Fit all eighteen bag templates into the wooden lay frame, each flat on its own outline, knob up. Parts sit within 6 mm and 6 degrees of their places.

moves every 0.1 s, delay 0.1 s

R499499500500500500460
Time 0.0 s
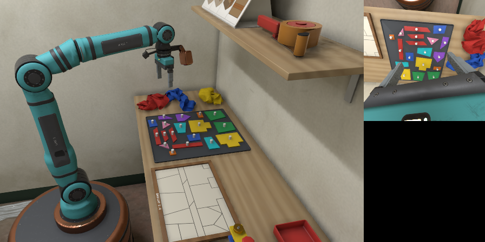C531 R484634564500600500452500588110

R502503498500500500460
R508508495500500500460
R516517490500500500460
R525527485500500500470
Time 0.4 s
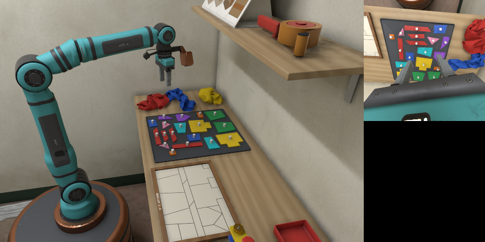C531 R486636563500600500452500588049

R534537480
R542544476
R547550473
R549552472
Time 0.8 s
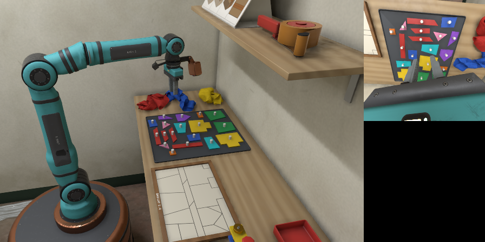C531 R497647557499600500452500588030

R549553472
R550554472
R550553472
R550553471
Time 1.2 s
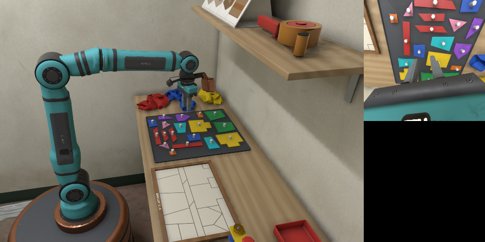C531 R515667547499600500452500588030

R550554471
R550554471
R547550473
R542544477
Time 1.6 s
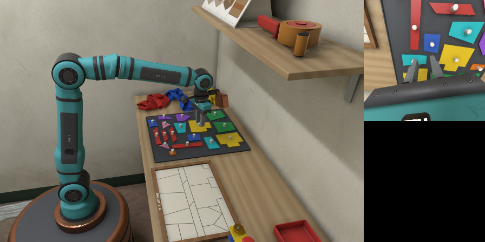C531 R529682540499600500452500588030

R533535482
R523526487
R514516491
hold
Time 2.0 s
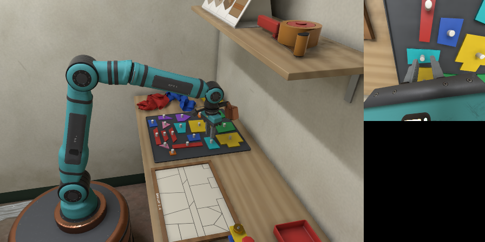C531 R540693534499600500452500588030

hold
hold
R500499500
hold
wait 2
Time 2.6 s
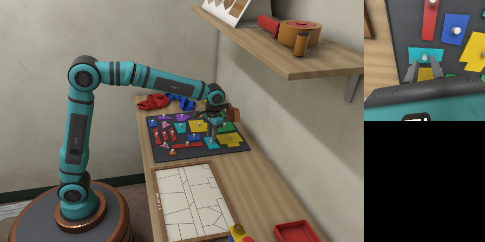C531 R541695533500600500452500588030

hold
R498497501
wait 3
R498500500
R499507501
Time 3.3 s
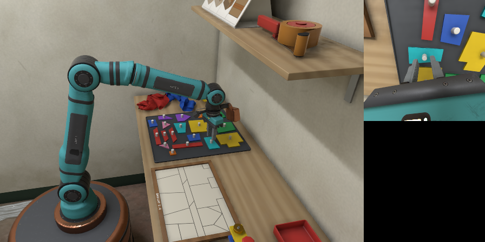C531 R541694533500600500452500588030

R499515501
R500518501
R499517501
R499510501
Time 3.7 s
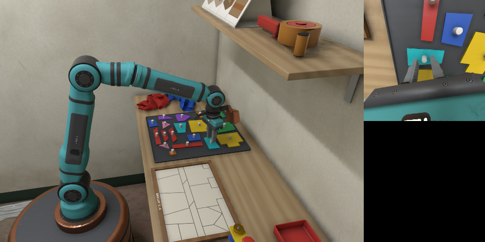C531 R541698533500600500452500588030

hold
hold
R499500500500500500470
hold
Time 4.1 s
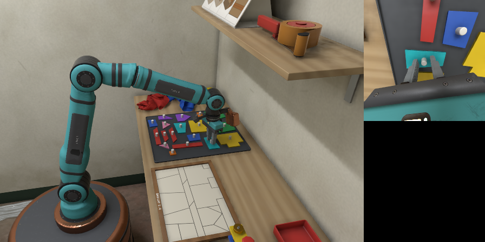C531 R541701534500600500452500588030

R499499500
hold
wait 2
R499487500
R498476499500501500500
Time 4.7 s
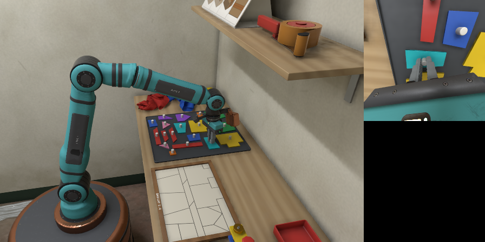C531 R541701534500600500452500588012

R493466494500505500500
R486465487500511499500
R476469477500519500500
R466476467500527500500
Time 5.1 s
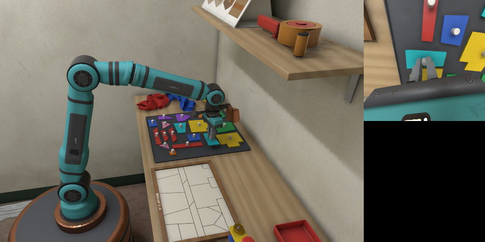C531 R540693532500600500456500590012

R457483457500536500500
R450489449499542500500
R446494444499545500500
R444498442499547500500
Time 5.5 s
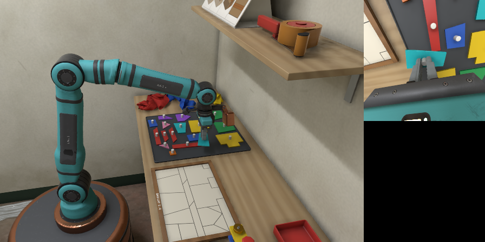C531 R528687520500600501489499599012

R443501442499547500500
R442504442499548500500
R442506442499548501500
R443508443500547501500
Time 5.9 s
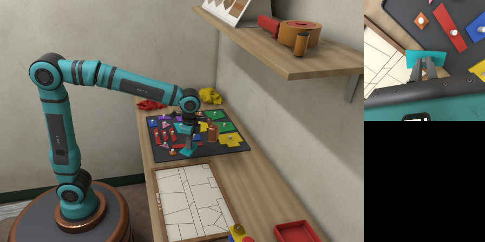C531 R509687499500600500546499589012

R448509448499543501500
R455509455499537500500
R465508466499528500500
R475506475499520500500
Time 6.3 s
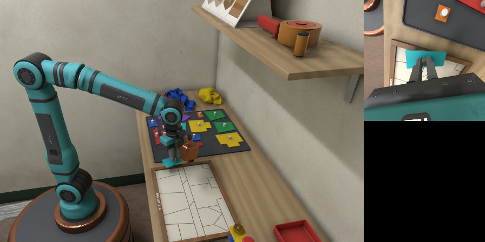C531 R493690483500600501580500560012

R485503485
hold
hold
R498499499500501500500
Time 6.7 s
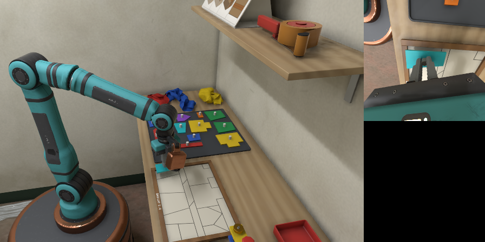C531 R489692478500600500587500549012

R499499500
hold
R499500500
R499507500
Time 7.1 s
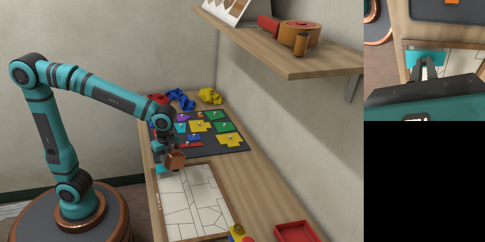C531 R488692478500600500588500548012

R499514500500501500500
R499518500
R499518500
R497514501
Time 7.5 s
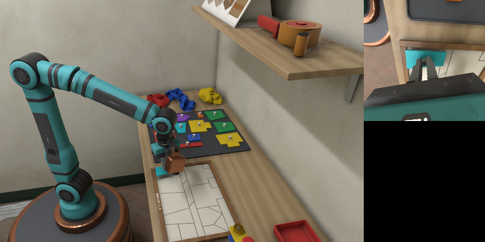C531 R489696478500600500588500547012

R497509502
R497504502
hold
hold
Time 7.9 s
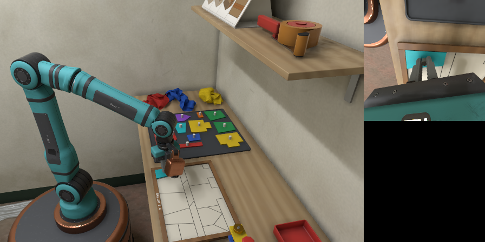C531 R488699478500600500588500547012

hold
R498499500500500500518
hold
hold
hold
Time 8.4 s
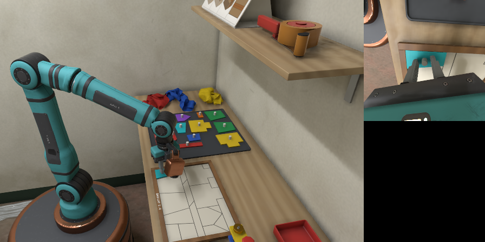C531 R488700478500600500588500547030

R499493500
R499483500
R501475504
R505474512
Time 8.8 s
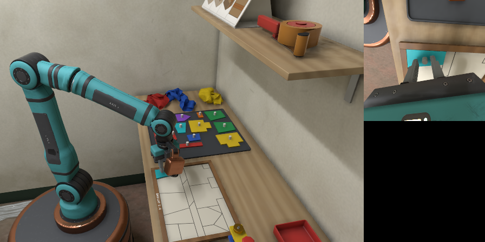C531 R488696478500600500588500547030

R511478523500501500500
R518483536500502500500
R525488548500503500500
R530491559500504500500
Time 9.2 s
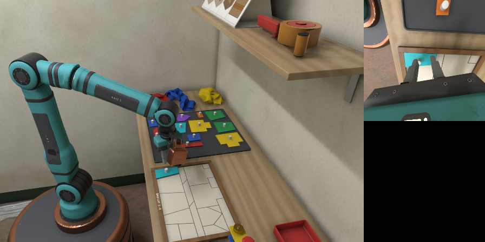C531 R492690486500600500589500546030

R534494566500504500500
R536496571501504500500
R537498572501504500500
R536499573501504500500
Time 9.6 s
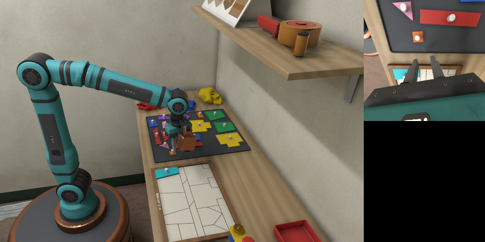C531 R502689506499600499591501542030

R536499573501504499500
R536500573501504499500
R537499573501504499500
R537499573501504500500
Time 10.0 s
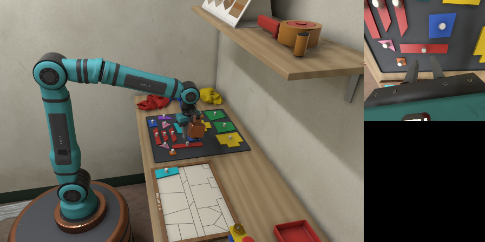C531 R514689529500600499592500538030

R537499573501505500500
R537500573501505500500
R537500573501504500500
R537501573501504500500
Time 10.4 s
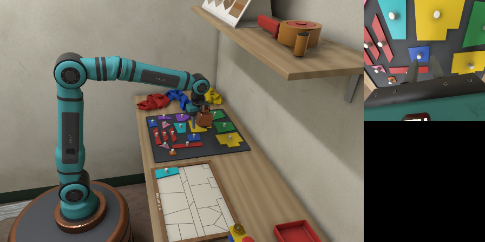C531 R526689551500600499594501533030

R537502573501504499500
R537504573501504499500
R537506573500504500500
R537508572500504500500
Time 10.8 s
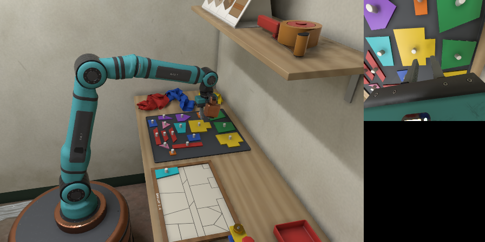C531 R537690574500600500596500529030

R535510568501504500500
R531510561501504499500
R524509549
R517507537501502500500
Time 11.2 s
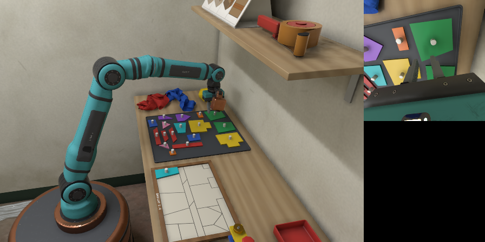C531 R548693595500600499597500525030

R511504523
R506502512
hold
hold
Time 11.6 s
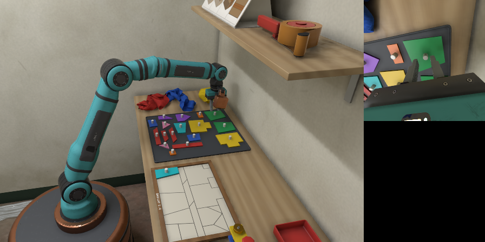C531 R552695603499600500597501524030

hold
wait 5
R500506499
R501512499
R501517499
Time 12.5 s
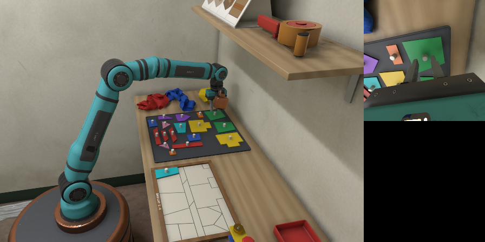C531 R552696603500600500597500524030

R500516499
R499511500
R499505500
hold
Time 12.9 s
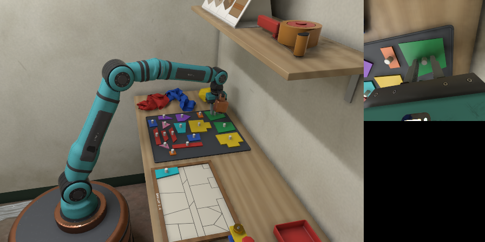C531 R553701603499600500597500524030

R499499500500500499470
hold
hold
hold
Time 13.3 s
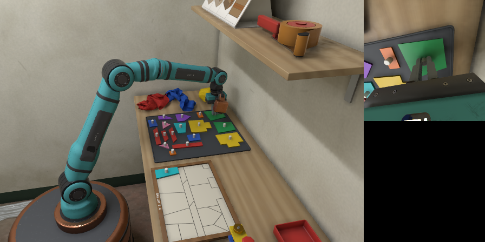C531 R553701603500600500597500524012

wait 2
R500487499
R499476498
R496467491500496500500
R492465482500490500500
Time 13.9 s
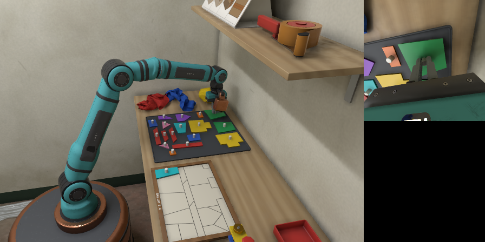C531 R553697603500600500597500524012

R486470469500481500500
R481476456500473500500
R475483443500465500500
R472488433500460500500
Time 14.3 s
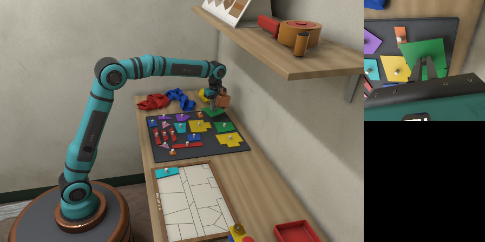C531 R549689593500600500590500544012

R469493428499456500500
R468496426499455500500
R467498425499454500500
R466498425500454500500
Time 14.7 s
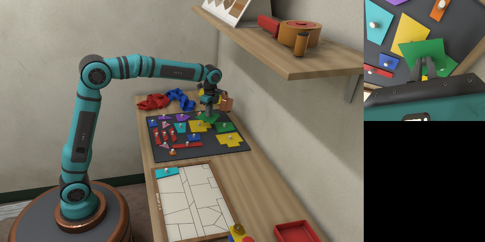C531 R538687568500600500555500584012

R467498425500453500500
R467498425500453500500
R467499425499453500500
R467499425499454499500
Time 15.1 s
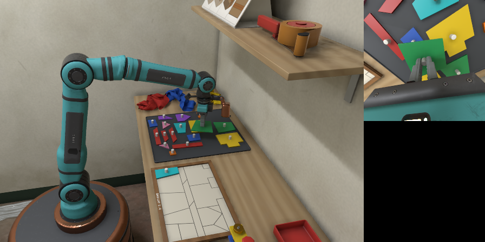C531 R530687547500600501513500599012

R467499425499454499500
R467498425500454500500
R466498425500453500500
R467498425499453500500
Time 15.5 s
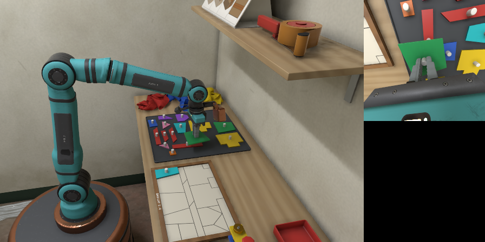C531 R519687520500600501458500591012

R466499425499453500500
R467500425499453500500
R467502425499453500500
R467504425499453500500
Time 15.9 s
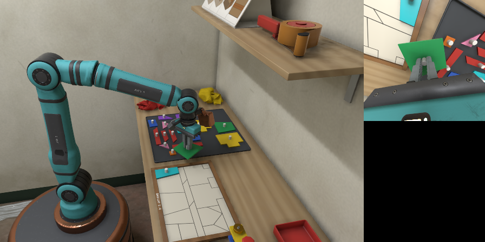C531 R510687499500600500422500563012

R467506425499454500500
R467507426499455500500
R470509433499458501500
R474508441499463501500
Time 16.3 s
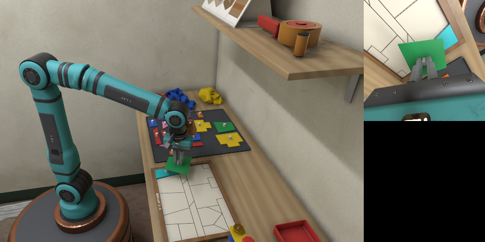C531 R500689476501600501402501518012

R480507455499472501500
R486505468499480500500
R491503482
hold
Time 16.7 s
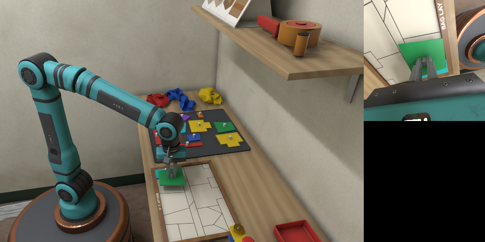C531 R494692461500600500401500486012

R498499497500498500500
hold
hold
hold
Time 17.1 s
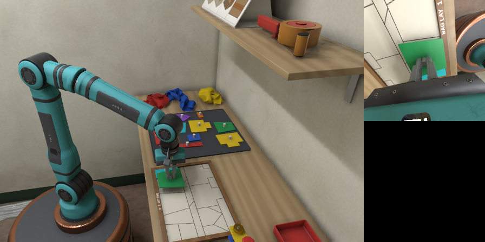C531 R494692460500600500401500485012

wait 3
R499499501
hold
hold
R499506501
R499514501
R499518500
R498518500
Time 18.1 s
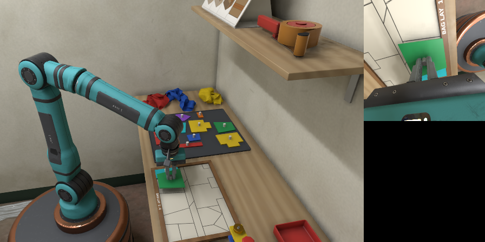C531 R494694461500600500401500485012

R497513501
R496508502
hold
hold
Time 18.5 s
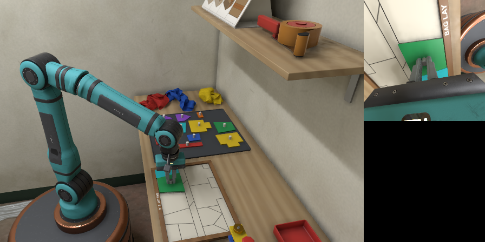C531 R493699461500600500401500485012

hold
hold
R499499500500500500517
hold
hold
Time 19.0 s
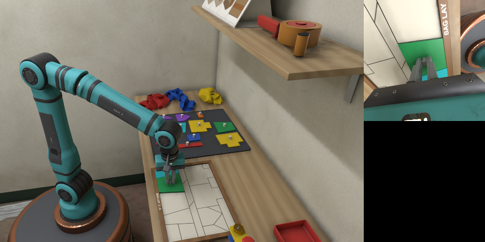C531 R493700461500600500401500485019

hold
R499493501
R499483501
R501476504
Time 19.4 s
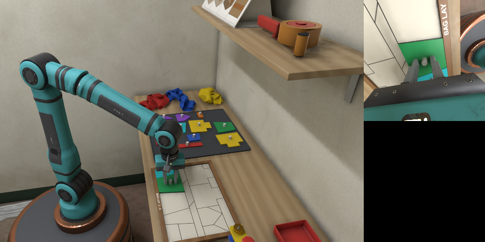C531 R493699461500600500401500485029

R506474511
R513477522500502500500
R521482535500503500500
R529487547500504500500
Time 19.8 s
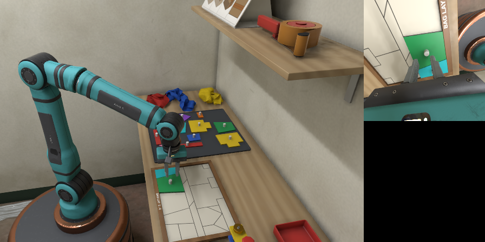C531 R497691466500600500401500486029

R535491557500504500500
R539494564500505500500
R542496569500505499500
R543498571501506499500
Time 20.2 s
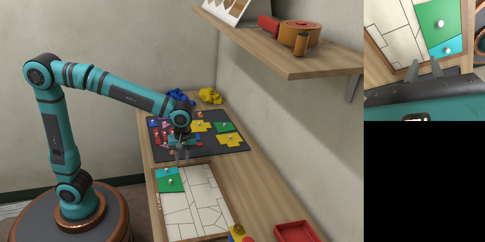C531 R507689482499600499400499490029

R543499571501506499500
R544499571501506499500
R544499571501505500500
R544499571501505500500
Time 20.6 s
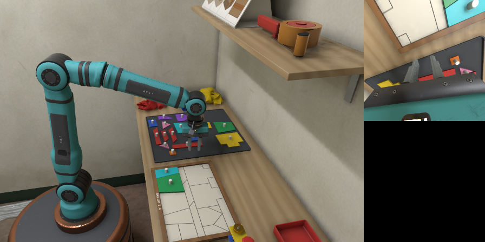C531 R520689504500600499400500497029

R544499571501506500500
R543500571501506499500
R543501571500506499500
R543502571500505499500
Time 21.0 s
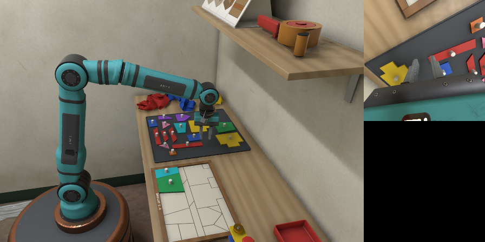C531 R534689526500600500400500503029

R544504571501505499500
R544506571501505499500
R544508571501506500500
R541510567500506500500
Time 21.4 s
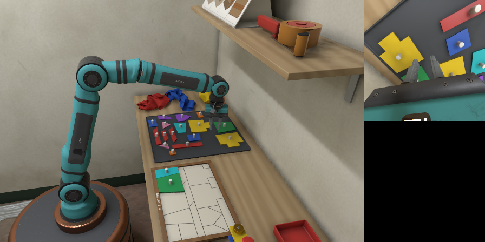C531 R548690548500600500400500509029

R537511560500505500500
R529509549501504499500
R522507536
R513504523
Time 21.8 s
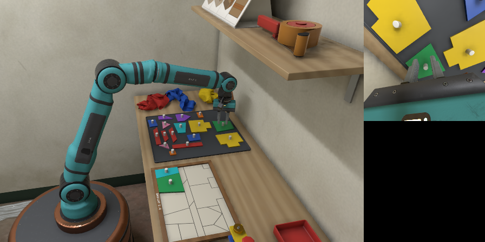C531 R559694567500600499401500514029

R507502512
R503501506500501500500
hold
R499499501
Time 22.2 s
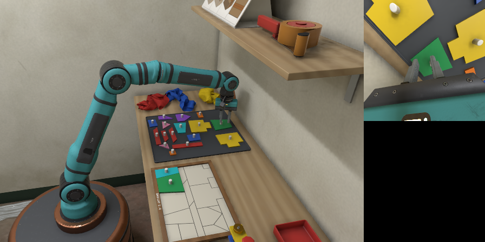C531 R562695571500600500401500516029

hold
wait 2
R495499507
R491500514
R489500519
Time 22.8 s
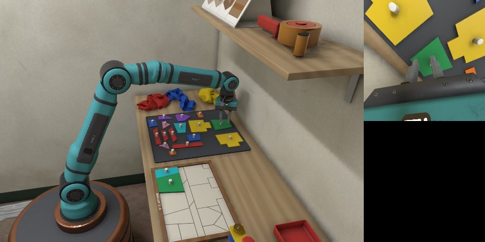C531 R562695572500600500401500516029

R489501518
R492505513
R495510508
R498514503
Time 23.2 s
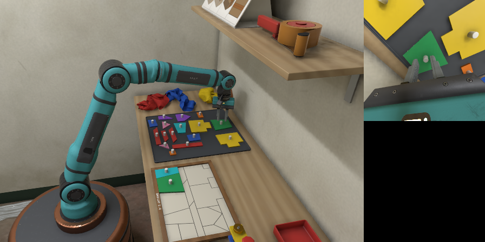C531 R559696577500600500401500516029

R499514501
R499510500
hold
hold
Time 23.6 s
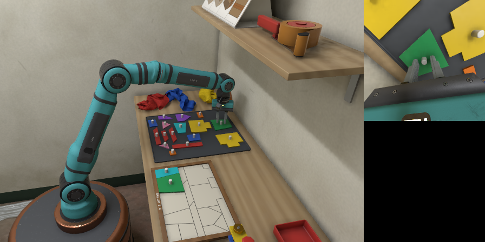C531 R559701578500600500401500516029

R499499500500500500471
hold
hold
hold
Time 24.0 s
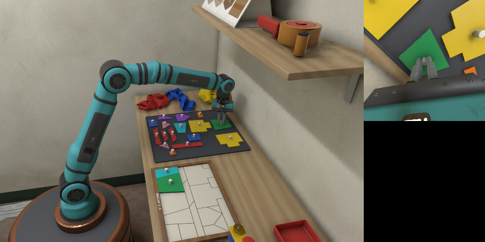C531 R559701578500600500401500516013

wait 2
R499487500
R498476498
R495467492
R491465483
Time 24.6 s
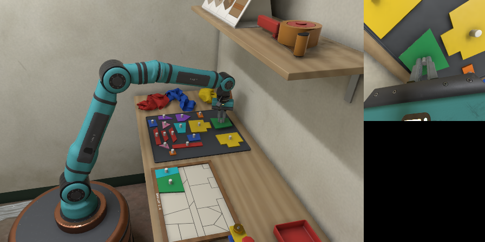C531 R558697578500600500401500516013

R486470470
R480477457500499500500
R474484444
R470489435
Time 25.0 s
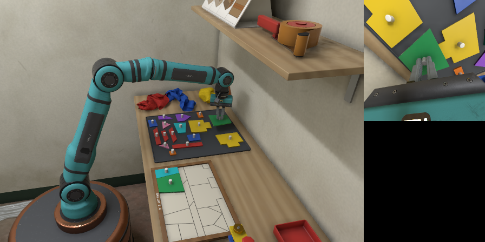C531 R553688566500600500401500515013

R468493430
R466496427
R466498426
R465498426
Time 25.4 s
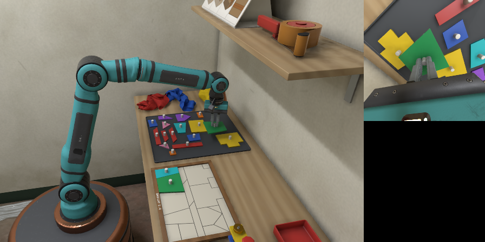C531 R545687546500600500401500515013

R466498426499499500500
R465498426
R465498426
R465499426
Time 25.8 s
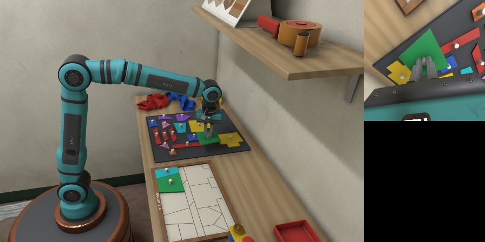C531 R534687523500600500401500514013

R466499426
R466499426
R466498426
R466498426499499500500
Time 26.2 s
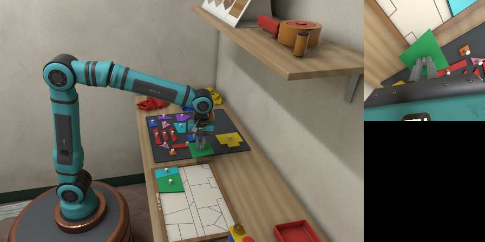C531 R523687496500600500401500514013

R466499426
R466501426
R466502426
R465503426
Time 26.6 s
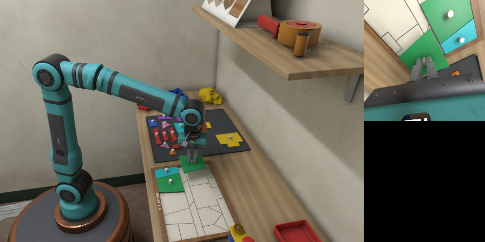C531 R514687476500600500401500513013

R465506425
R466507426499499500500
R469509433
R473508442
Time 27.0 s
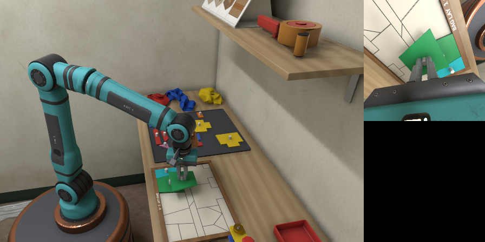C531 R504689453500600500401500512013

R479507456
R485505468
hold
R496500491
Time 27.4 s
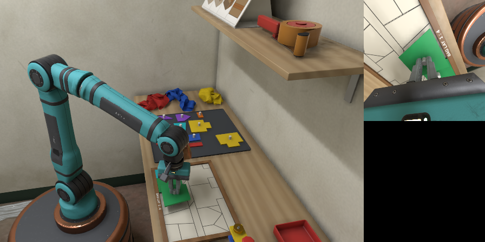C531 R498692439500600500401500512013

R498499497500500500500
hold
hold
hold
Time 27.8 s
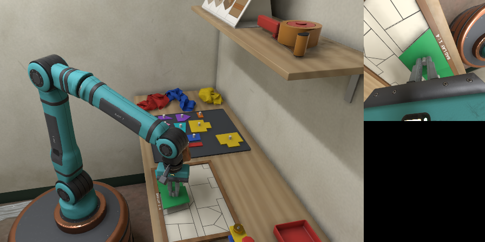C531 R497692437500600500401500512013

R499506500
R499514500
R499519500
R499518500
R497513501
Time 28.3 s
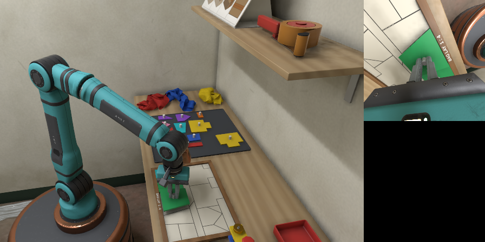C531 R497696437500600500401500512013

R497508502
hold
hold
R498499501
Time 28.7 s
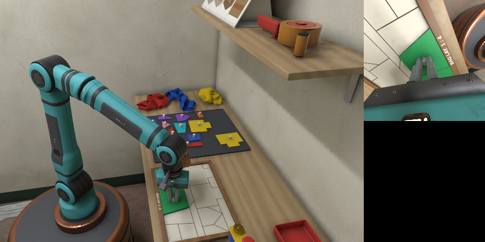C531 R497700438500600500401500512013

hold
hold
R499499500500500500517
hold
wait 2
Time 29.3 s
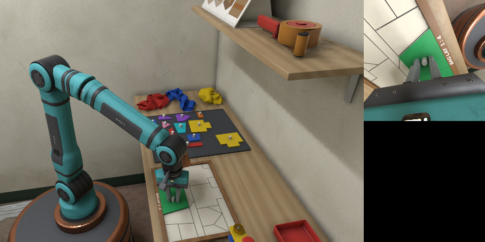C531 R497700438500600500401500512030

R498493501
R498483501
R498475505500501500500
R496474513500503500500
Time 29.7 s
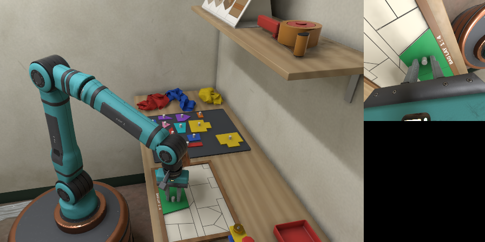C531 R496698438500600500401500512030

R493478526500506500500
R490482541500509500500
R487487556500512499500
R484491568500514500500
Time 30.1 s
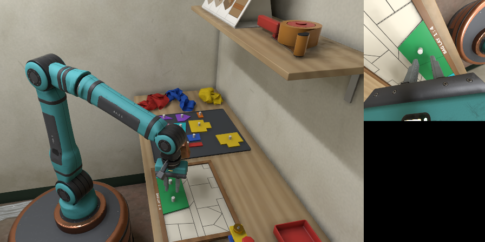C531 R495691444500600500401500517030

R482494576500516500500
R481496581501517500500
R481498583501518499500
R480499583501518499500
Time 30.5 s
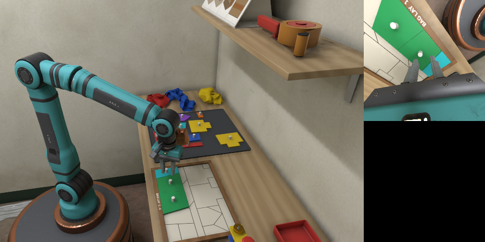C531 R489689470500600499406500535030

R480499583501518500500
R480499583501518500500
R481499584501518500500
R480499584501518500500
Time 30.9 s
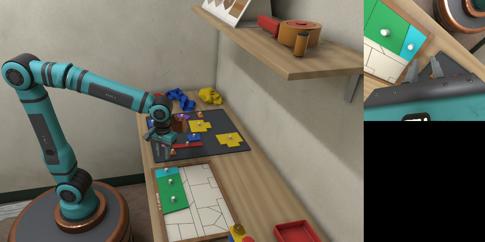C531 R484689492500600499414500551030

R480499584501518500500
R480499583501518500500
R480500583501518500500
R481501583501518500500
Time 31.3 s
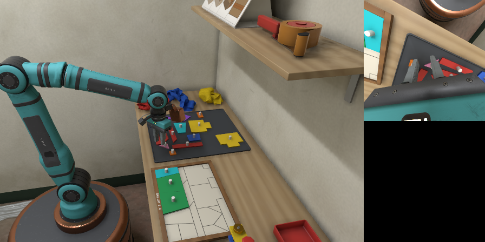C531 R478689522500600499427501569030

R481502584501518500500
R481504584501518500500
R481506584501518500500
R480508584501518500500
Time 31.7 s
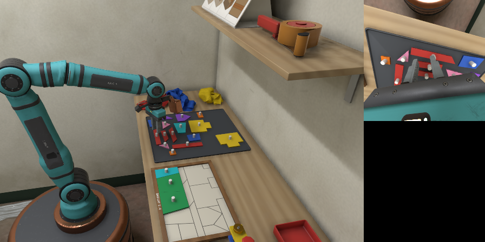C531 R472690544500600499440501580030

R481510579501517500500
R483510572501515500500
R487509558502512500500
R490508543501509500500
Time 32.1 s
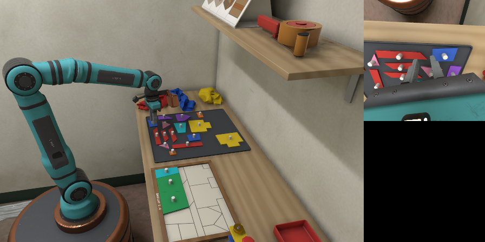C531 R467693569500600499456501590030

R493505528501506500500
R496503515
hold
hold
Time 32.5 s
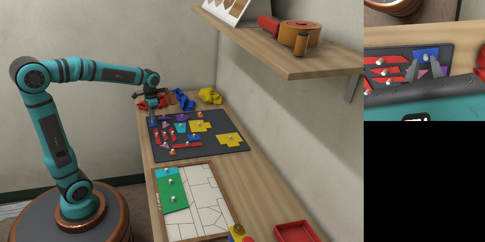C531 R464695581500600499463501593030

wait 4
R500499499
hold
hold
R500506499
R500513499
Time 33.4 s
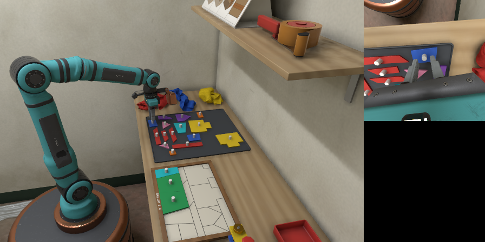C531 R464695581500600500464500593030

R500517499
R499516499
R499511499
hold
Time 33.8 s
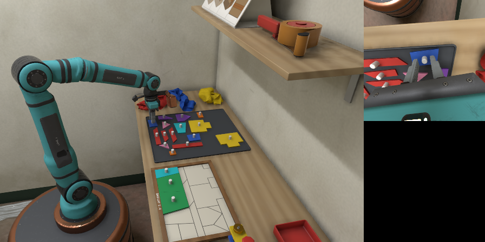C531 R464700581500600500464500593030

hold
R500500499500500500471
hold
hold
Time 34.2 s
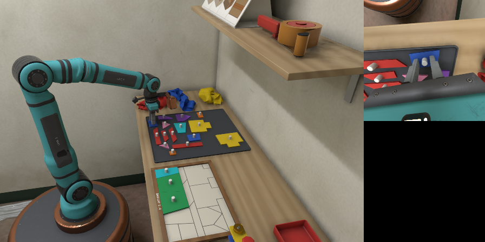C531 R464701581500600500464500593017

R499499500
hold
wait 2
R499487499
R500476498
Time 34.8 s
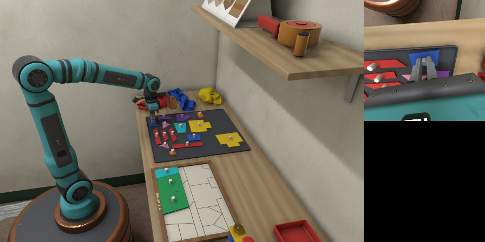C531 R464701581500600500464500593012

R501467490
R503466480
R506471464
R508477450500501500500
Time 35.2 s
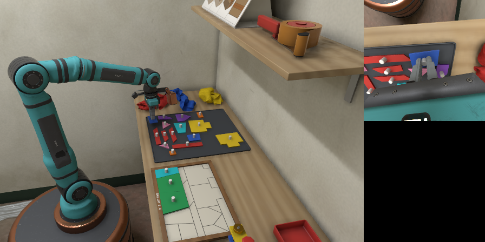C531 R465691576500600500464500593012

R511484434
R513489423
R514494416
R514497414499501499500
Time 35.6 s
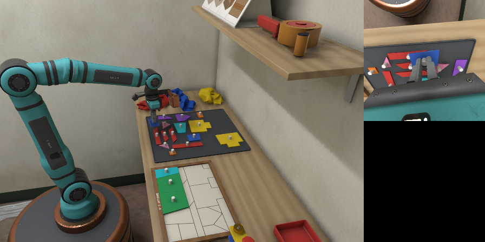C531 R469687557499600501465499594012

R514499413
R514499412499501499500
R515500412499501500500
R515500412499501500500
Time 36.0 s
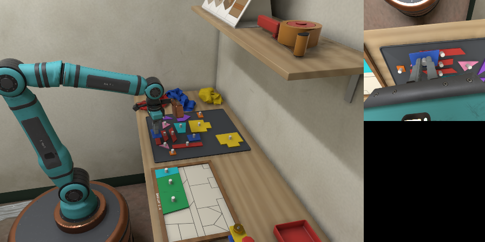C531 R474687530500600501466499594012

R515499412
R514499411
R514499411498501500500
R514500411
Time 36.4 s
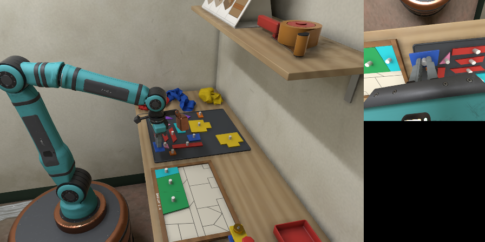C531 R479687503500600501466499594012

R515500411499501500500
R515500411499501500500
R515500411
R515499411498501500500
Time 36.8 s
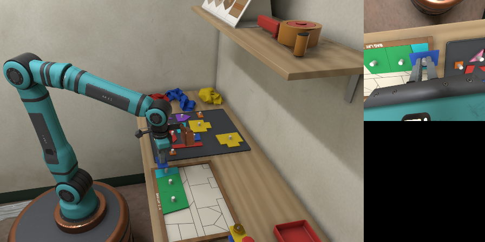C531 R485687473500600501468499595012

R514500411
R514501412499501500500
R514503412499501500500
R515505412
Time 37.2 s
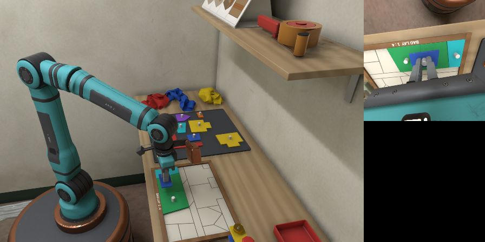C531 R489687449500600501469499595012

R515507412499501500500
R514509413
R513510420499501500500
R511510431
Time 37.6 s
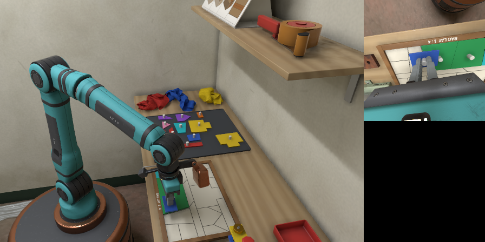C531 R495690418500600501470499595012

R509508447
R506506463
R503503478
hold
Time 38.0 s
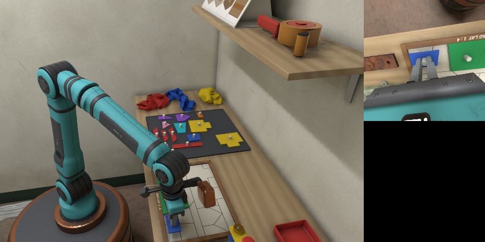C531 R497692405499600500470499596012

hold
hold
hold
hold
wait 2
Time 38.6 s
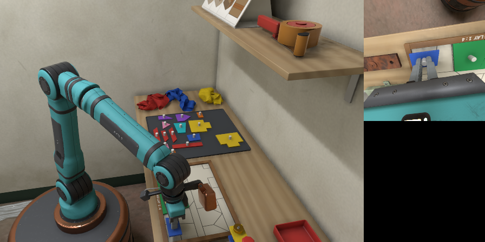C531 R497692403499600500470500595012

R498499501
hold
hold
R499498501
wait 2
R499506501500501499500
R499514501
R499518501
R499517500
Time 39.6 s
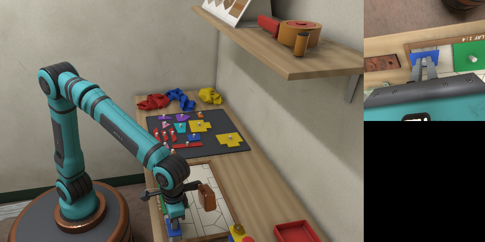C531 R497694404500600500471500596012

R498513499
R497509498
hold
hold
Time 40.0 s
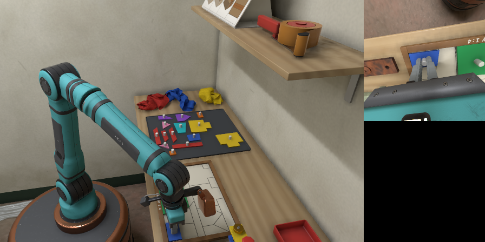C531 R497700403500600500471500596012

hold
hold
R499499500500500500518
hold
hold
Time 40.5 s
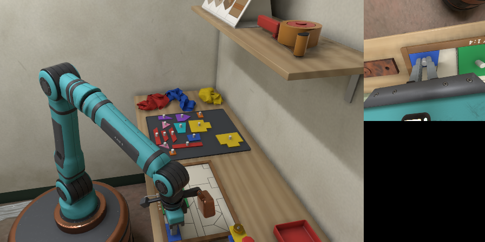C531 R497700403500600500471500596014

hold
R499493501
R499483501
R500475505500501500500
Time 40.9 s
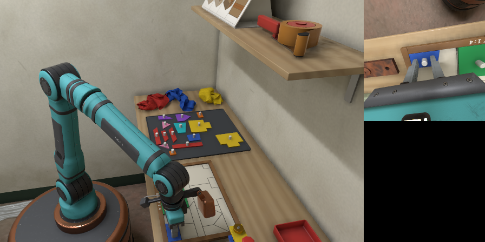C531 R497700403500600500471500596030

R501473513500502500500
R503477526500504500500
R505482541500507500500
R508487556500509500500
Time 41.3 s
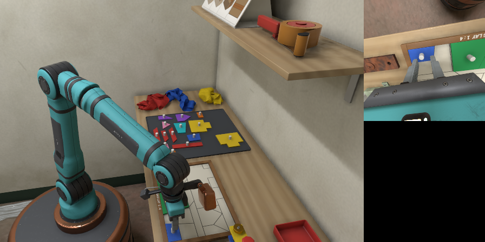C531 R498693406500600500473500596030

R510491568500511500500
R512494576500513500500
R512496580500514500500
R512498582501514500500
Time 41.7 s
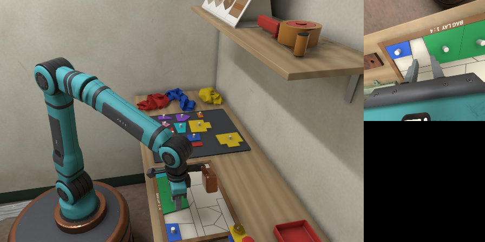C531 R501689425500600499484500599030

R512498583501514499500
R512499583501514499500
R513498583500514499500
R513499583501514500500
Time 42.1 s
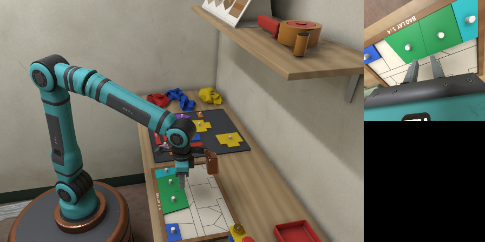C531 R505689454500600499501501600030

R513499583501514500500
R513499583501514500500
R513499584501514499500
R513499584501514499500
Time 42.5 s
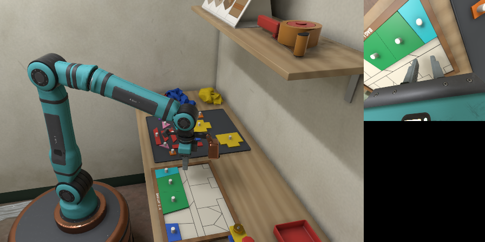C531 R509689477499600499514501599030

R513500584501514499500
R513501583501514500500
R513503583501514500500
R513505583501514500500
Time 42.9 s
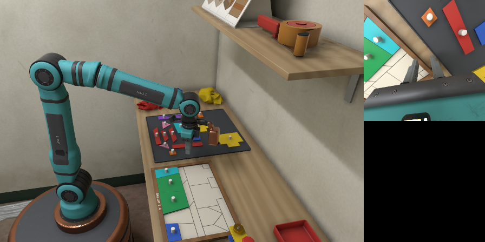C531 R514690506500600499531501595030

R513508584501514500500
R512510579501513500500
R511510572501512500500
R509509558500509500500
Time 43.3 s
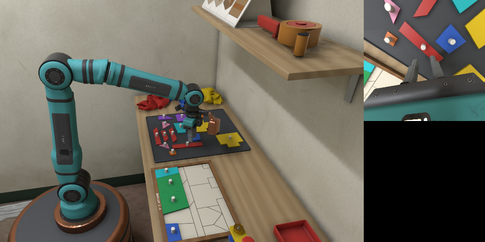C531 R518692532500600500545501589030

R506508543500507500500
R504505528
hold
R500500507501501499500
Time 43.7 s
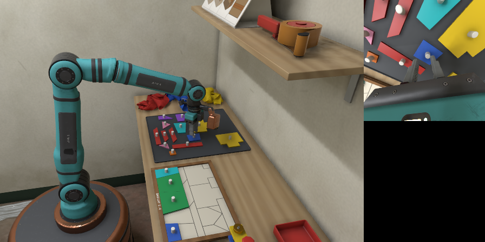C531 R520695545499600499551501586030

hold
R499499501
hold
hold
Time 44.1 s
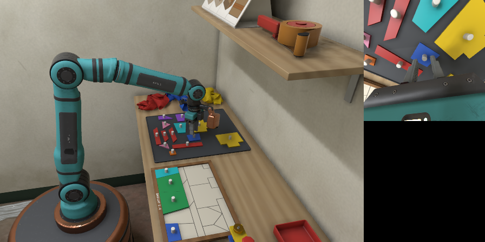C531 R520695546500600500552500586030

hold
R499506500
R500512499
R500517499
R499516500
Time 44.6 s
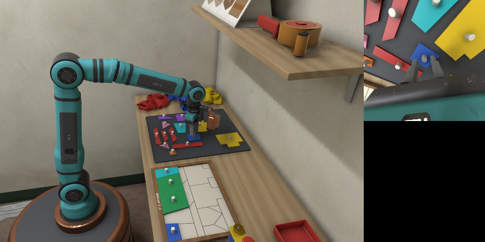C531 R520698546500600500552500586030

R499511500
hold
hold
R499499500500500500470
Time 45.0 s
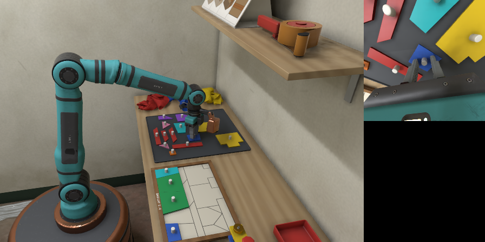C531 R520701546500600500552500586030

R499499500
hold
hold
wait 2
R499487500
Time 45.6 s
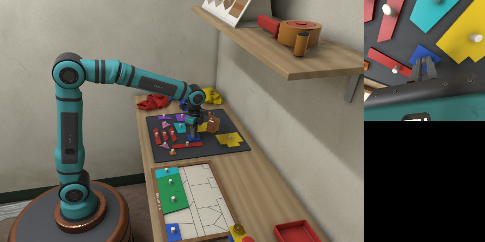C531 R520701546500600500552500586012

R499476499
R498467492500498500500
R497466482500494500500
R496471467500490500500
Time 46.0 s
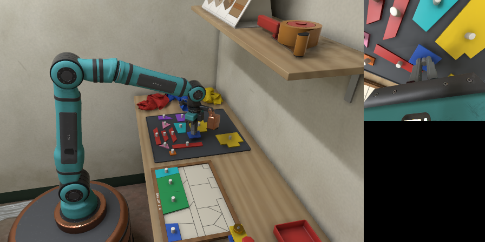C531 R520695545500600500551500586012

R495477453500485500500
R494484438500481500500
R493489428500478500500
R493493422499476500500
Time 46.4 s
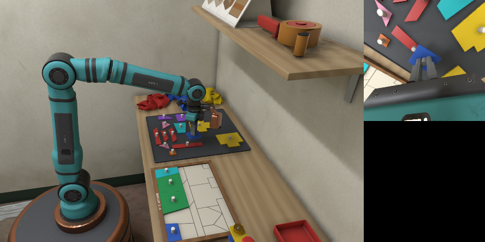C531 R519688530500600501536500593012

R492496420499475500500
R492498419499474500500
R492498419499474500500
R492499419499474500500
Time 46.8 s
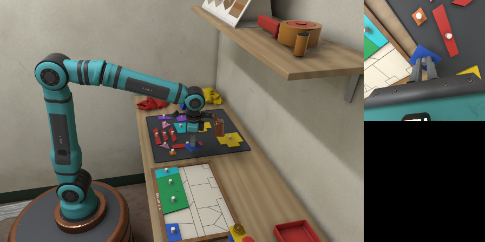C531 R517687502500600501506499600012

R492499419499474500500
R492499418499474500500
R492499418499474500500
R492499418499475499500
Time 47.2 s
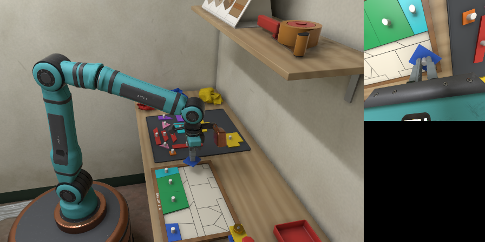C531 R515687479500600500481499598012

R492499419499475499500
R492499419499475500500
R492500419499474500500
R492503418499474500500
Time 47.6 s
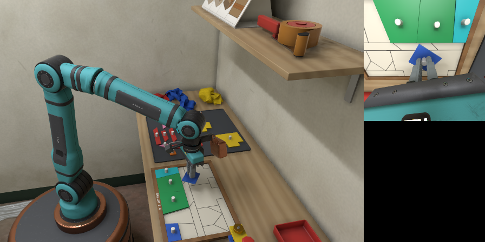C531 R513687454500600500455500589012

R492504418499474500500
R492506418499474500500
R492508420499475500500
R493509426499477500500
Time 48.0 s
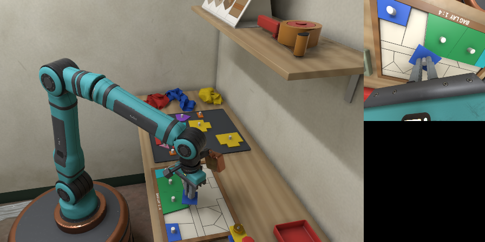C531 R512688428500600500432500573012

R494509436500480500500
R495507451499485500500
R496506466499489500500
R497503480
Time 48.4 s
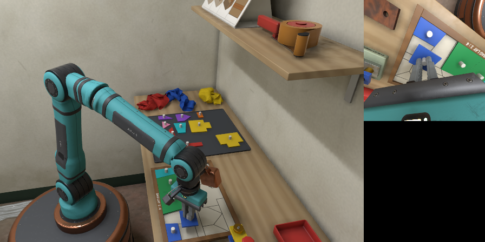C531 R510692408500600500417500556012

hold
R499499496500499500500
hold
hold
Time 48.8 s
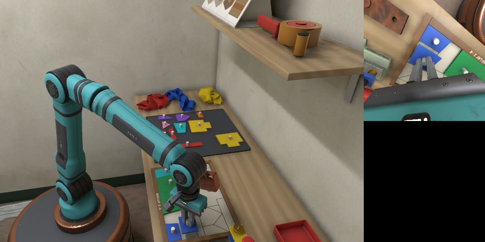C531 R510692405500600500416500554012

hold
R499507501
R499514501
R499518500
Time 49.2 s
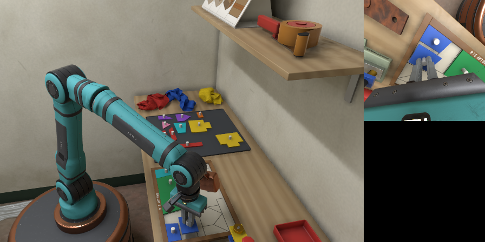C531 R510693405500600500416500554012

R499517500
R498513499
R497509498
hold
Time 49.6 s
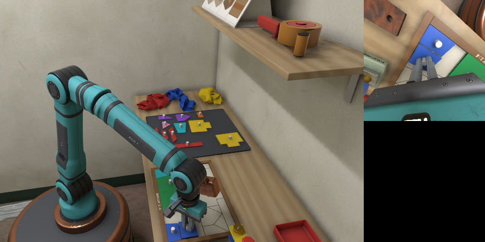C531 R510699405500600500416500554012

hold
hold
hold
R499499500500500500518
hold
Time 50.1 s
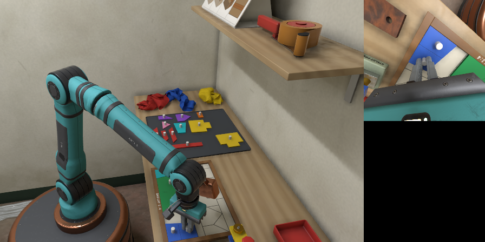C531 R509700405500600500416500554012

hold
hold
R499493501
R499483501
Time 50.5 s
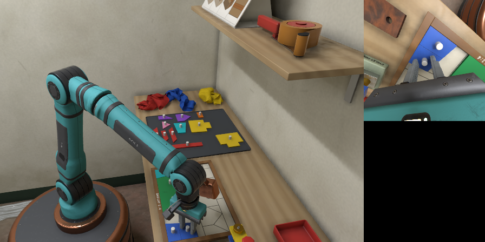C531 R509700405500600500416500554030

R499475506
R498473514
R498477528
R497482543500499500500
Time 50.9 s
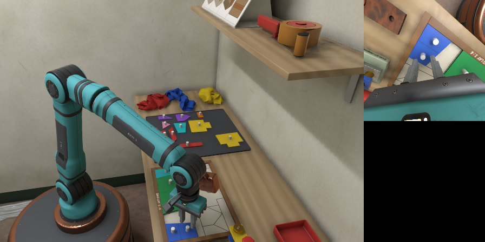C531 R509692408500600500416500554030

R497487559
R497491572
R496494581
R496496585
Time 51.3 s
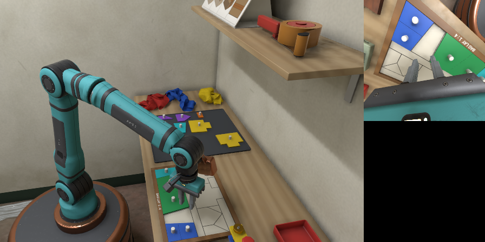C531 R509690425500600500415500553030

R496498587
R496498588
R496499588
R495499588
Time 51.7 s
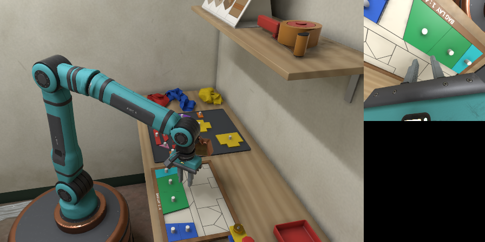C531 R508689452500600499415500553030

R496499588
R496499588
R496498589
R496499589501499500500
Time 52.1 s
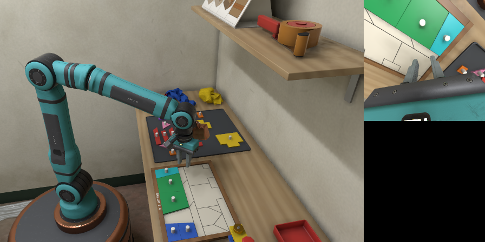C531 R507689483500600499415500553030

R496498589
R496499589
R496500588
R496501589
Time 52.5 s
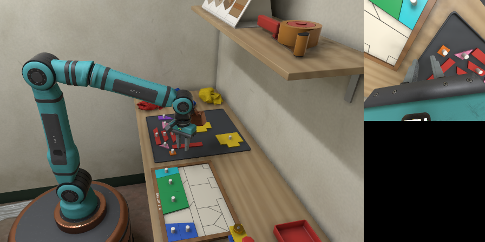C531 R505689511500600499415500552030

R496502589
R496504589
R496506589
R496508588
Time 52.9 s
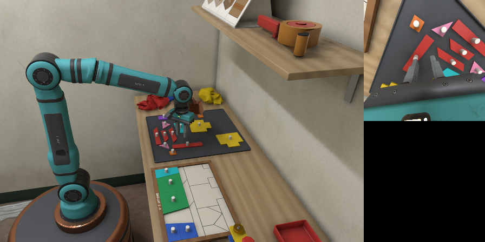C531 R504690535500600499415500552030

R497509584
R497510575
R497509562
R498507546501499500500
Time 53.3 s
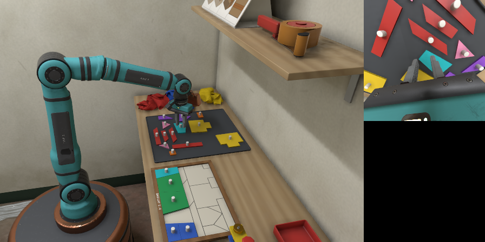C531 R503693560500600499415500552030

R499505530
hold
hold
hold
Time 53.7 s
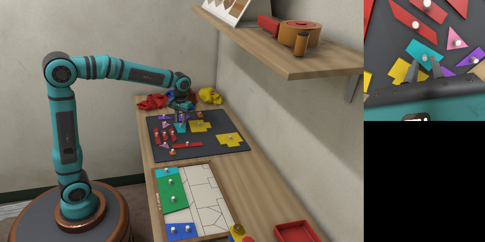C531 R503695570500600500414500552030

hold
R499499500
hold
R499503500
R499509500
R499515500
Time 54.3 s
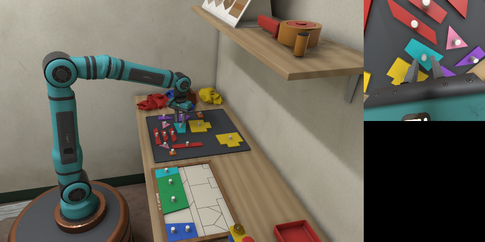C531 R503696570500600500414500552030

R499516500
R500513500
hold
R499503499
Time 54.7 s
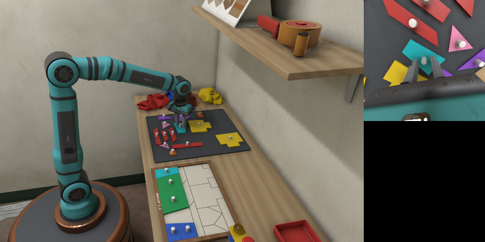C531 R503700570500600500414500552030

hold
R499499499500500500470
hold
hold
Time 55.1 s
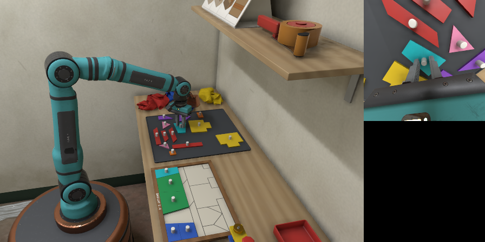C531 R503701570500600500414500552014

R499499500
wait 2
R499488500
R499476498500501500500
R499467491500503499500
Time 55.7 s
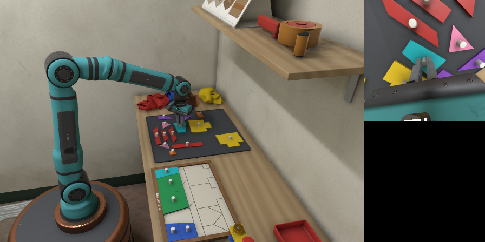C531 R503699570499600500414500552012

R499465480500506499500
R499471464500510500500
R499477449500514500500
R499484434500518500500
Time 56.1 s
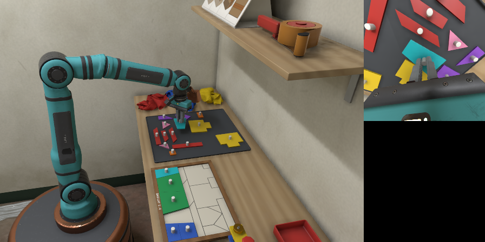C531 R503690563500600500418500558012

R499489424500521500500
R498493417499523500500
R498496414499524500500
R498498412499525500500
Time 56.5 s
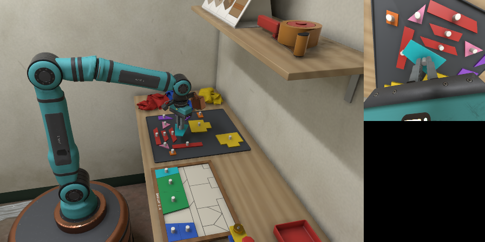C531 R503687540500600501433499574012

R498499412499525500500
R498499412499525500500
R498499412499525500500
R498499412498524500500
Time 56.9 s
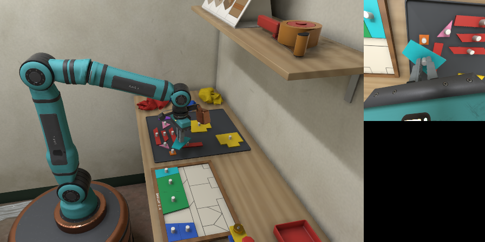C531 R503687513500600501456499590012

R498499412498524500500
R497499412498524500500
R497500412499525500500
R497500412499525500500
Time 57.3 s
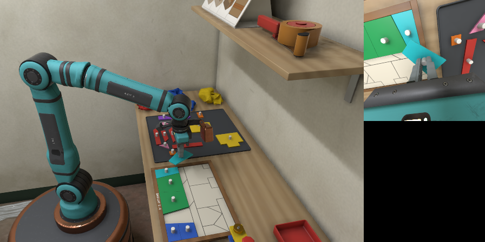C531 R503687482500600501484499599012

R498501412499525500500
R498502412499524500500
R498504412499524500500
R498506412499524500500
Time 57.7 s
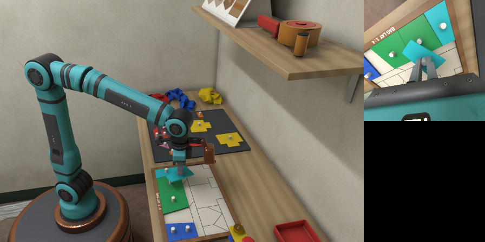C531 R503687458500600501508499600012

R498508413499524500500
R498510420499522501500
R498509431498520501500
R498508447498515500500
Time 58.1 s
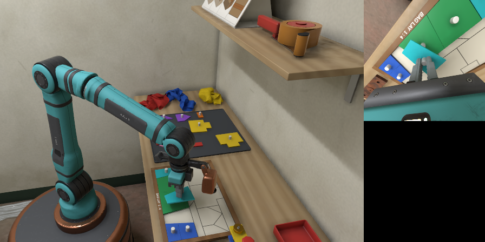C531 R503690429500600501535499594012

R499505463499511500500
R499503478
hold
R499500496
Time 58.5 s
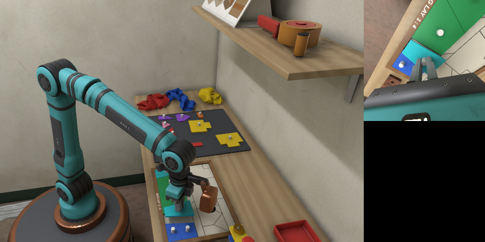C531 R503692420500600501544500590012

hold
hold
hold
R499506500
R499514500
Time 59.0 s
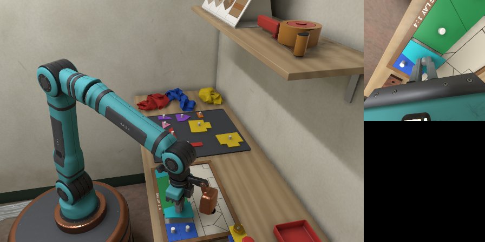C531 R503692419500600500544500590012

R499519500
R499518500
R498513500
R497508500
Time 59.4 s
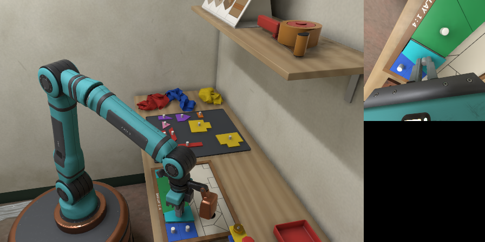C531 R503699419500600500544500590012

hold
hold
R498500500
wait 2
R499500500500500500518
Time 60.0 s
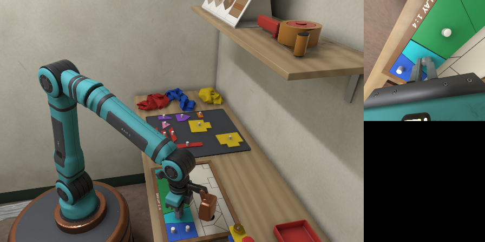C531 R502700419500600500544500590012

hold
hold
hold
R498493501
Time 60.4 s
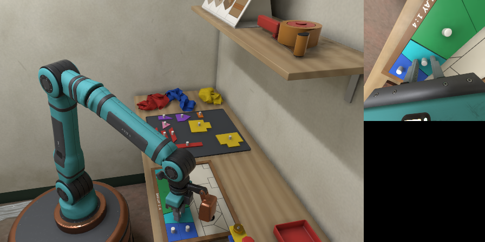C531 R502700419500600500544500590030

R498482501
R498475505
R497473513
R496477526
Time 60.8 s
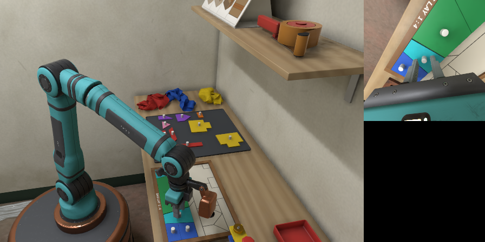C531 R502694420500600500544500590030

R493482541500499500500
R491486556500498500500
R489490569500497500500
R488494577500497499500
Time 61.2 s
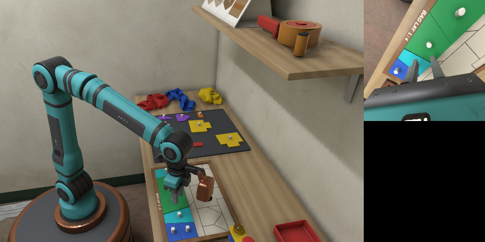C531 R500690433500600500543500590030

R487496581500497499500
R486498583500497500500
R486499584501497500500
R487499584501497500500
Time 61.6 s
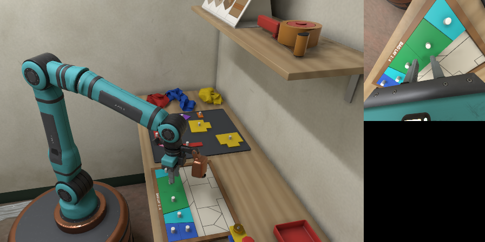C531 R497689458500600499540501592030

R487499584501497500500
R486499584501497500500
R486499584501497500500
R486500584501496500500
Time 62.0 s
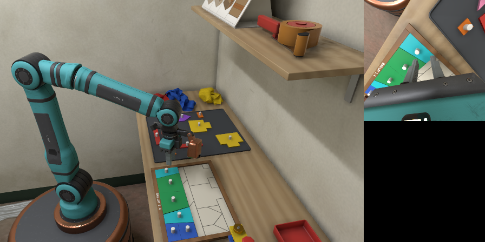C531 R493689484500600499537501593030

R487500584
R487502584501497500500
R487504584501497500500
R487505584501497500500
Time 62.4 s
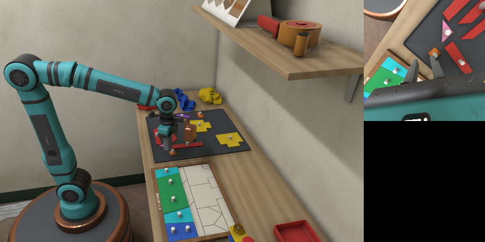C531 R489690510500600499533501594030

R487507584501497500500
R487509580501497500500
R489510572501497500500
R490509558
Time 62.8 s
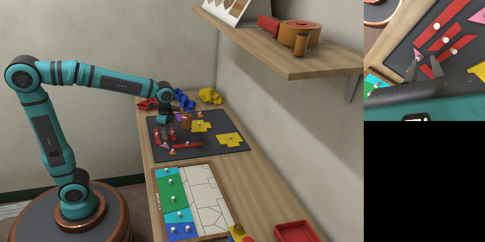C531 R484693539500600499530501596030

R493508543501498500500
R495506528
hold
hold
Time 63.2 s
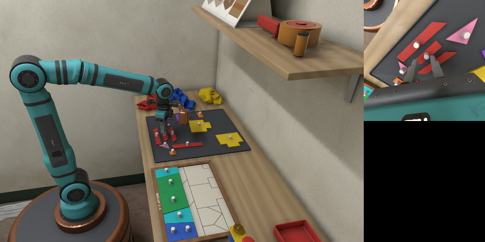C531 R482695549500600499528501596030

R499499502
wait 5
R500499499
hold
hold
hold
R499506500
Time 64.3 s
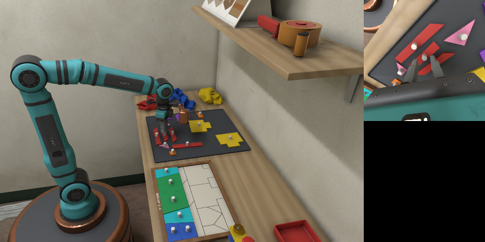C531 R483695550500600500528500596030

R499513500
R499517500
R499516499
R500511499
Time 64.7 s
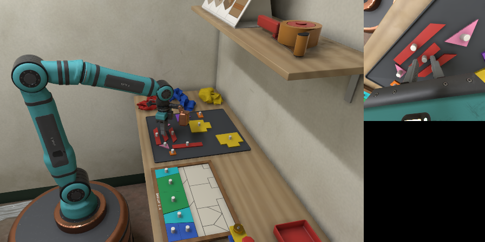C531 R482698550500600500528501596030

hold
hold
R499500500500500500470
hold
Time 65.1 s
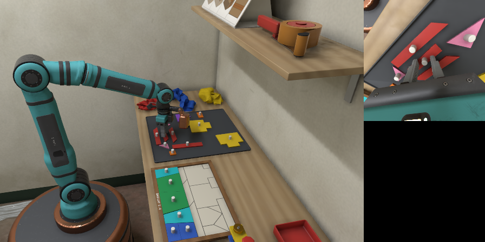C531 R483701550500600500528500596030

hold
hold
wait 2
R499487500
R500476498
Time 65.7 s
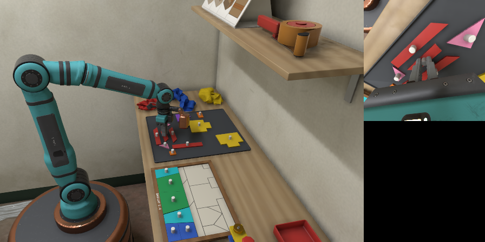C531 R483701550500600500528500596012

R502467491
R505466482
R509471467500501500500
R513477454
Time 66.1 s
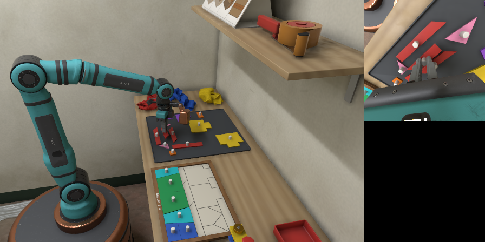C531 R483693548500600500528500596012

R517484440500502500500
R520490430
R522495424499502500500
R523499421499502499500
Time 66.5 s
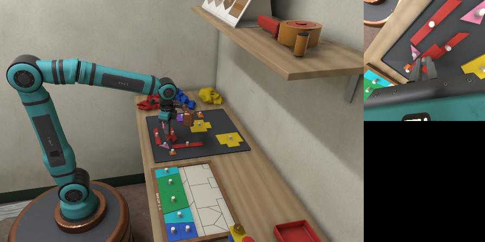C531 R488687532499600501530500596012

R523502419499503499500
R523504419
R522506419499502500500
R522508420499502500500
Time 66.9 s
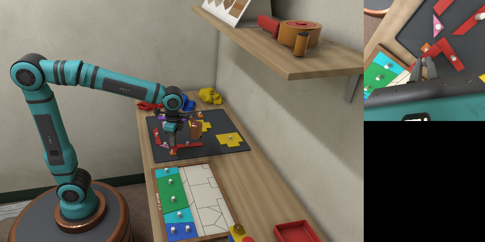C531 R496688507500600501532499595012

R520509427499502500500
R518509436
R513508451
R509506465
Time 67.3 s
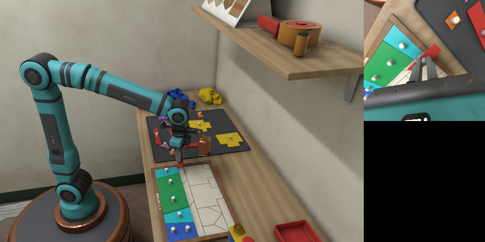C531 R504691482500600501534499594012

R505504480499501500500
hold
hold
hold
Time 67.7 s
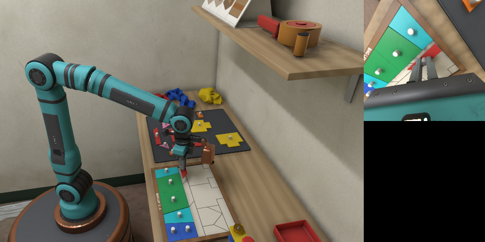C531 R506692475500600500535500594012

hold
R499506500
R499514500
R499518500
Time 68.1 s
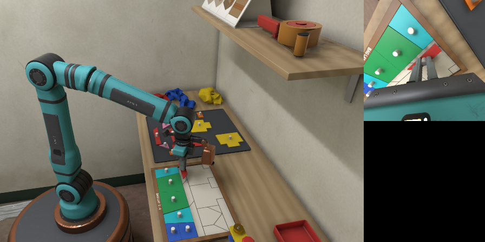C531 R506693475500600500535500594012

R499518500
R497513501
R496508501
hold
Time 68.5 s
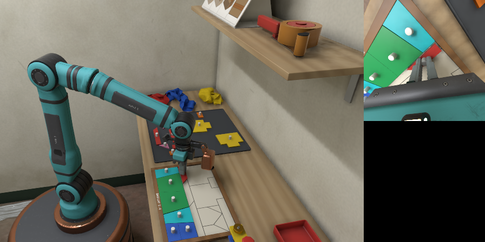C531 R506699475499600500535500594012

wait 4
R499499501
hold
R498499502
hold
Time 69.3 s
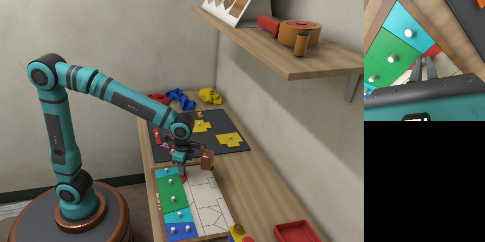C531 R505700475500600500535500594012

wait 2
R499499500
hold
R499499500500500500518
hold
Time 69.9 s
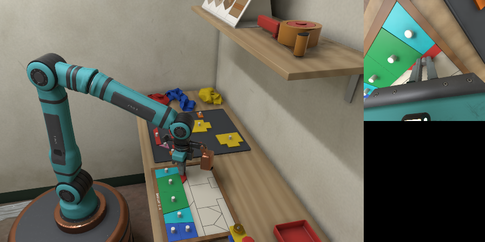C531 R505700476499600500535500594012

hold
hold
R499497500
R499488500
R499479502
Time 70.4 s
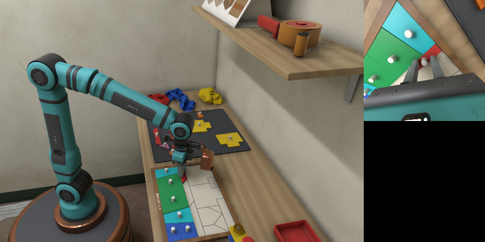C531 R505700476499600500535500594030

R497474509
R496475519500499499500
R494479534
R492484548
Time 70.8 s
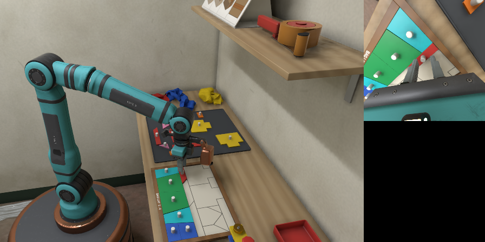C531 R505693478500600500535500594030

R489489561500498500500
R488493571
R487496578500498500500
R486499581501498500500
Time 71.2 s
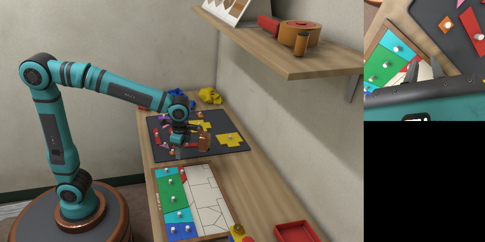C531 R502690495500600499533501594030

R486503582501498500500
R486505582501498500500
R486507582501498500500
R486508581501497500500
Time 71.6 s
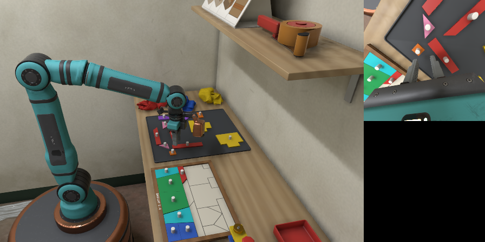C531 R498690523500600499531501595030

R487510574
R489510565
R491509549501499500500
R494507535
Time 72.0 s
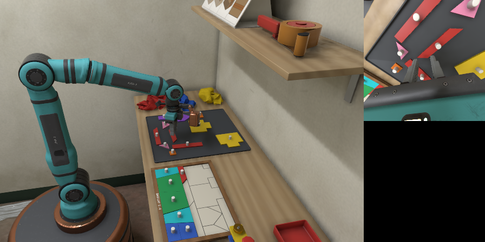C531 R494693546500600499529501596030

R496504520
hold
R498500504
hold
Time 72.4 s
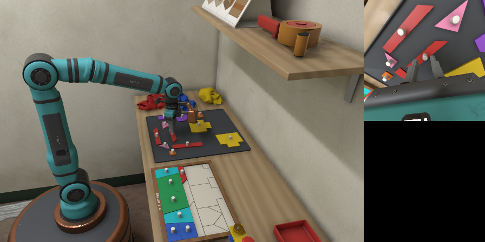C531 R493695552500600500528500596030

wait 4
R500499499
hold
hold
hold
R500506499
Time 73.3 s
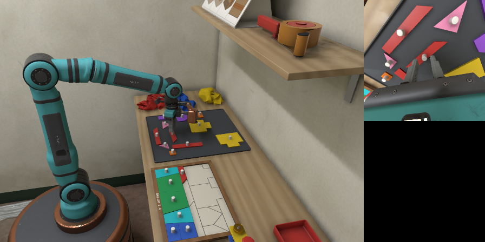C531 R493695552500600500528500596030

R500513499
R500517499
R499516500
R499510500
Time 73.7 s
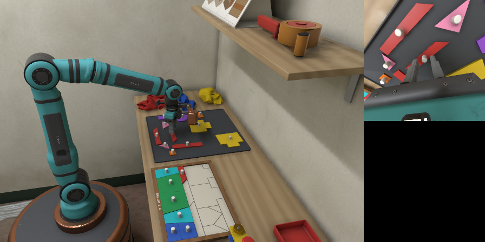C531 R493698552500600500528500596030

R499505500
hold
R499500500500500500470
hold
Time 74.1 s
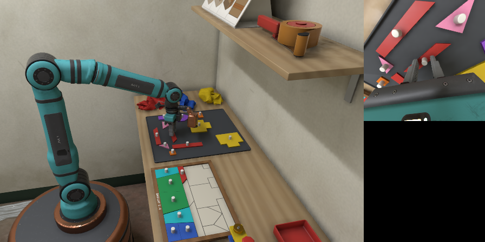C531 R493701552500600500528500596030

hold
hold
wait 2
R500488499
R500476498
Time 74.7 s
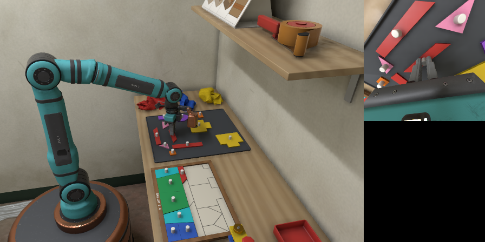C531 R493701552500600500528500596012

R501467491
R502465481
R505471466
R507477453
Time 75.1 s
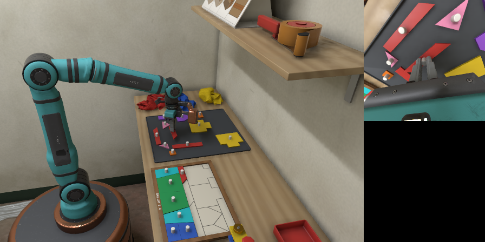C531 R493693550500600500528500596012

R509484439
R511489429
R512494422499501500500
R513496419
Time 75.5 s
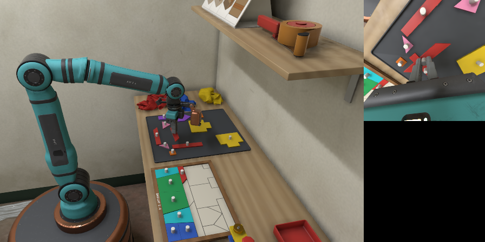C531 R496687533500600501528499596012

R513498418499501500500
R513499417
R512500417499501500500
R512501417
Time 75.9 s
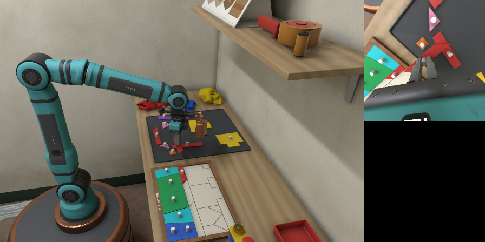C531 R501687508499600501529499596012

R513503417499501499500
R513505417
R513507418499501500500
R512508419499501500500
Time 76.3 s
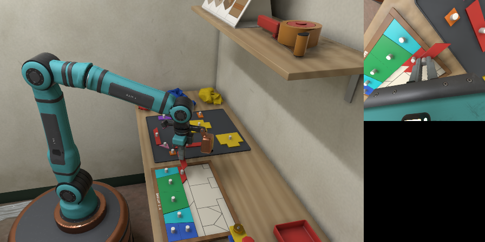C531 R506688483500600501530499595012

R511509426
R509509435
R507507451
R505506465
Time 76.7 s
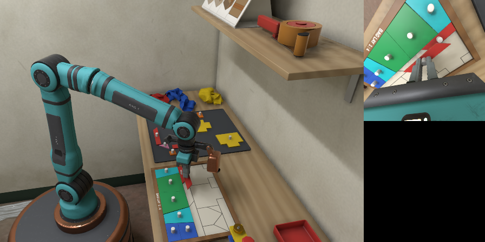C531 R510690459500600501531499595012

R503503480
R501501490499501500500
hold
hold
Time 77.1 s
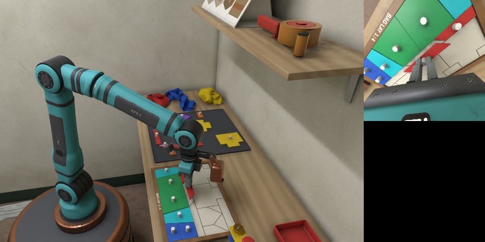C531 R511692450500600500531500595012

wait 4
R498499501
hold
hold
R499506501
R499513501
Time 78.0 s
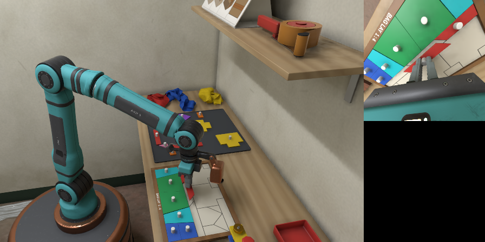C531 R511692450500600500532500595012

R499518501
R499517501
R497513501
R496508501
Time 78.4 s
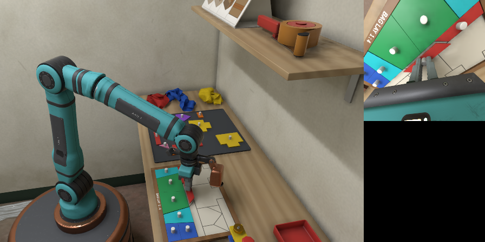C531 R511697450500600500532500595012

R497504500
hold
hold
hold
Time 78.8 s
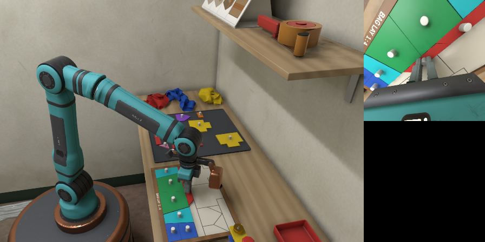C531 R511700450500600500532500595012

R498499500500499500518
hold
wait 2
R499497501
R499488501
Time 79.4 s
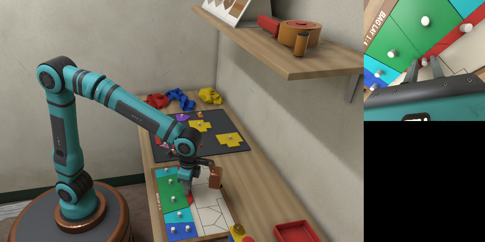C531 R510700450500600500531500595030

R499478502
R496473508
R492475518
R487480532
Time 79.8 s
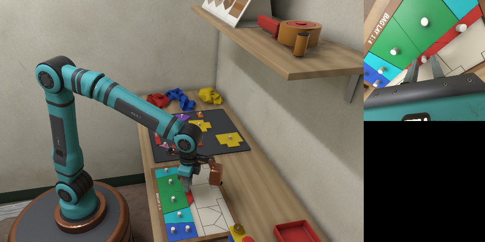C531 R510695451500600500531500595030

R482485546
R477489560
R473492569
R471495575500499500500
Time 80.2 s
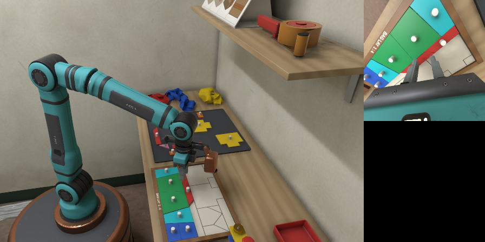C531 R505690466500600500531501595030

R469497577
R469499578501499500500
R469499579
R469500579501499500500
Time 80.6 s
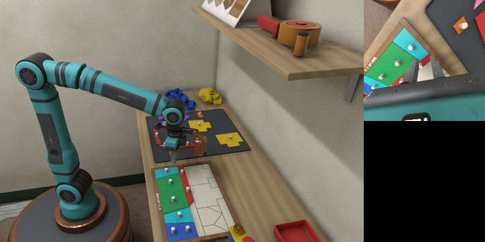C531 R497689487500600499530501595030

R469501579
R469503579501499500500
R469505579501499500500
R469507579
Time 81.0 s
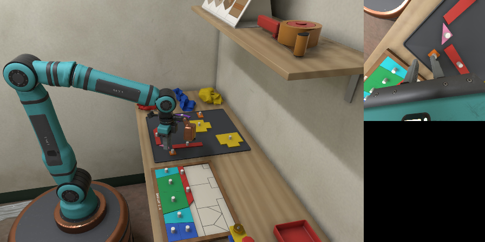C531 R487690511500600499529501596030

R469509578501499500500
R472509571
R475510562
R481509547
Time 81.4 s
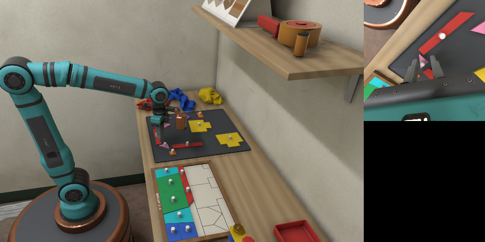C531 R478692535500600499528501596030

R487507534
R492504520
hold
hold
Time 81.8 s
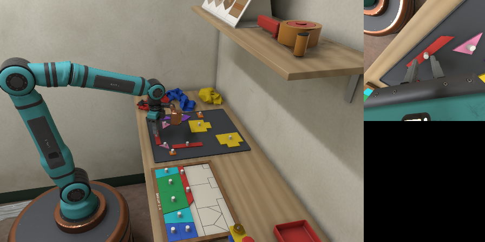C531 R473695548500600499528501596030

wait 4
R500499499
hold
hold
hold
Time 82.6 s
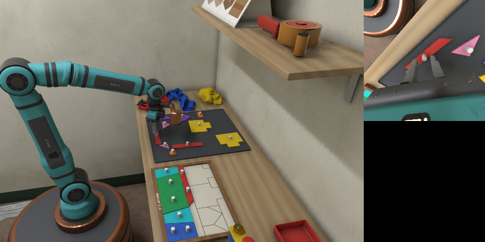C531 R473695549500600500528500596030

R500506499
R500513499
R500517500
R499516500
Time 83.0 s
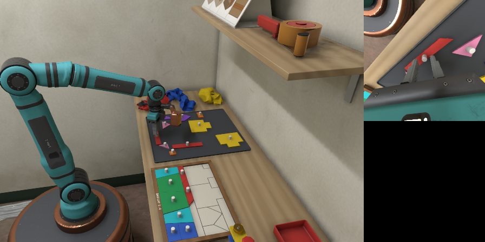C531 R473697549500600500528500596030

R499510500
R499505499
hold
R499500499500500500470
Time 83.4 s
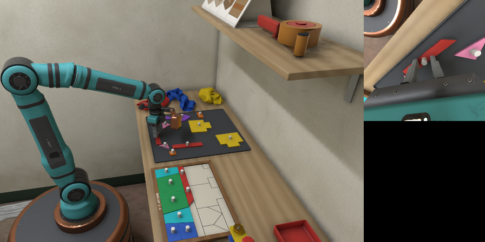C531 R473701549500600500528500596030

hold
hold
R499499500
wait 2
R499488500
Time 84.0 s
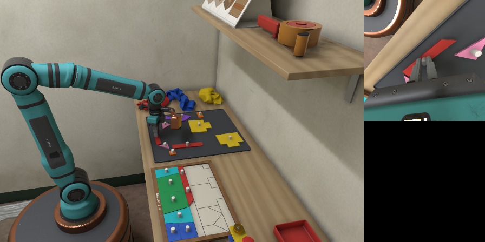C531 R473701549500600500528500596012

R500476498
R502467491
R506466481
R511471466
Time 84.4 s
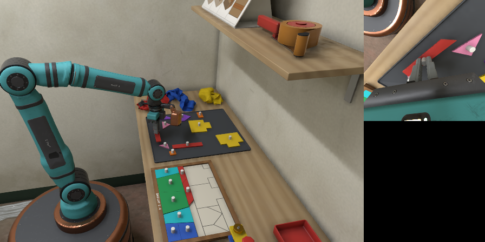C531 R473695547500600500528500596012

R516477452
R520484437
R524489426
R526494420
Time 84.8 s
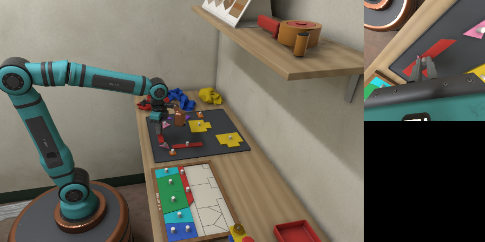C531 R479687529499600501528499596012

R527497417
R527499415
R527499415
R527499414
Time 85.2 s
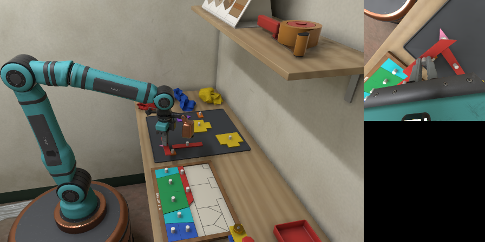C531 R488687504499600501528499596012

R527500415
R527499415
R527500415
R528500415
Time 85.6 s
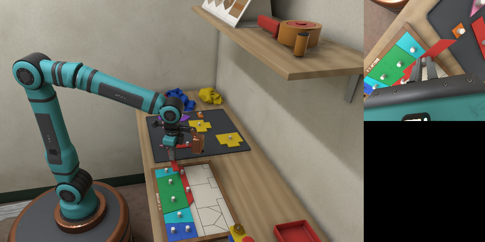C531 R496687481500600501528499596012

R528501415
R527503415
R527505415
R527507415
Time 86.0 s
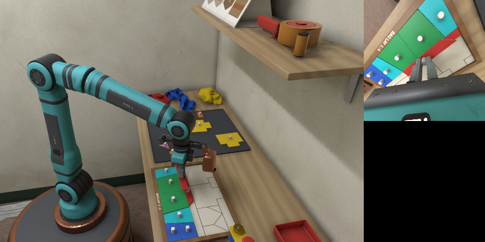C531 R506687454500600501528499596012

R527509416
R525509424
R521509434
R516508450
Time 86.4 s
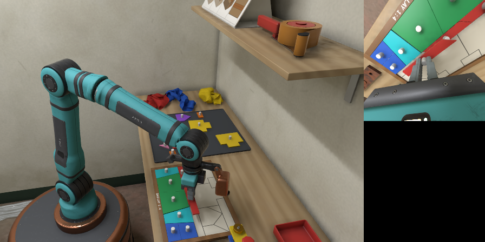C531 R514690429499600501528499596012

R511506464
R506503480
R502501490
hold
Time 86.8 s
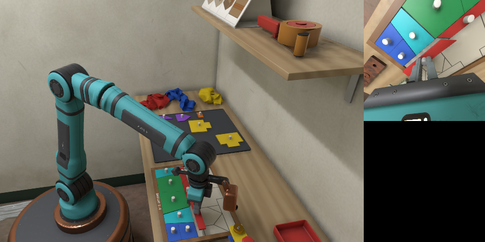C531 R518692418500600500528500596012

R499499499
hold
hold
R499506500
R499514500
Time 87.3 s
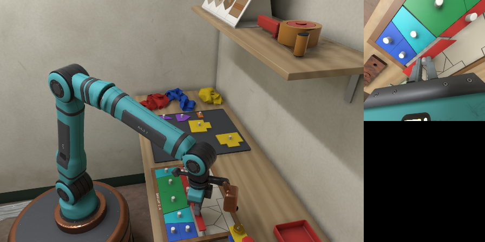C531 R518693417500600500528500596012

R499518500500501500500
R499518500
R498513500
R497508500
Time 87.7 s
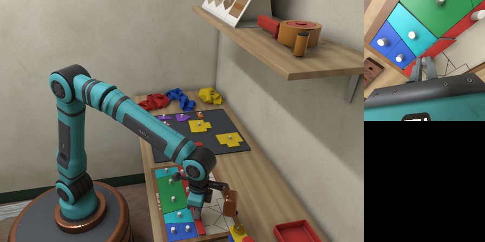C531 R518698417499600500529500596012

R497504500
hold
hold
hold
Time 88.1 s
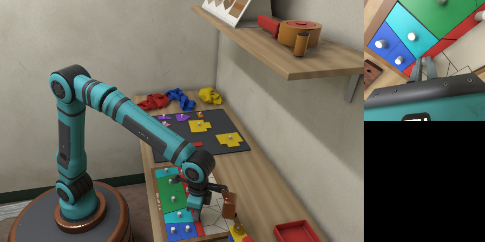C531 R518700417500600500529500596012

R499499500500500500517
hold
hold
hold
R499497500
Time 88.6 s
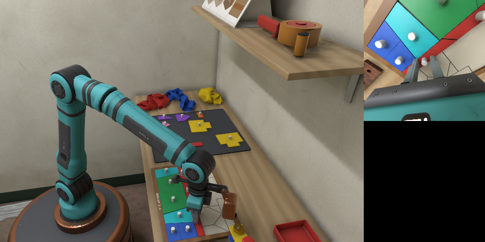C531 R518700417499600500529500596029

R499488500
R498478502
R497473509
R494475518
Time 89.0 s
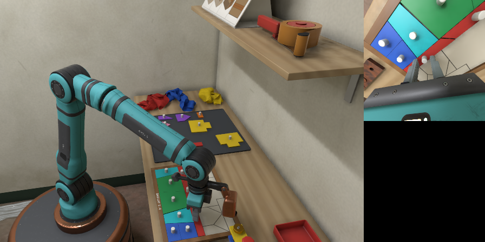C531 R518696417500600500529500596029

R491480532
R488484544
R485489558
R483492567
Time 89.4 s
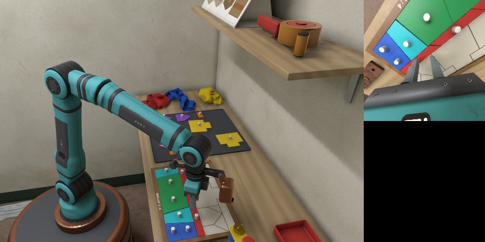C531 R515690430500600500529500596029

R481495573500499500500
R481497575
R481498577
R481499577
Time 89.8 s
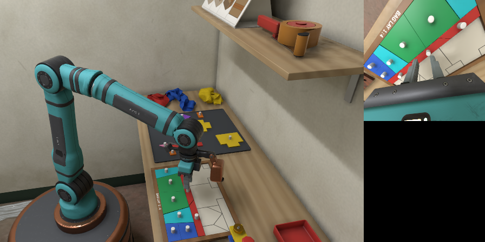C531 R510689450499600499529501596029

R480500577
R480501577
R480502577
R480504577
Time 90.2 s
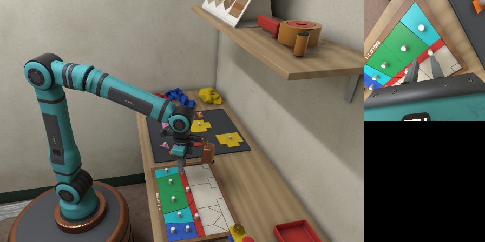C531 R503690477499600499528501596029

R480507577
R481509576
R483510570
R485509560
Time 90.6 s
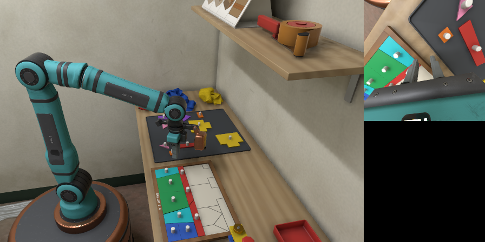C531 R497692500500600499528501596029

R488508546
R491506532
R495504519
hold
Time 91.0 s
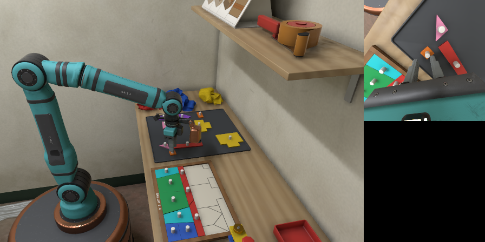C531 R494695513500600499528501596029

hold
hold
R499499501
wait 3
R499506500
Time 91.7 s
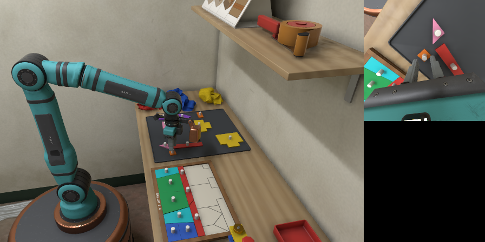C531 R494695514499600500528500596029

R499512500
R499516500
R499516501
R498511500
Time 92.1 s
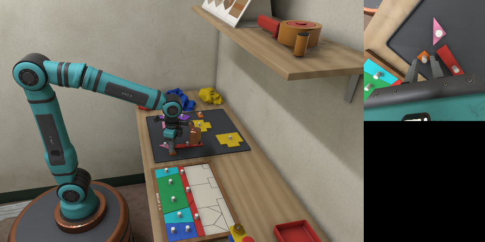C531 R494699514499600500528500596029

hold
R499501500
R499499500500499499471
hold
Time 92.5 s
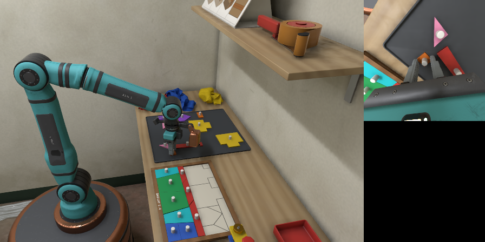C531 R494701514500600500528500596029

hold
R499499500500500500500
hold
hold
R499487500
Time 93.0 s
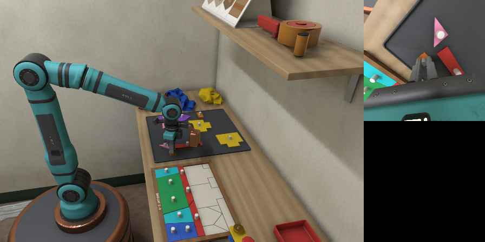C531 R494701514500600500528500596012

R500476500
R505467496
R512467491
R523472483500501500500
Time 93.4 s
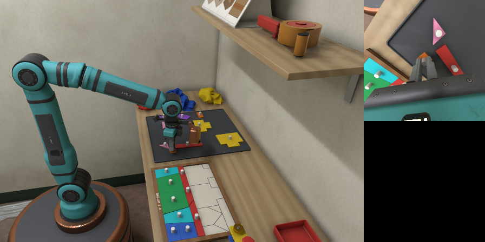C531 R494696513500600500528500596012

R533480477
R543488470500501500500
R551494465500501500500
R555501461500501500500
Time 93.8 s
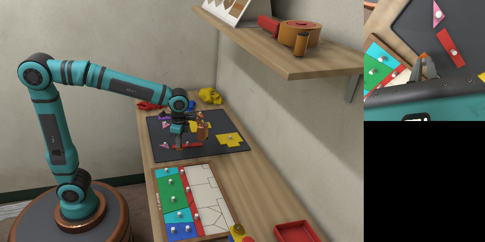C531 R503689507500600500529500596012

R556505460
R551508463500501499500
R545509468
R533507476499501499500
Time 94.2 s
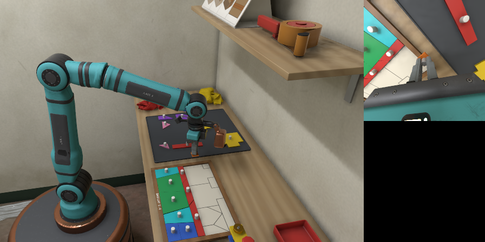C531 R523690494499600501530500595012

R523505484
R513502491
R506501495
hold
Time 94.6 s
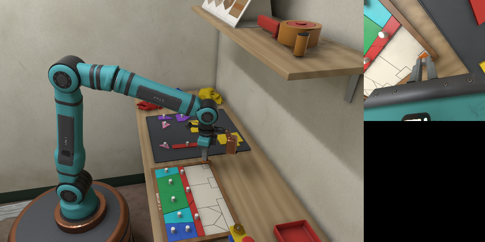C531 R530692489500600500530500595012

hold
hold
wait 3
R498498502
hold
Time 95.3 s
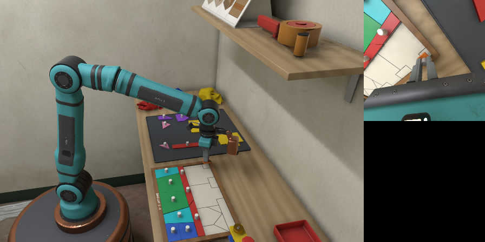C531 R531692488500600500530500595012

hold
hold
hold
R499506500
R499513501
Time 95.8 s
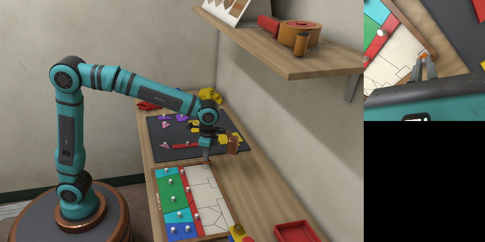C531 R531692489500600500530500595012

R499518501
R499517501
R500513502
R500508502
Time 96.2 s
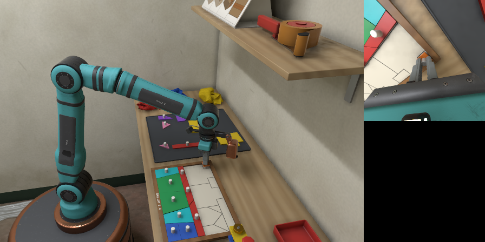C531 R531698489500600500530500595012

R500504502
hold
hold
hold
R499499501500500500518
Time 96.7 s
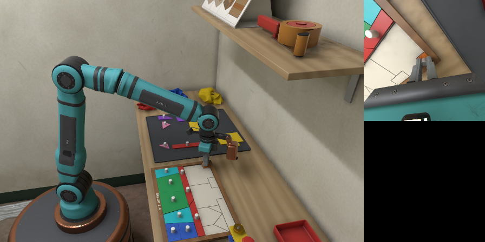C531 R531699489500600500530500595012

hold
hold
hold
R499497500
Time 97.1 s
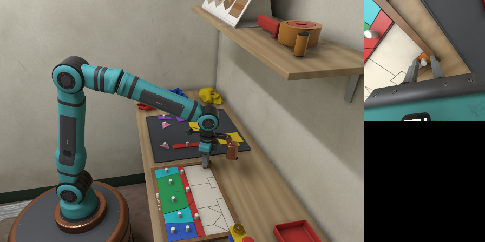C531 R531700490500600500530500595030

R499488500
R499478501
R499473508500501500500
R498475518
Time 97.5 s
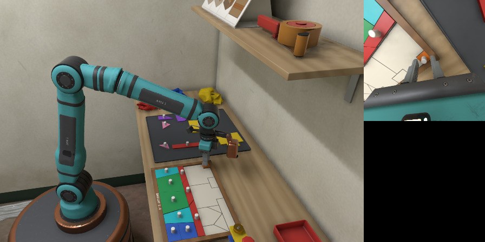C531 R531696490500600500530500595030

R498480532
R497485545500502500500
R497489558
R497492567501502500500
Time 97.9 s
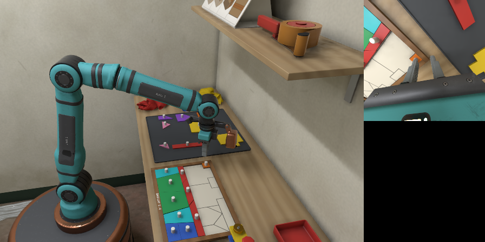C531 R531690500500600499532501595030

R497495573501502500500
R496497575501503500500
R496499576500503500500
R496501577500503500500
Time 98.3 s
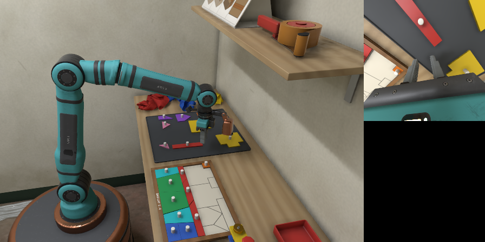C531 R530689522500600500534500594030

R496503577501503500500
R496505577501503500500
R496507577
R497509576501502500500
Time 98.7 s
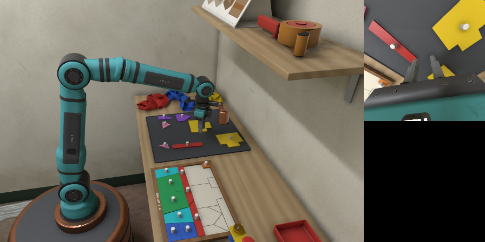C531 R529690546500600499537501593030

R497510569501502500500
R497509560501502500500
R497508546
R498506532
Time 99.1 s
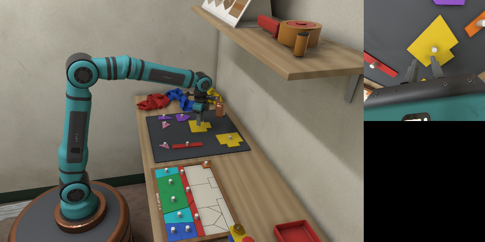C531 R528693567500600500539501592030

R499503518500501500500
R499501509
hold
hold
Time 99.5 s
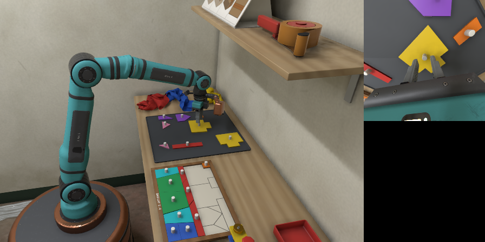C531 R528695574500600499540501592030

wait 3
R499499499
R500500499
hold
hold
R499499499
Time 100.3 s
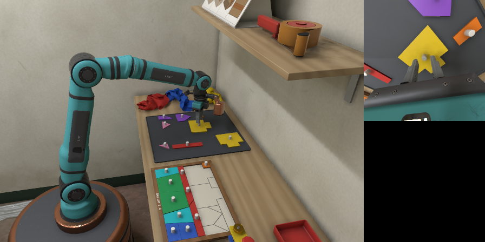C531 R528695574500600500540501592030

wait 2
R499505500
R499512500
R499516500
R499516500
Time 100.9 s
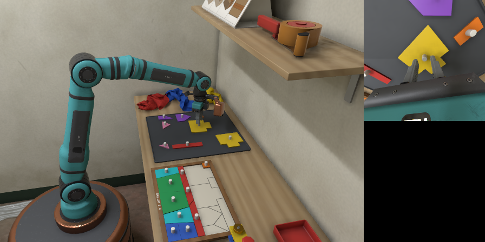C531 R528697574500600500540501592030

R499510500
hold
hold
R499500499500500500470
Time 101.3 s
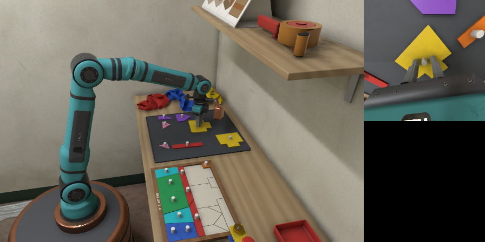C531 R528701574500600500540501592030

hold
hold
hold
R499499500
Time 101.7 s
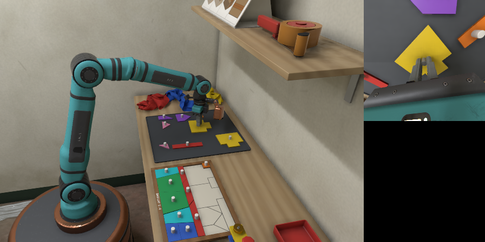C531 R528701573500600500540501592013

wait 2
R499487500
R499476499
R499467492
R498465482
R497470468
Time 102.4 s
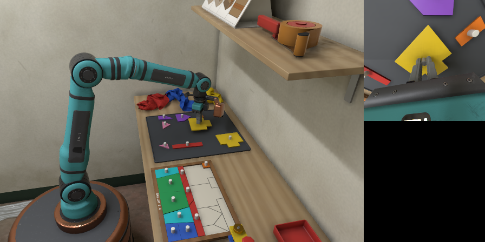C531 R528696573499600500540501592013

R496477454500499500500
R495483441
R494489431500498499500
R493493426
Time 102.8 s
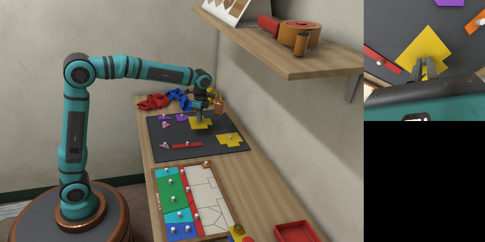C531 R527688558499600500539500592013

R493496423500498499500
R493498422499498500500
R493498422499498500500
R493500422499498500500
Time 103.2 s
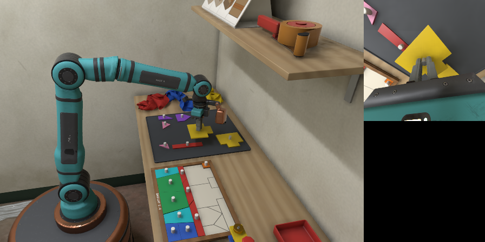C531 R526687537500600501538499593013

R493500422499498500500
R493502422499498500500
R493504422499498500500
R493506422
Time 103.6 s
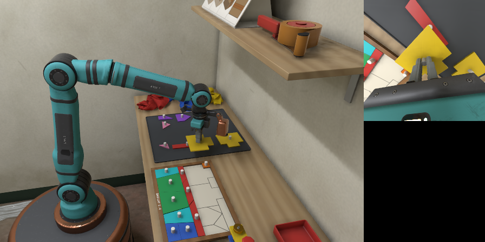C531 R524687510500600500536500593013

R493507423499498500500
R493508429
R494509439499498500500
R495508453
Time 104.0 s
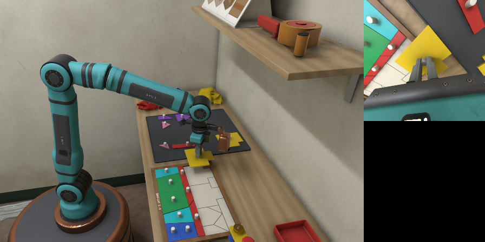C531 R523690489500600500534500594013

R496506467
R498503481
hold
hold
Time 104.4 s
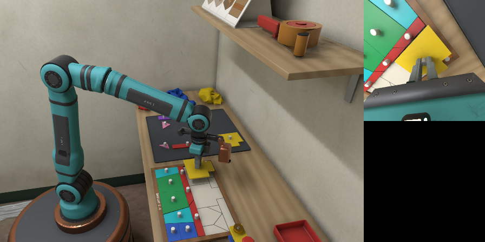C531 R522692476500600500533500594013

hold
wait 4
R498498501
hold
hold
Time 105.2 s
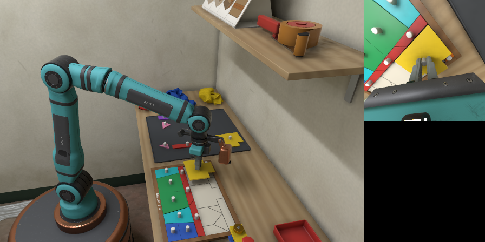C531 R522692475500600500533500594013

R499506500
R499513500
R499518500
R499517501
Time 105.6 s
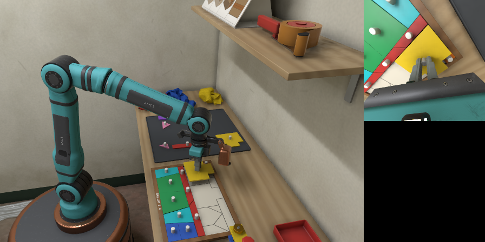C531 R522695475500600500533500594013

R498513502
R497508502
R497503502
hold
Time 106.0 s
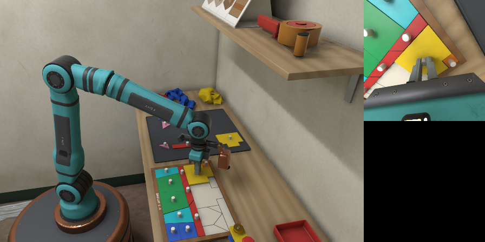C531 R521700476500600500533501594013

hold
hold
R499499500500500500517
hold
hold
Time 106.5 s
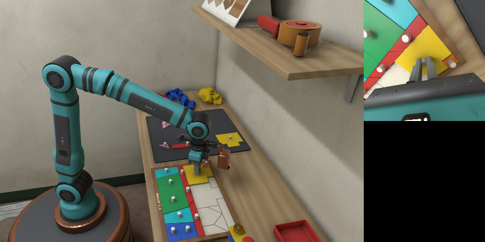C531 R521700476500600500533500594027

hold
R499497501
R499488501
R499478502
R499473509
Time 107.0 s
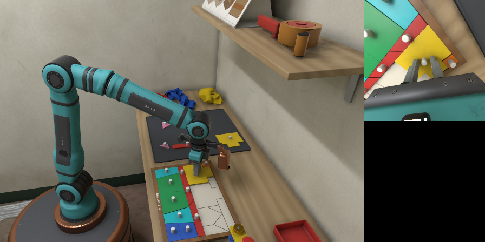C531 R521699476499600500533500594030

R500475518
R502480533
R503485547500501500500
R505489561
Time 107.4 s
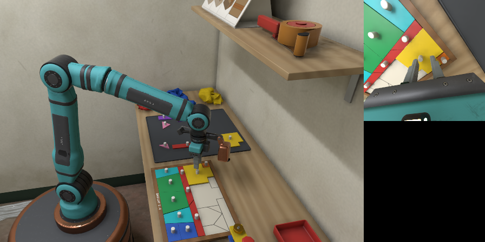C531 R521692480500600500533501594030

R505493571
R505495578501502500500
R505497581
R505498581
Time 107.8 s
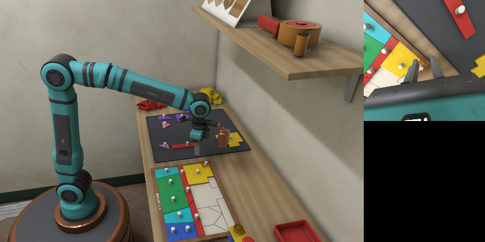C531 R523689501500600499534501594030

R505499581501501500500
R506499582501502500500
R506499582
R506499582
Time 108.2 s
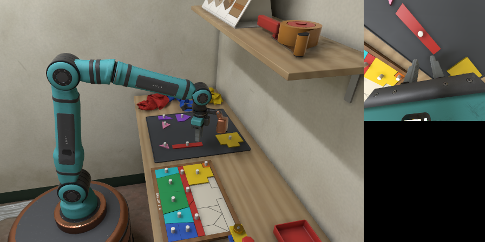C531 R525689526500600499536501593030

R505499582501501500500
R506500582501502500500
R505501582
R506503582
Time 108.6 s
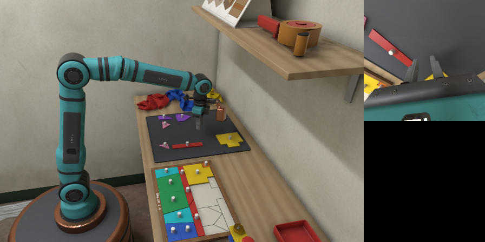C531 R527689552499600500537501593030

R506505582500501499500
R506508582500502499500
R506509580
R505510573
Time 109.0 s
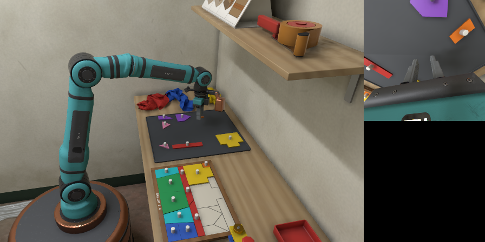C531 R529690577500600499539501592030

R504510563501501500500
R503508548
R502506534
R501503520
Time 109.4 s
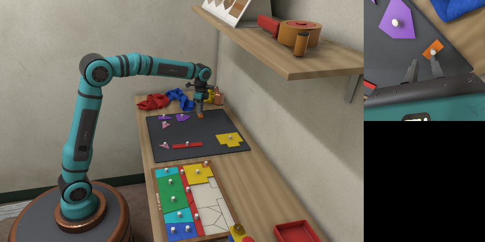C531 R531694600500600499540501592030

hold
hold
hold
hold
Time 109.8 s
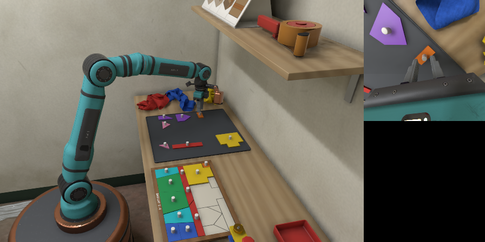C531 R531695604500600500540500592030

hold
hold
R500499499
R500499498
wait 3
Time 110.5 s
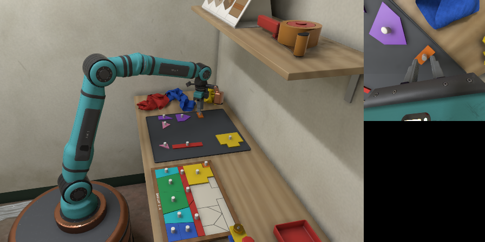C531 R531695603500600500540500592030

R499505499
R499512499
R500517499
R500516499
R499511500
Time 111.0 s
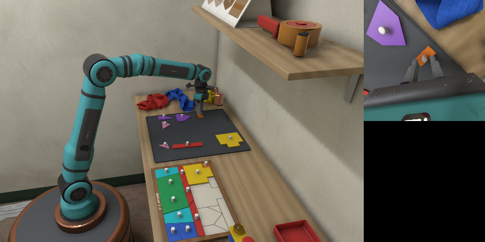C531 R531698603500600500540500592030

R499505500
hold
R499499499500500500470
hold
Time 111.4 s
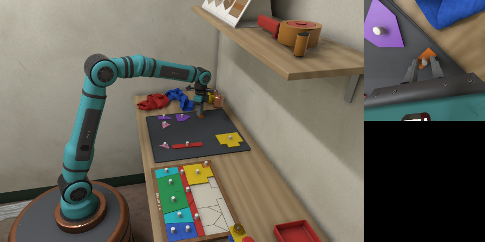C531 R531701603500600500540500592030

hold
hold
R500499500
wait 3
R499487499
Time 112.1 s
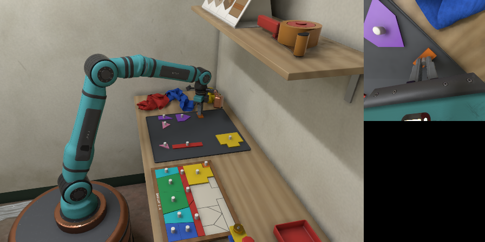C531 R531701603500600500540500592012

R499476498
R499467491
R500466481
R500470466
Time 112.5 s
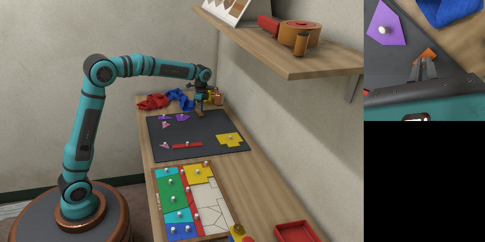C531 R531696603500600500540500592012

R501476453
R501483439
R501488429500499500500
R502493422
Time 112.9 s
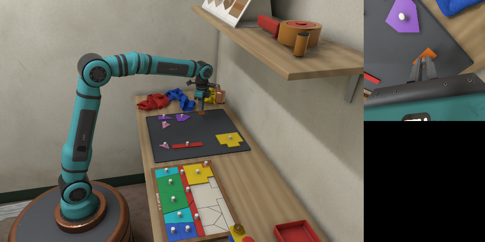C531 R532688590500600500540500592012

R502496419
R502498419
R501499419
R501499419499499500500
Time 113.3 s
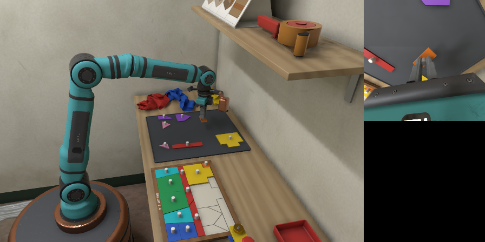C531 R533686566500600501539499592012

R501499419
R501499419
R501499419499499500500
R501499418
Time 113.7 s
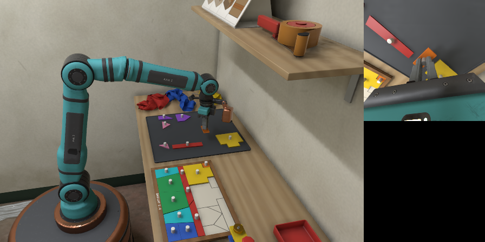C531 R534687537500600501539500592012

R501499419
R501499419499499500500
R501500419
R501502419499499500500
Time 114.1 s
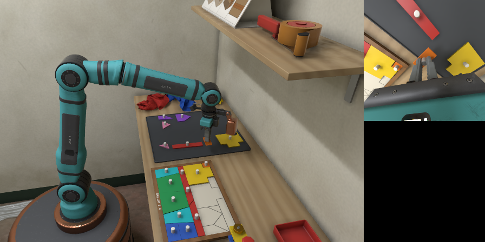C531 R535687515500600501538500593012

R501504419
R501506419
R502508420499499499500
R501509427
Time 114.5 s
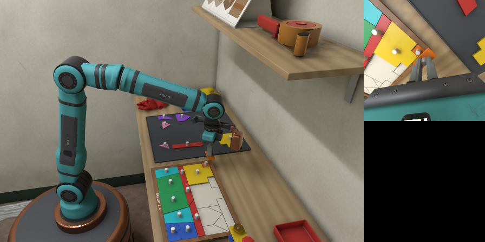C531 R536688486499600500537500593012

R501508437
R501507452
R500505466
R500503480
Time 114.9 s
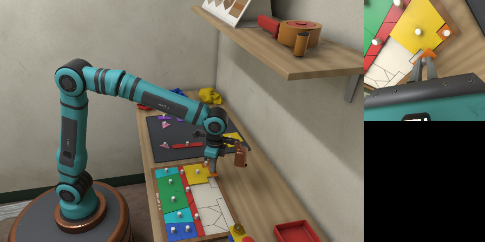C531 R536691468500600500536500593012

hold
hold
hold
hold
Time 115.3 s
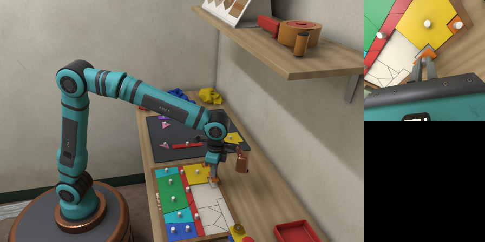C531 R537692463500600500536500593012

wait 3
R498498501
hold
hold
R498506501
R499514501
R499518501
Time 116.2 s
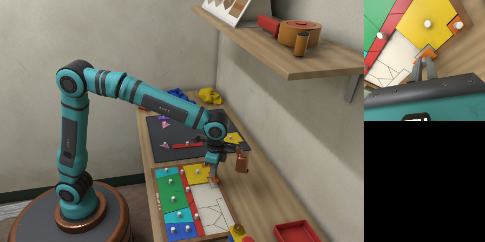C531 R536692463500600500536500593012

R499517501
R499513502
R500508503
R500504502
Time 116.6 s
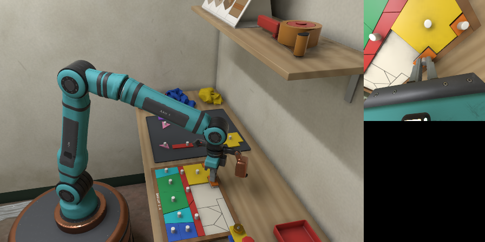C531 R536698464500600500536500593012

hold
hold
hold
R499499501500499500518
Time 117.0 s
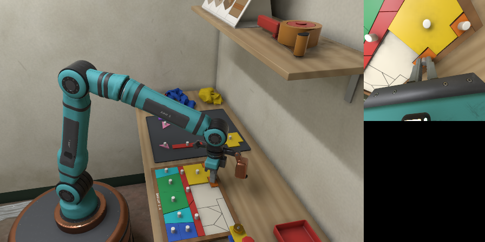C531 R537699464500600500536500593012

hold
hold
hold
R499496500
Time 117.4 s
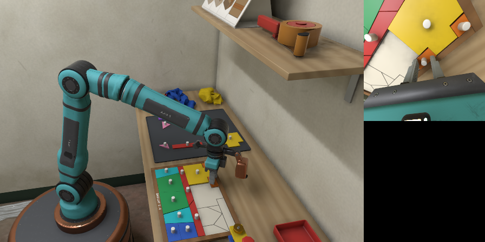C531 R537700464500600500535500593030

R499487500
R499478501500501500500
R502474509500502500500
R506475519500504500500
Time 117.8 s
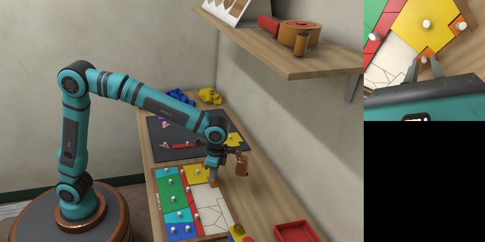C531 R537695465500600500536500593030

R512480534500507500500
R517485548500510500500
R522490562500513500500
R526493572500515500500
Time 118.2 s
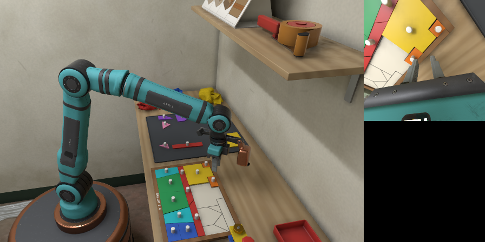C531 R541690475500600500543501590030

R528497578501517500500
R529499581501517500500
R529501582501517500500
R530504583500517500500
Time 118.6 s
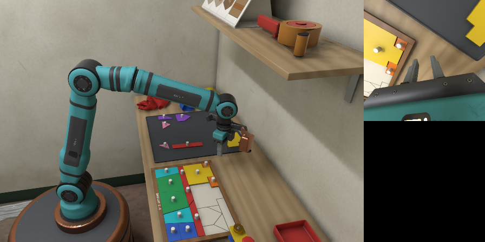C531 R550689499500600500559501581030

R530507583500517500500
R529509582501517499500
R526509574501516499500
R522509564501514499500
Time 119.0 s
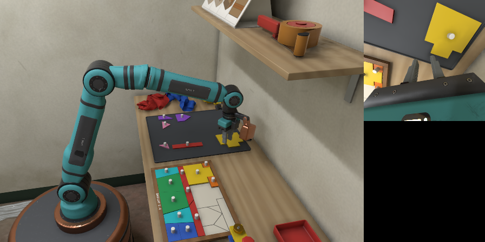C531 R559692525499600499573501569030

R517507549501510500500
R512506535501507500500
R507503521
hold
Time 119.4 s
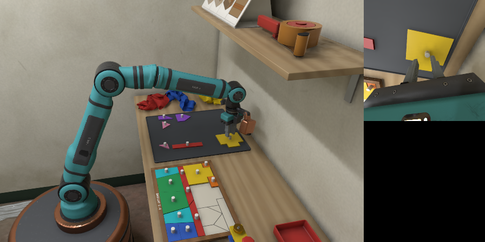C531 R565695541499600500580500560030

hold
hold
hold
R499505500
R499512500
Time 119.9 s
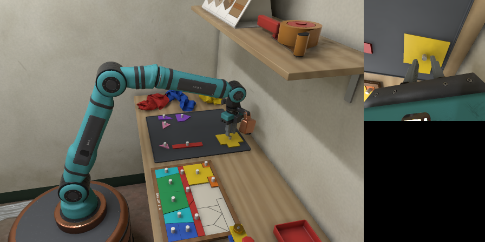C531 R565695542500600500580500559030

R499516500
R499516501
R499511501
hold
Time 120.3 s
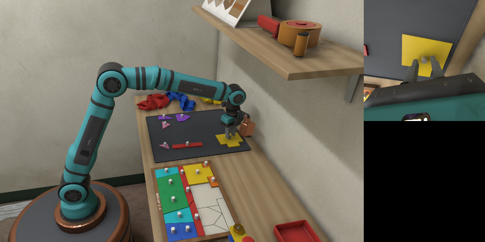C531 R566700542500600500580500559030

hold
R499499500499500500470
hold
hold
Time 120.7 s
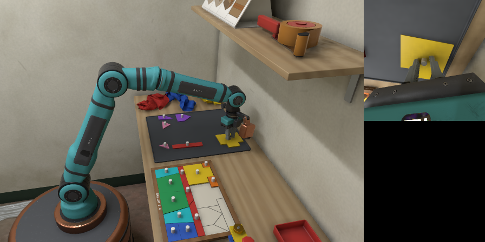C531 R566701542500600500580500559015

hold
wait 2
R498487500
R498476499500500500500
R495466492500497500500
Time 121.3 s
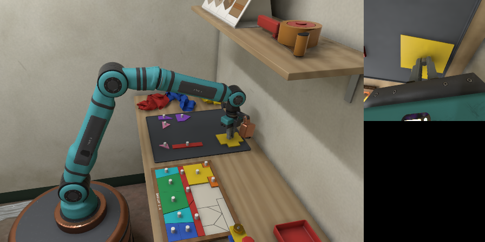C531 R566700542499600500580501559013

R492465483500492499500
R486470469500486500500
R481476457500480500500
R476483444500474500500
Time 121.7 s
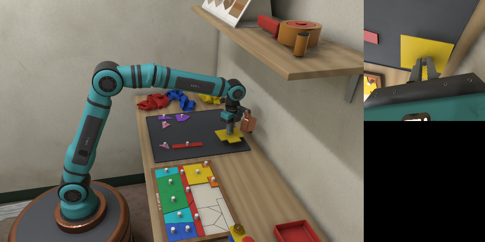C531 R562689534500600500572500569013

R472488434500469500500
R469493429500467500500
R468496426500465500500
R468497425500465500500
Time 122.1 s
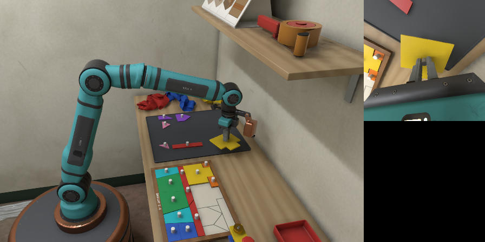C531 R555687515500600500549500587013

R468498425499465500500
R468499425499465500500
R468500425499464499500
R468502425500464499500
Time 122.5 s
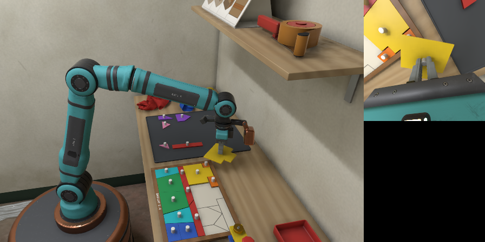C531 R545687488500600500507500600013

R467503425500464500500
R467505425499465500500
R468507426499465500500
R471508432499468500500
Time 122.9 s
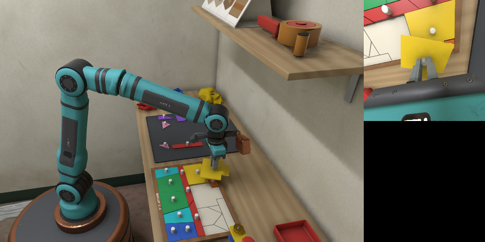C531 R535689465500600500469500595013

R475509441499472500500
R481507456499479500500
R486504469500485500500
R491502482
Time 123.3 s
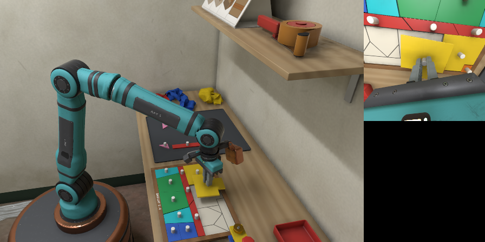C531 R529692449500600500445500584013

hold
hold
hold
hold
R499506500
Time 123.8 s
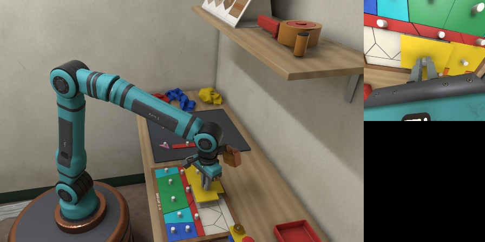C531 R528692446500600500443500582013

R499513500500499500500
R499518500
R499517501
R498513502
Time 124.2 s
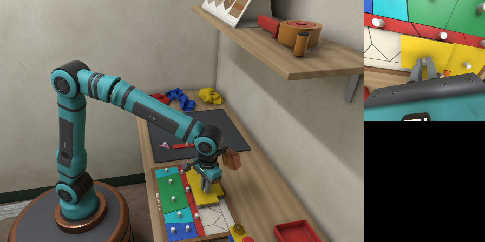C531 R528697446500600500442500581013

R498508502
R497504502
hold
hold
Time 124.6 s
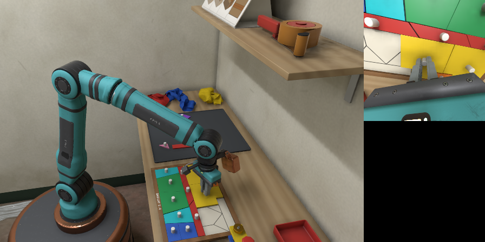C531 R527700446500600500442500581013

hold
R499499501500500500517
hold
hold
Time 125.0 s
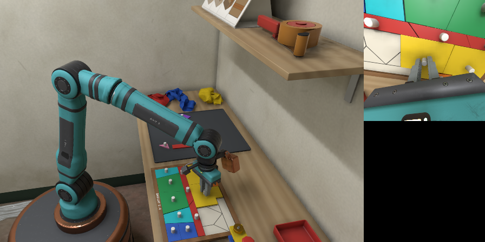C531 R527700447500600500442500581027

hold
R499496500
R499488500
R499478501
R498474508500499500500
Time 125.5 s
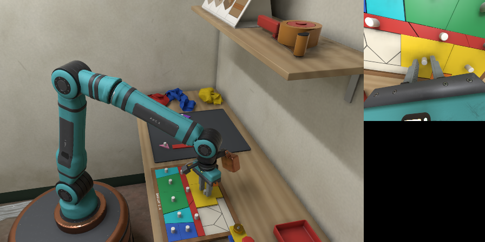C531 R527697447500600500442500581030

R496475517500497500500
R493480531500494500500
R491484543500492499500
R488488556500490499500
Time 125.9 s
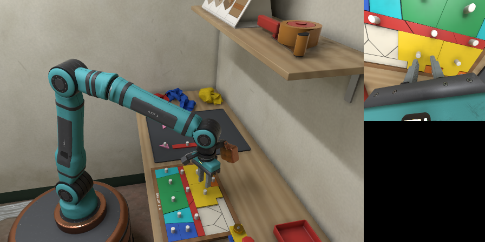C531 R526691452500600500439500579030

R487492566500488500500
R486495572500487500500
R485497574500486500500
R485499575501486500500
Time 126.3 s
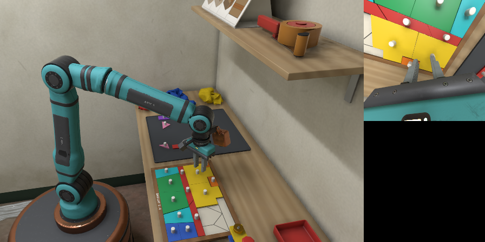C531 R522689473500600499429501571030

R485501575501486500500
R485503575501486500500
R485505575501486500500
R484507575501486500500
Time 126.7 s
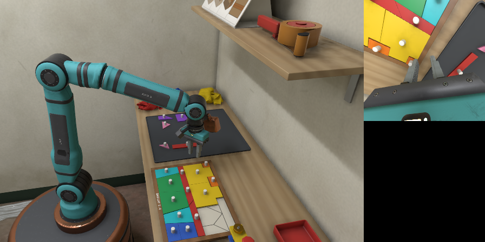C531 R518690496500600499419500559030

R485508574501486500500
R486509568501488500500
R488510559501489500500
R491508545501492500500
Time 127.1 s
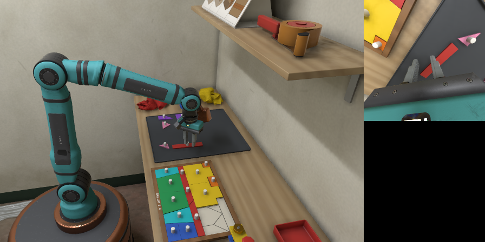C531 R513693520500600499411500545030

R493507532501494500500
R496504519
hold
hold
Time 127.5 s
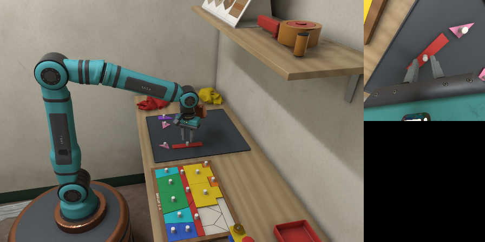C531 R512695528500600500409500541030

hold
hold
R499506500
R499512501
R499517501
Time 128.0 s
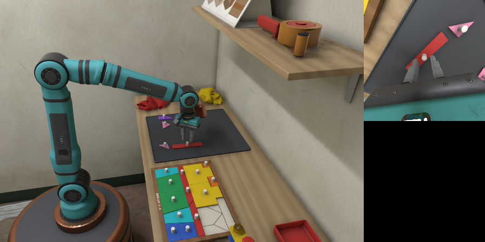C531 R512695529500600500409500540030

R499516501
R499511500
hold
hold
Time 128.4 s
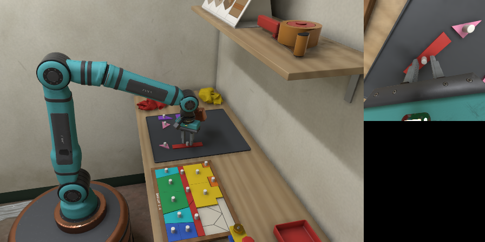C531 R512701529500600500409500540030

R499499500500500500470
hold
hold
hold
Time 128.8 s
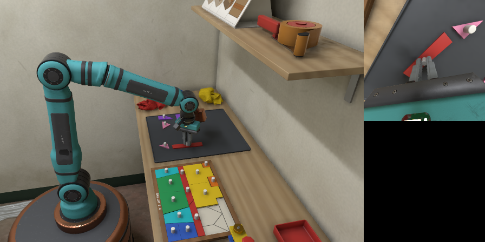C531 R511701529500600500409500540012

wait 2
R499487500
R499476498
R501467491500503500500
R505466481500508500500
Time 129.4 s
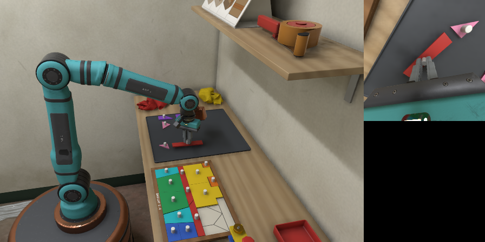C531 R512696528500600500409500541012

R510471466500514500500
R514477451499520500500
R518484437499526500500
R522489426499530500500
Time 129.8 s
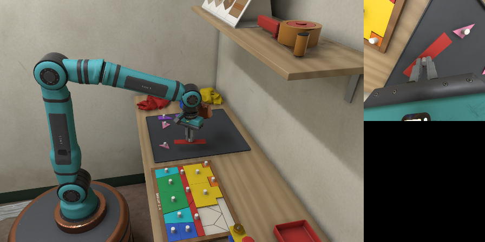C531 R515688518500600501416499554012

R524493420499533500500
R524496417499534500500
R524498415499535499500
R524499415499535499500
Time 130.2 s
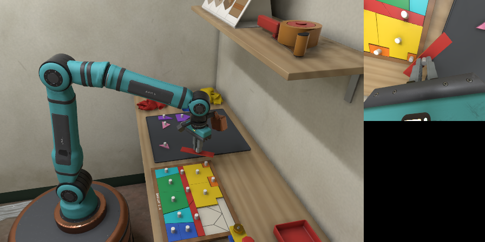C531 R523687494499600501440499580012

R525500415499535499500
R525501415499535500500
R525503415499535500500
R525504415499535500500
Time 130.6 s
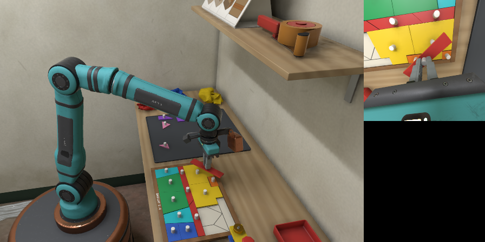C531 R532687464500600501479499598012

R525506415499535500500
R524508416499534500500
R522509423499531500500
R519509434499527500500
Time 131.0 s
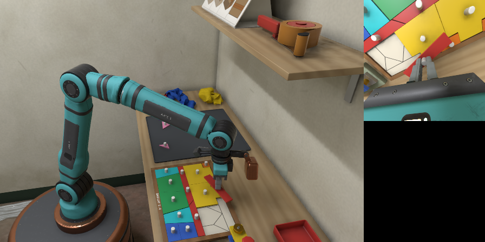C531 R540690438500600501516499599012

R514507450499521500500
R510506465499515500500
R505503479
hold
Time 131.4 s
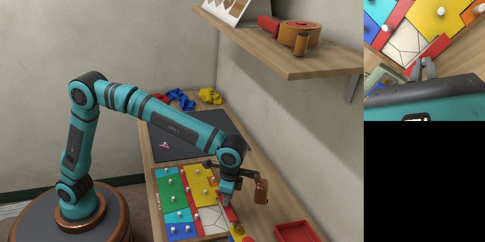C531 R544692425500600501534500594012

R500499496
hold
hold
R499507500
R499514500
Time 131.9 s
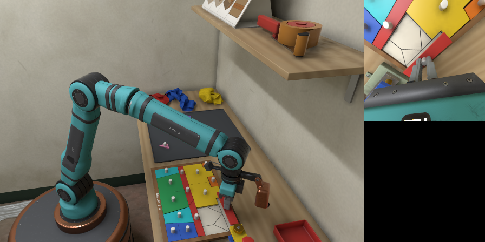C531 R545692423500600500536500593012

R499518500500501500500
R499517500
R500512501
R500508501
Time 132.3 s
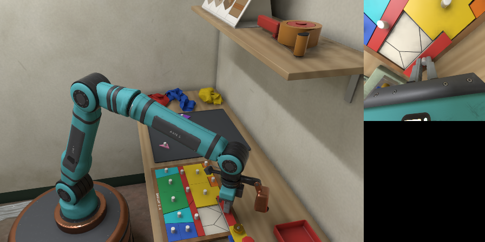C531 R545697423500600500536500593012

hold
hold
hold
R499499500500500500518
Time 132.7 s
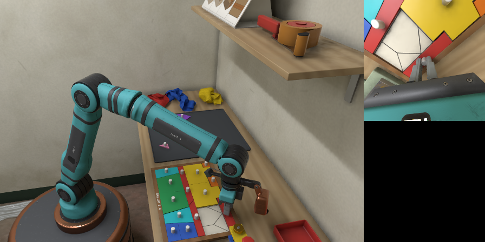C531 R545700423500600500537500593012

hold
hold
hold
R499496500
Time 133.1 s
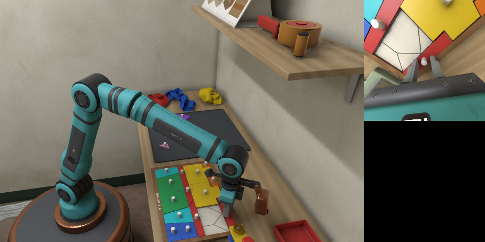C531 R545700423499600500537500593030

R499487501
R498478502
R494473508500499499500
R489475517
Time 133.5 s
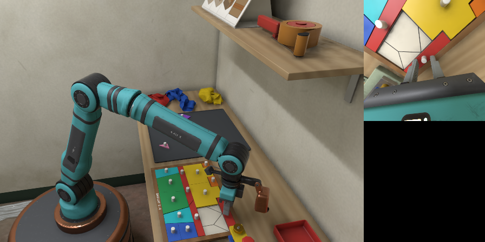C531 R545696423499600500537500593030

R482480530500498500500
R474485543500497500500
R467489556500496500500
R461492566500496500500
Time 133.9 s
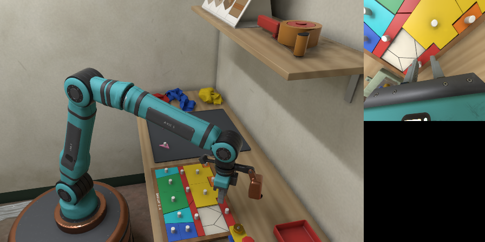C531 R540690433500600500534500594030

R458495571500496500500
R457497573500496500500
R456498574500496500500
R456499574501496500500
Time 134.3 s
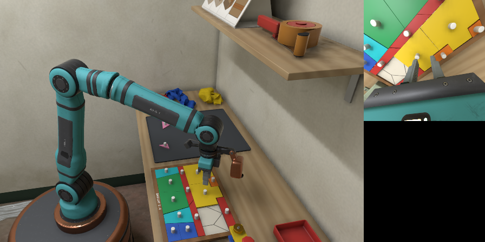C531 R525689458500600499530501596030

R456499574501496500500
R456499574501495500500
R456499574501495500500
R456501574501495500500
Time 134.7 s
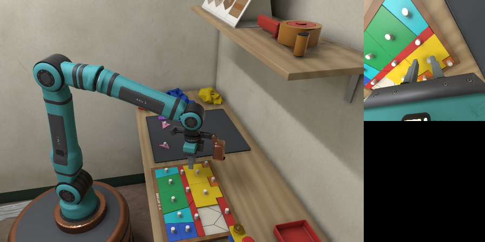C531 R513689478500600499525501597030

R456503574501496500500
R456505575500496500500
R456506575500496500500
R457508574501496500500
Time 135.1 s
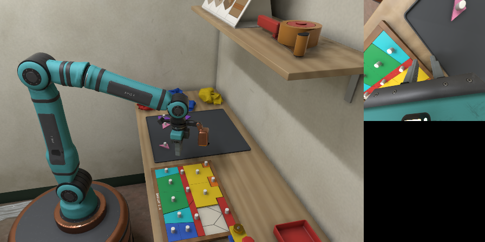C531 R500690501500600499521501598030

R460509567501496500500
R466510558501496501500
R474508544
R482506531
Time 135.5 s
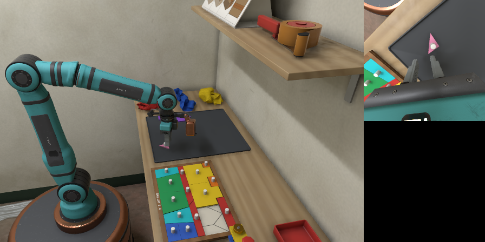C531 R488693522500600499516501599030

R489503518501499500500
R494501509
hold
hold
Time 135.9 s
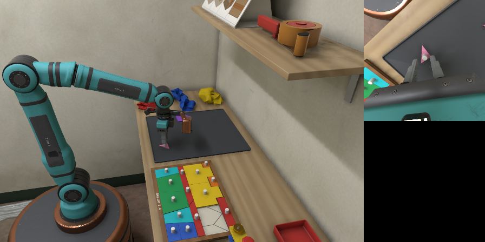C531 R484695528500600500515500599030

hold
hold
R499506500
R499512501
R499517501
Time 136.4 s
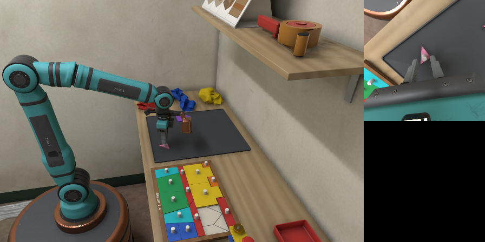C531 R484697528500600500515500599030

R499516500
hold
R499505500
hold
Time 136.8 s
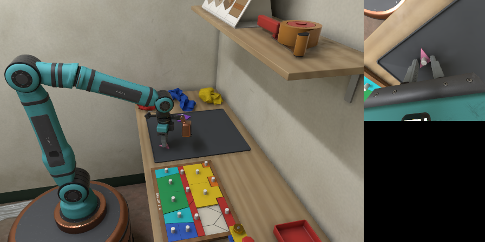C531 R484701528500600500515500599030

R499500500500500500470
hold
hold
hold
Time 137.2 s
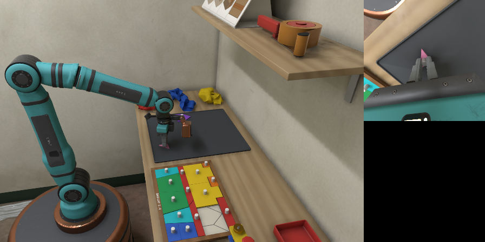C531 R484701528500600500515500599012

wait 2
R499487500
R500476499
R503467493
R508466484
R514471471500501500500
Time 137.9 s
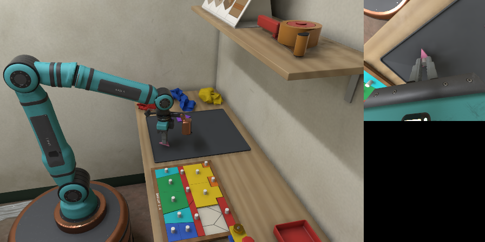C531 R484696528500600500515500599012

R520477459
R526485447
R530489439
R533494433499501500500
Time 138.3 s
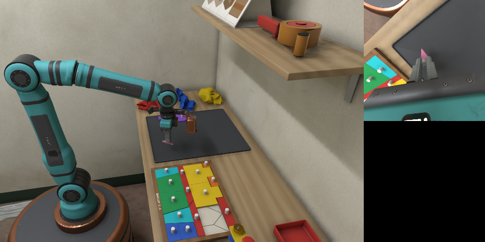C531 R490688517500600501516500599012

R534497430
R535498429499501500500
R535499429
R535499429499501499500
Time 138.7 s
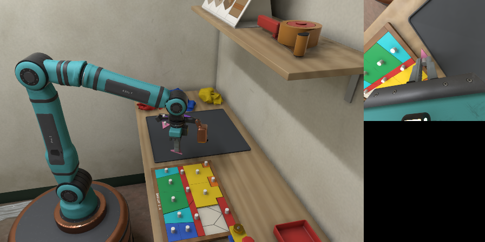C531 R502686493499600501517500599012

R535500429499501499500
R535501429
R535501429499501500500
R535503429499501500500
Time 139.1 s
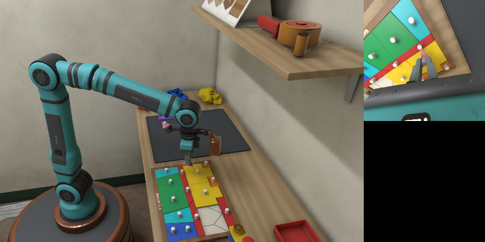C531 R514687471500600501518499598012

R535504429
R535507430499501500500
R534508431
R531509437499501499500
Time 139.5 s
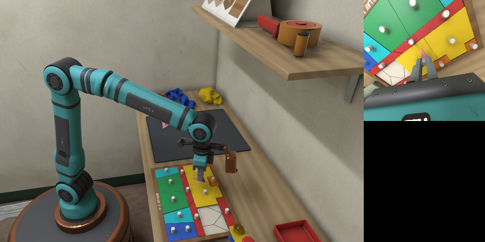C531 R524688452499600500519500598012

R527509445500501499500
R520507459
R514506471
R508503483
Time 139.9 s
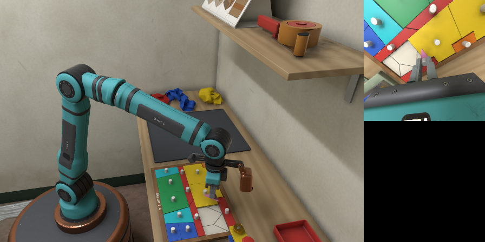C531 R534691432500600501520499598012

R503501492
hold
hold
hold
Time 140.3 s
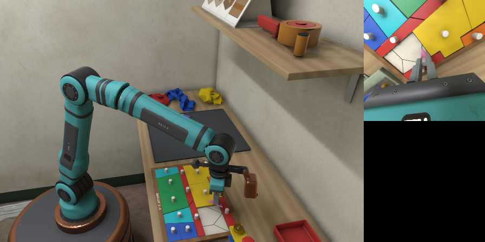C531 R536692429500600500520500598012

R499506500
R499513500500501500500
R499518500
R499517500
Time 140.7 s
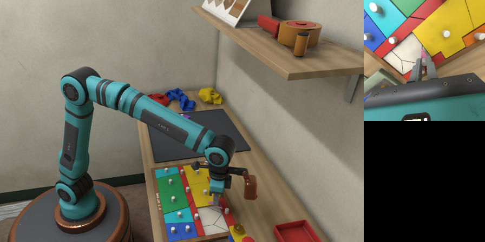C531 R536695429500600500520500598012

R499513501
R500509502
hold
hold
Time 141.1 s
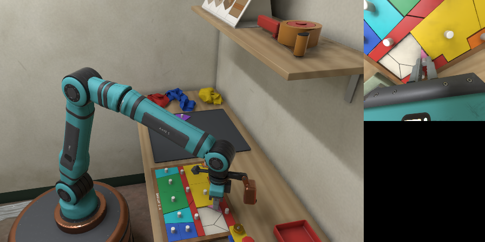C531 R536699429500600500521500598012

R499499501
hold
hold
R499499501500500500518
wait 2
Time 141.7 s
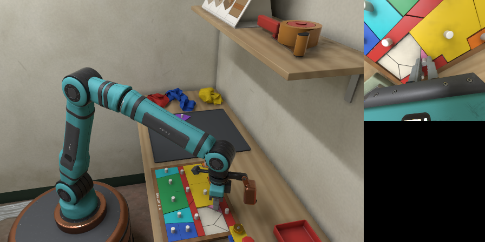C531 R536700430500600500521500598025

hold
R499492500
R499482500
R497475505
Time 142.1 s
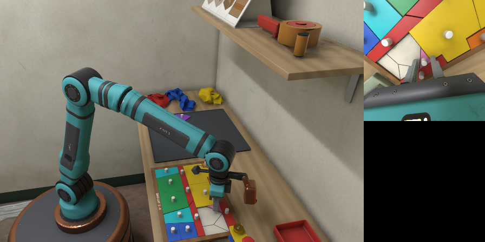C531 R536699430500600500521500598030

R494474513500499500500
R490478526500498500500
R486482540
R481487555500497500500
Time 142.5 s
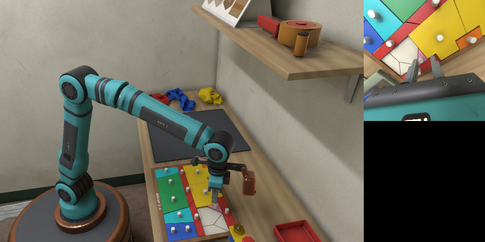C531 R534691436500600500519500598030

R477491567500496500500
R474494575500496500500
R472496579500496499500
R471497581500496500500
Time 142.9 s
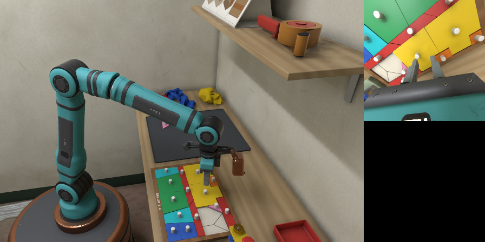C531 R528689455500600500516500599030

R471498582500495500500
R471499582501495500500
R471499582501495500500
R471499581501496500500
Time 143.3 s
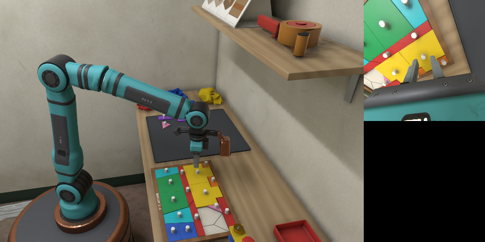C531 R519689480500600499511501599030

R472499581501496500500
R472498582501496500500
R472499582501496500500
R471498582501496500500
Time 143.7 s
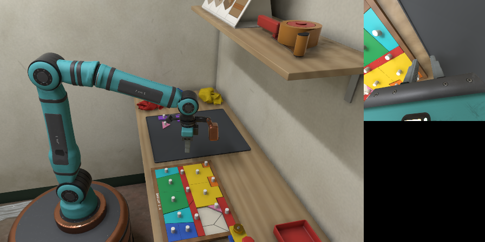C531 R510689506500600499506501600030

R471499582501496500500
R471498582501495500500
R472499582501495500500
R472500582501495500500
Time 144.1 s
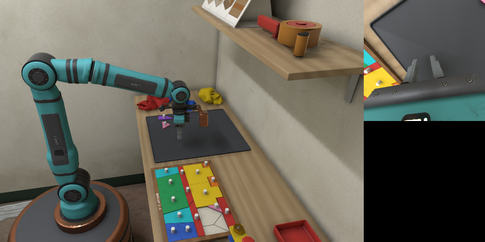C531 R501689531500600499501501600030

R472500582501496500500
R472502582501496500500
R472503582501496500500
R472505582501496500500
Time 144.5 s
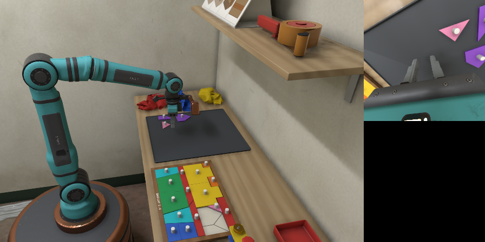C531 R492690557500600499496501600030

R472507583501496500500
R473509578501496501500
R476510570501496501500
R480510557
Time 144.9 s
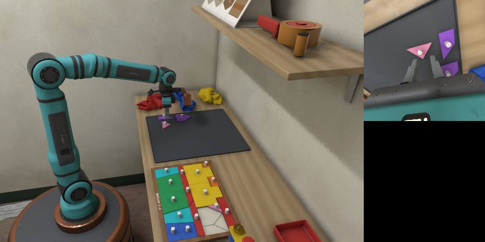C531 R483693584500600499491501600030

R485508542501498500500
R491505528501498500500
hold
R498500506
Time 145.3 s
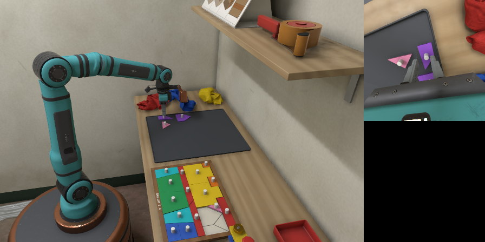C531 R479695595500600499489501599030

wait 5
R500499499
hold
hold
R500506498
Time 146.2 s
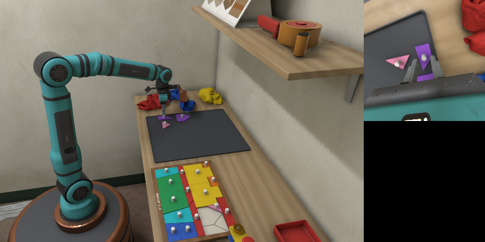C531 R479695596500600500489500599030

R500513498
R500517498
R500516499
R499511499
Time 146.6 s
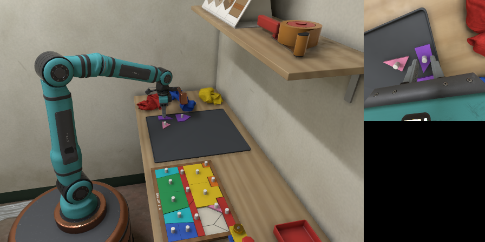C531 R479699596500600500489500599030

hold
hold
R500499500500500500470
hold
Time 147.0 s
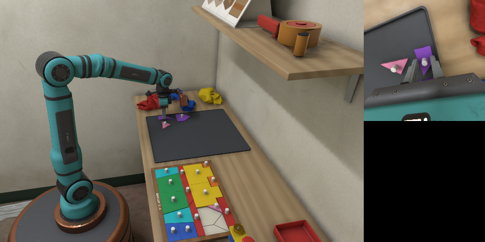C531 R479701595500600500489500599029

hold
R499499499
hold
hold
hold
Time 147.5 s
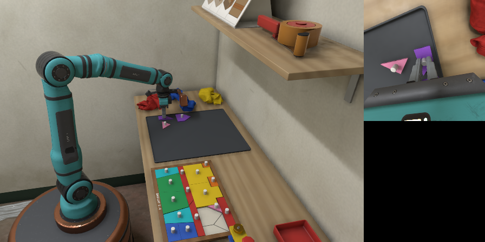C531 R479701596500600500489500599012

R500487500
R500476498
R502467491
R504466481
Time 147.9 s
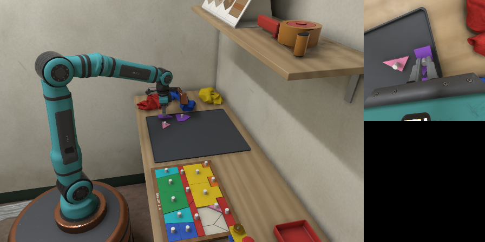C531 R479697595500600500489500599012

R508471467
R512477453
R515484439
R518490429
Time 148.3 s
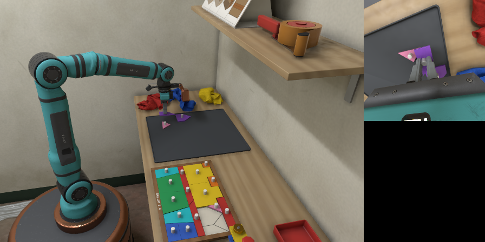C531 R482689585500600500489500599012

R520494422
R520496420499499499500
R521498418
R520499418
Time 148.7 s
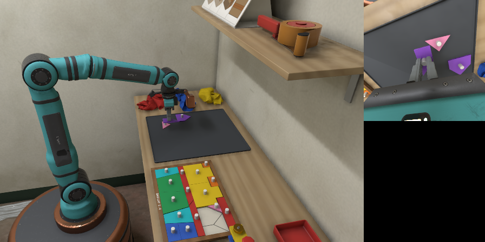C531 R489687562500600501488499599012

R521499418499499500500
R521499419
R521499419499499500500
R520499418
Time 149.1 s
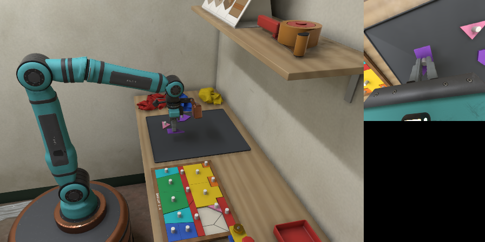C531 R496687536500600501488499599012

R520499418499499499500
R521499418
R521499418499499500500
R521499418499499500500
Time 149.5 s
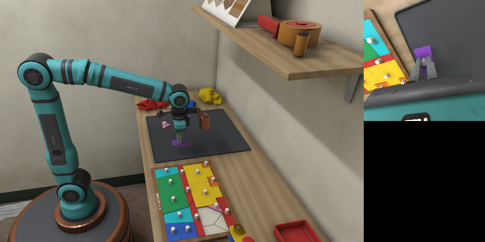C531 R503687511500600501487499599012

R521500418
R520499419
R521499419499499500500
R520499419
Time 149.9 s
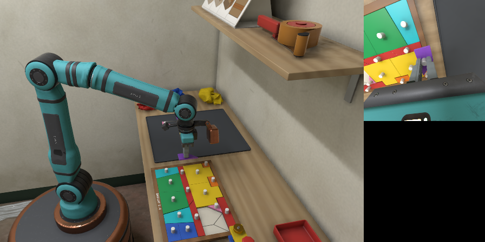C531 R510687486500600501486499599012

R521499418
R521500418499499500500
R521500418
R521501418
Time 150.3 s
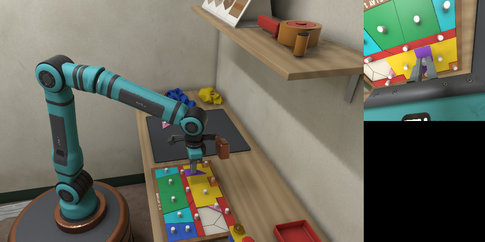C531 R517687460500600501485499599012

R521503419499499499500
R521505419
R521507419
R520508420499499500500
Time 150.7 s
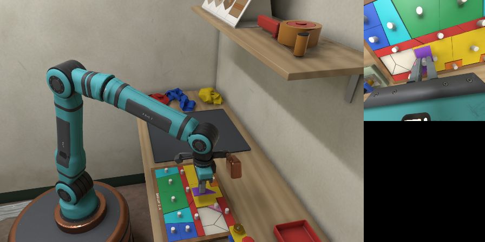C531 R524688432500600501484499599012

R519509426
R516509436
R512508452
R508506466
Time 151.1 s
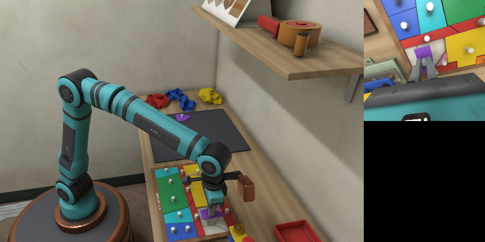C531 R530691411500600501484499599012

R504503480
hold
hold
hold
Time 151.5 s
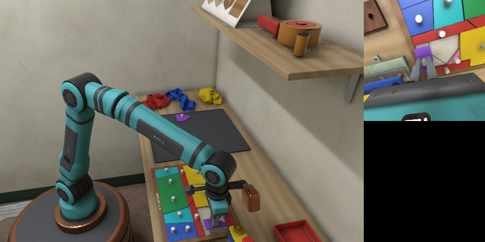C531 R532692406500600500484500599012

hold
hold
hold
R499498501
R498498502
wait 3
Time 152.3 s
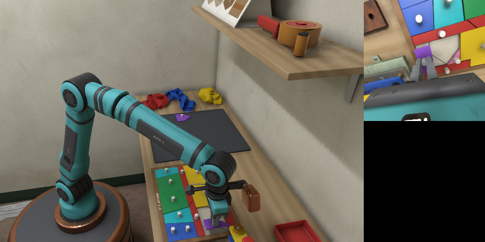C531 R531692406500600500484500599012

hold
R499506500
R499513500
R499518501
R499517500
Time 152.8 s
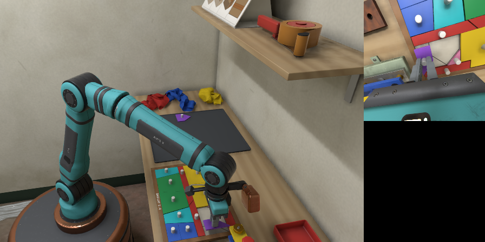C531 R531695406500600500484500599012

R498512500
R498508498
hold
hold
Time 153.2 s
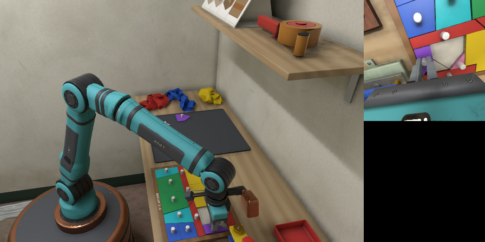C531 R531699406500600500484500599012

hold
hold
R499499500500500500518
hold
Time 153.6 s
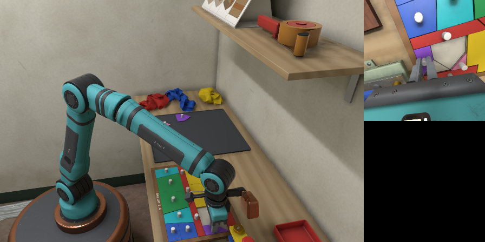C531 R531700406500600500484500599014

hold
hold
R498492501
R498482501
R497475505
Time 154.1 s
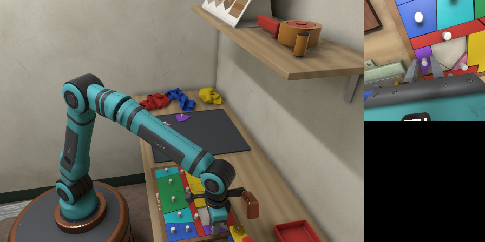C531 R531700406500600500484500599030

R495473513
R491477527500499500500
R488482542
R483487557
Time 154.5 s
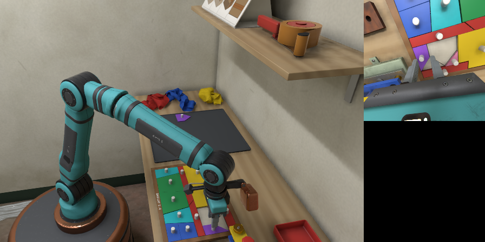C531 R530692410500600500483500599030

R480491569
R477494577500499500500
R476496581
R475498583
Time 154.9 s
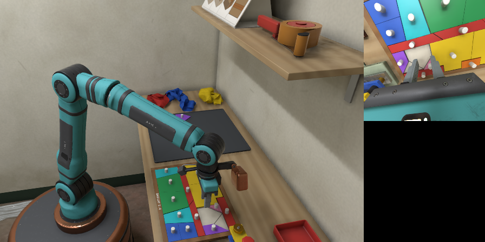C531 R525689428500600500482500598030

R475498583501499500500
R475499584
R475499584501499500500
R475499584
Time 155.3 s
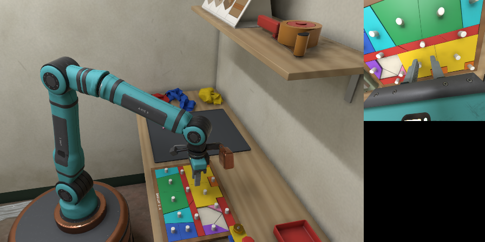C531 R517689454500600500481500598030

R475499584500499500500
R475499584
R475498584501499500500
R475498584501499499500
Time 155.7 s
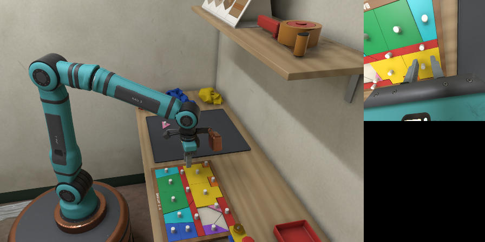C531 R510689481499600499480501598030

R475499584
R475498584501499500500
R475499584501499500500
R475499584
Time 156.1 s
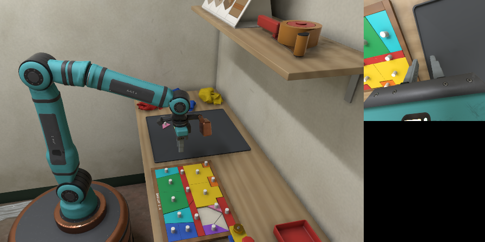C531 R501689510500600499479501598030

R475500584501499500500
R476501585
R476503585501498500500
R476506585
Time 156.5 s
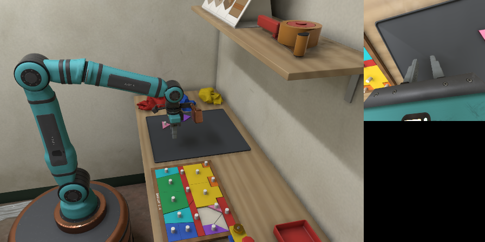C531 R494689533500600499478501598030

R475508584
R477509580
R479510572
R483509558
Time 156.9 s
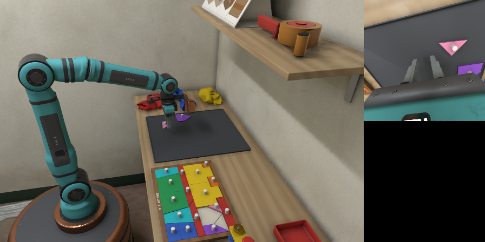C531 R486692562500600499477501597030

R487507543501499500500
R492505528
R496502516
hold
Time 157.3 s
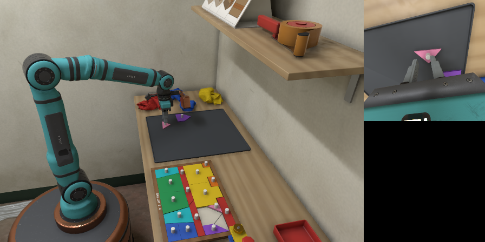C531 R482695575500600499476501597030

hold
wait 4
R499499499
R500499498
hold
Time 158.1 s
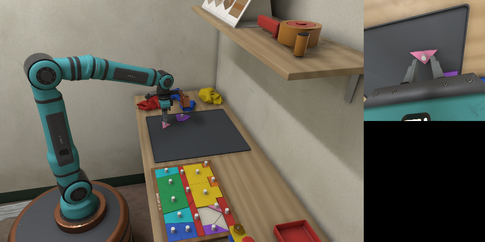C531 R482695576500600500476500597030

hold
hold
hold
R499506500
R499513499
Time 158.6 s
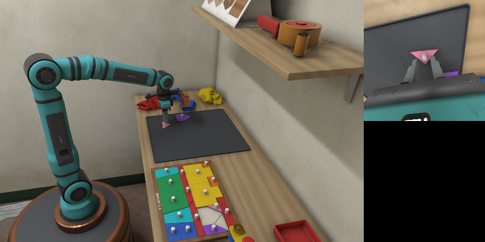C531 R482695576500600500476500597030

R499517499
R500516499
R499511500
hold
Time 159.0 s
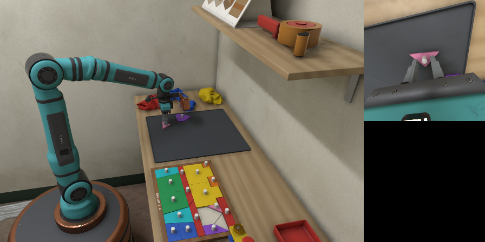C531 R482700576500600500476500597030

hold
R500499499500500500470
R500499499
hold
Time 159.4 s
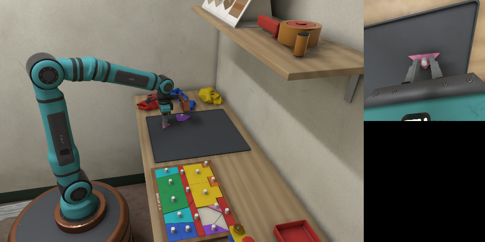C531 R482701576500600500476500597013

hold
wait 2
R499487500
R500476498500501500500
R502467491500505500500
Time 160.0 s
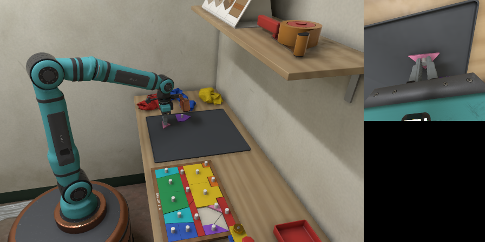C531 R482700576500600500476500597012

R505467481500510500500
R510471467500517500500
R515477454500524500500
R520484440500532500500
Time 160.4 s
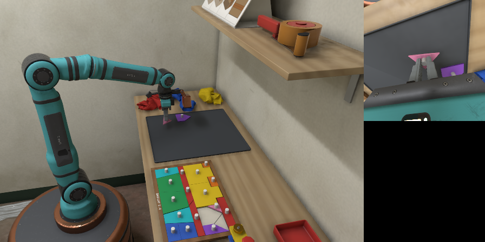C531 R484690570500600500488500599012

R523489430500537500500
R526494423499541500500
R526497420499542500500
R526498419499543500500
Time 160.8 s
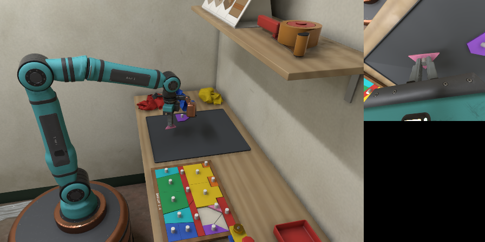C531 R492687549499600501527499596012

R526499419499543500500
R527499419499543500500
R527500419498543500500
R527500419498543500500
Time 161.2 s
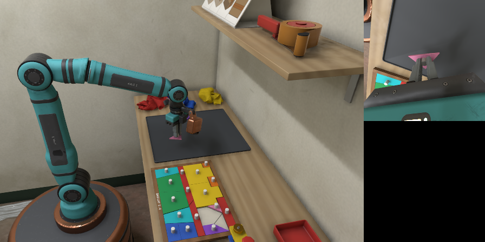C531 R500687524499600501568499573012

R526500419498543500500
R526499419499543500500
R527499419499543500500
R527499419499543500500
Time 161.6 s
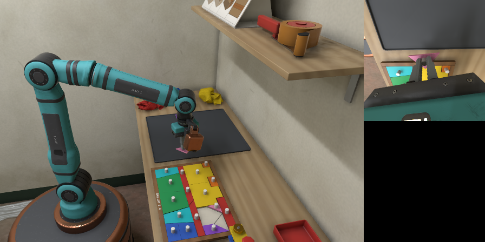C531 R509687499500600501594500535012

R527499418499543500500
R526500418499543500500
R526500419499543500500
R526500419499543500500
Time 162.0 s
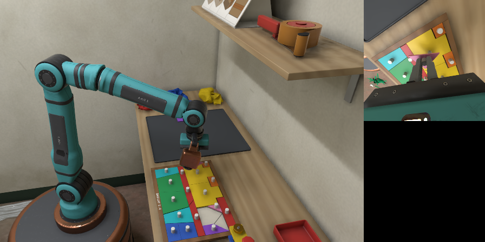C531 R518687474500600501599500489012

R527501419499543500500
R527503419499543500500
R527505419499543500500
R526507420499543500500
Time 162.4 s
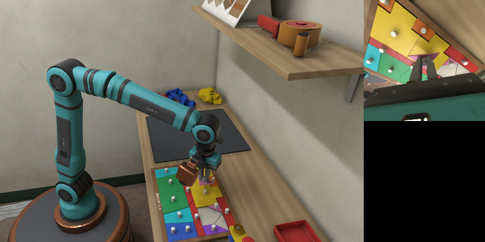C531 R527687449500600501584501445012

R526508421499542500500
R523509428499539500500
R520509438499533500500
R515508453499525500500
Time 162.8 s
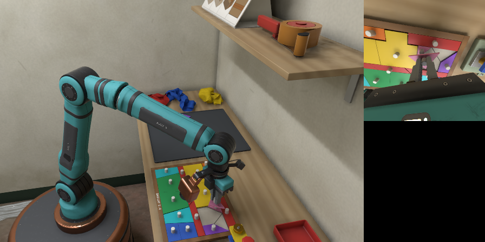C531 R536691422500600501548501412012

R510506467499518500500
R506503481
hold
R500498496500502499500
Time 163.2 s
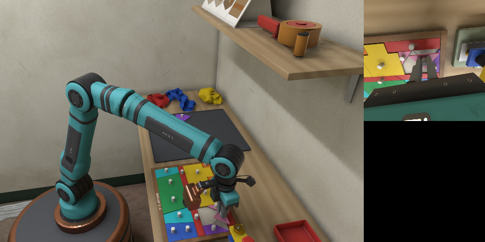C531 R539692414500600500534500406012

hold
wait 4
R498499501
R498498502
hold
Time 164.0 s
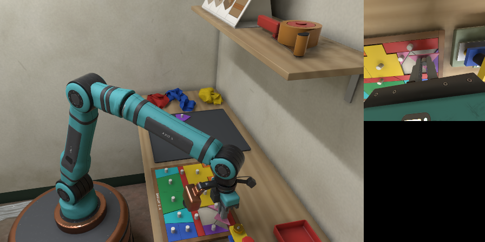C531 R539692413500600500533500406012

hold
hold
hold
R499506500
R499513500
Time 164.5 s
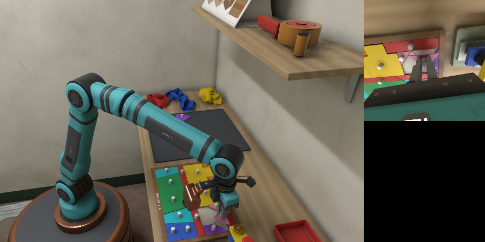C531 R539692414500600500533500406012

R499518500
R499517500
R500513499
R500508499
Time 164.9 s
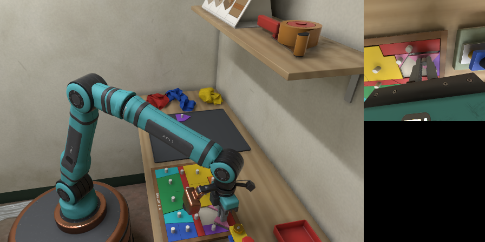C531 R539698414500600500533500406012

R501504499
R500501499
hold
hold
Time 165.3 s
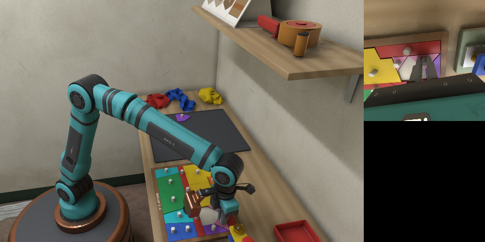C531 R540700413500600500533500406012

hold
R499498500500501500517
hold
hold
R499499501500500500500
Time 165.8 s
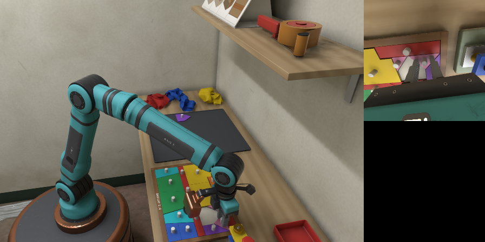C531 R540700413500600500532500405029

R499493501
R499483501
R498475505500498500500
R496473513500495500500
R494477527500490500500
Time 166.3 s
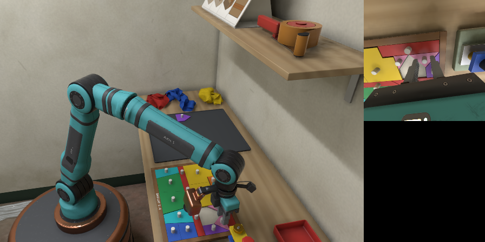C531 R540695414500600500533500406029

R491482541500485500500
R489487556500479500500
R486491569500474500500
R485494577500471500500
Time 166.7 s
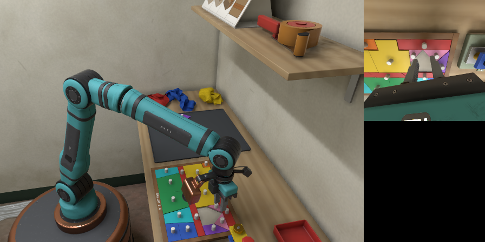C531 R538690424500600500545500411029

R484496581500470500500
R484497583500469500500
R483498583501469500500
R483499584501469500500
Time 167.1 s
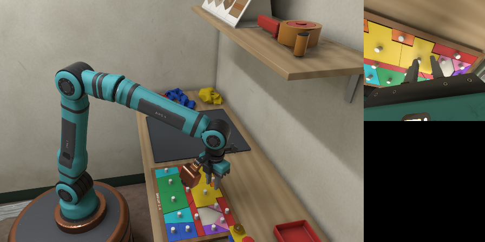C531 R533689449500600499571500430029

R483499583501469500500
R484498584501469500500
R484498584501469500500
R483498584501469500500
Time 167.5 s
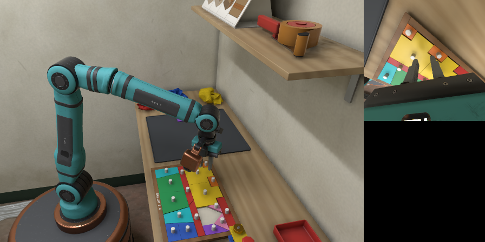C531 R528689478500600500592500462029

R483499584501469500500
R483499584501469500500
R484499584501468500500
R484499584501468500500
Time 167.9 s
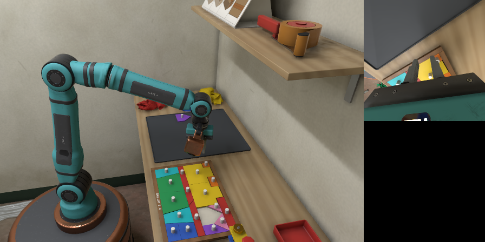C531 R523689501500600500600500491029

R484498584501469500500
R484498584501469500500
R484498584501469500500
R484499584501469500500
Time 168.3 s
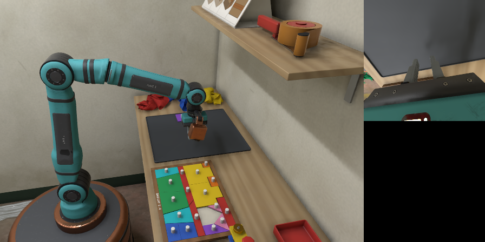C531 R518689527499600499597501525029

R484500584501469500500
R484502584501469500500
R484504584501469500500
R484506584501469500500
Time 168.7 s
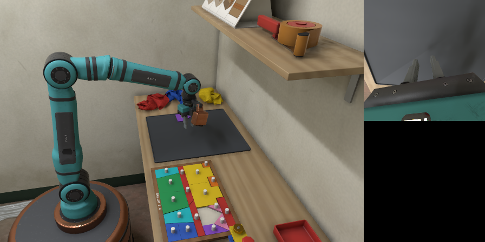C531 R513689553500600499583501556029

R484508584501469500500
R485509580501470500500
R487510572501473500500
R489508558501478500500
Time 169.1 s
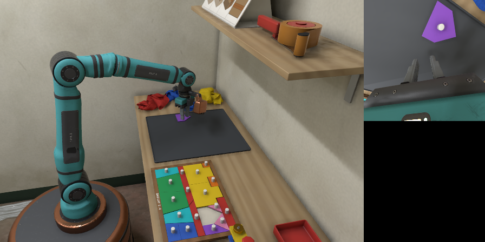C531 R508692579500600499560501580029

R492508543501484500500
R495505528501490500500
hold
hold
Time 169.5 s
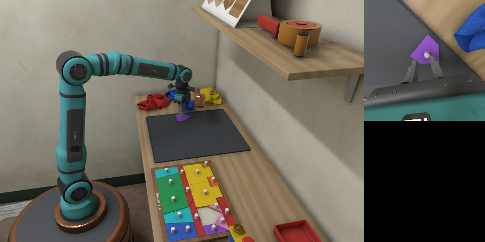C531 R505695595500600499542501591029

hold
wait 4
R500499498
hold
hold
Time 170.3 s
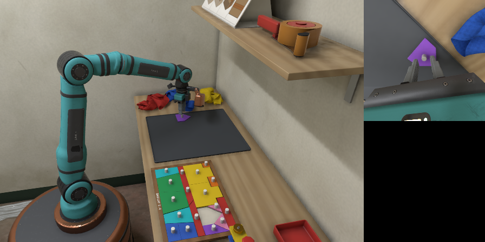C531 R505695597500600500540500592029

hold
hold
R499505499
R499512499
R499516499
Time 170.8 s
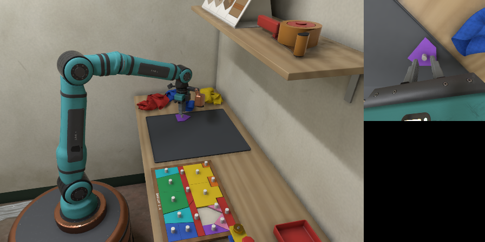C531 R505695596500600500540500592029

R500516499
R499511499
hold
hold
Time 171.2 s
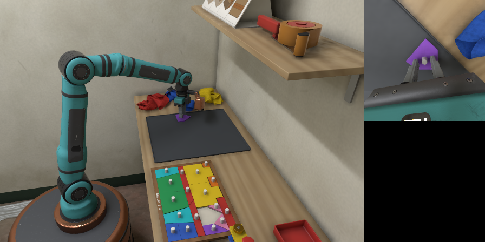C531 R505701596500600500540500592029

R500499500500500500471
hold
hold
hold
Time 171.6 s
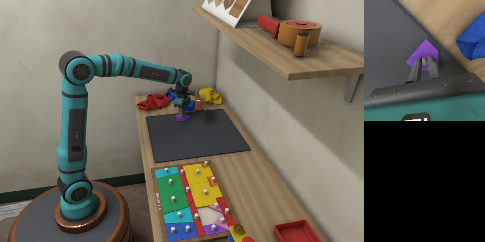C531 R505701596500600500540501592013

R499499499
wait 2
R499487500
R499476498
R500467491
R502466480
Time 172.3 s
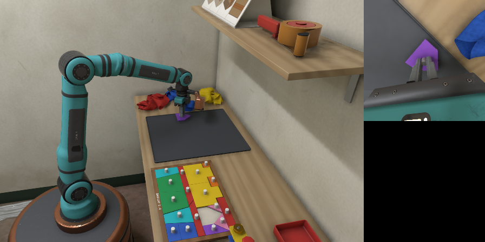C531 R505699596500600500540501592012

R504470464
R506477450
R507484435
R508489424
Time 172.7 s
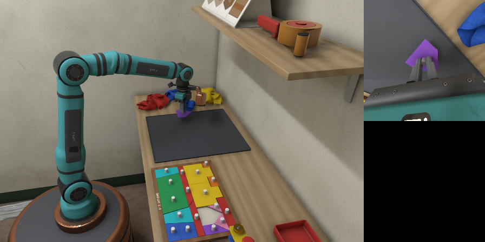C531 R506689587500600500540500592012

R509493418
R510496415
R510498414
R510499413
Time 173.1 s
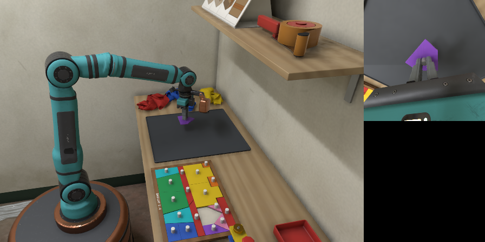C531 R510687560499600500540500592012

R509499413
R510499413
R509499413
R510499413
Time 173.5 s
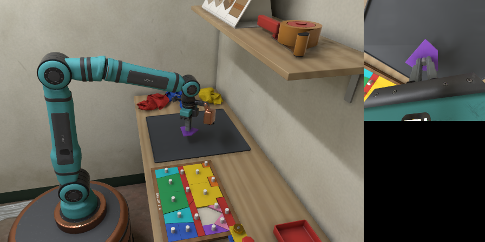C531 R513687536499600501540500592012

R510499413
R510499414
R509500414
R509500414
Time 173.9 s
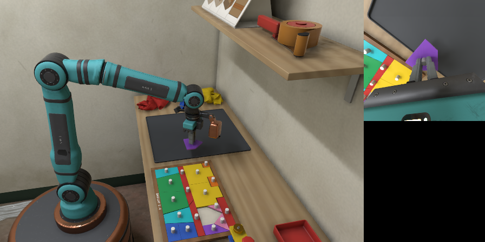C531 R517687509499600501540500592012

R509499413499499499500
R510499413
R510500413
R510501413
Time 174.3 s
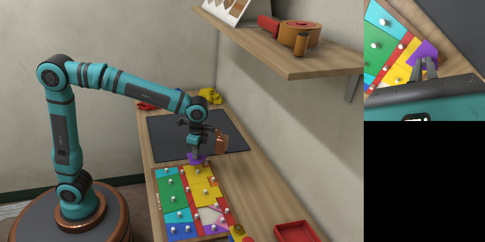C531 R520687482500600501540499592012

R510502413
R510504413
R510506414
R509508415
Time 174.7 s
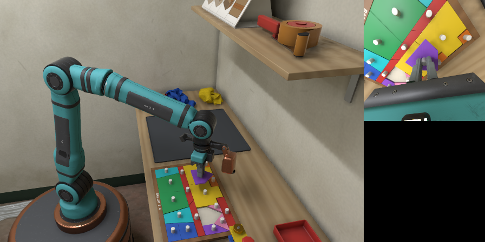C531 R524687455500600501540499592012

R509509422
R508509432
R506508448
R504506463
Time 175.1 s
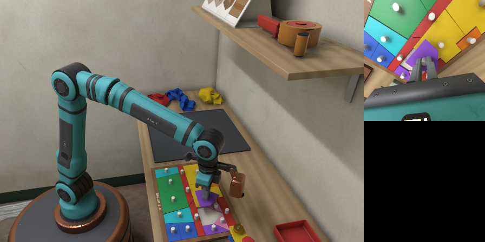C531 R527690430500600501540499592012

R501503479
hold
hold
R499499499
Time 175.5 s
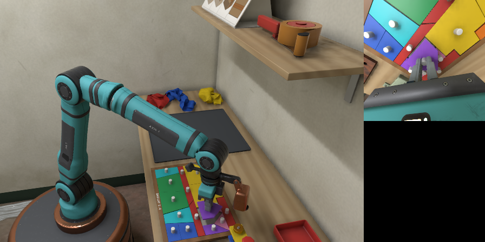C531 R528692421500600500539500592012

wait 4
R499499501
hold
hold
R498506501
R498513502
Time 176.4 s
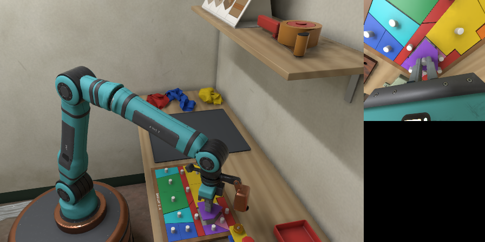C531 R528692421500600500539500592012

R498517501
R499517501
R499512500
R499508501
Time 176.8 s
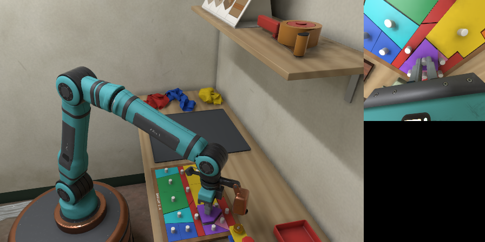C531 R528697421500600500539500592012

hold
hold
R499499500
hold
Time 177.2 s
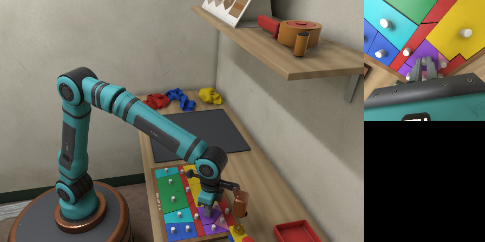C531 R528700421500600500539500592012

hold
R499499500500500500518
hold
hold
hold
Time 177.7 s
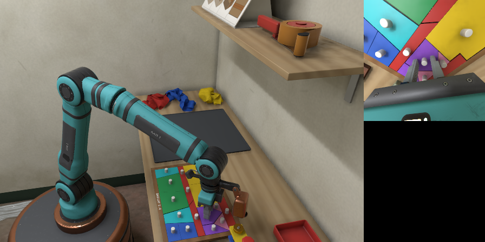C531 R528700421500600500539500592030

R499492500
R499482500
R496469504
R491458510
R485451517
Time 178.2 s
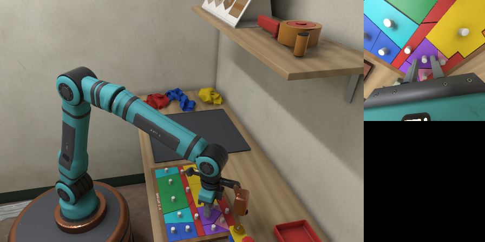C531 R528696421500600500539500592030

R480448523
R475448528
R472451531
R470453534
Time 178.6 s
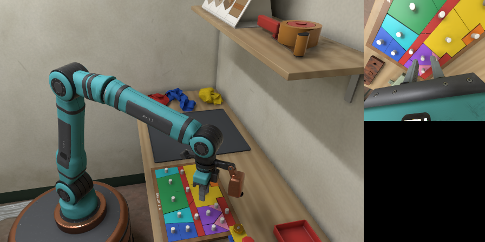C531 R522679429500600500539500592030

R468456536
R469461536
R470467535
R474474530
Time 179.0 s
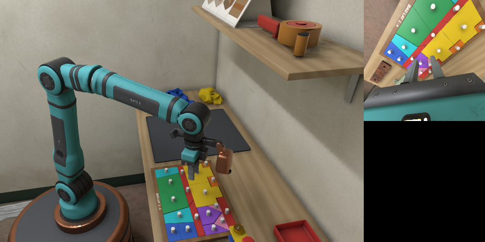C531 R514667438500600500539500592030

R479482523
R485489516
hold
hold
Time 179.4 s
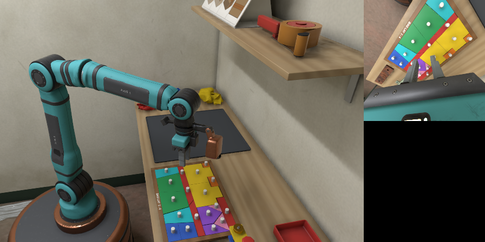C531 R507660446500600500539500592030

hold
hold
hold
hold
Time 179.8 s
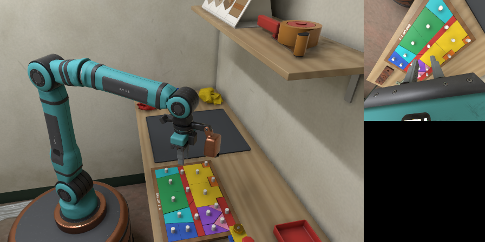C531 R506660447500600500539500592030

hold
hold
hold
hold
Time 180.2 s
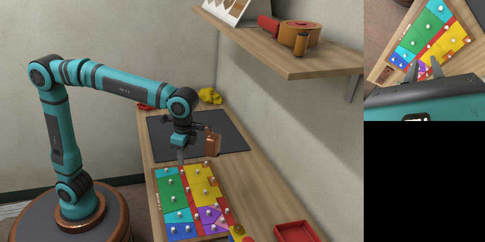C531 R506660447500600500539500592030

hold
hold
hold
hold
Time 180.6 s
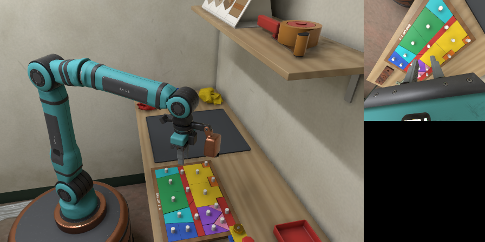C531 R506660447500600500539500592030

done
